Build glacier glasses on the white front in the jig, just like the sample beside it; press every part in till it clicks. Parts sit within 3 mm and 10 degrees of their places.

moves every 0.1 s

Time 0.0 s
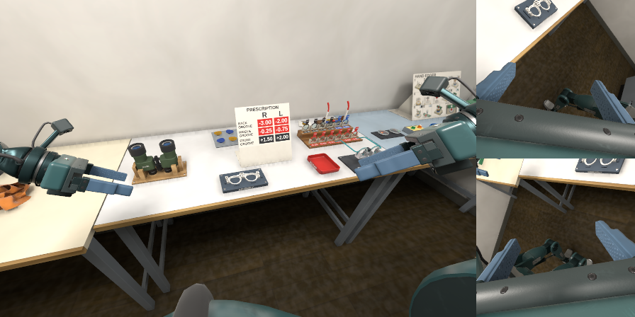C538 R559557316429568521559540570110e625576264 L438578326574561529559463428110e379578245 E489538

hold
R500497500 L500497500
R500491500e500491500 L500491500e500491500
R500483500e500483500 L500483500e500482500
R500477500e501477501 L500476500e500478501
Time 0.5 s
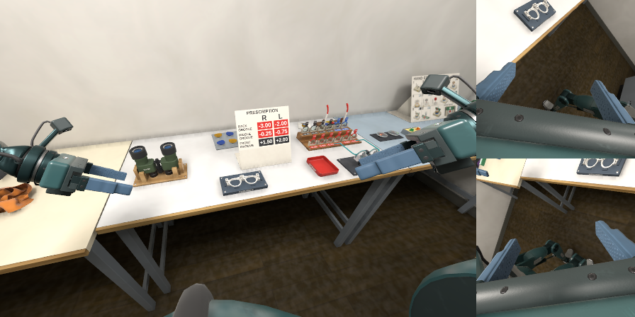C538 R559556316429568521559540570110e625577264 L438577326574561529559463428110e379579246 E489538

R500475500e502475502 L500475500e500478502
R500478500e501478501 L500478500e500479501
R500481500e500481500 L500481500e500481500
R500484500e499484499 L500484500e500482499
R500489500e497489497 L500490500e501485497
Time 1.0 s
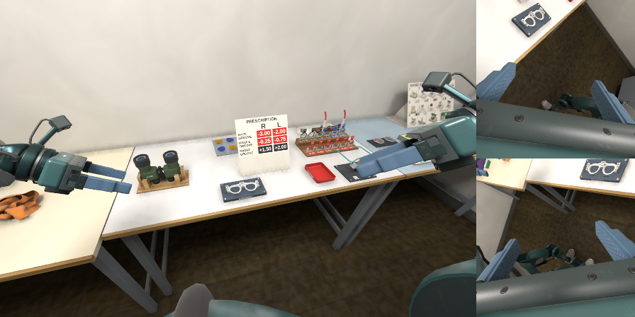C538 R559555316429568521559540570110e625576264 L438577326574561529559463428110e379578246 E489538

L500497500
hold
hold
hold
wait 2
B500498503
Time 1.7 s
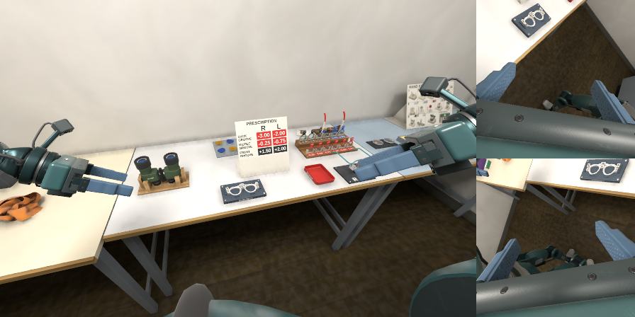C538 R559557316429568521559540570110e625577264 L438578326574561529559463428110e379578245 E489538

B500495507
B500492510
B500490513
B500488516
B500485520
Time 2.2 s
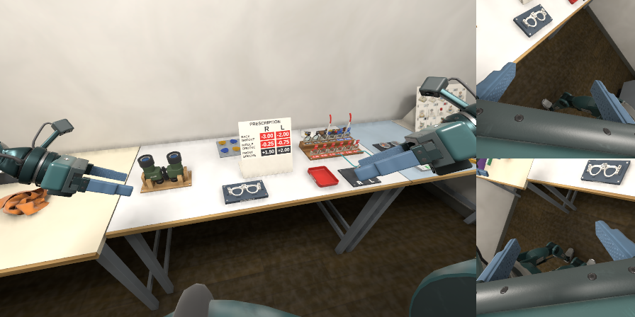C538 R559557316429568521559540570110e625577264 L438578326574561529559463428110e379578245 E489538

B499483523
B499481526
B500478529
B500476532
B500474534
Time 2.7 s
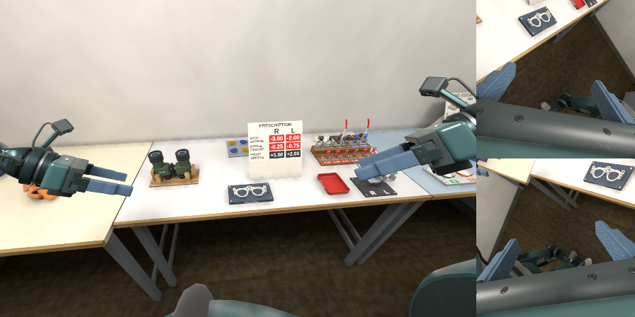C538 R559557316429568521559540570110e625577264 L438578326574561529559463428110e379578245 E489538

B500473536
B501471539
B501469542
B500467544
B500466545
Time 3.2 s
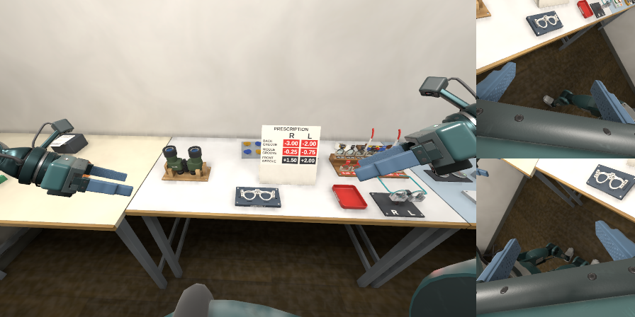C538 R559557316429568521559540570110e625576263 L438578326574561529559463428110e379578245 E489538

B500465547
B501464548
B501463550
B501462551
B500461552
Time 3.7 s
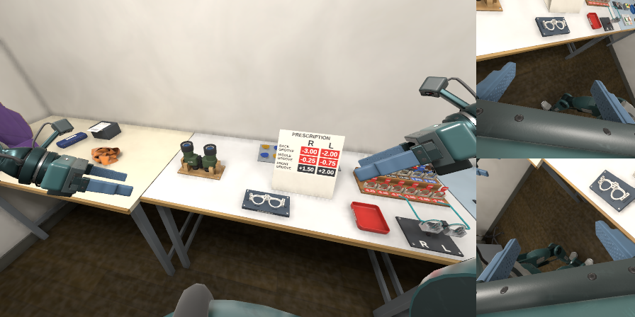C538 R559557316429568521559540570110e625576264 L438578326574561529559463428110e379578245 E489538

B500460553
B501460554
B501460554
B501460554
B501460553
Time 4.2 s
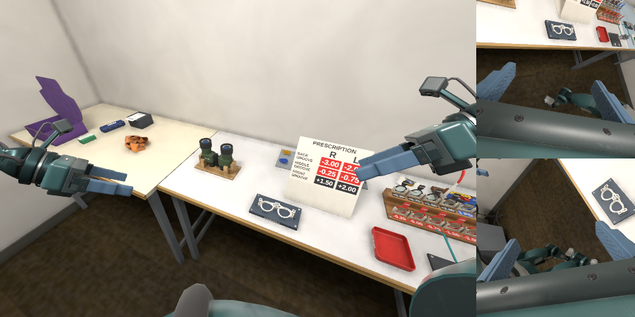C538 R559557316429568521559540570110e625576264 L438578326574561529559463428110e379578245 E489538

B501460553
B501461552
B501462552
B500462551
B500463550
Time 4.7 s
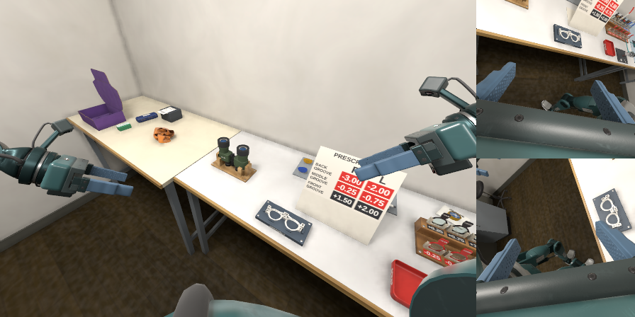C538 R559557316429568521559540570110e625576264 L438578326574561529559463428110e379578245 E489538

B500464548
B501465546
B501467544
B500468542
B500470541
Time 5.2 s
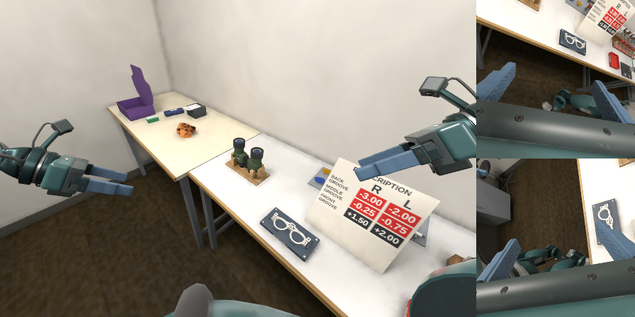C538 R559557316429568521559540570110e625576264 L438578326574561529559463428110e379578245 E489538

B500471539
B500473536
B500475533
B500478530
B500480528
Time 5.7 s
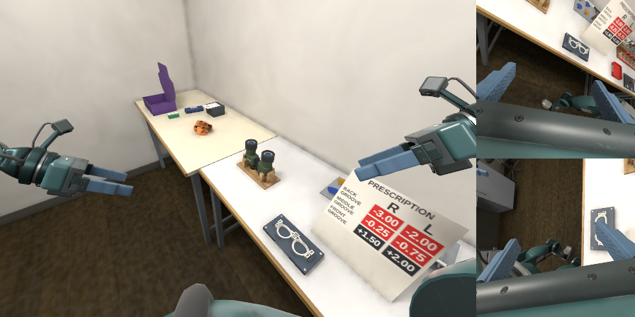C538 R559557316429568521559540570110e624577264 L438578326574561529559463428110e379578245 E489538

B500482525
B500484521
B500486518
B500488515
B500491512
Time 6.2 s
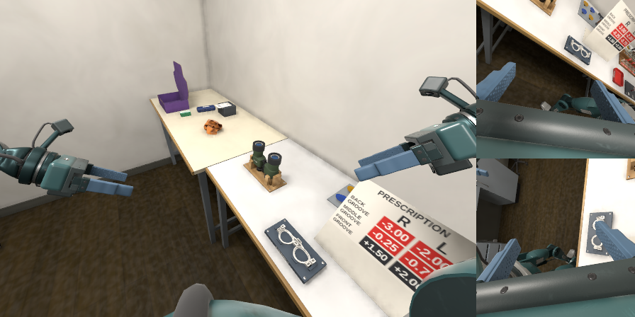C538 R559557316429568521559540570110e624577264 L438578326574561529559463428110e379578245 E489538

B500494509
B500496505
hold
hold
hold
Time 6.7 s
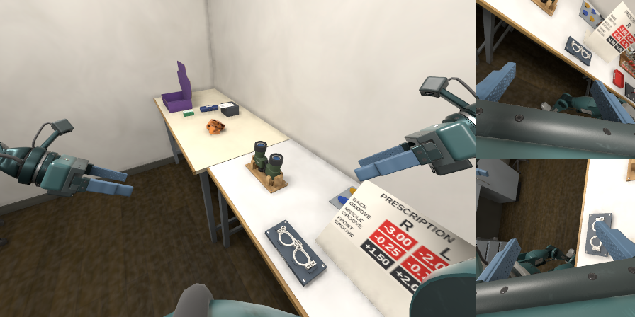C538 R559557316429568521559540570110e624577264 L438578326574561529559463428110e379578245 E489538

hold
E490501
E466503
E432505
E402507
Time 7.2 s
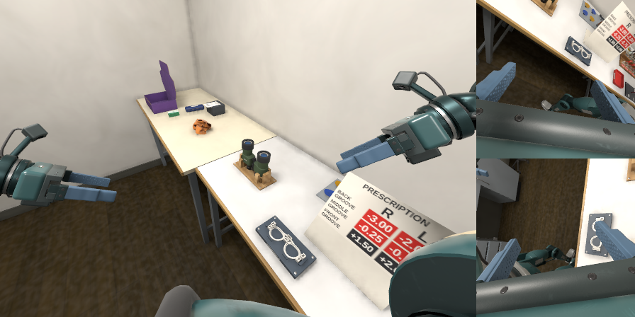C538 R548556322427568512550540577110e620576278 L427578318570561538567463435110e378578231 E482538

E384508
E385509
E403507
E437505
hold
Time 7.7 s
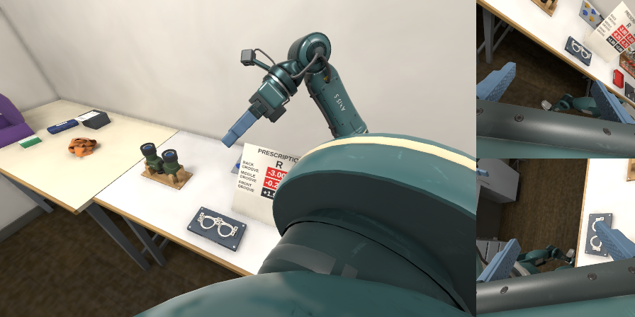C540 R494556333432568473503540592110e577576333 L392577266540561569591463480110e396577166 E450541

hold
hold
hold
hold
hold
R501506511500504499460
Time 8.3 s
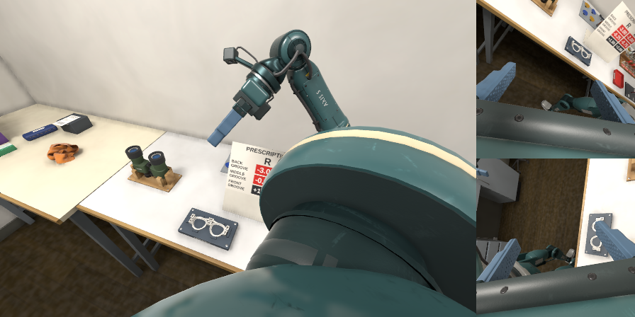C541 R489556333433568470500540592110e573576336 L391577261537561570592463484110e399577162 E448541

R503512524500507497460
R504518537500510496460
R504521545500512495460
R505523548500513494467
R506524549501514494500
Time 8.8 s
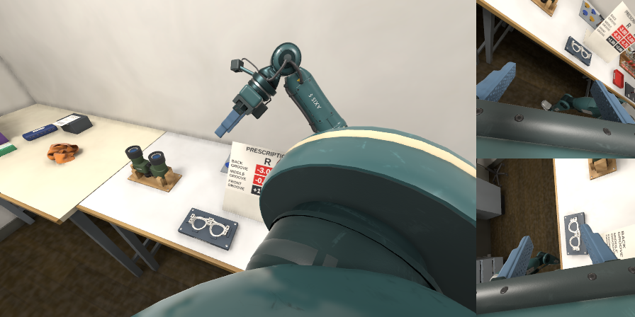C541 R492567355434574484522540589066e574577334 L391577261537561570592463484110e399577162 E448541

R506524549501515494500
R506524549500515493500
R507524549500515492500
R508525549501515492500
R509526548501515491500
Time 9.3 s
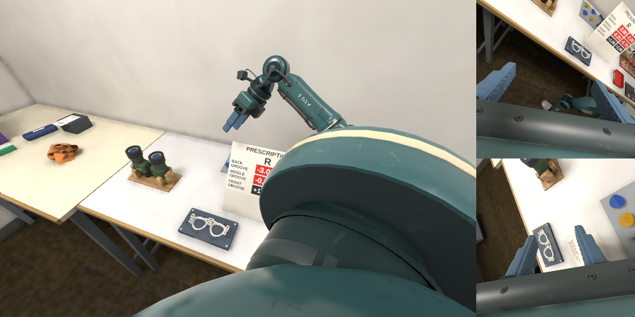C541 R496580381443582500550535579055e576572336 L391577261537561570592463484110e399577162 E448541

R510526547501515490500
R511526547502514490500
R512528546502513490500
R514529544502512489500
R517530543502512489500
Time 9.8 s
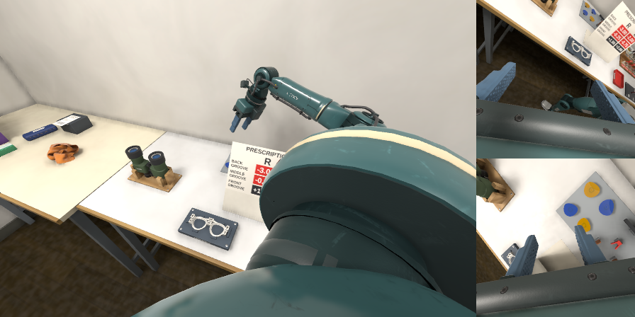C541 R503596406463592513573520565055e574560343 L391577261537561570592463484110e399577162 E448541

R519530543503510489500
R519531541504508490500
R518532538504506491500
R518532535503505491500
R514525528503505493500
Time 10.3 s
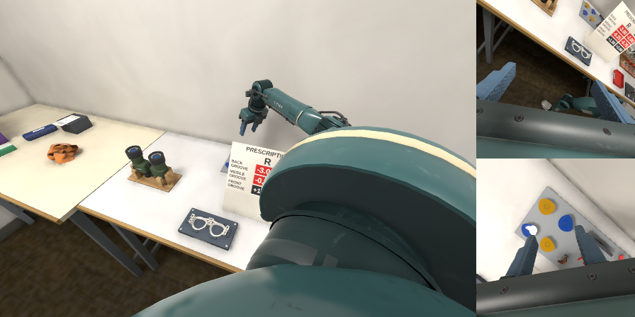C541 R513613426481596521583504555055e561565348 L391577261537561570592463484110e399577162 E448541

R510517519503504495500
R505508510502502497500
R501502504
hold
hold
hold
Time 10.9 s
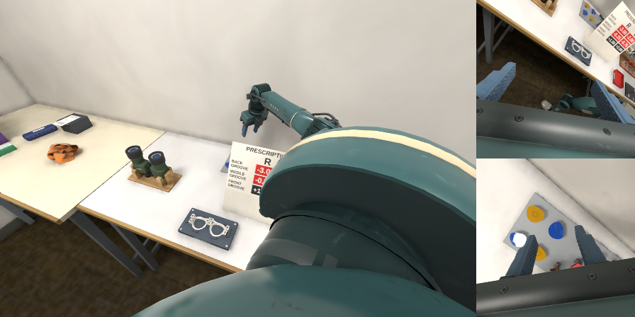C541 R515617429485596524585500553055e556567349 L391577261537561570592463484110e399577162 E448541

Re503494501
R500500500e505489502
Re506486502
Re505485502
R501500500e504485503
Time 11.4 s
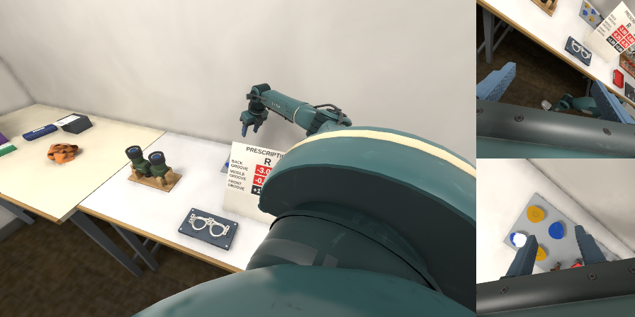C541 R515617429485596524585500553055e558561350 L391577261537561570592463484110e399577162 E448541

Re503486503
R500501499e502488503
Re502488502
hold
Re500490502
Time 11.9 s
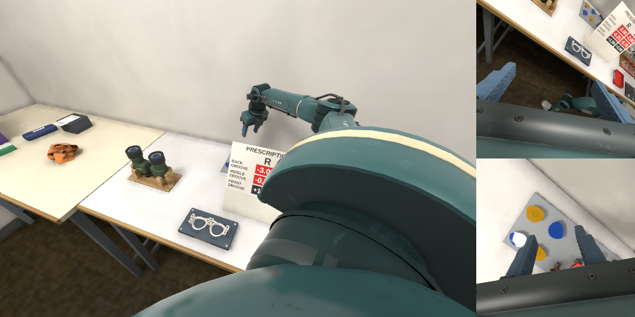C541 R515617429485596524585500553055e560555351 L391577261537561570592463484110e399577162 E448541

hold
R501500500e500489502
Re499489503
hold
Re499492502
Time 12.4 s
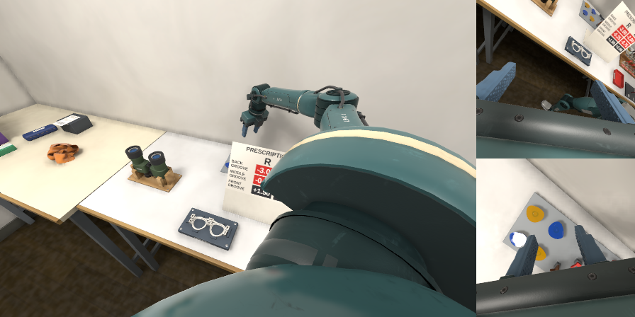C541 R515617429485596524585500553055e559550352 L391577261537561570592463484110e399577162 E448541

Re498489503
hold
R501501499499500500500e499492500
Re497490502
Re497490502
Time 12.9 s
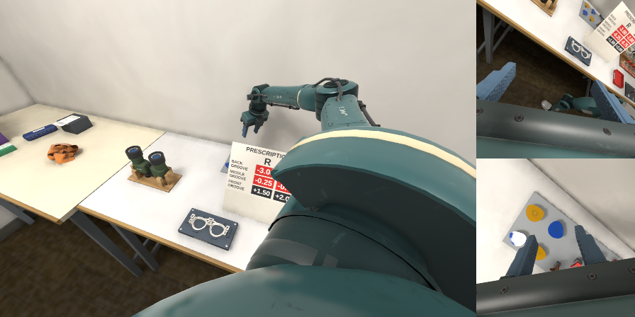C541 R515617429485596524585500553055e558545353 L391577261537561570592463484110e399577162 E448541

Re498491502
Re497491502
hold
Re499494500
hold
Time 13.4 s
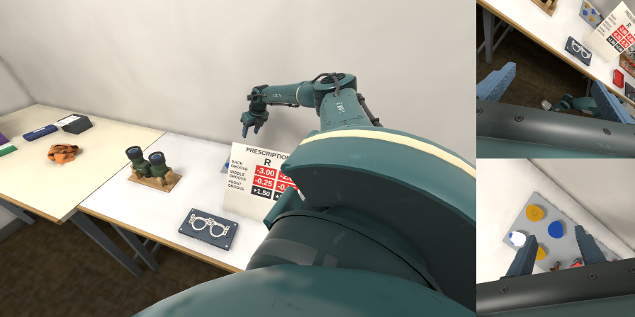C541 R515617429485596524585500553055e557542353 L391578261537561570592463484110e399577162 E448541

hold
hold
R499514497502500501500
R498530495505500503500
R499543494506500504500
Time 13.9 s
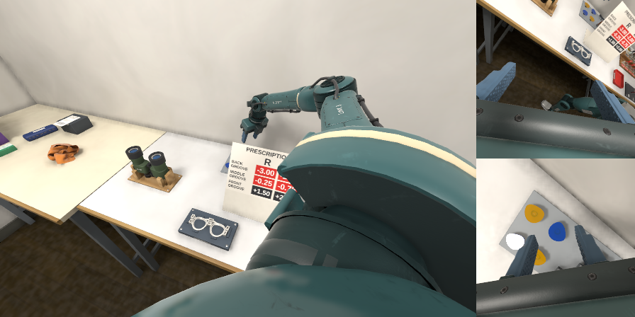C541 R514626428482594528585500553055e558543353 L391578261537561570592463484110e399577162 E448541

R498547494506500504500
R498542495505499503500
R499530497
R500515499501500501500
R500504500
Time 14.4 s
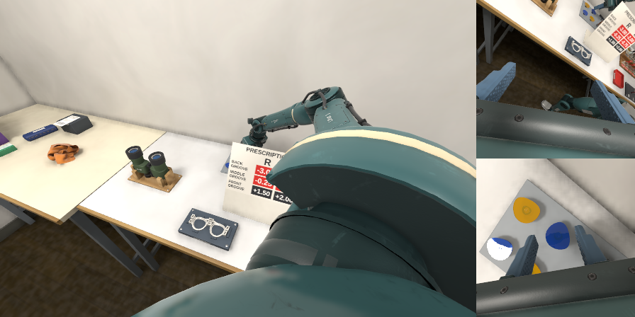C541 R514642426479592533584500554055e556549353 L391578261537561570592463484110e399577162 E448541

hold
R500500500
R500501501
R499508502
R498515502
R498516501
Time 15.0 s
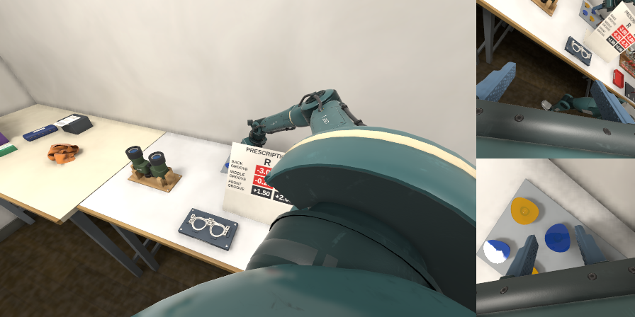C541 R513645427479592533584500554055e553552354 L391578261537561570592463484110e399577162 E448541

R499513500
R500507500500500499500
hold
hold
hold
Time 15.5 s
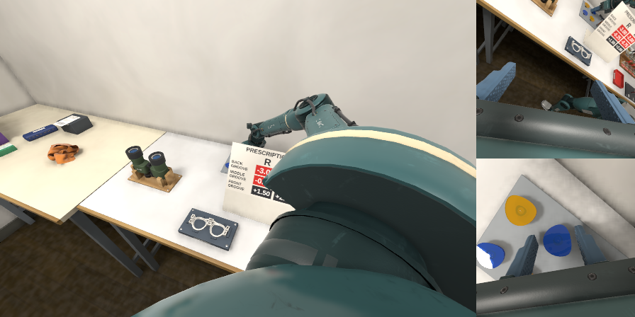C541 R513649427479592533584499554055e551554354 L391578261537561570592463484110e399577162 E448541

R501500500500500501477
hold
hold
hold
hold
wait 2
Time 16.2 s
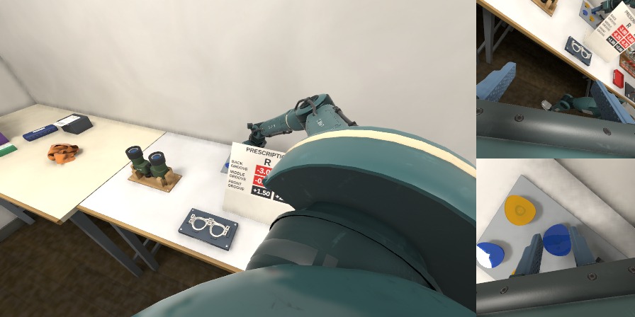C541 R513649427479592533584500554039e551554354 L391578261537561570592463484110e399577162 E448541

R500489500500500500490
R497478498499499500500
R486472490496497498500
R474473480494496497500
R466478474492496496500
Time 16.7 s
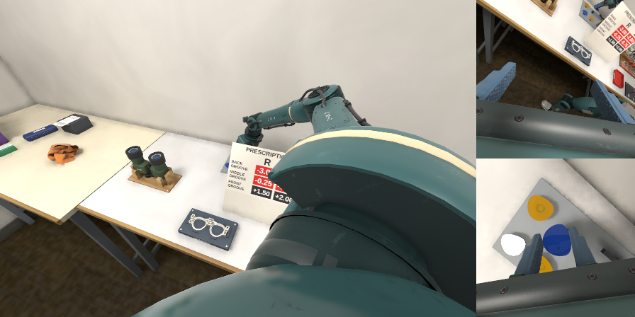C541 R507638423480594528582501557038e554548354 L391578261537561570592463484110e399577162 E448541

R462483470491495496500
R460486468491494496500
R461487466491494496500e483491505
R463489464491493497500e481491505
R464490462491492498500
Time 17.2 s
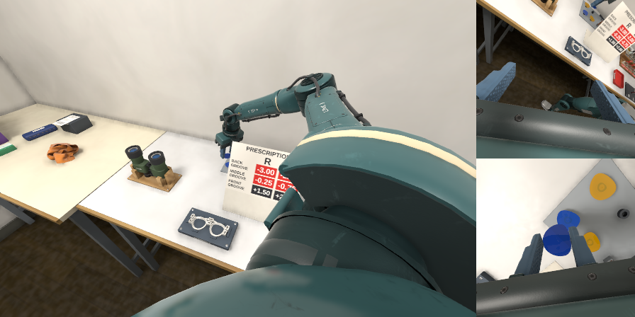C541 R487629405484598511576505565038e547542356 L391577261537561570592463484110e399577162 E448541

R467491459493492499500
R470492457494491500500
R474494454496490502500
R479496452498489503500
R485499451500489505500
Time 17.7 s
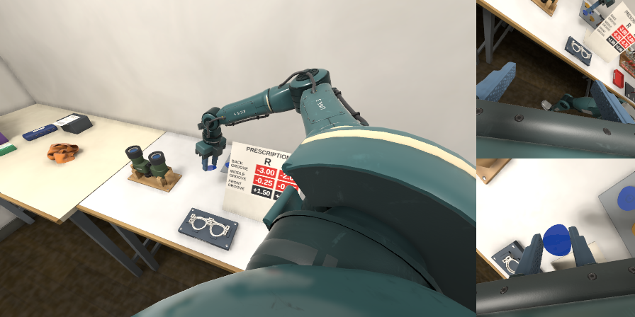C541 R471626381483599499563512577038e544540356 L391577261537561570592463484110e399577162 E448541

R489501450502489506500
R492504449505489506500
R494506449507490506500
R496508450507490506500
R498511451508490506500
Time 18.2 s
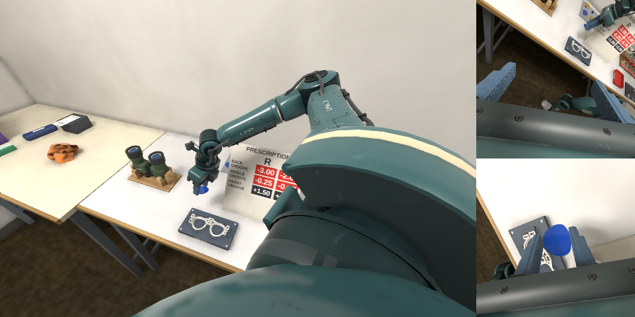C541 R467628354472596505545509589038e549541355 L391577261537561570592463484110e399577162 E448541

R498515453509491506500
R497518458508492506500
R498520472506495504500
R499520487503497502500
R499513496
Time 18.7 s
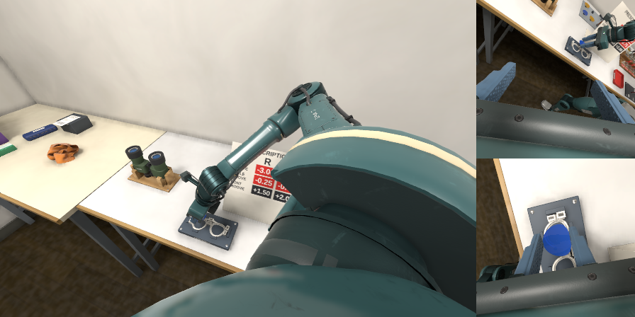C541 R466638335463592512534501594038e545548356 L391577261537561570592463484110e399577162 E448541

hold
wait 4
R500500501
hold
R500500501
hold
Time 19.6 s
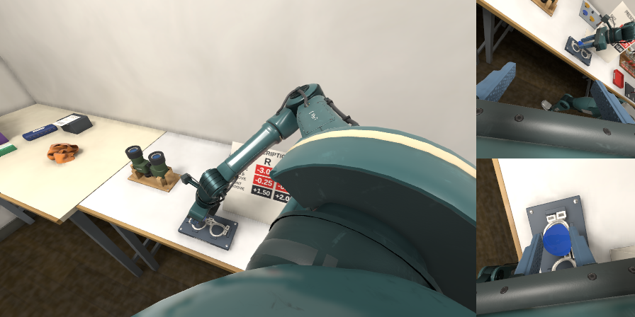C541 R466639336463592512533501594038e544549356 L391577261537561570592463484110e399577162 E448541

hold
R500506500500500501500
R499513500500499502500
R497515499
R497514499501499501500
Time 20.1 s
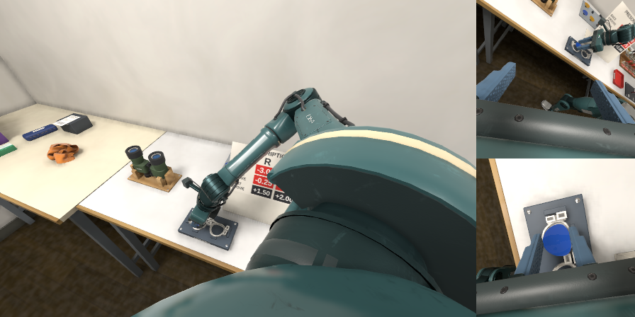C541 R465644335461591512532501595038e543551356 L391577261537561570592463484110e399577162 E448541

R498511500
R500508500500500501500e502509498
R500504500
hold
hold
hold
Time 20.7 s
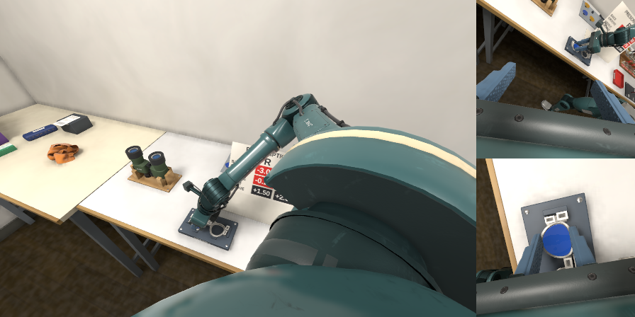C541 R465647336461591512532501595038e543555355 L391577261537561570592463484110e399577162 E448541

R500500500500500500510
R500500500500500500508
hold
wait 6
R500500499
hold
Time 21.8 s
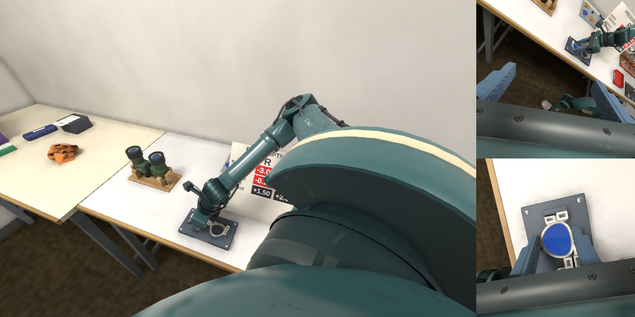C541 R465647335461591512532501595046e543555355 L391577261537561570592463484110e399577162 E448541

hold
hold
R497497493
R494495487
R493499485
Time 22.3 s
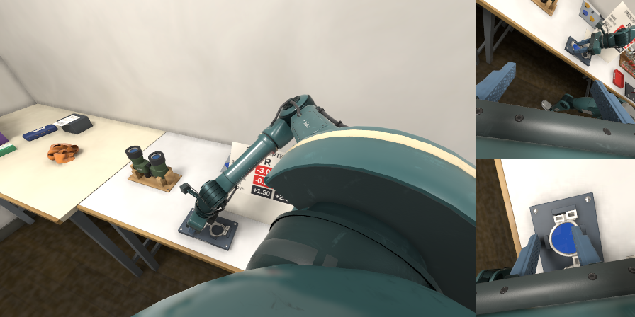C541 R463646332461591512532501595046e541555355 L391577261537561570592463484110e399577162 E448541

R494504487
R497508492
R499510497
R501514499
R501517499
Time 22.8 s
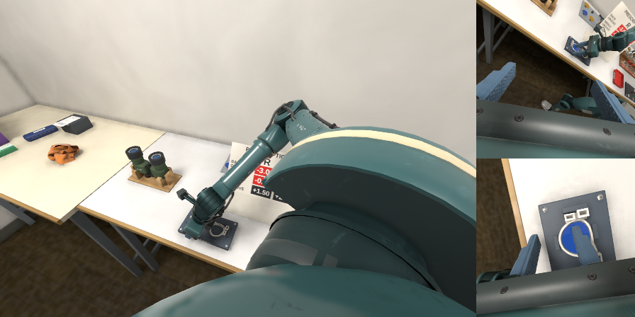C541 R461648330460590515532499595047e537558356 L391577262537561570592463484110e399577162 E448541

R501517499
hold
hold
hold
R501503499496500499508
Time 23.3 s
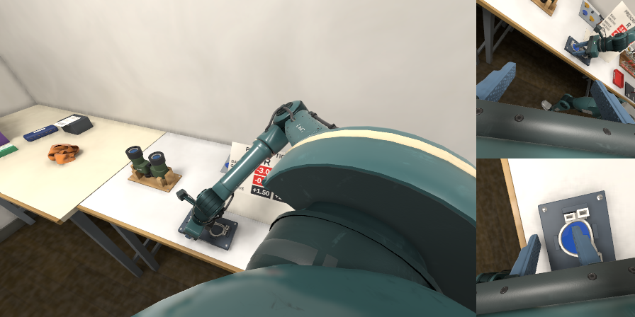C541 R461648330460590516532498595047e537559356 L391577262537561571592463484110e399577162 E448541

R501491503496499499500e505489502
R503482519496496497500e512475504
R505479535496492494500
R506482545496490492500
R506485548496490492500
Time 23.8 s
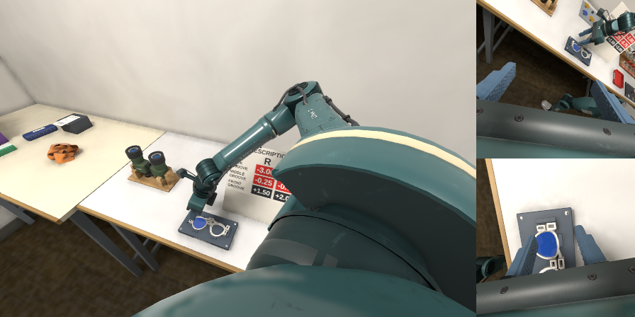C541 R464639345469595506521501598055e542547356 L391577261537561570592463484110e399577162 E448541

R508485549497490492500
R509486548497489492500
R509487548497489492500
R510488548496489493500
R512489548496489494500
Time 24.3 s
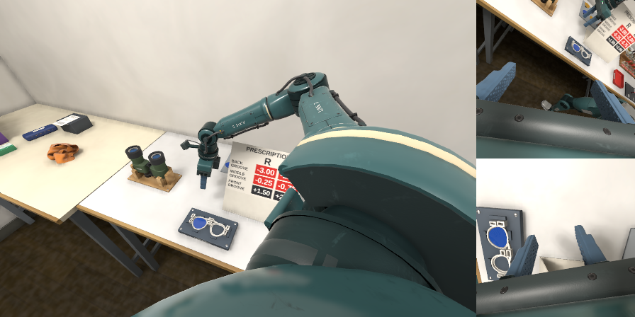C541 R469631372482598494502506600055e544542356 L391577261537561570592463484110e399577162 E448541

R514491548497488495500
R516494548499489496500
R519497548499490498500
R524503546500492502500
R528509543502494506500e503509499
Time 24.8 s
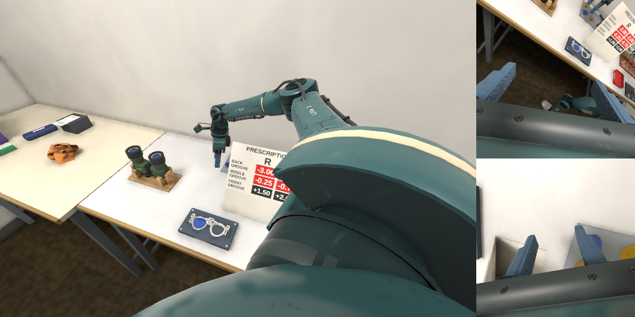C541 R480630397485598489485509598055e539546357 L391577261537561570592463484110e399577162 E448541

R531516539504497509500e509511498
R529520533505499510500
R520522521504500508500
R510521510502500504500
R503513504
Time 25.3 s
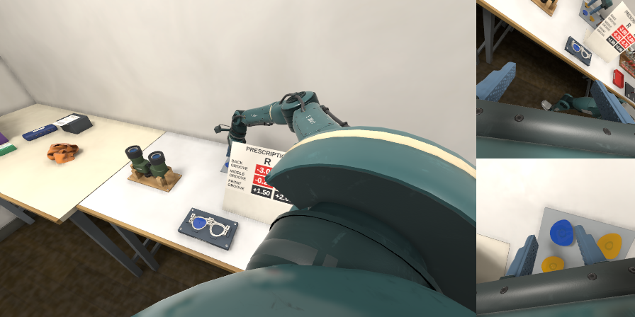C541 R491641409473596494483502598055e542553356 L391577261537561570592463484110e399577162 E448541

hold
hold
hold
R498509502501502500500
R497518504501503501500
R497519503
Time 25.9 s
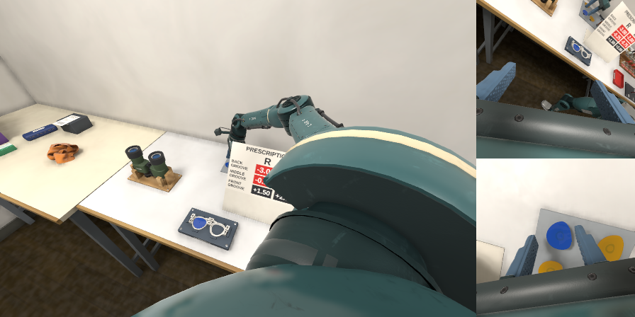C541 R490645410472596495485501599055e539556355 L391577261537561570592463484110e399577162 E448541

R499514501500501500500
R500507500
hold
R500500500
hold
R500500500500500500477
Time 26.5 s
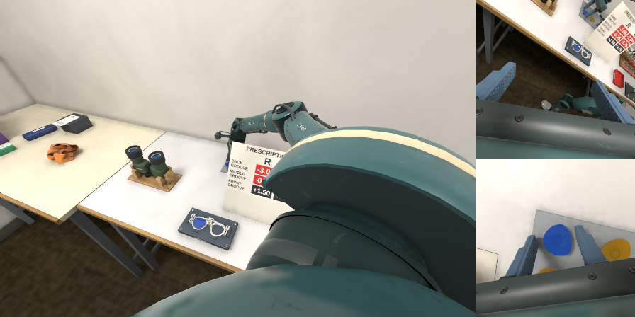C541 R490648410472596495486501599055e537559355 L391577261537561570592463484110e399577162 E448541

R500500501500501500500
R500500501500501499500
hold
hold
hold
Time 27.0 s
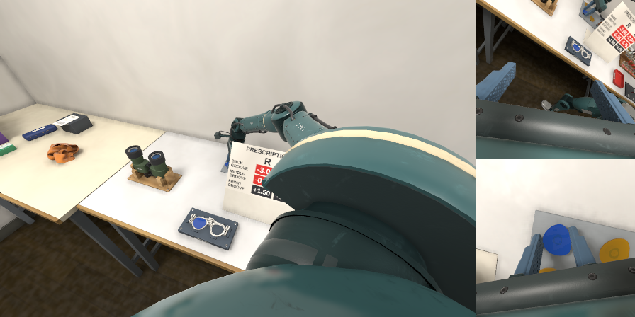C541 R490648410473596496487501599039e536559355 L391577261537561570592463484110e399577162 E448541

R500489500
R498477498500501500490
R488469489499504497500
R476469479498507494500
R471473469498508492500
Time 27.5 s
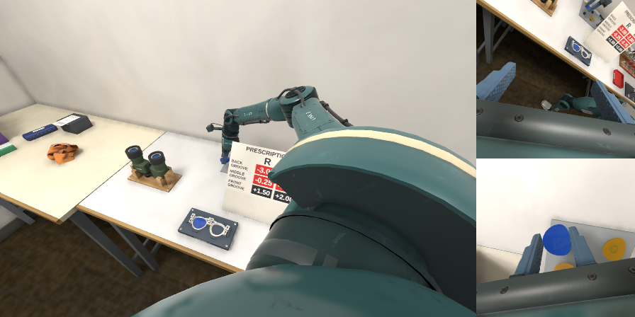C541 R483635404478598496494503600038e540550356 L391577261537561570592463484110e399577162 E448541

R473478462497509491500e496476502
R478483456498510492500
R482487451498509494500
R488492448499508495500
R493495447499508496500
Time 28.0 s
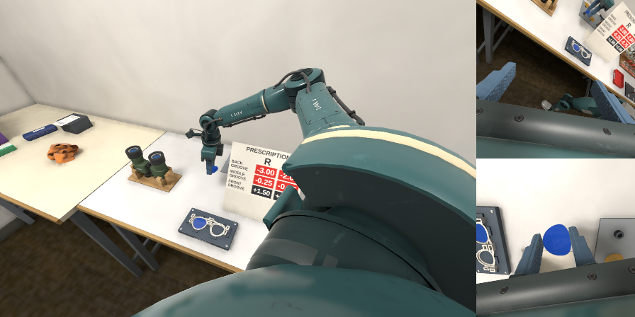C541 R473628379490599497510504599038e541540357 L391577261537561570592463484110e399577162 E448541

R498499447499508498500e512500499
R502502447500508500500
R506505447501507501500
R508508447502506503500
R511512448502506505500
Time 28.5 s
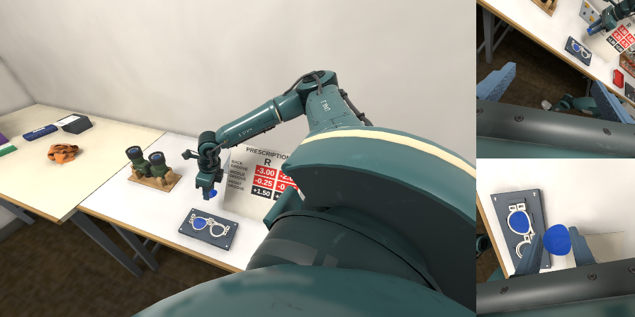C541 R475631350487599501523502597038e548541356 L391578261537561570592463484110e399577162 E448541

R512515451503506506500e515514496
R513519454504506508500e512518496
R512522459504506510500e509516497
R507522473502505509500
R503521487501503506500
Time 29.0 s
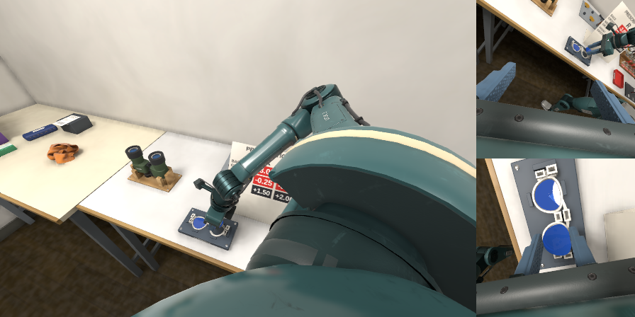C541 R481641330474596509532500595038e553548354 L391577262537561570592463484110e399577162 E448541

R501513496
R500504499500501501500
hold
hold
R501505501
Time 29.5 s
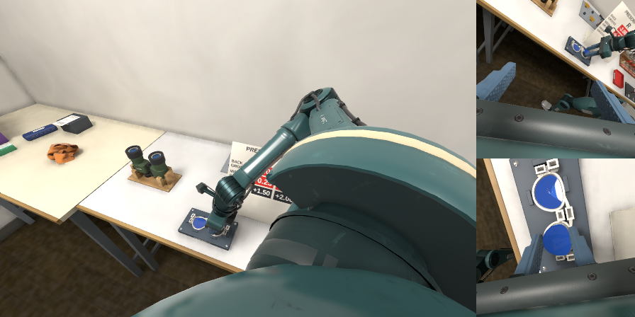C541 R481644330472596509533501594038e553550354 L391577261537561570592463484110e399577162 E448541

R501510501
R501510500
R501507500501501500500e501507499
R500503500e501505499
Re501503499
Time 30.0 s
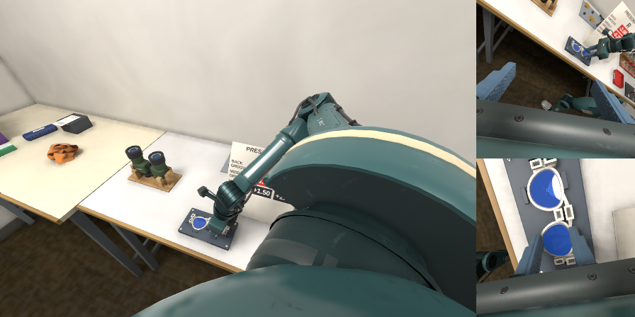C541 R481647330472595510534500594038e552553354 L391577261537561570592463484110e399577162 E448541

hold
hold
R500500500499500500510
R500500500499500500508
hold
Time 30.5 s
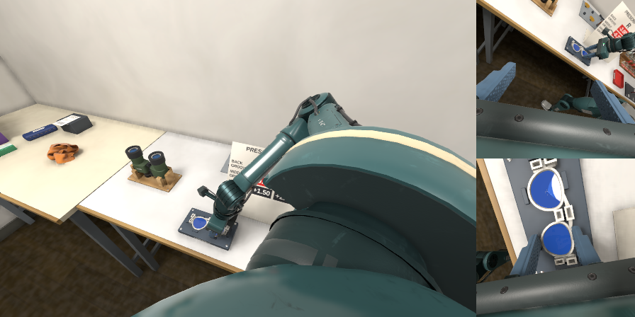C541 R481647330472596509534501594046e552553354 L391577261537561570592463484110e399577162 E448541

hold
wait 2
R497497493
R494494487
R493498484
R494504486
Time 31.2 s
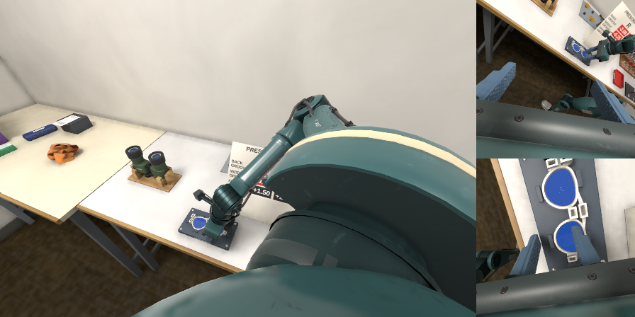C541 R479647325472596509534501594046e550555354 L391577261537561570592463484110e399577162 E448541

R496508492
R499510498
R500513500
R501516500
R500516500
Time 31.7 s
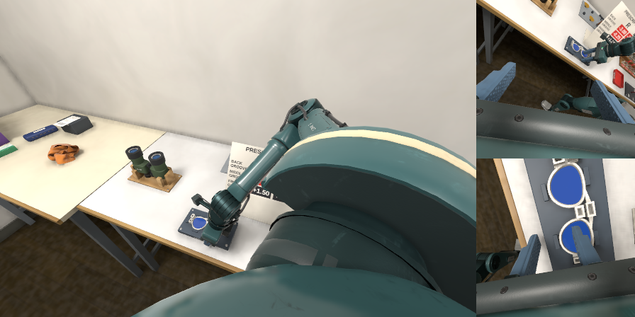C541 R478648324472595512534498594047e546557355 L391577262537561571592463484110e399577163 E448541

hold
hold
hold
R500502500497500500487
R500488501496501500500e507489501
R501469508496506500500e518479501
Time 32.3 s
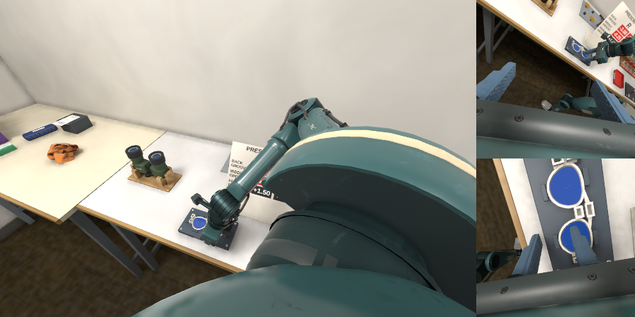C541 R479646323473596511535499594038e547556354 L391577261537561570592463484110e399577162 E448541

R504455515496511500500e526476497
R507452520497514499500e531476495
R508454524497514498500
R510456526497514497500
R512457527497514497500
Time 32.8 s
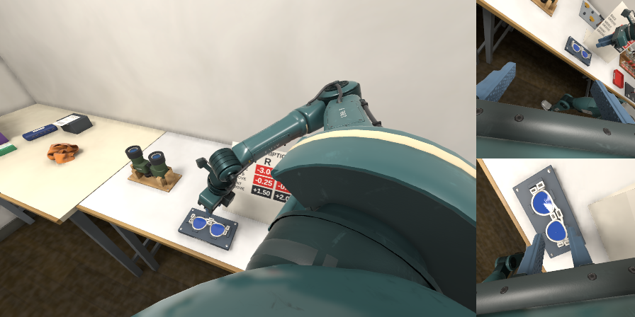C541 R482621335478597511557503582034e562545351 L391577261537561570592463484110e399577162 E448541

R514457528497515497500
R515459530498515497500
R517462531498515497500
R519463532499515497500
R522465533499516496500
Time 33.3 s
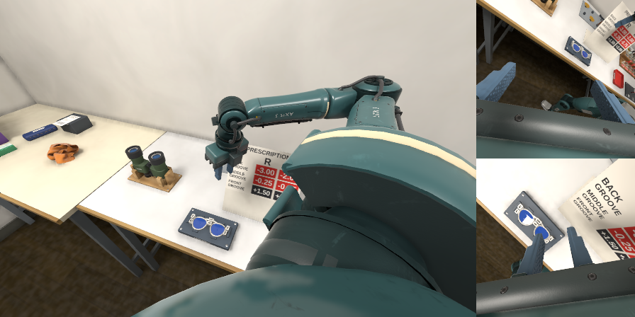C541 R491599351486598512577503563034e574541345 L391577261537561570592463484110e399577162 E448541

R524468535499516496500
R526472537499516497500
R528476538500517497500
R530483539501517496500
R532489540501518497500
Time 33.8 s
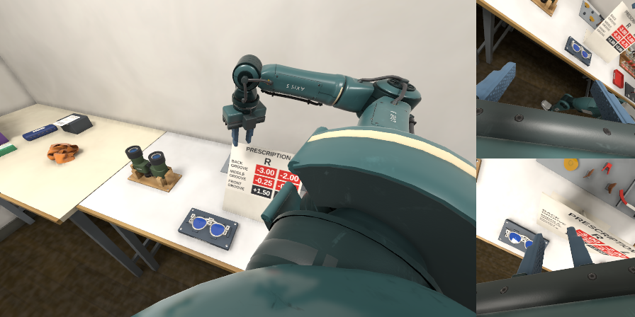C541 R506584371496599513593499536034e579541342 L391577261537561570592463484110e399577162 E448541

R533498540501518498500
R534507539502517498500
R533517537503516498500e506504494
R531525534503516499500e505506496 Le500502501
R527532531503515500500
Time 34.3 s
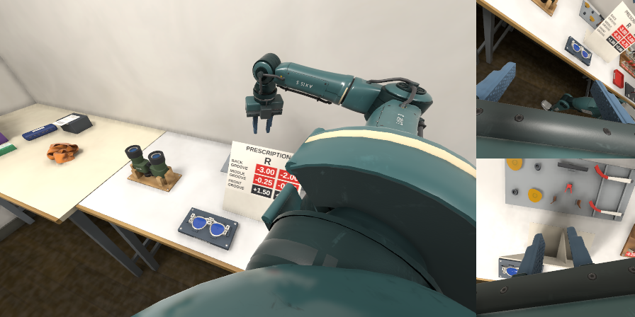C541 R524589391504599516600495505034e583543339 L391576261537561570592463484110e399577162 E448541

R524538528504513500500
R521544523504512500500
R517546520504511501500
R513548517504510501500
R511549515504509501500
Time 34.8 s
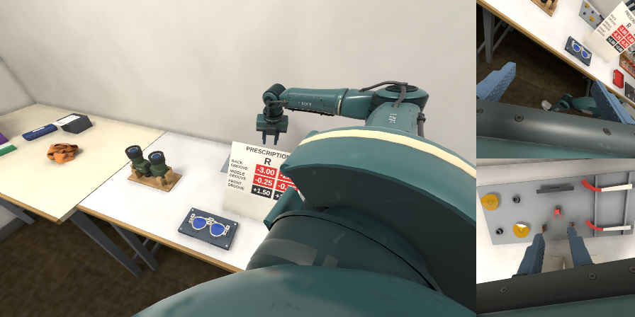C541 R535613404507598521598497481034e582543339 L391577261537561570592463484110e399577162 E448541

R508550512503509502500
R506549508503508502500
R503540504502506501500
R501528502501504500500
R499514501
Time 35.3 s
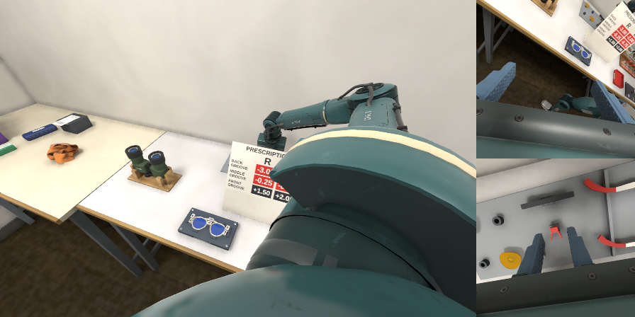C541 R538636408508597524595500469034e574544345 L391577261537561570592463484110e399577162 E448541

hold
R500500499
hold
R500501500
R500507503500499500500
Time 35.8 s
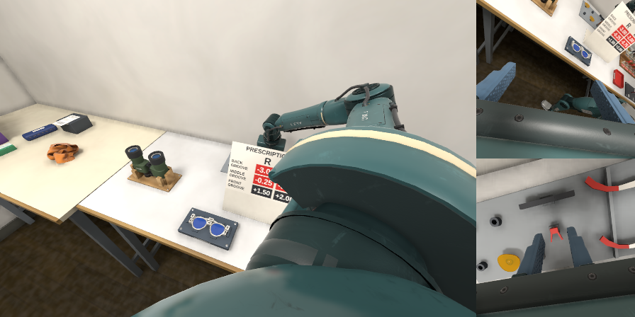C541 R538637408508597524595500469034e574545345 L391577261537561570592463484110e399577162 E448541

R500514506
R500517506500499501500e487501509
R499517505
R499514503
R500511501
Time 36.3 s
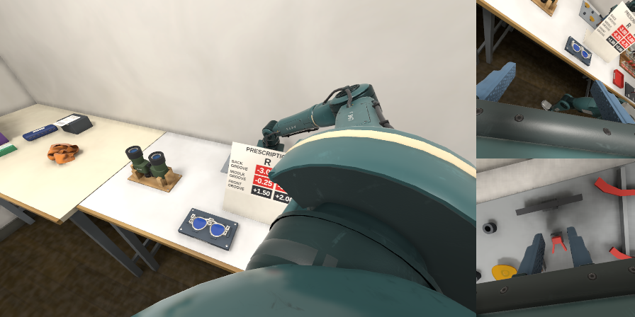C541 R538646411507597524595501470034e568546349 L391577261537561570592463484110e399578162 E448541

R500505500
hold
hold
hold
R500500501500500500466
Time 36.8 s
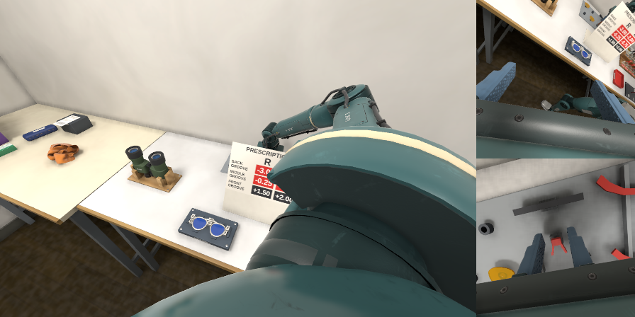C541 R538647411507597524595501470034e567547349 L391577261537561570592463484110e399578162 E448541

R500501501
hold
hold
hold
hold
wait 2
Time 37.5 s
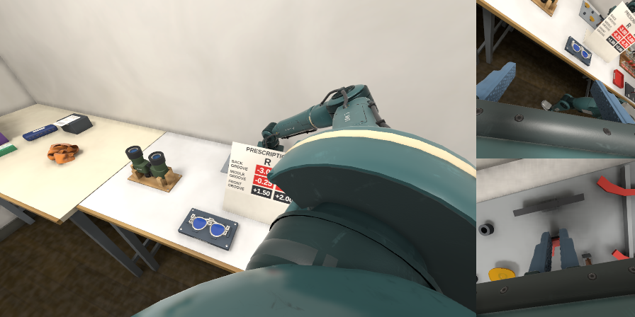C541 R538647411507597524595501470013e567547349 L391577261537561570592463484110e399578162 E448541

R500495500
R500489500
R500480500
R499471499
R494460495
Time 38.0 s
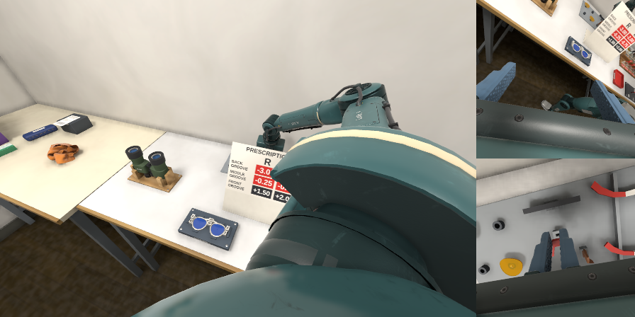C541 R537637410507597524595501470013e571545347 L391577261537561570592463484110e399578162 E448541

R491453491
R488450488
R485451486
R483452484
R482453482
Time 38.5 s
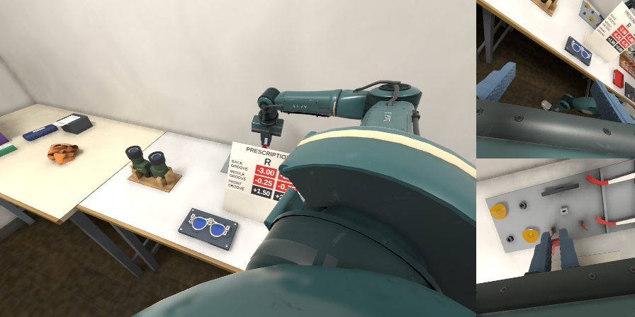C541 R530610403507597525595501470013e581543340 L391577261537561570592463484110e399578162 E448541

R480455480500501499500
R479456478
R477458476
R475462474
R472467470500501500500
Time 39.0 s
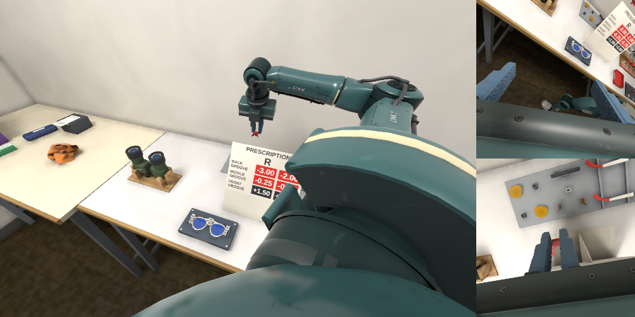C541 R517587390508597525595500469013e580542341 L391577261537561570592463484110e399578162 E448541

R470475466
R469488463
R468502461499501500500
R470515461
R472525463e481496511 Le500501500
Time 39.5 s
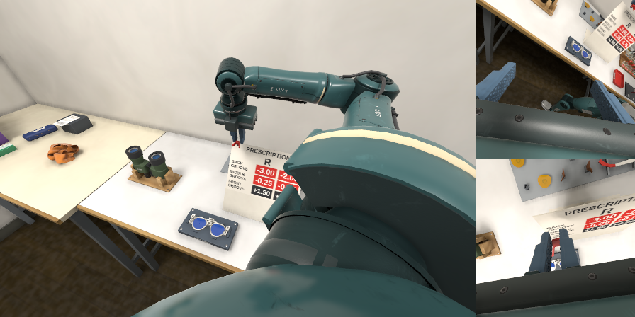C541 R501586369509596525594500467013e571540347 L391577261537561570592463484110e399578162 E448541

R475532466500500500500
R477535469
R478539470
R479540471
R481541472
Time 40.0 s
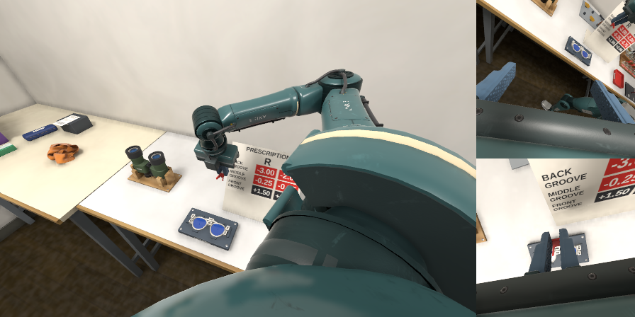C541 R488607353509596525594500467013e558540353 L391577261537561570592463484110e399578162 E448541

R481542473500500500500
R481543475e461512508
R482543476e461512506
R484544477
R486543480
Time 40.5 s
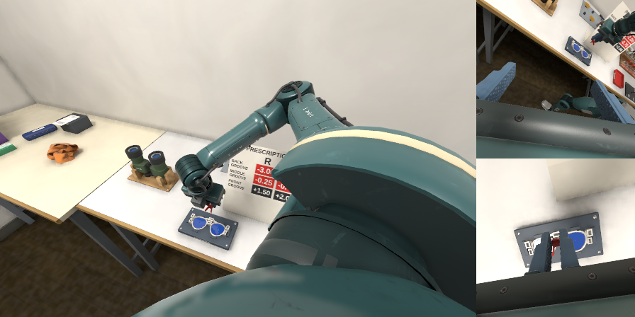C541 R479630339509596526594500467013e537547357 L391576261537561570592463484110e399577162 E448541

R491536487
R496526494500500500500
R499514498
hold
R500500501
hold
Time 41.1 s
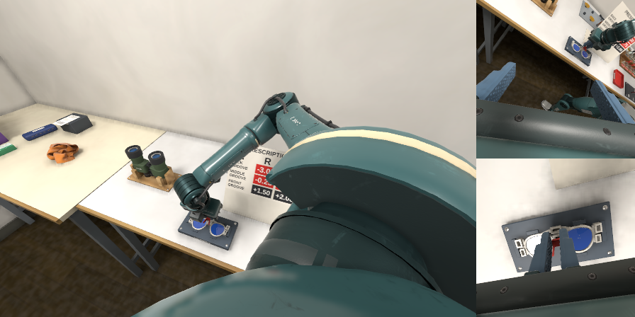C541 R477640337509596526594500467013e530554356 L391576261537561570592463484110e399577162 E448541

hold
R500500500
R500503499
R499509498500500499500
R499511499
R500509499
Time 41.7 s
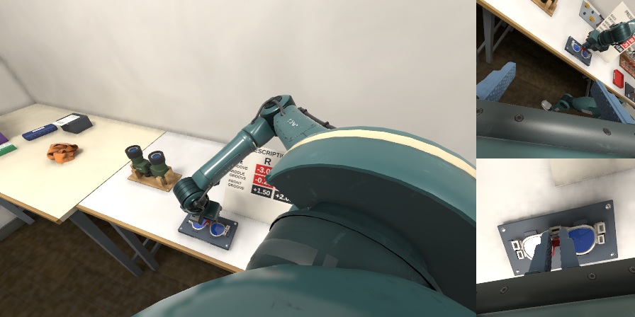C541 R476643336510596526594499467013e529555356 L391577261537561570592463484110e399577162 E448541

R500507500
R500507500
R500505500
hold
hold
R501507500
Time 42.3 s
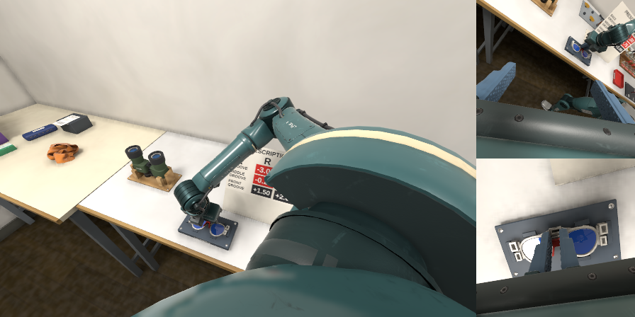C541 R476645336510596526594499467013e528557356 L391577262537561570592463484110e399577162 E448541

R501511500
R501514500
R501517500
R501517500
R501514500e497503499
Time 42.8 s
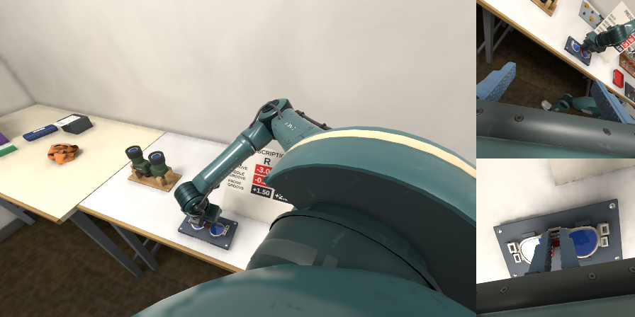C541 R476646337510596527594499467013e527558356 L391577262537561571592463484110e399578163 E448541

R501511500e497502499
R501506500e499500500
R501502500
R500499500
R500498500
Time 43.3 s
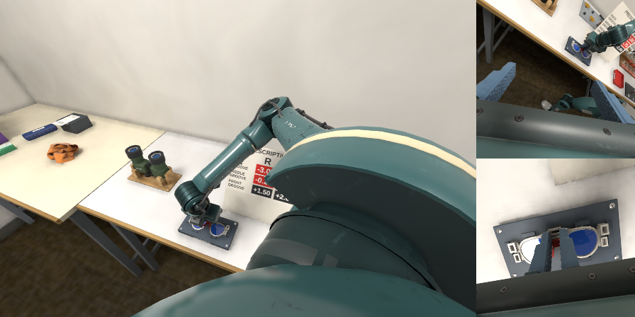C541 R476646336510596526594499467013e528556355 L391577261537561570592463484110e399577162 E448541

hold
hold
hold
R500500500500501500514
hold
hold
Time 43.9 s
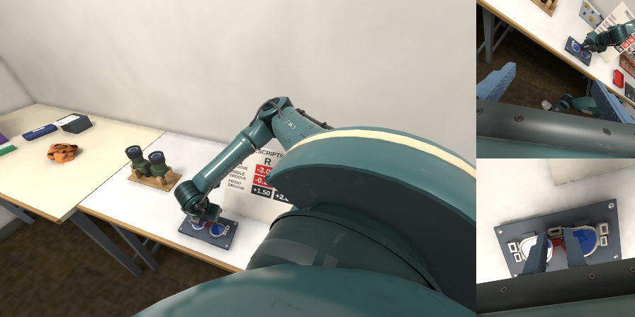C541 R476646336510596525594499466027e528556356 L391577261537561570592463484110e399577162 E448541

R500500500
hold
hold
R501486501500500500540
R503472504500500500540
R508461511500500499540
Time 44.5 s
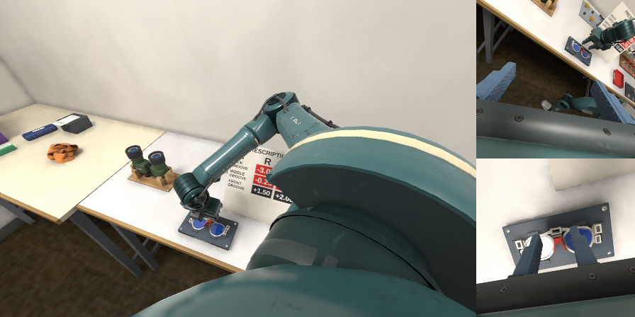C541 R477637338511596525594499466046e530553356 L391577261537561570592463484110e399577162 E448541

R513456517500500498540
R515454521501501498540
R517455524501501498540e529477498
R517456525501501497538
R518456526
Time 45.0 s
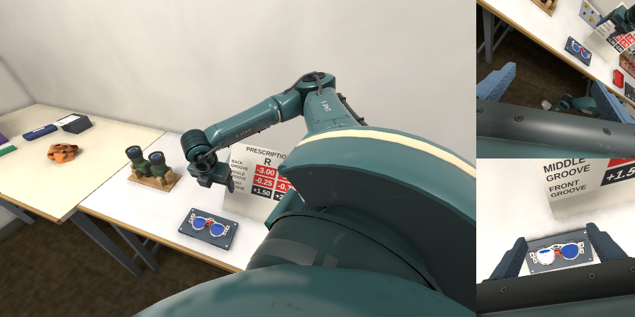C541 R486613350514595526594496465091e547542356 L391577261537561570592463484110e399578162 E448541

R518458528501501498500
R519459530501501497500
R519461531501501497500
R520463533502501498500
R523468536502500498500
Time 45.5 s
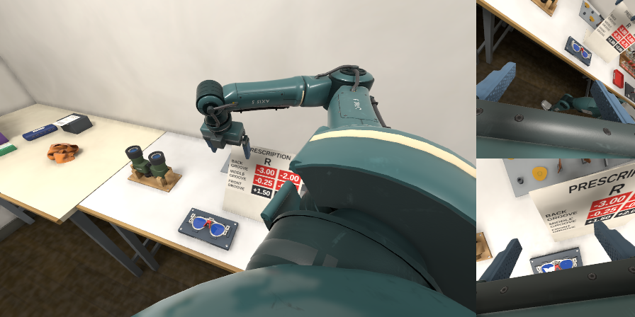C541 R497591367518594528593493464106e561538352 L391577261537561570592463484110e399578162 E448541

R525474540503500498500
R527484543503500498500
R529496544503499498500
R530509543503499499500
R529519541503499500500
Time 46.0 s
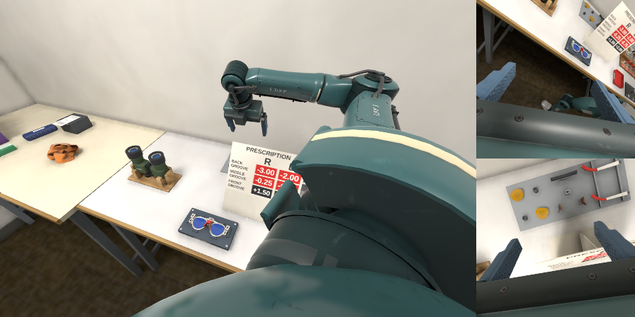C541 R513588390520593532593492464106e571540347 L391577261537561570592463484110e399578162 E448541

R528527537503498501500
R527532534503498501500
R526535532503498501500
R525537530502498502500
R524539528502499502500
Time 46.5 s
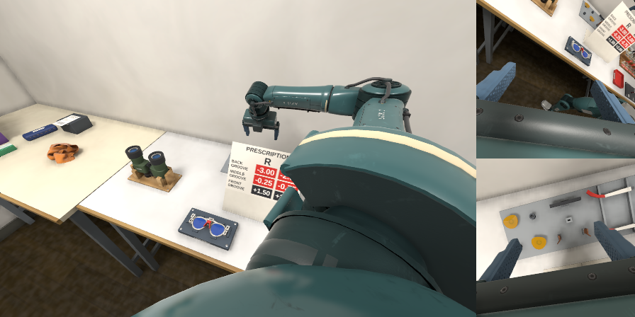C541 R527606408517592536594496467106e577542343 L391577261537561570592463484110e399578162 E448541

R523541527502499502500
R522542525502498502500
R522543524502498502500
R520545522
R516545518502499501500e482504512
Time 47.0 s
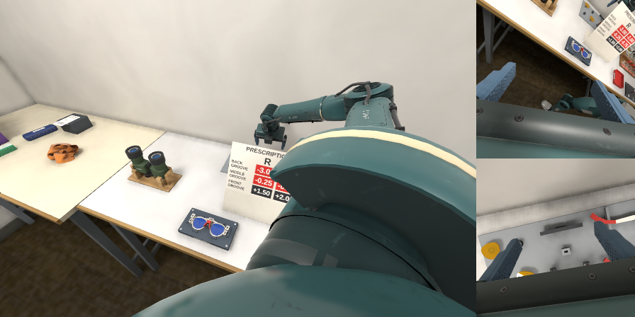C541 R540629421514591539595499469106e573544346 L391577261537561570592463484110e399578162 E448541

R510539511e482504511
R504528505
R501515501
hold
hold
hold
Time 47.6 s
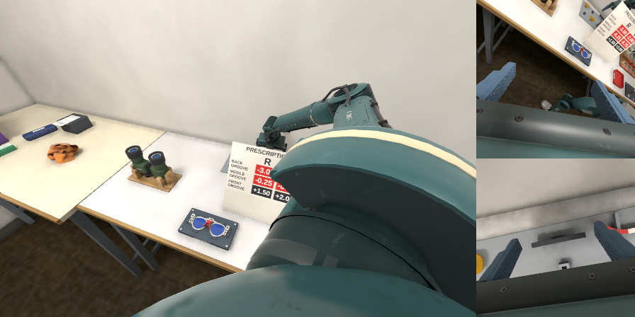C541 R542639423513590541595499470106e567546349 L391577261537561570592463484110e399578162 E448541

R499509500
R499518500500499501500
R499519500
R500514500
R500507499
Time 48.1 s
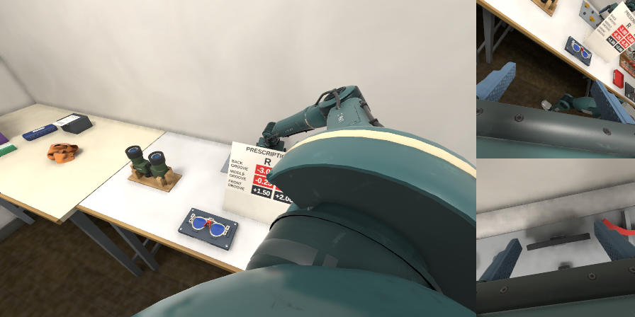C541 R541646423512591541596500471106e563548351 L391577261537561570592463484110e399578162 E448541

R500502500
R500500500
hold
R500500500500500500460
R500500500500500500460
R500500500500500500460
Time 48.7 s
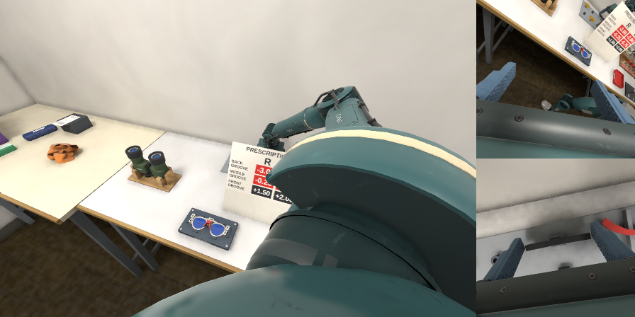C541 R541647423512591541596500470093e563548351 L391577261537561570592463484110e399578162 E448541

R500500500500500500460
R500500500500500500490
R500500500500500500490
R500500500500500500490
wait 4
R500495500
R500489500
R499478499
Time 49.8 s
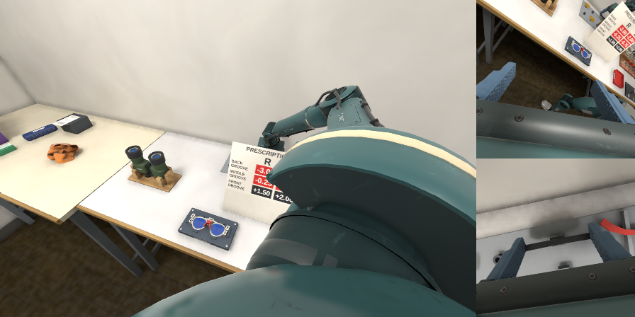C541 R541644423512591541596500470091e564548350 L391577261537561570592463484110e399578162 E448541

R498468498
R494458492
R489452486
R485452480
R483453477
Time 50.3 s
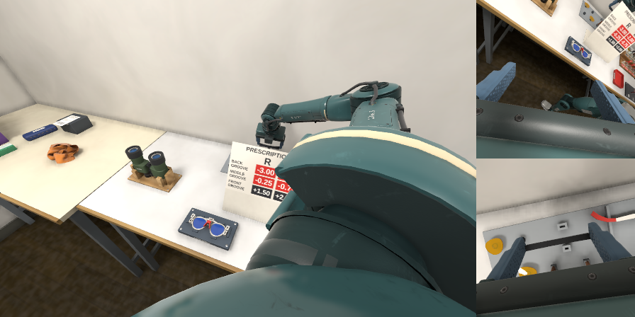C541 R537622418512590541596500470091e577543343 L391577261537561570592463484110e399578162 E448541

R482455475
R481456472499501500500
R480458470
R479459469
R478461468
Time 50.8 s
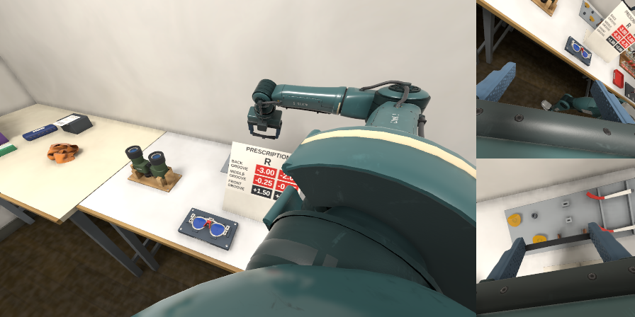C541 R527598402512591541595501470091e583543339 L391577261537561570592463484110e399578162 E448541

R478464465499501500500
R475468463
R473473460
R470482458
R469493456499501500500
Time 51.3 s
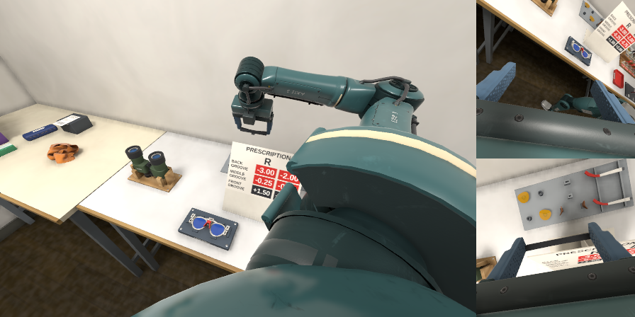C541 R513582382513591540595501469091e579541342 L391577262537561570592463484110e399578162 E448541

R468508456
R469519459500501500500
R471529462e471495516 Le500500500
R472535466
R474538470
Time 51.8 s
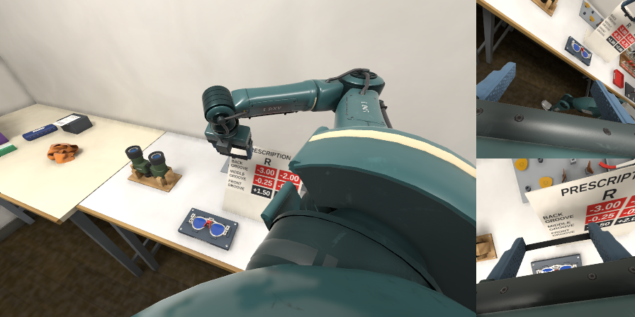C541 R497592361513590541595501467091e564539351 L391577261537561570592463484110e399578162 E448541

R476541472
R477543474
R478544476500500501500
R479546477
R479547479e458517504
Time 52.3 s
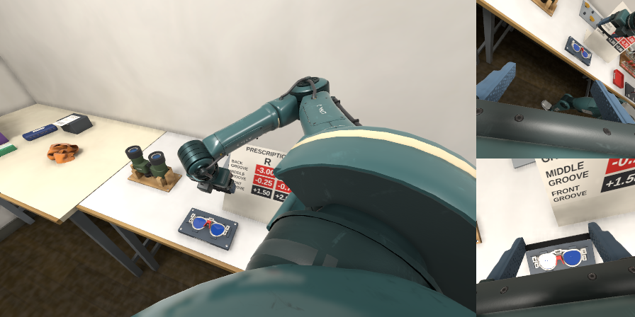C541 R484616347513590541594501467091e542546356 L391577261537561570592463484110e399578162 E448541

R481547482
R484546484
R491539489
R496529495
R499515499500501501500
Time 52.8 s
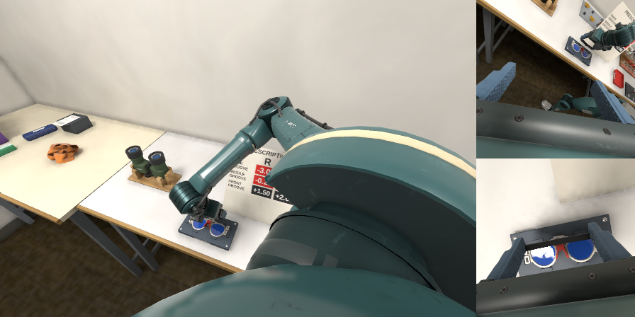C541 R477639340513590541594501467091e527557355 L391577261537561570592463484110e399578162 E448541

hold
R499500500500500500500
hold
R500501500
R501505501
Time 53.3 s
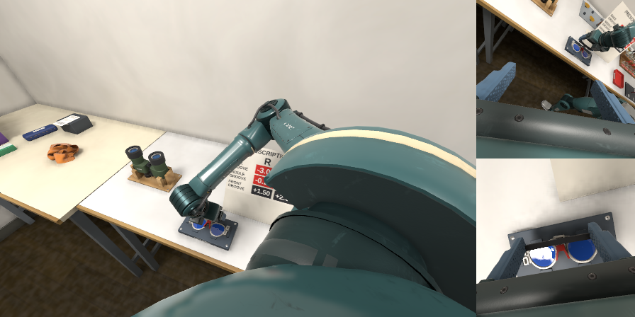C541 R477640339513590541594502467091e526558355 L391577261537561570592463484110e399578162 E448541

R501510501500500499500
R501510500
R500508500
R500506500
R500506500
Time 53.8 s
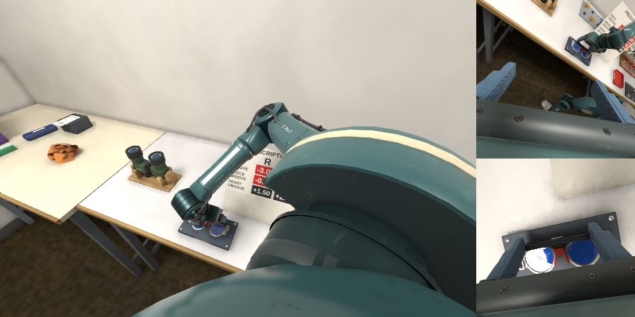C541 R478645340514590541594501467091e525560355 L391577261537561570592463484110e399578162 E448541

hold
hold
hold
hold
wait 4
R500500500500500500514
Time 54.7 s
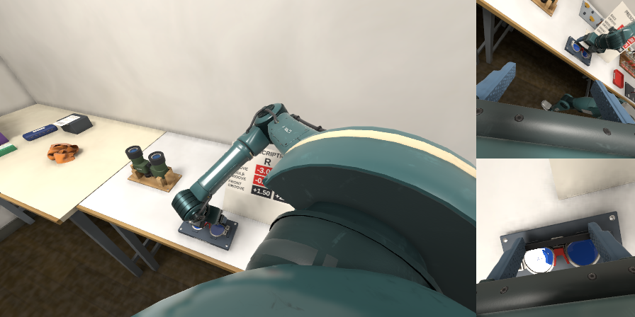C541 R478645340514590540594501467092e525560354 L391577261537561570592463484110e399578162 E448541

hold
hold
hold
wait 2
R500486501e503490503
R501470502e508482505
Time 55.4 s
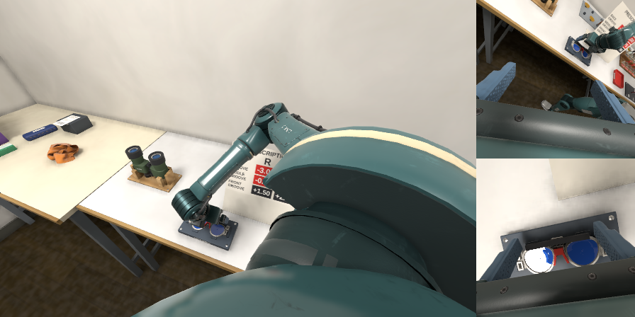C541 R478643340514590540594501467105e526559355 L391577261537561570592463484110e399578162 E448541

R505458508499500499500e516477505
R509453514498501498500e524474505
R512451520498501498500
R514452523498501498500
R516454526498501497500
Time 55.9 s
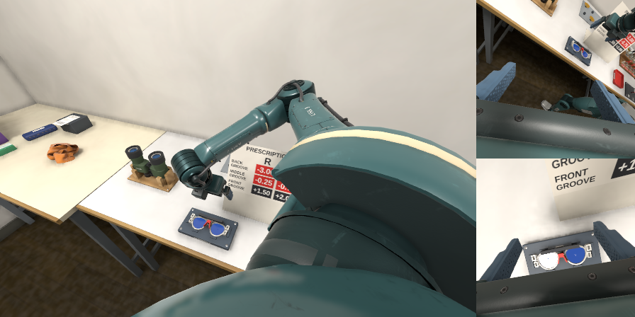C541 R483618348516591538594498466105e539545357 L391577261537561570592463484110e399577162 E448541

R517457528498500497500
R518459531498500497500
R519460532497501497500
R521462533497501497500
R522466535497501497500
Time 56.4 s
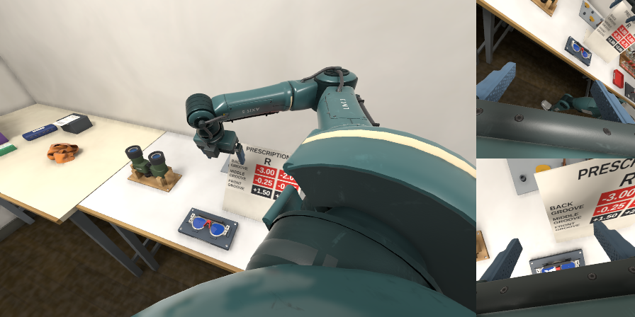C541 R493595365521592532593491466105e556539353 L391577261537561570592463484110e399577162 E448541

R524471538495501498500
R527478540494501500500
R529493541494501502500
R530508540493500503500
R528524534493499505500
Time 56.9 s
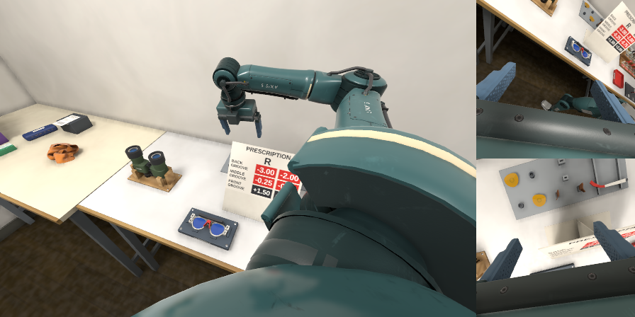C541 R508588386520596521593488466105e567539349 L391577261537561570592463484110e399577162 E448541

R525535529494499506500
R523543524495499507500
R520546521496499507500
R518549517497499506500
R516550515498499505500
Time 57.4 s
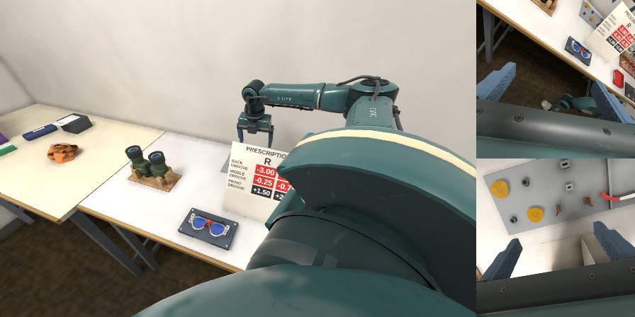C541 R520610399508599511595496468105e573542346 L391577261537561570592463484110e399577162 E448541

R513551512498500504500
R509551509498500503500e489504507
R504542505499499502500e487503507
R502529502e491501505
R501515500
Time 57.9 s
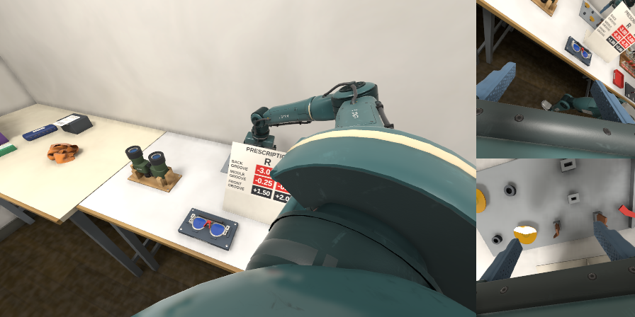C541 R525635403503600508595499469105e567545349 L391577261537561570592463484110e399578162 E448541

R499504500
hold
hold
R501509499500500501460
R501518498499499501460
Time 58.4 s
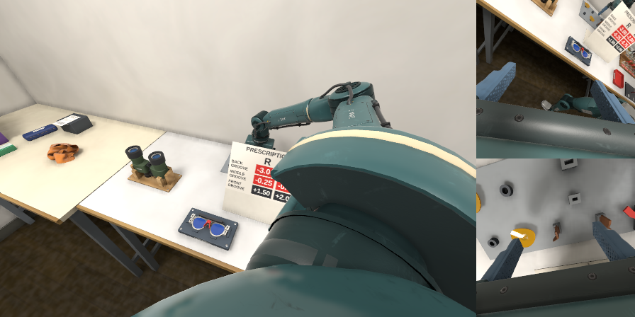C541 R525638403503600508595500469098e566545349 L391577261537561570592463484110e399578162 E448541

R500519498499499500460
R499514499500499500460
R500507500500500500460
R500502500500500500460
R500500500500500500464
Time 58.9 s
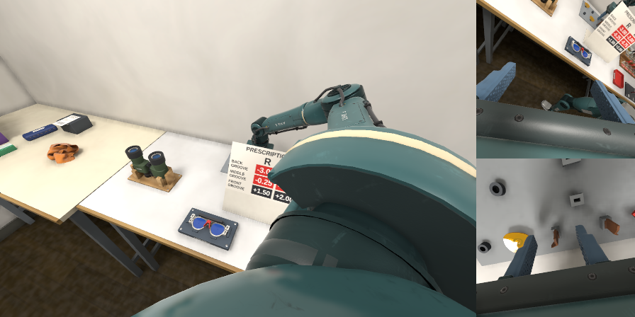C541 R524643403503600508595500470053e564547350 L391577261537561570592463484110e399578162 E448541

R500500500
hold
hold
R499500500501500500469
R499500501
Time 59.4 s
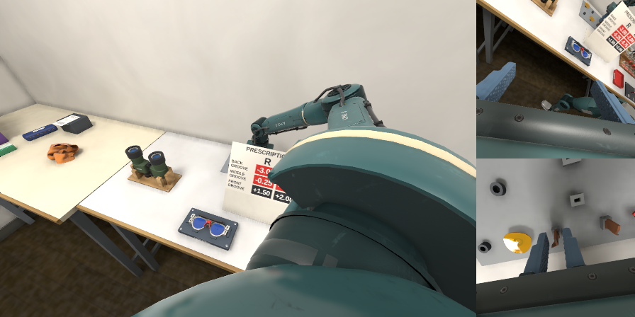C541 R524643403503600509595500470017e564547350 L391577261537561570592463484110e399578162 E448541

hold
hold
hold
hold
R500495500
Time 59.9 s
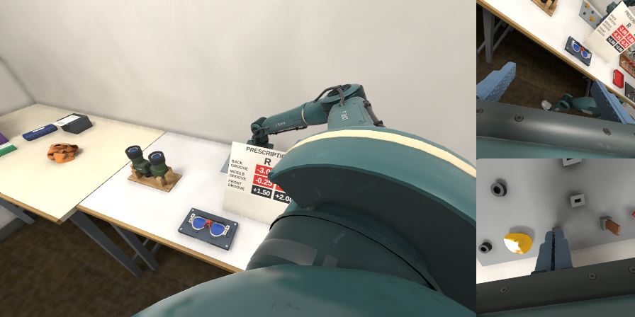C541 R524643403503600509595500470002e564547350 L391577261537561570592463484110e399578162 E448541

R500489500
R500478500
R500468499
R499457498
R498449496
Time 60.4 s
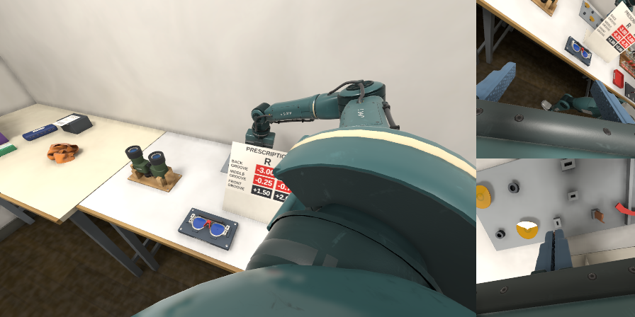C541 R524626402502600509595500470002e570544347 L391577261537561570592463484110e399578162 E448541

R497445493
R496446490
R495447487
R493448485
R491449481
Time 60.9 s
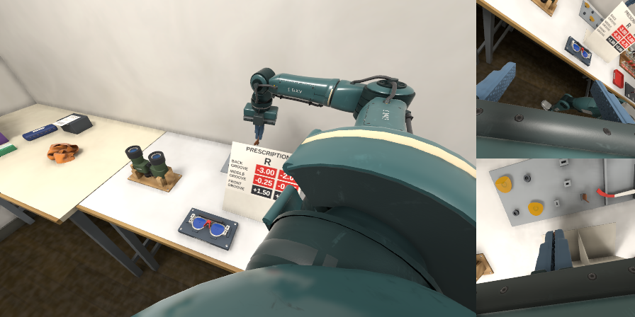C541 R521597396502600509595501470002e578542343 L391577261537561570592463484110e399578162 E448541

R488451477
R485456472
R481464467499501500500
R477479460
R474495455499501500500
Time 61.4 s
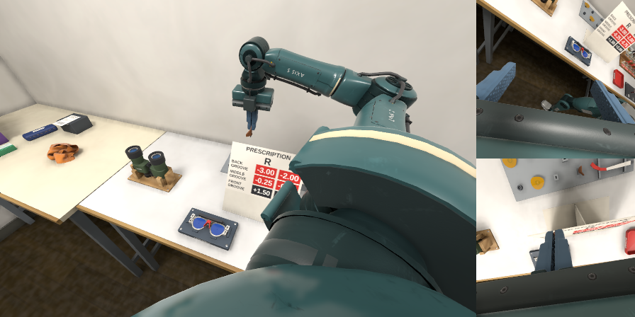C541 R511578377502600509595501469002e577541343 L391577261537561570592463484110e399578162 E448541

R475512454499501500500
R478524457
R481532459499501501500
R482536460
R484539462500501500500
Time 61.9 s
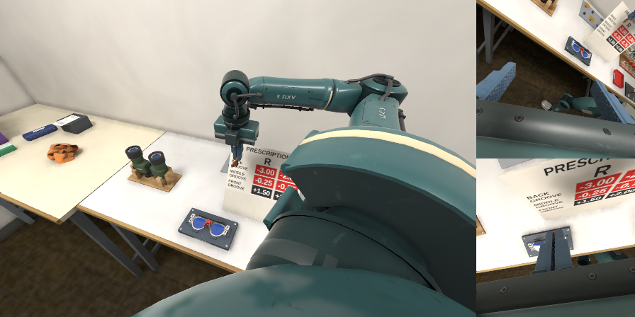C541 R500593355502600509594501467002e575541345 L391577261537561570592463484110e399578162 E448541

R486540463
R487540465e484501509 Le500500500
R488541466499501501500e480501511
R489542467
R490544467
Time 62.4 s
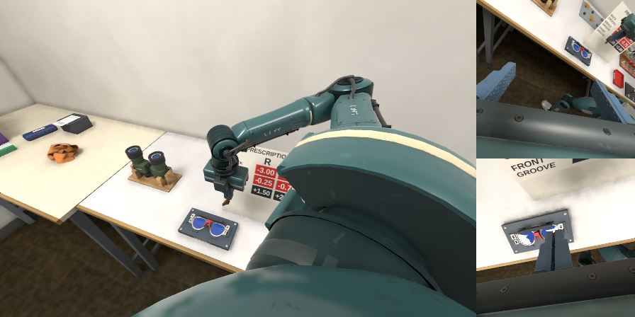C541 R494616336503600508594500466002e564543350 L391577261537561570592463484110e399578162 E448541

R491545471
R493545475
R496538484
R498528493e485509503
R500515498
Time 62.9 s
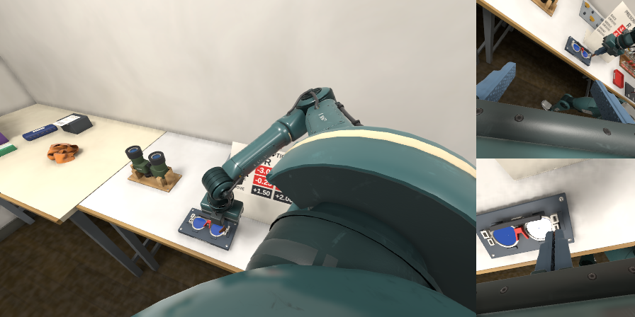C541 R491636327502600508594501466002e550550355 L391577261537561570592463484110e399578162 E448541

hold
hold
hold
hold
R500506502
R500511504500500499500
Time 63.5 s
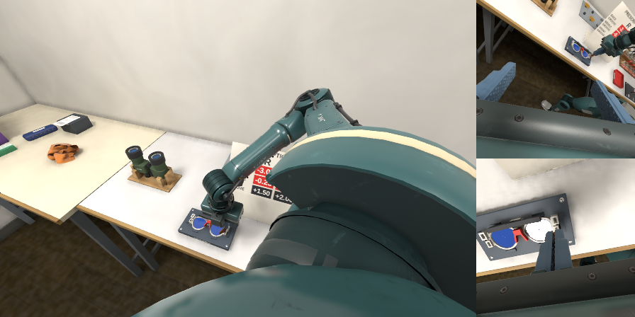C541 R491638327502600508594501466002e549551355 L391577261537561570592463484110e399578162 E448541

R500511503
R499508501
R500506500
R500506500
R500504500
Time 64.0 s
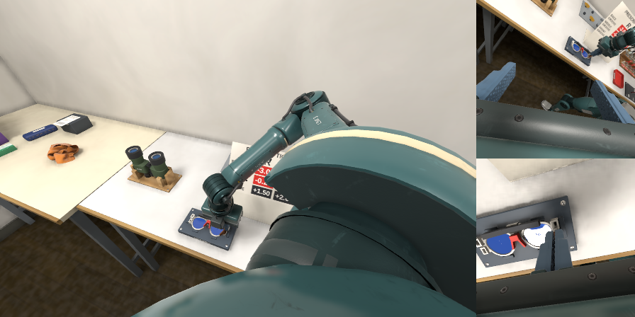C541 R491642328503600508594500466002e548553355 L391577262537561570592463484110e399578162 E448541

hold
hold
R500507500
R500511500
R500514500
R500516500
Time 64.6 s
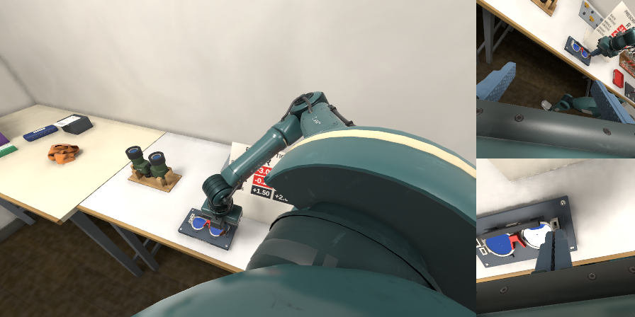C541 R490642328503600509594500466002e547553356 L391577262537561571592463484110e399578163 E448541

R500517500
hold
R500513500
R500509500
R500505500
R500501500
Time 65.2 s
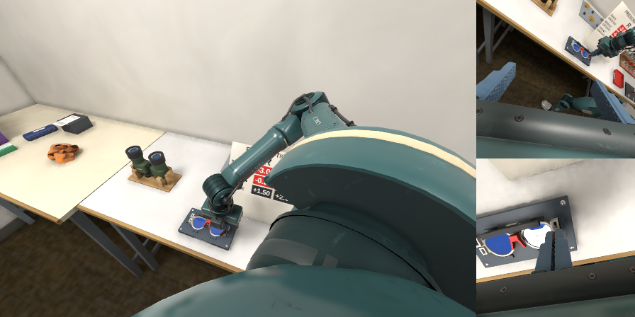C541 R491642328503600509594500466002e548553355 L391577262537561570592463484110e399578162 E448541

R500500500
hold
hold
R500500500500500500514
hold
hold
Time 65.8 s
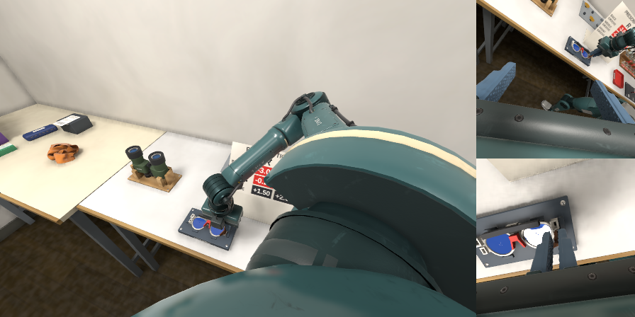C541 R491642328503600508594500466014e548553355 L391577261537561570592463484110e399578162 E448541

hold
hold
hold
R500487501500500500514
R502474503e511485500
R507464511
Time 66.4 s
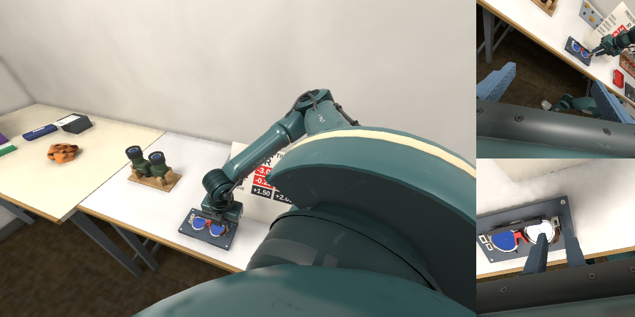C541 R491636328503600508594500466028e550550355 L391577261537561570592463484110e399578162 E448541

R512459519
R516457524
R517458526500499500500
R517459527
R518460528
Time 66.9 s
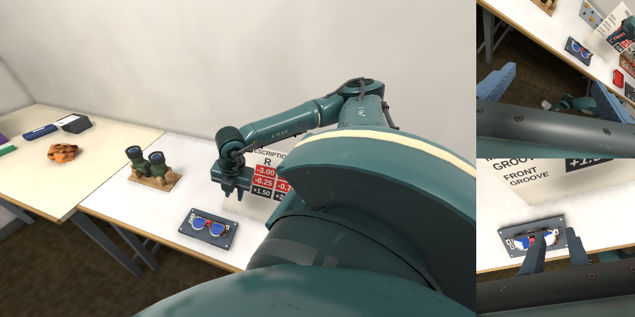C541 R499613341502600508594501467030e571543347 L391577261537561570592463484110e399578162 E448541

R519462530
R519463531500499499500
R519464532
R521465533
R523469535
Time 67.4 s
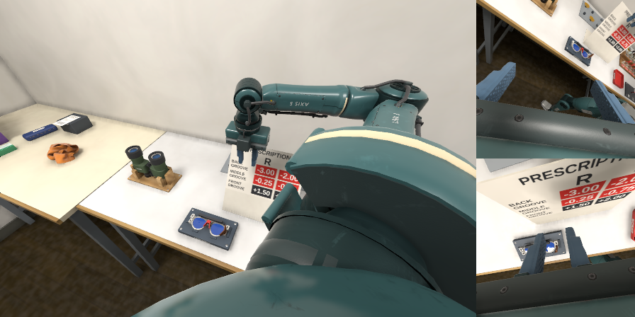C541 R510593357503600508595500468030e582542339 L391577261537561570592463484110e399578162 E448541

R524474538
R526483540
R528492540e505505493
R529506539
R528519537501499500500
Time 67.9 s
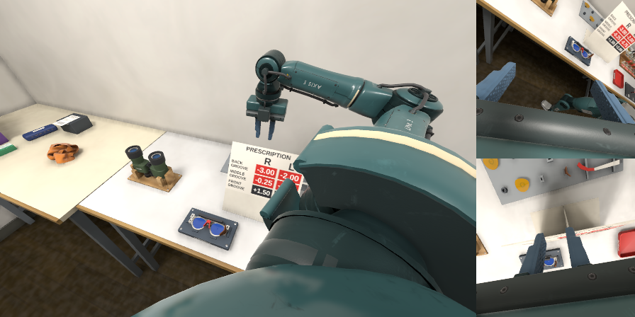C541 R525586378503600508595500468030e586544336 L391577261537561570592463484110e399577162 E448541

R526532531
R523540525
R519545520
R517547517
R516549514
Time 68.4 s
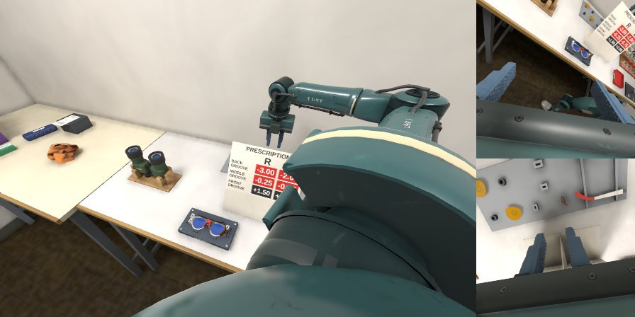C541 R537607392503600508595500468030e588543334 L391577261537561570592463484110e399577162 E448541

R515549512e494502505
R512549509
R510547507
R507539505500501500500
R504527502
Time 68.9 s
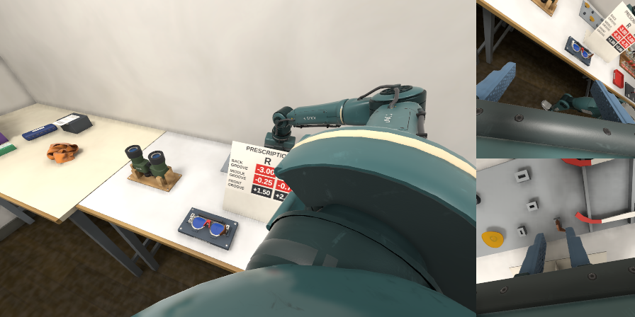C541 R543632397503600508595499468030e582543339 L391576261537561570592463484110e399577162 E448541

R502514500
hold
hold
hold
R499508501500499501500
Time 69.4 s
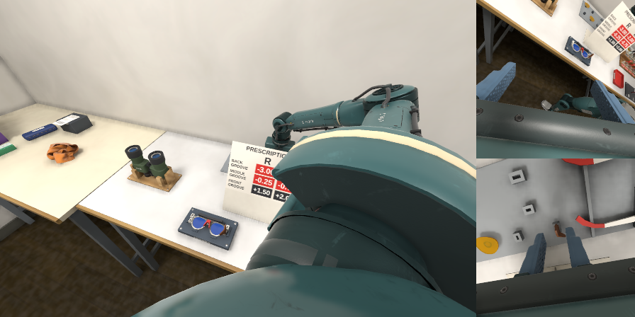C541 R543635397503600508595500468030e581543340 L391576261537561570592463484110e399577162 E448541

R500516501500498501500
R501517500
R500513499501499500500
R500507500
hold
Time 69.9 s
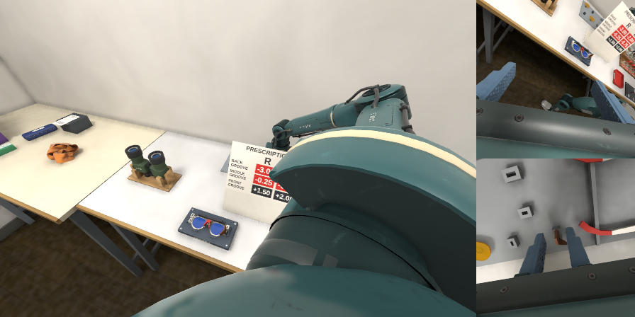C541 R543642397502600509595501470030e578544342 L391576261537561570592463484110e399577162 E448541

hold
hold
R501500500499500500470
R501501500
hold
hold
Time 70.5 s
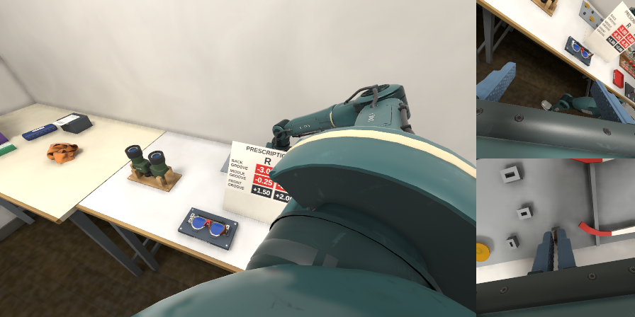C541 R544642397502600508595500470003e578544342 L391576261537561570592463484110e399577162 E448541

hold
hold
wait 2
R500495500
R500489500
R499478500
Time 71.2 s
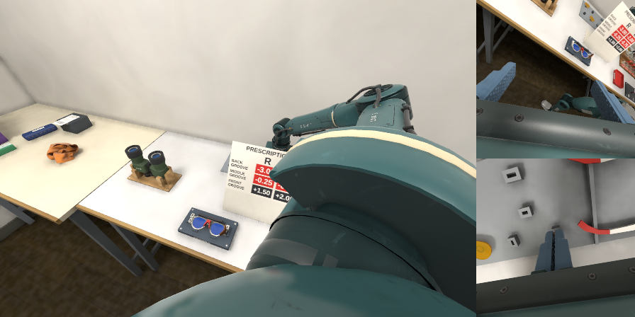C541 R544640397502600508595500470002e579544341 L391576261537561570592463484110e399577162 E448541

R498468500
R494458498
R490450496
R486447495
R483448494e505502496 Le501500500
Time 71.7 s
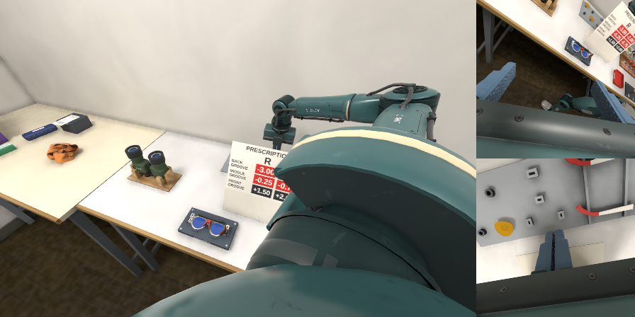C541 R540617396502600508595501470002e586542336 L391576261537561570592463484110e399577162 E448541

R481449492e500503500
R479450490e497501503
R476452488500501499500
R473454487
R470458484
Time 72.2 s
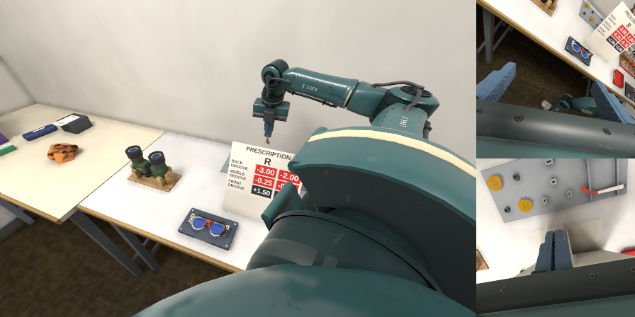C541 R528590390503600509595500469002e584543338 L391577261537561570592463484110e399578162 E448541

R466462480
R462472475
R459484471500501500500
R458499468
R459511467
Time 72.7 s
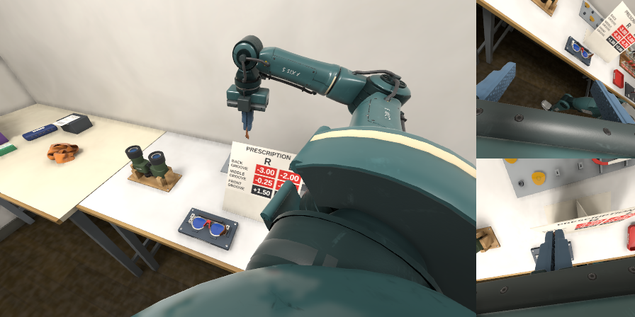C541 R507578376503600509595500468002e574540345 L391577262537561570592463484110e399578162 E448541

R461522469
R463528470e477497511
R465532471e475498512
R466533473500501501500e472500512
R468536474e470502511
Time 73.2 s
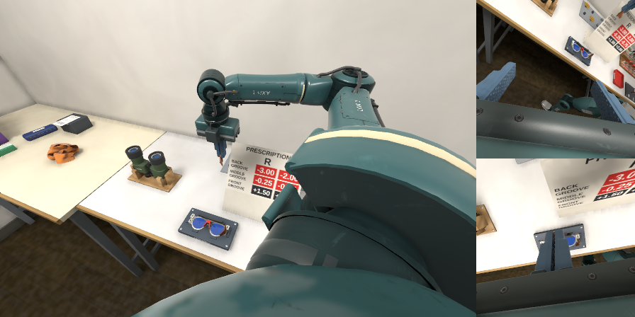C541 R487593359503600509595500467002e560539352 L391577261537561570592463484110e399578162 E448541

R469537475
R469538476
R469539476
R470540477
R471541479
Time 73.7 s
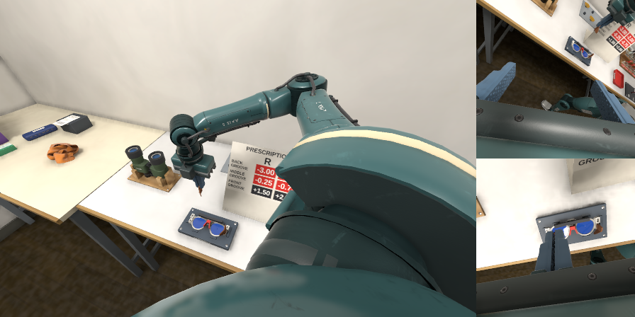C541 R470614346503600509594500467002e540544357 L391577261537561570592463484110e399578162 E448541

R473542481
R476543483e465517498
R485537489500501501500
R493527496
R498515499
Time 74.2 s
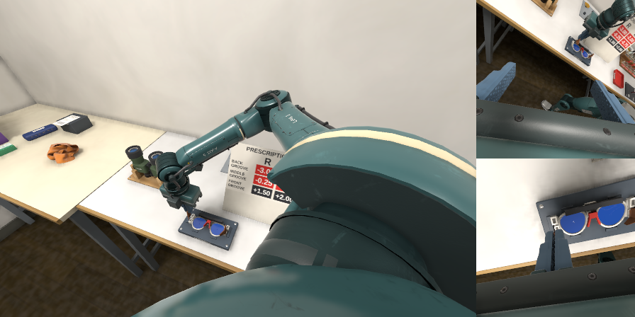C541 R459635339503600509594500466002e525553356 L391577261537561570592463484110e399578162 E448541

hold
hold
hold
hold
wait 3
R501506500500499500500
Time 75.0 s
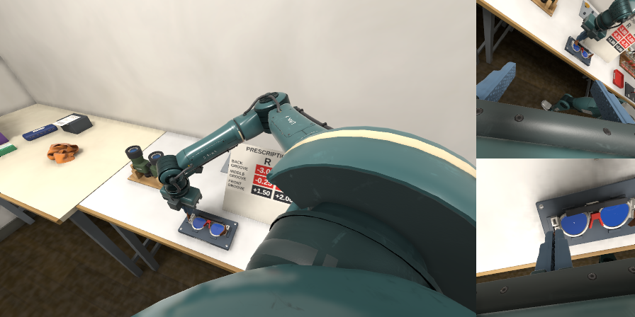C541 R459636339502600509594501466002e524553356 L391577261537561570592463484110e399578162 E448541

R501511499499499500500
R500511499499499500500
R500508499
R500507499
R500507500
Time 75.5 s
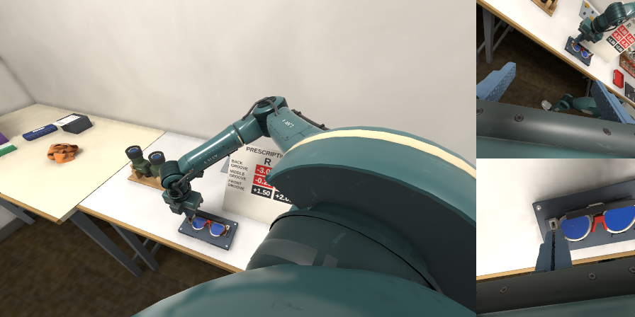C541 R459641338502600508595500468002e524556355 L391577261537561570592463484110e399578162 E448541

hold
hold
hold
R500507500
R501511500
R501515500
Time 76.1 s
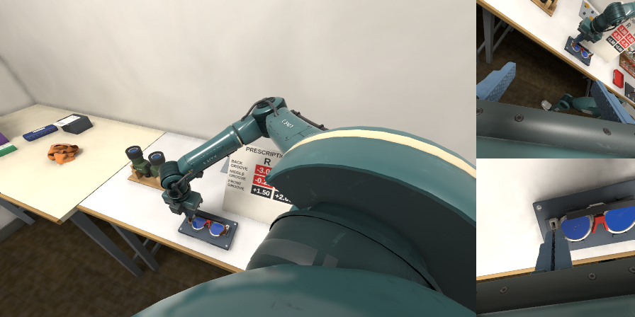C541 R459642339502600508595501468002e523556356 L391577262537561570592463484110e399578163 E448541

R501518500
R501518500
R501517500
R501513500
R501509500
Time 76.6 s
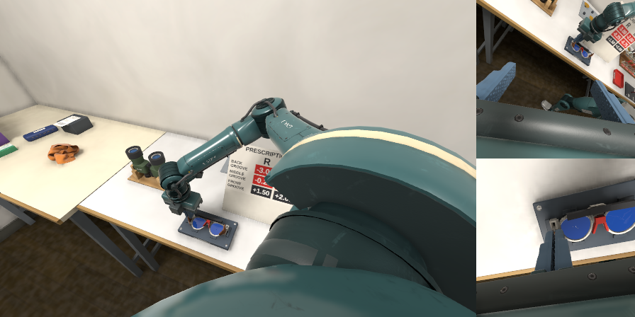C541 R459642339502600508595500468002e522556356 L391577262537561571592463484110e399578163 E448541

R501505500
R501502500
R501501500
R500501500
hold
hold
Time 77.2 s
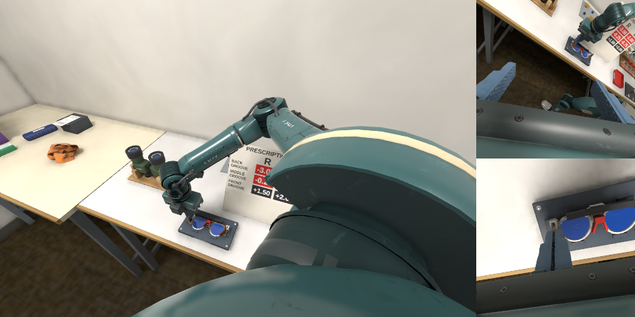C541 R459642338502600508595500467002e524556355 L391577261537561570592463484110e399578162 E448541

R500501500500500500514
hold
hold
hold
hold
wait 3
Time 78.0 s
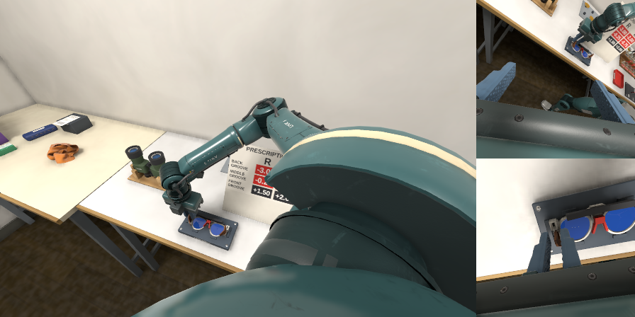C541 R459642338502600508595500467016e524556355 L391577261537561570592463484110e399578162 E448541

hold
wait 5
R500492500
R500482500e502489502
R500474500
R500471500
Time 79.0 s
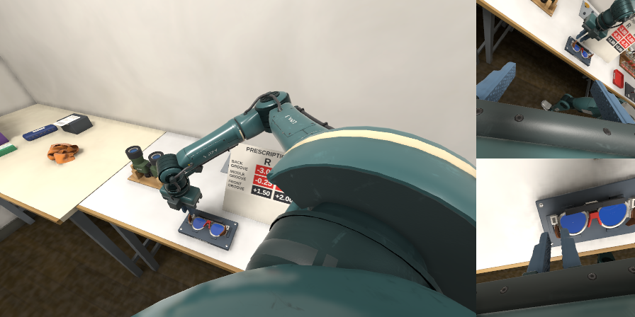C541 R459634338502600508595501468016e525553356 L391577261537561570592463484110e399578162 E448541

R500475500
R500482500
R500492500
hold
hold
R500500500
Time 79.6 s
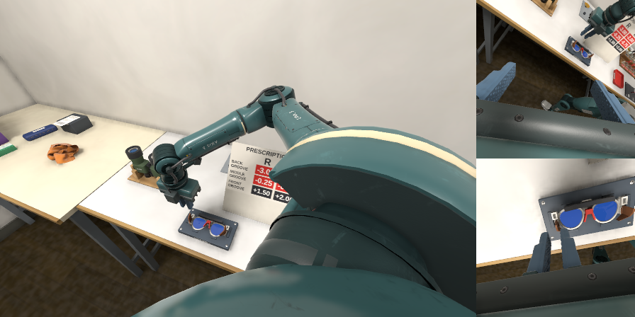C541 R459627338502600508595500467016e526550356 L391577261537561570592463484110e399578162 E448541

B501500500
B509503500
B523508500
B537514500
B545517500
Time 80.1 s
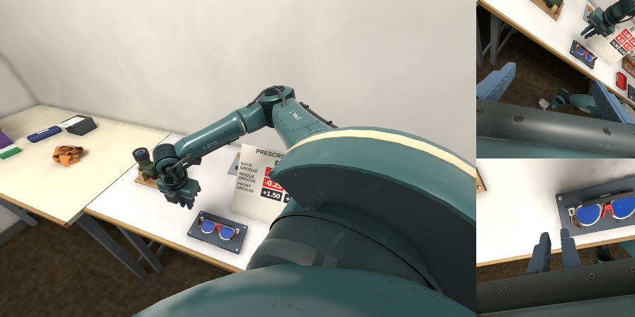C541 R459627338502600508595501468016e529550356 L391577261536561570592463484110e402578161 E448541

B546517500
B539514501
B526509501
R501499499
hold
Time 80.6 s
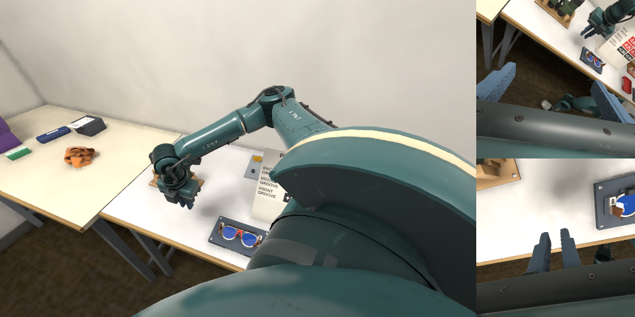C541 R460627338503600508595500467016e527550356 L391577261537561570591463484110e400578162 E448541

hold
hold
hold
hold
hold
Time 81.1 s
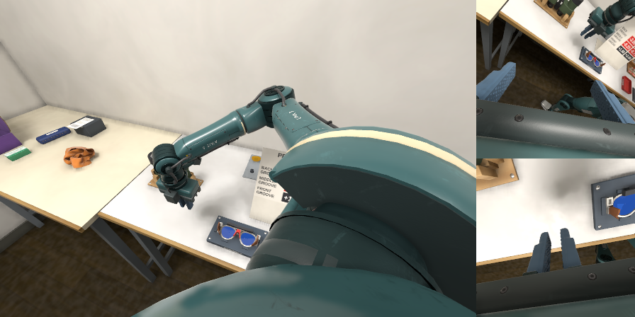C541 R459627338502600508595500467016e526550356 L391577261537561570592463484110e399578162 E448541

R502493509497498501510
R504486520493496502500
R510480530490496504500
R515476536488496505500
R520474538489495506500
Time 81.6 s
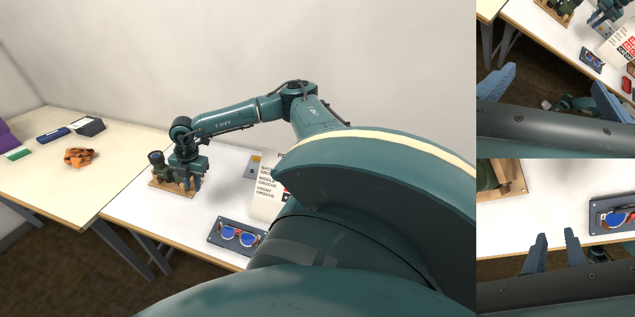C541 R464618352496600492596502474026e538547357 L391577261537561570592463484110e399578162 E448541

R524475537490493506500
R529478536491491506500
R533480535492490506500
R537483532494489506500
R540485530495488505500
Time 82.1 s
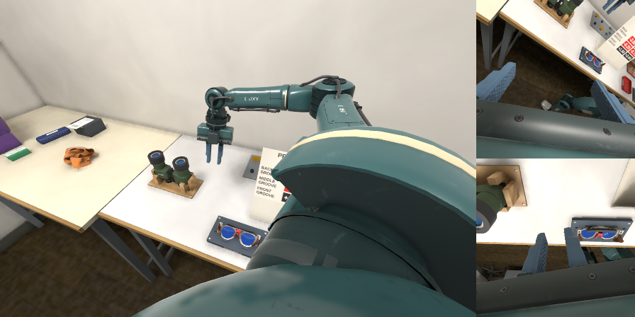C541 R482606371487596476599511490026e556544354 L391577261537561570592463484110e399578162 E448541

R543488527496487505500
R545491524496486504500
R548494521497484504500
R550497519499483503500
R552500515500483502500
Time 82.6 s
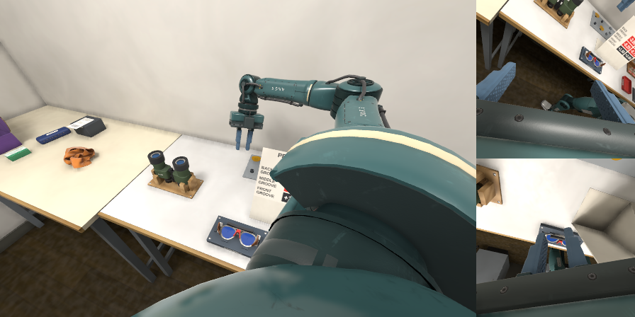C541 R508602383489594467597518518026e567543349 L391577261537561570592463484110e399578162 E448541

R553502512500483502500
R554506509500482501500
R554509507501482500500
R553511504502482500500
R554513501502482499500
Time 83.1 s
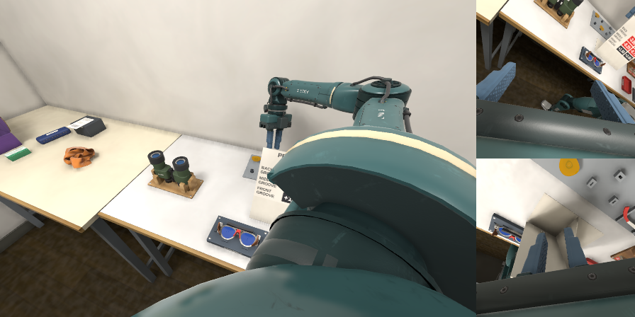C541 R538607387498594466585519548026e577542343 L391577261537561570592463484110e399578162 E448541

R553516498502481498500
R552518497502482497500e518499486
R551520495503482496500e518500485 Le500502501
R551522492503482496500
R549524490502482496500
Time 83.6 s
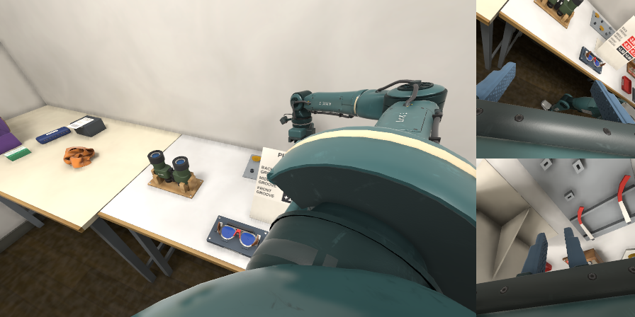C541 R566617384515595473565511575026e587541335 L391577261537561570592463484110e399578163 E448541

R548526489502483495500
R546527488503484494500
R545528486503484494500e512497487
R542530485502484494500e509497489
R537532485501485494500e504498495
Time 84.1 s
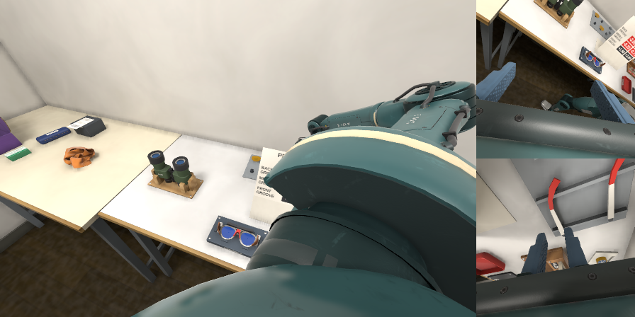C541 R590633377532593484540502592026e593538328 L391577261537561570592463484110e399578163 E448541

R525528489501488495500e500499500
R513522494501493497500e497502504
R505512497500497498500
hold
R500500500500500500500
hold
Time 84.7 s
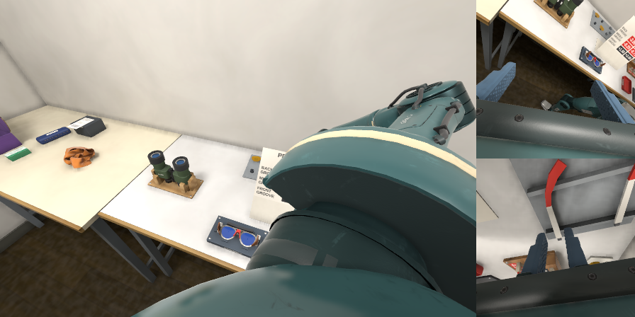C541 R596641374538592488531500595026e592539329 L391577261537561570592463484110e400578163 E448541

R500501500
R499509501
R499518501
R499519500
R500515500
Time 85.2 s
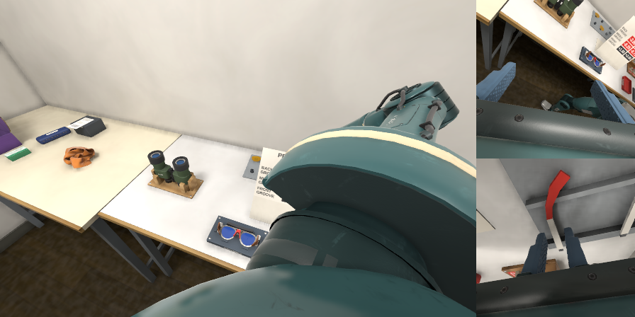C541 R596648374538592488531500595026e589540333 L391577261537561570592463484110e400578162 E448541

R500508500500500500500
hold
R500500500
hold
R500500500500500500474
R500501500
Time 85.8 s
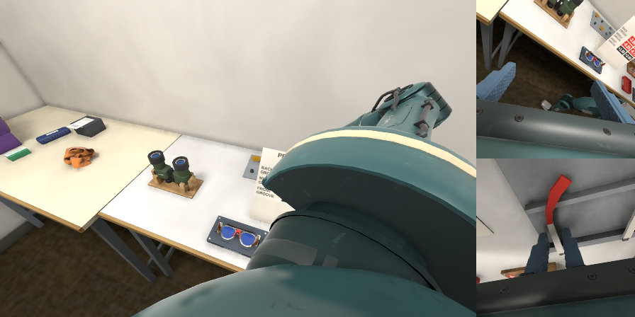C541 R596649374538592488531500595016e587541335 L391577261537561570592463484110e399578162 E448541

R500501499500499499500
R500501499
hold
hold
R500489500499500500500
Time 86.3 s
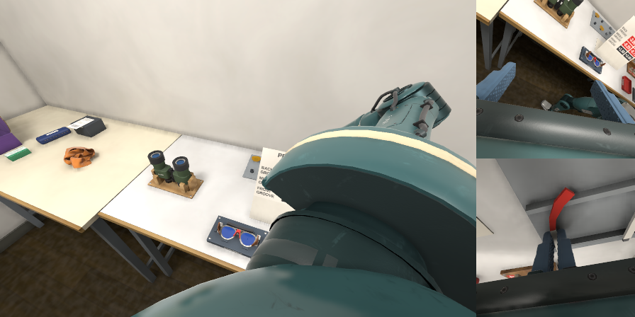C541 R596649374539591488530500595007e587541335 L391577261537561570592463484110e400578162 E448541

R497476501498498501500
R488465505497495506500
R478458509496491511500
R471455511496490514500
R468455510497490515500
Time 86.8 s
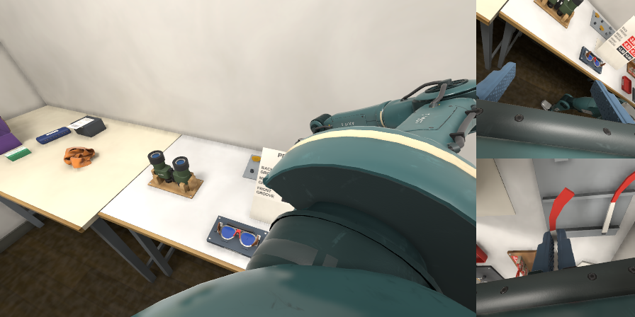C541 R586628378525596487516509598007e595537326 L391577261537561570592463484110e400578163 E448541

R467454509497490516500e509499487
R467454507497491516500e507503490
R466455505497491516500
R466455503497490516500
R467457501498490516500
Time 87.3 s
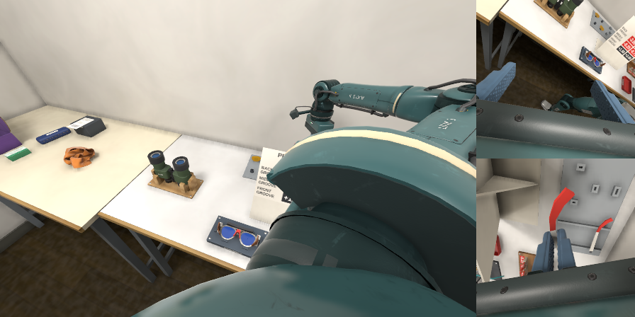C541 R568603381498599484494515599007e598537321 L391577261537561570592463484110e399578163 E448541

R467459498498490516500
R468461495498490516500e500507501
R469463493498490516500
R471466490499490516500
R472469487499490516500
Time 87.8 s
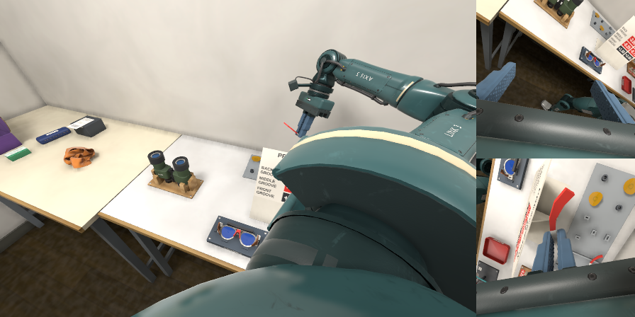C541 R551583377473594479471512595007e598539321 L391577261537561570592463484110e400578162 E448541

R473472484499489516500
R475476481499489515500
R477480477499489515500
R478484474499488515500e505507493
R480489472499487514500e504509492
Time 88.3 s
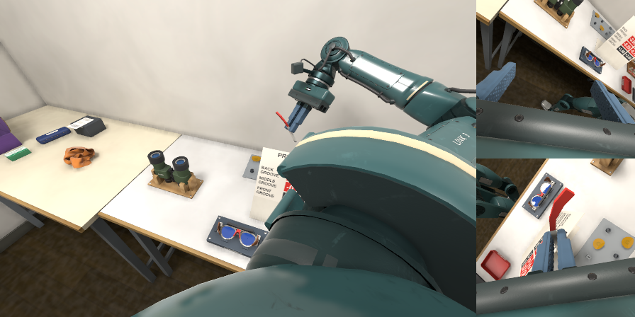C541 R538571365453583470449502586007e600541318 L391577261537561570592463484110e399578163 E448541

R482494470498487513500e504509492
R484499468498486512500
R486503467498485511500
R488508467497485510500
R490511468496484509500
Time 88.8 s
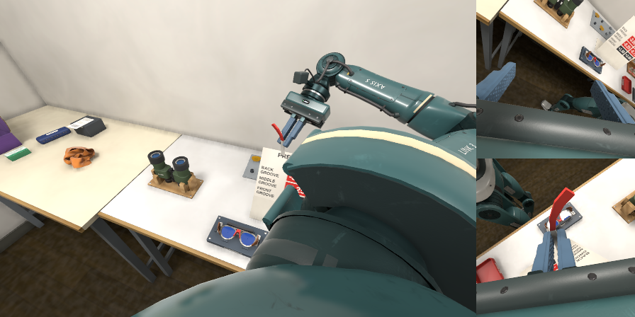C541 R530573347448571453428493569007e603545313 L391577261537561570592463484110e399578163 E448541

R492513470496483507500
R493515472497483506500
R494517474497482505500e496504507
R495518476496482503500e494505511
R496518479496482502500e493499514
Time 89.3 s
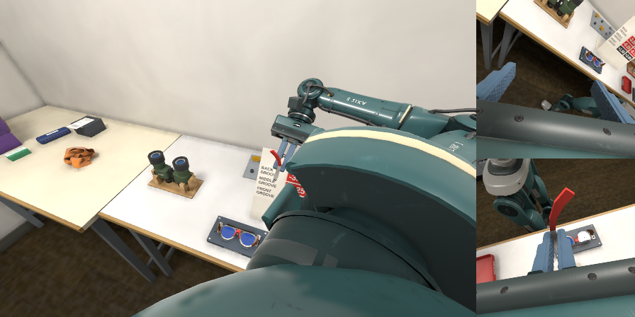C541 R527582332461563433410489542007e601547315 L391577261537561570592463484110e399578162 E448541

R496517480496482502500e491498516
R497517482496482501500
R498517484497482500500
R498518486497482499500
R497517488497482499500
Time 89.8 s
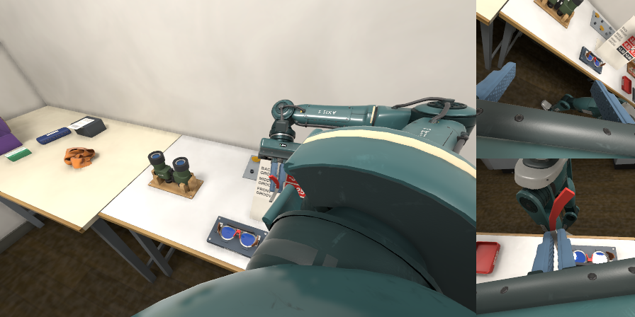C541 R525592323487557419401490509007e595546326 L391578261537561570592463484110e400578162 E448541

R498516489497482499500
R498515491497482499500
R498515492497482498500
R498515494498482498500
R498515495498482498500
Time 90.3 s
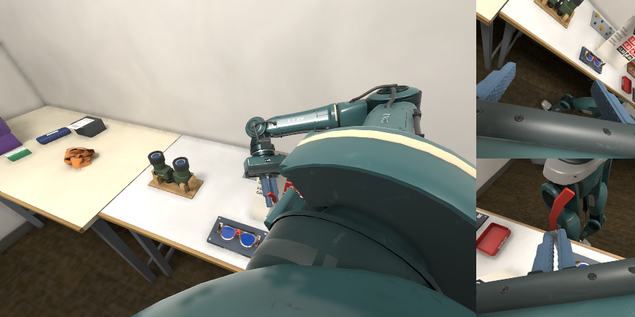C541 R524601319517552417403493475007e582544340 L391578261537561570592463484110e400578162 E448541

R498514495498482497500
R498514496498482497500
R498513498499482497500
R498513499499482497500
R498513500499482497500
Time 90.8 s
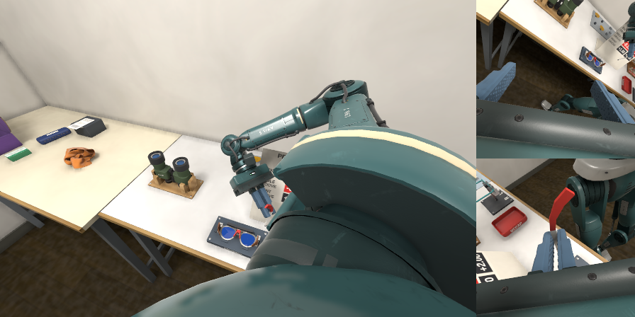C541 R523608317548548426417497444007e564545351 L391578261537561570592463484110e400578162 E448541

R497513501499482497500
R497512502500481497500
R496512503500481497500
R496512503500482497500
R496512504500482498500e467505505
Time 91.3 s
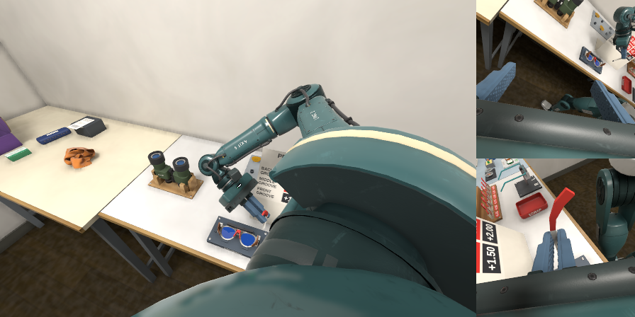C541 R521615318573543447441501419007e544549356 L391578261537561570592463484110e400578162 E448541

R496513505500482498500e465506503
R495513506500482498500
R496514506499483498500
R498517504499487499500
R499517502499492500500
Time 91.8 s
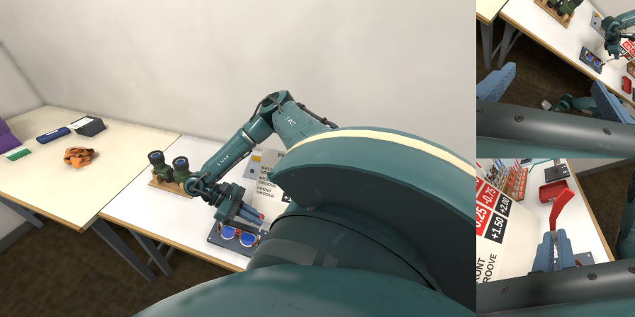C541 R519622321587540470467501405007e528553356 L391577261537561570592463484110e400578163 E448541

R499511501499496500500
hold
R500500500
hold
hold
hold
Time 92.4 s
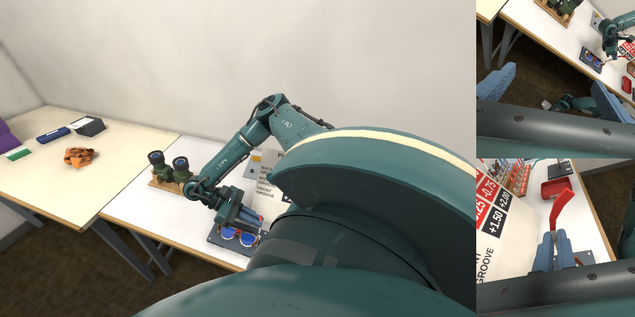C541 R519624321587540472469500405007e526555356 L391577261537561570592463484110e399578163 E448541

R500506500
R500512500500499499500
R500514500
R499513499500499499500
R499511500
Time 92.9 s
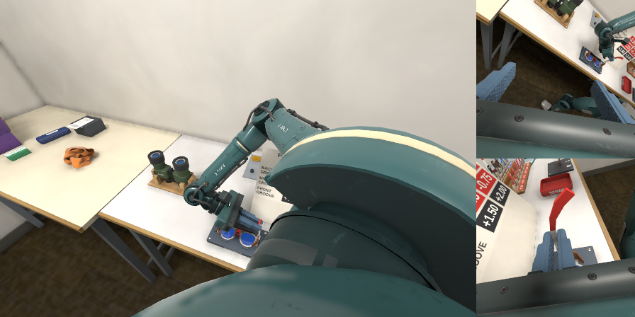C541 R518630321588539473470500404007e523558355 L391577261537561570592463484110e400578163 E448541

R500508500
R500507500
R500506500
R500504500
hold
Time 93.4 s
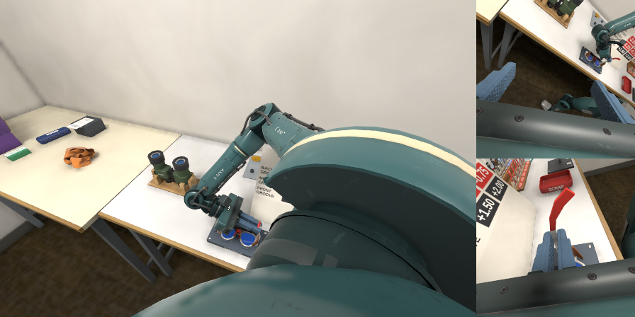C541 R518633321588538473471501404007e521560354 L391577262537561570592463484110e400578163 E448541

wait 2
R500501500
R500500500
hold
R500499500
R500499500
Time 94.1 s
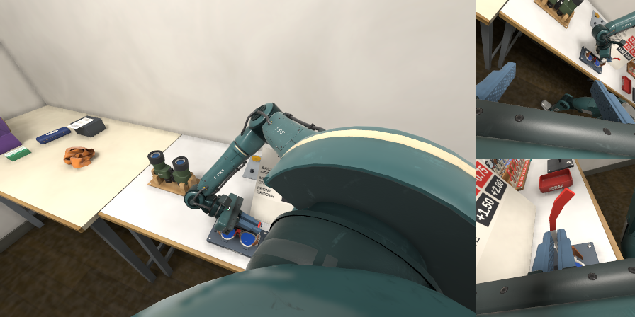C541 R518633321588539473471500404007e522560354 L391577261537561570592463484110e399578163 E448541

hold
hold
R500500500500500500514
hold
hold
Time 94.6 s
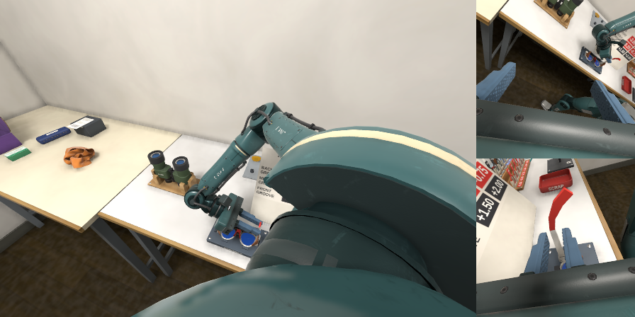C541 R518633321588539473471500404021e522560354 L391577261537561570592463484110e399578163 E448541

hold
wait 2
R488496504501500504505
R478492507503500509500e496488502
R477485508505504511500e503482504
R484480508507508510500e516478506
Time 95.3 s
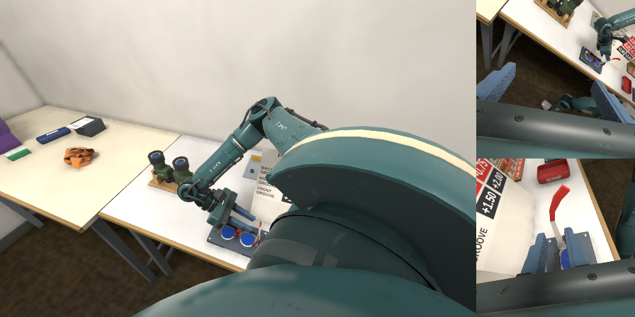C541 R511629323583549473468501405026e522555355 L391577261537561570592463484110e400578163 E448541

R494480508507512508500
R502483507506515507500
R505485507505516507500
R505487508505516507500
R505487509505516507500
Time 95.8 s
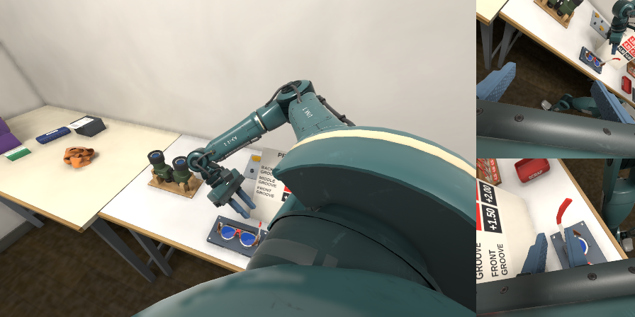C541 R511619328565564460444505418026e540546357 L391577261537561570592463484110e399578163 E448541

R505487510505516506500
R504488510505516506500
R504488510504516506500
R504487510504516506500
R504487511504516506500
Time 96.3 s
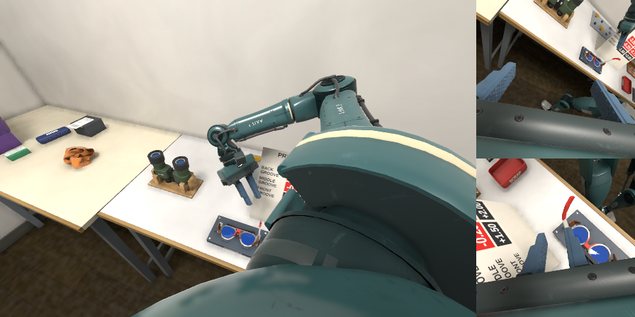C541 R514612333543575449421504439026e559543352 L391577261537561570592463484110e399578163 E448541

R504487512505517506500
R503487512505517505500
R503487513504517505500
R503486513504517505500
R503486514504517504500
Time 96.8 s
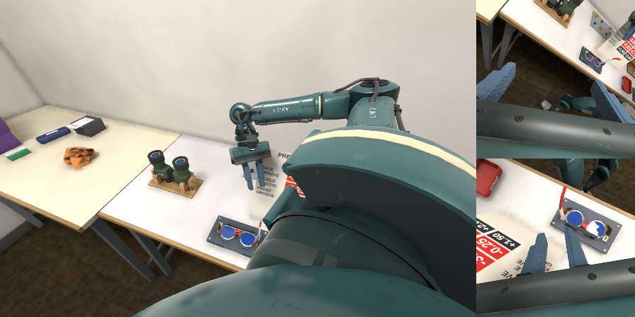C541 R516605340517583446405498468026e575542344 L391577261537561570592463484110e399578163 E448541

R503486514503517503500
R503485515503517503500
R503485516504517503500
R503485516504518503500
R503485517503518502500
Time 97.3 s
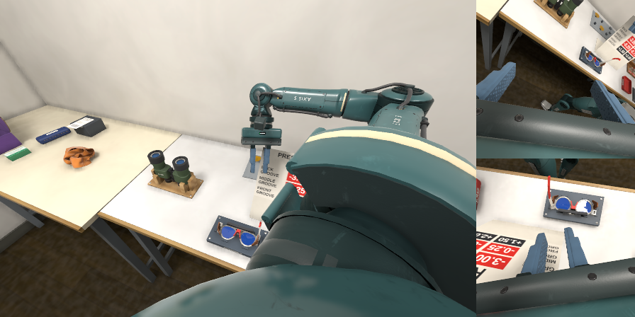C541 R517597349494587450400493500026e585544337 L391577261537561570592463484110e399578163 E448541

R503485518503518501500
R503485518503518500500
R504485519504518499500e507505492
R505486519504517498500e505506494
R506488520504517497500
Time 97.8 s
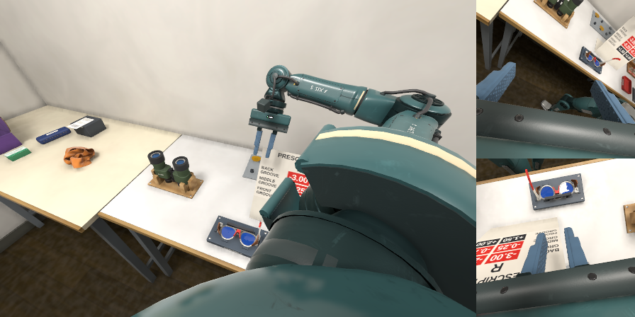C541 R519589359479589460406493533026e589546333 L391577261537561570592463484110e400578163 E448541

R507490520504517496500
R509491520504517495500
R511493520504516494500
R513496519505516492500
R514499519505515491500
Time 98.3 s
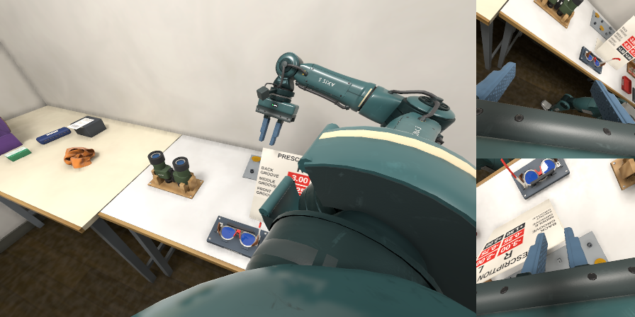C541 R525585370479594475420498560026e590546332 L391578261537561570592463484110e400578162 E448541

R516502518505515491500
R518505518505514490500
R521508518506514490500
R523510517506513489500
R526513516506513489500e502503497
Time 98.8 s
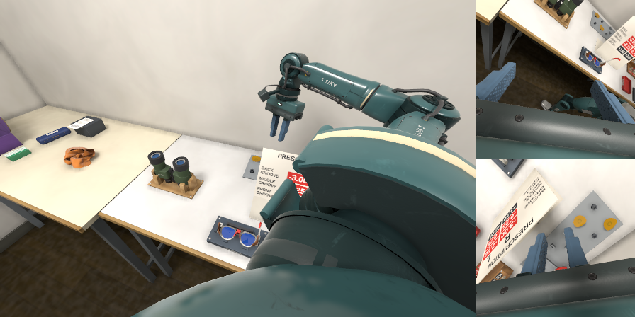C541 R536588379492599489440504580026e591545331 L391577261537561570592463484110e400578162 E448541

R527516515505513488500
R529518515505513488500
R531520514505512488500
R534523513505512488500
R535525513505513488500
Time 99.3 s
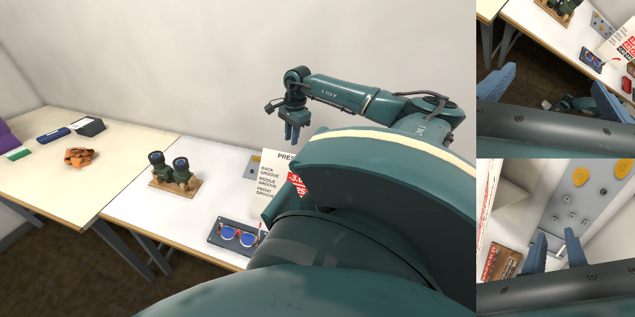C541 R552598387512599497462507592026e592545330 L391578261537561570592463484110e400578162 E448541

R536526513504513488500
R538527512504513488500
R539529512503513488500e496501504
R539530511503513488500
R539531510503514488500
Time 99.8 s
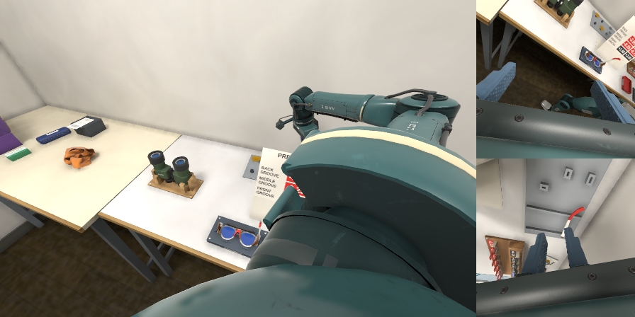C541 R573613394534594497488507599026e590544331 L391577261537561570592463484110e400578162 E448541

R540532509502514488500
R540533509501514489500
R539533509501514489500
R538532508502515490500
R534530506502514491500
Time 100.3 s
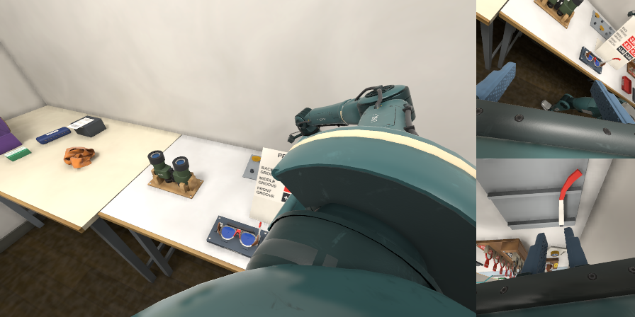C541 R594631398551585488517504598026e578545343 L391577261537561570592463484110e400578162 E448541

R524525505503511493500
R511520504503506496500
R504512501502503499500e492511503
R501504500
hold
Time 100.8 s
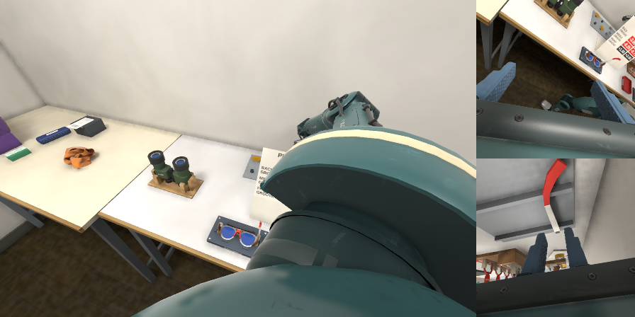C541 R601640400555582484528499596026e568551348 L391577261537561570592463484110e400578162 E448541

hold
R498510501499500501500
R497520500499500502500
R498521500499500502500
R499516500
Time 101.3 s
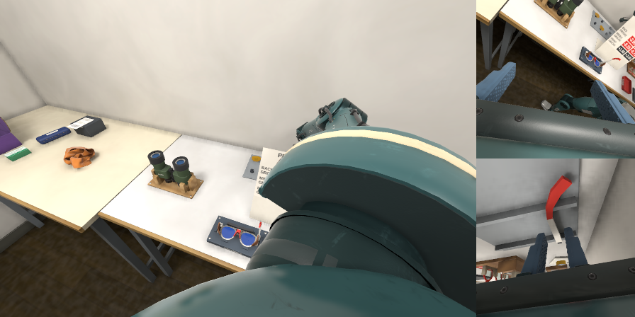C541 R600647400553583483528501596026e563556349 L391577261537561570592463484110e400578162 E448541

R499509500
hold
hold
R501500499500500500474
R502501499
R502501499
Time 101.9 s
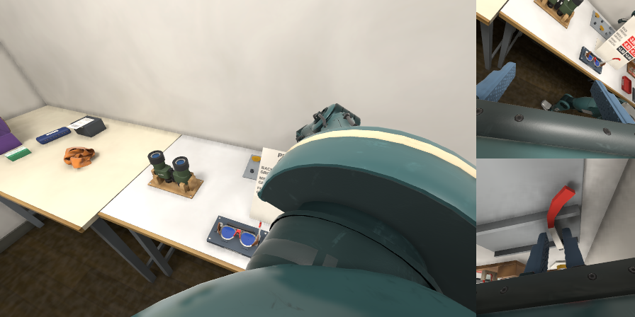C541 R601649400553583483529501596017e562559349 L391577261537561570592463484110e400578163 E448541

hold
hold
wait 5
R501500500
hold
hold
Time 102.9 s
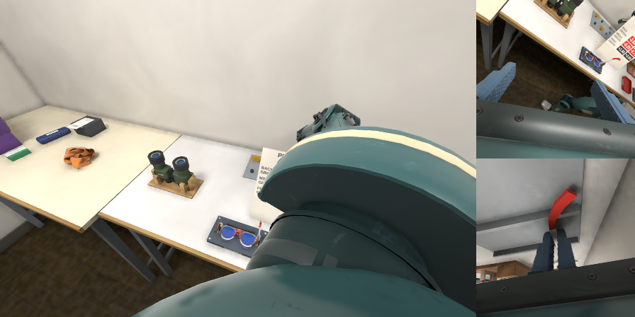C541 R601649400553583483529501596008e562559349 L391577261537561570592463484110e400578162 E448541

hold
R499489500500499501500
R498477500499497501500
R493471500499492502500
R484472501498486504500
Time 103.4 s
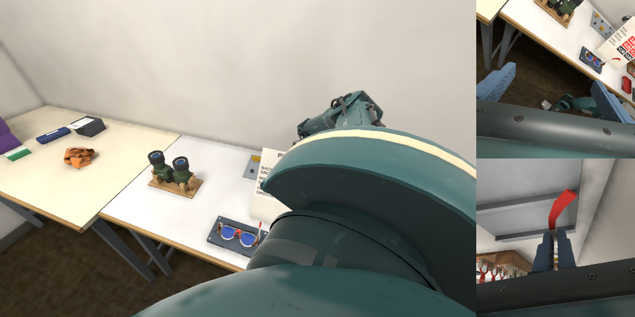C541 R598640400552584487520503598008e569550348 L391577261537561570592463484110e400578163 E448541

R477469501498483506500
R474465501499482506500
R471463500499483507500
R468462498498483508500
R466463496497484509500
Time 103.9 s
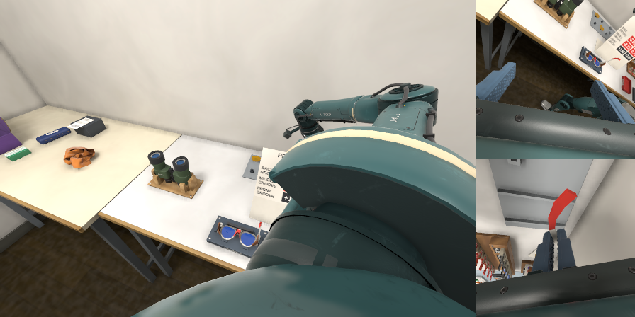C541 R583620400542591501486506599008e586542336 L391577261537561570592463484110e400578163 E448541

R465464495496485510500
R463465494496485511500
R463467492496486512500
R463470490495487512500
R462472490494487513500
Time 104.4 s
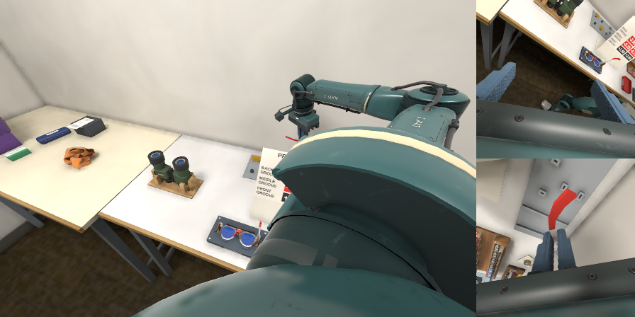C541 R563602395522598502459507591008e591541331 L391577262537561570592463484110e399578163 E448541

R462474489495488514500
R463477487495488514500
R464479486495488514500
R465482486495488514500
R465484485496489514500
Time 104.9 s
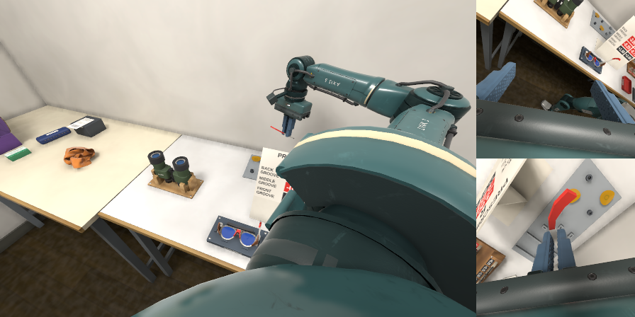C541 R543590388496600496438501579008e591541331 L391577261537561570592463484110e400578162 E448541

R465486484496489514500e499504501
R465489483497488514500e499505500
R466491482497488514500e499504499
R466494481497488514500e500504499
R466496480498487514500e499502501
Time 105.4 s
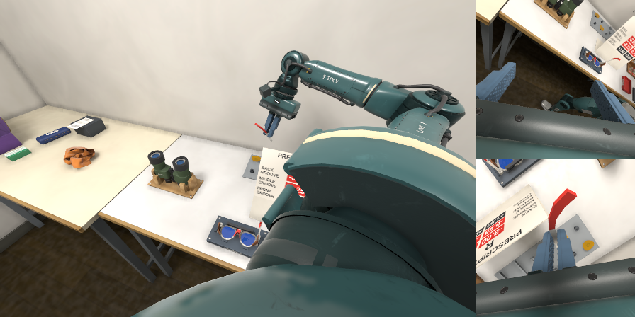C541 R524585378472595487424486563008e591543331 L391577261537561570592463484110e399578163 E448541

R466499479498486513500
R467502477499486512500
R468505476499485511500
R470507476499484510500
R472511476500483508500
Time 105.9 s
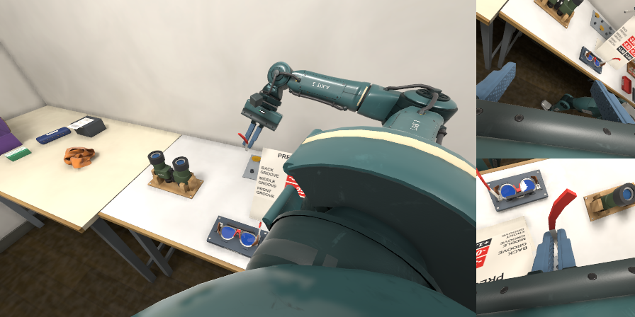C541 R507587366459588475413471540008e589543333 L391577261537561570592463484110e400578162 E448541

R474513476500482506500
R476515476499482503500
R479517477499482501500
R482518479500482500500
R485518480499481499500
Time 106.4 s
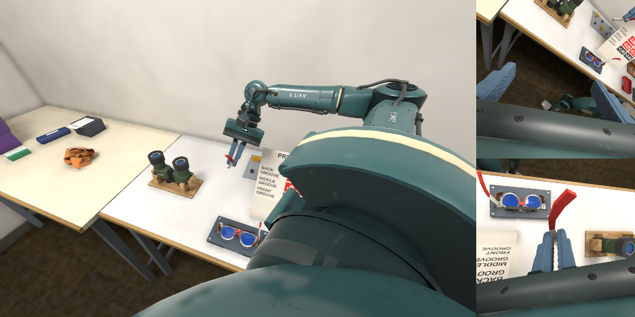C541 R495596353467586461406467508008e581542340 L391577261537561570592463484110e400578162 E448541

R487518481499482497500
R489518483499482496500
R491517485498482495500
R492517486498483494500
R493517487498483493500
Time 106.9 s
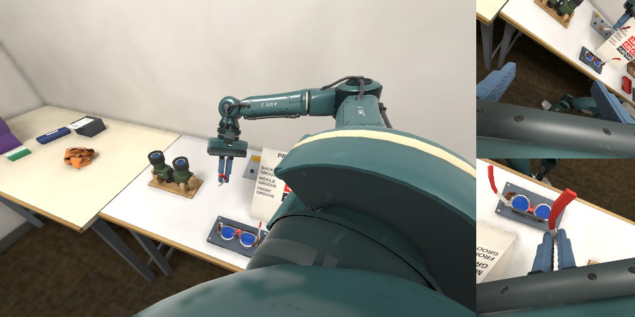C541 R489606344490586450406476477008e567543349 L391577261537561570592463484110e400578162 E448541

R495516488498483493500
R496515489497483493500e467500513
R496514490497483492500
R496513491498483492500
R497514491498484492500
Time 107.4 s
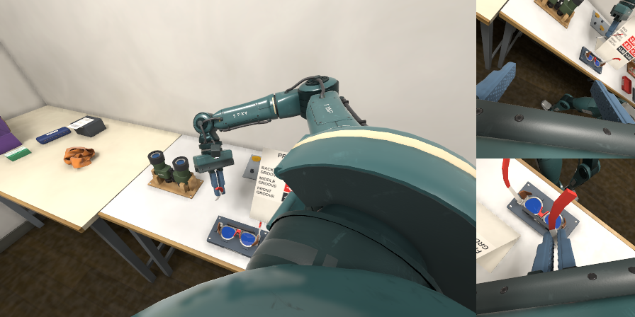C541 R487614338519583448415487448008e549544355 L391577261537561570592463484110e400578162 E448541

R498513492497484492500
R499512493497484491500
R499512493497484491500
R499511494497484491500
R499511495497484490500
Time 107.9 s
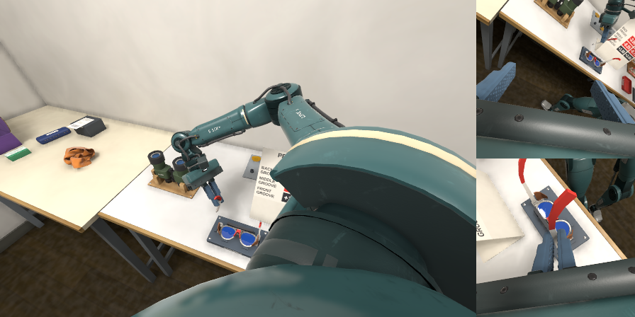C541 R486620335548574453433496426008e530548357 L391577261537561570592463484110e400578162 E448541

R499510496497485490500
R500510496496485491500
R500509497496484491500
R500509497496484490500
R500509498497485491500
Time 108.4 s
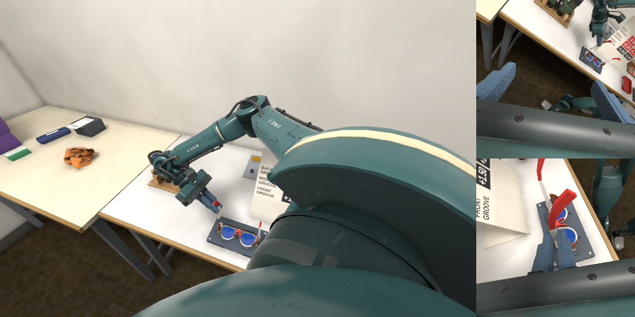C541 R486626333573560466458500409008e513555353 L391577261537561570592463484110e400578163 E448541

R500511499497489494500e479508492
R500512499497493497500e486506494
R500508500
hold
hold
hold
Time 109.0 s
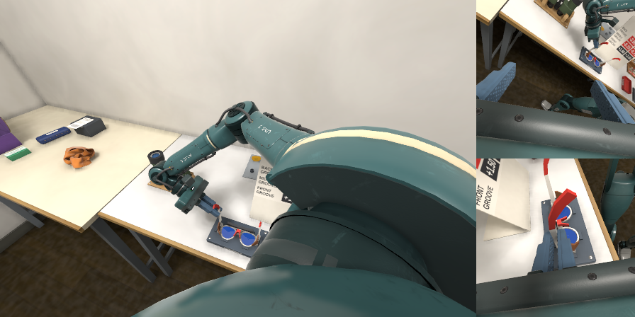C541 R486629332578556471466499406008e506557351 L391577261537561570592463484110e399578163 E448541

R500505499501499501500
R500509498
R500509498500499500500
R500507500
R500506500
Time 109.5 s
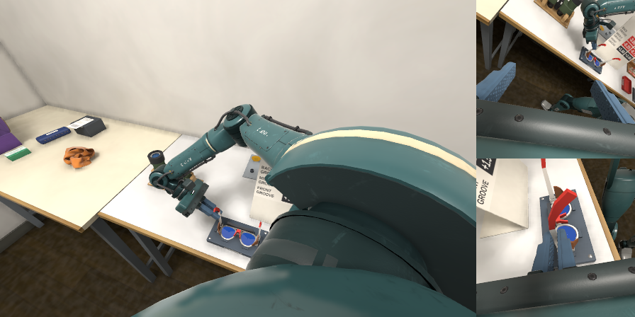C541 R486633332578556472467499406008e505559350 L391577261537561570592463484110e399578163 E448541

R500506500
hold
hold
hold
R500507500
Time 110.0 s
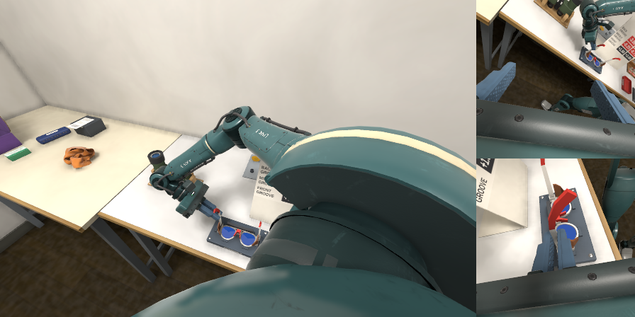C541 R486634332578556472467499406008e505560350 L391577262537561570592463484110e399578163 E448541

R500511500
R500514500
R501517500
hold
hold
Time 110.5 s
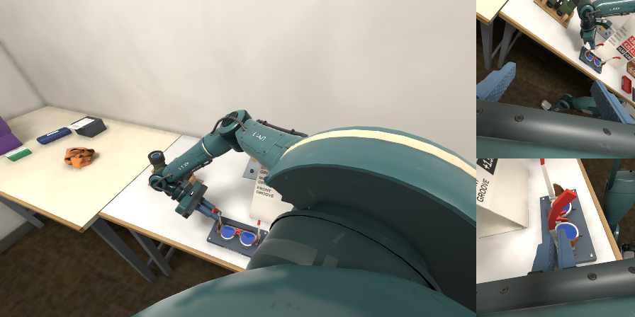C540 R485634333580553472467499405008e502562349 L391577262537561571592463484110e399578163 E448541

R502513499
R502509499
R502505499
R502501500
R501500500
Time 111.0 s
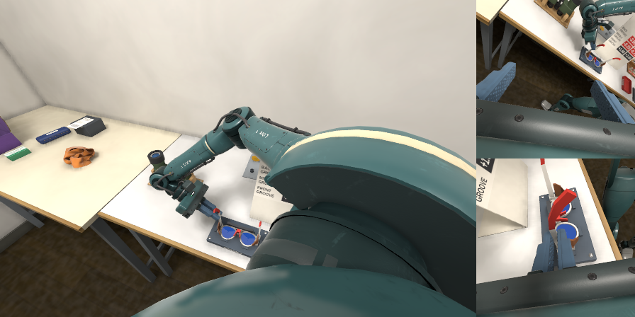C541 R486634332578556472467499406008e505560349 L391577261537561570592463484110e399578163 E448541

hold
hold
hold
R500500500500500500514
hold
hold
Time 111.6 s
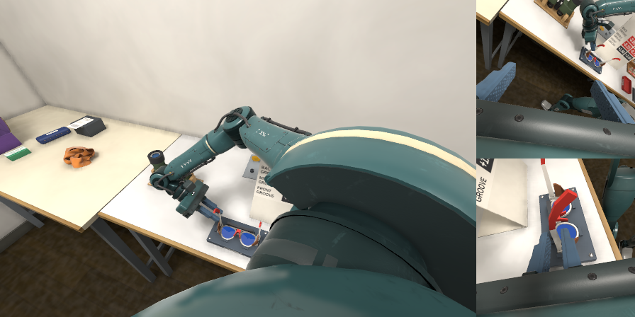C541 R486634332578556472467499406021e505560350 L391577261537561570592463484110e399578163 E448541

hold
hold
hold
R489497504502500504500
R479494507503500508500
R477493508503500509500
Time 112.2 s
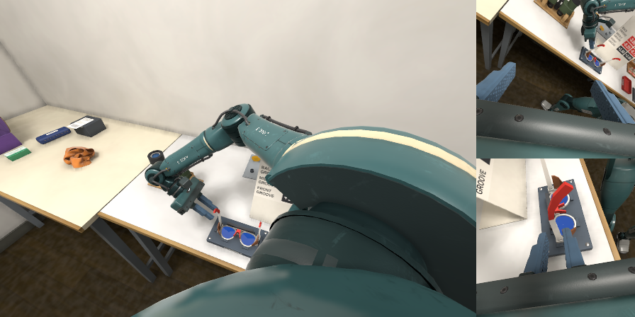C541 R481632334573563474467499406022e504559350 L391577261537561570592463484110e399578163 E448541

R480493507503500508500
R488496504
hold
hold
hold
R504492497501500504540
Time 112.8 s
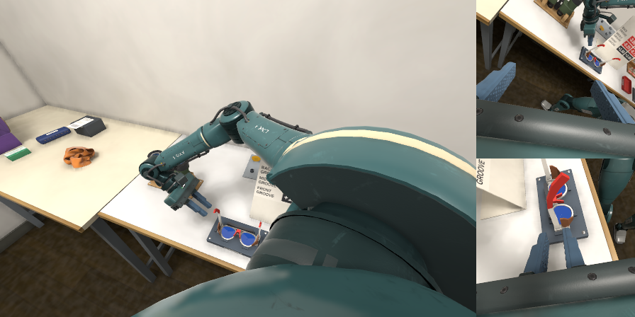C541 R476631335570567475467500406022e503557350 L391577261537561570592463484110e399578163 E448541

R508482493502500507540
R512472490503500509540e529475513
R513466487504500511538
R514463485504500512500
R515462485504500512500
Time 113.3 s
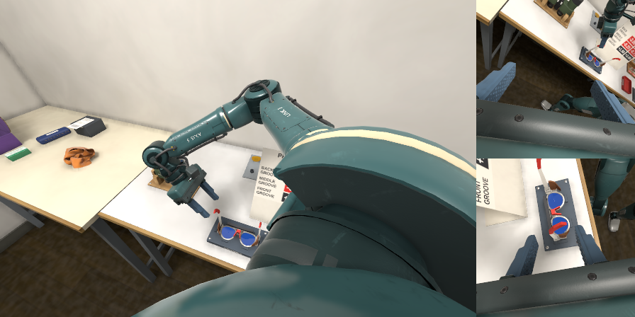C541 R482616330556580481468500405059e520545356 L391577261537561570592463484110e400578162 E448541

R515463486504500512500
R514465487503500512500
R511472490502500509500
R507481493502500505500
R503491497501500502500
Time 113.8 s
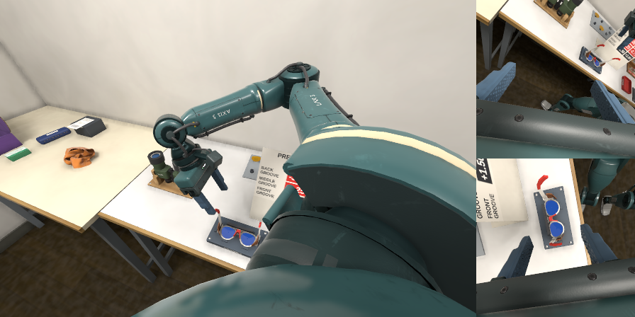C541 R489600324540591486468500405070e536537357 L391577261537561570592463484110e399578163 E448541

R501497499
hold
hold
hold
hold
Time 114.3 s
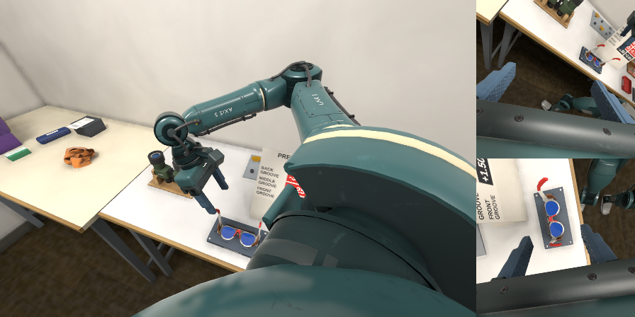C541 R489599323540591486468500405070e537537357 L391577261537561570592463484110e400578163 E448541

hold
hold
hold
hold
hold
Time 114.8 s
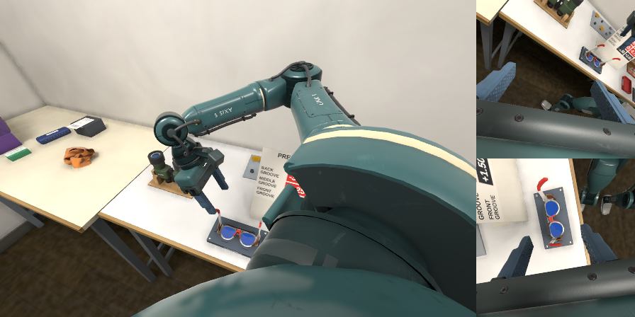C541 R489599323540591486468500405070e537537357 L391577261537561570592463484110e400578162 E448541

done
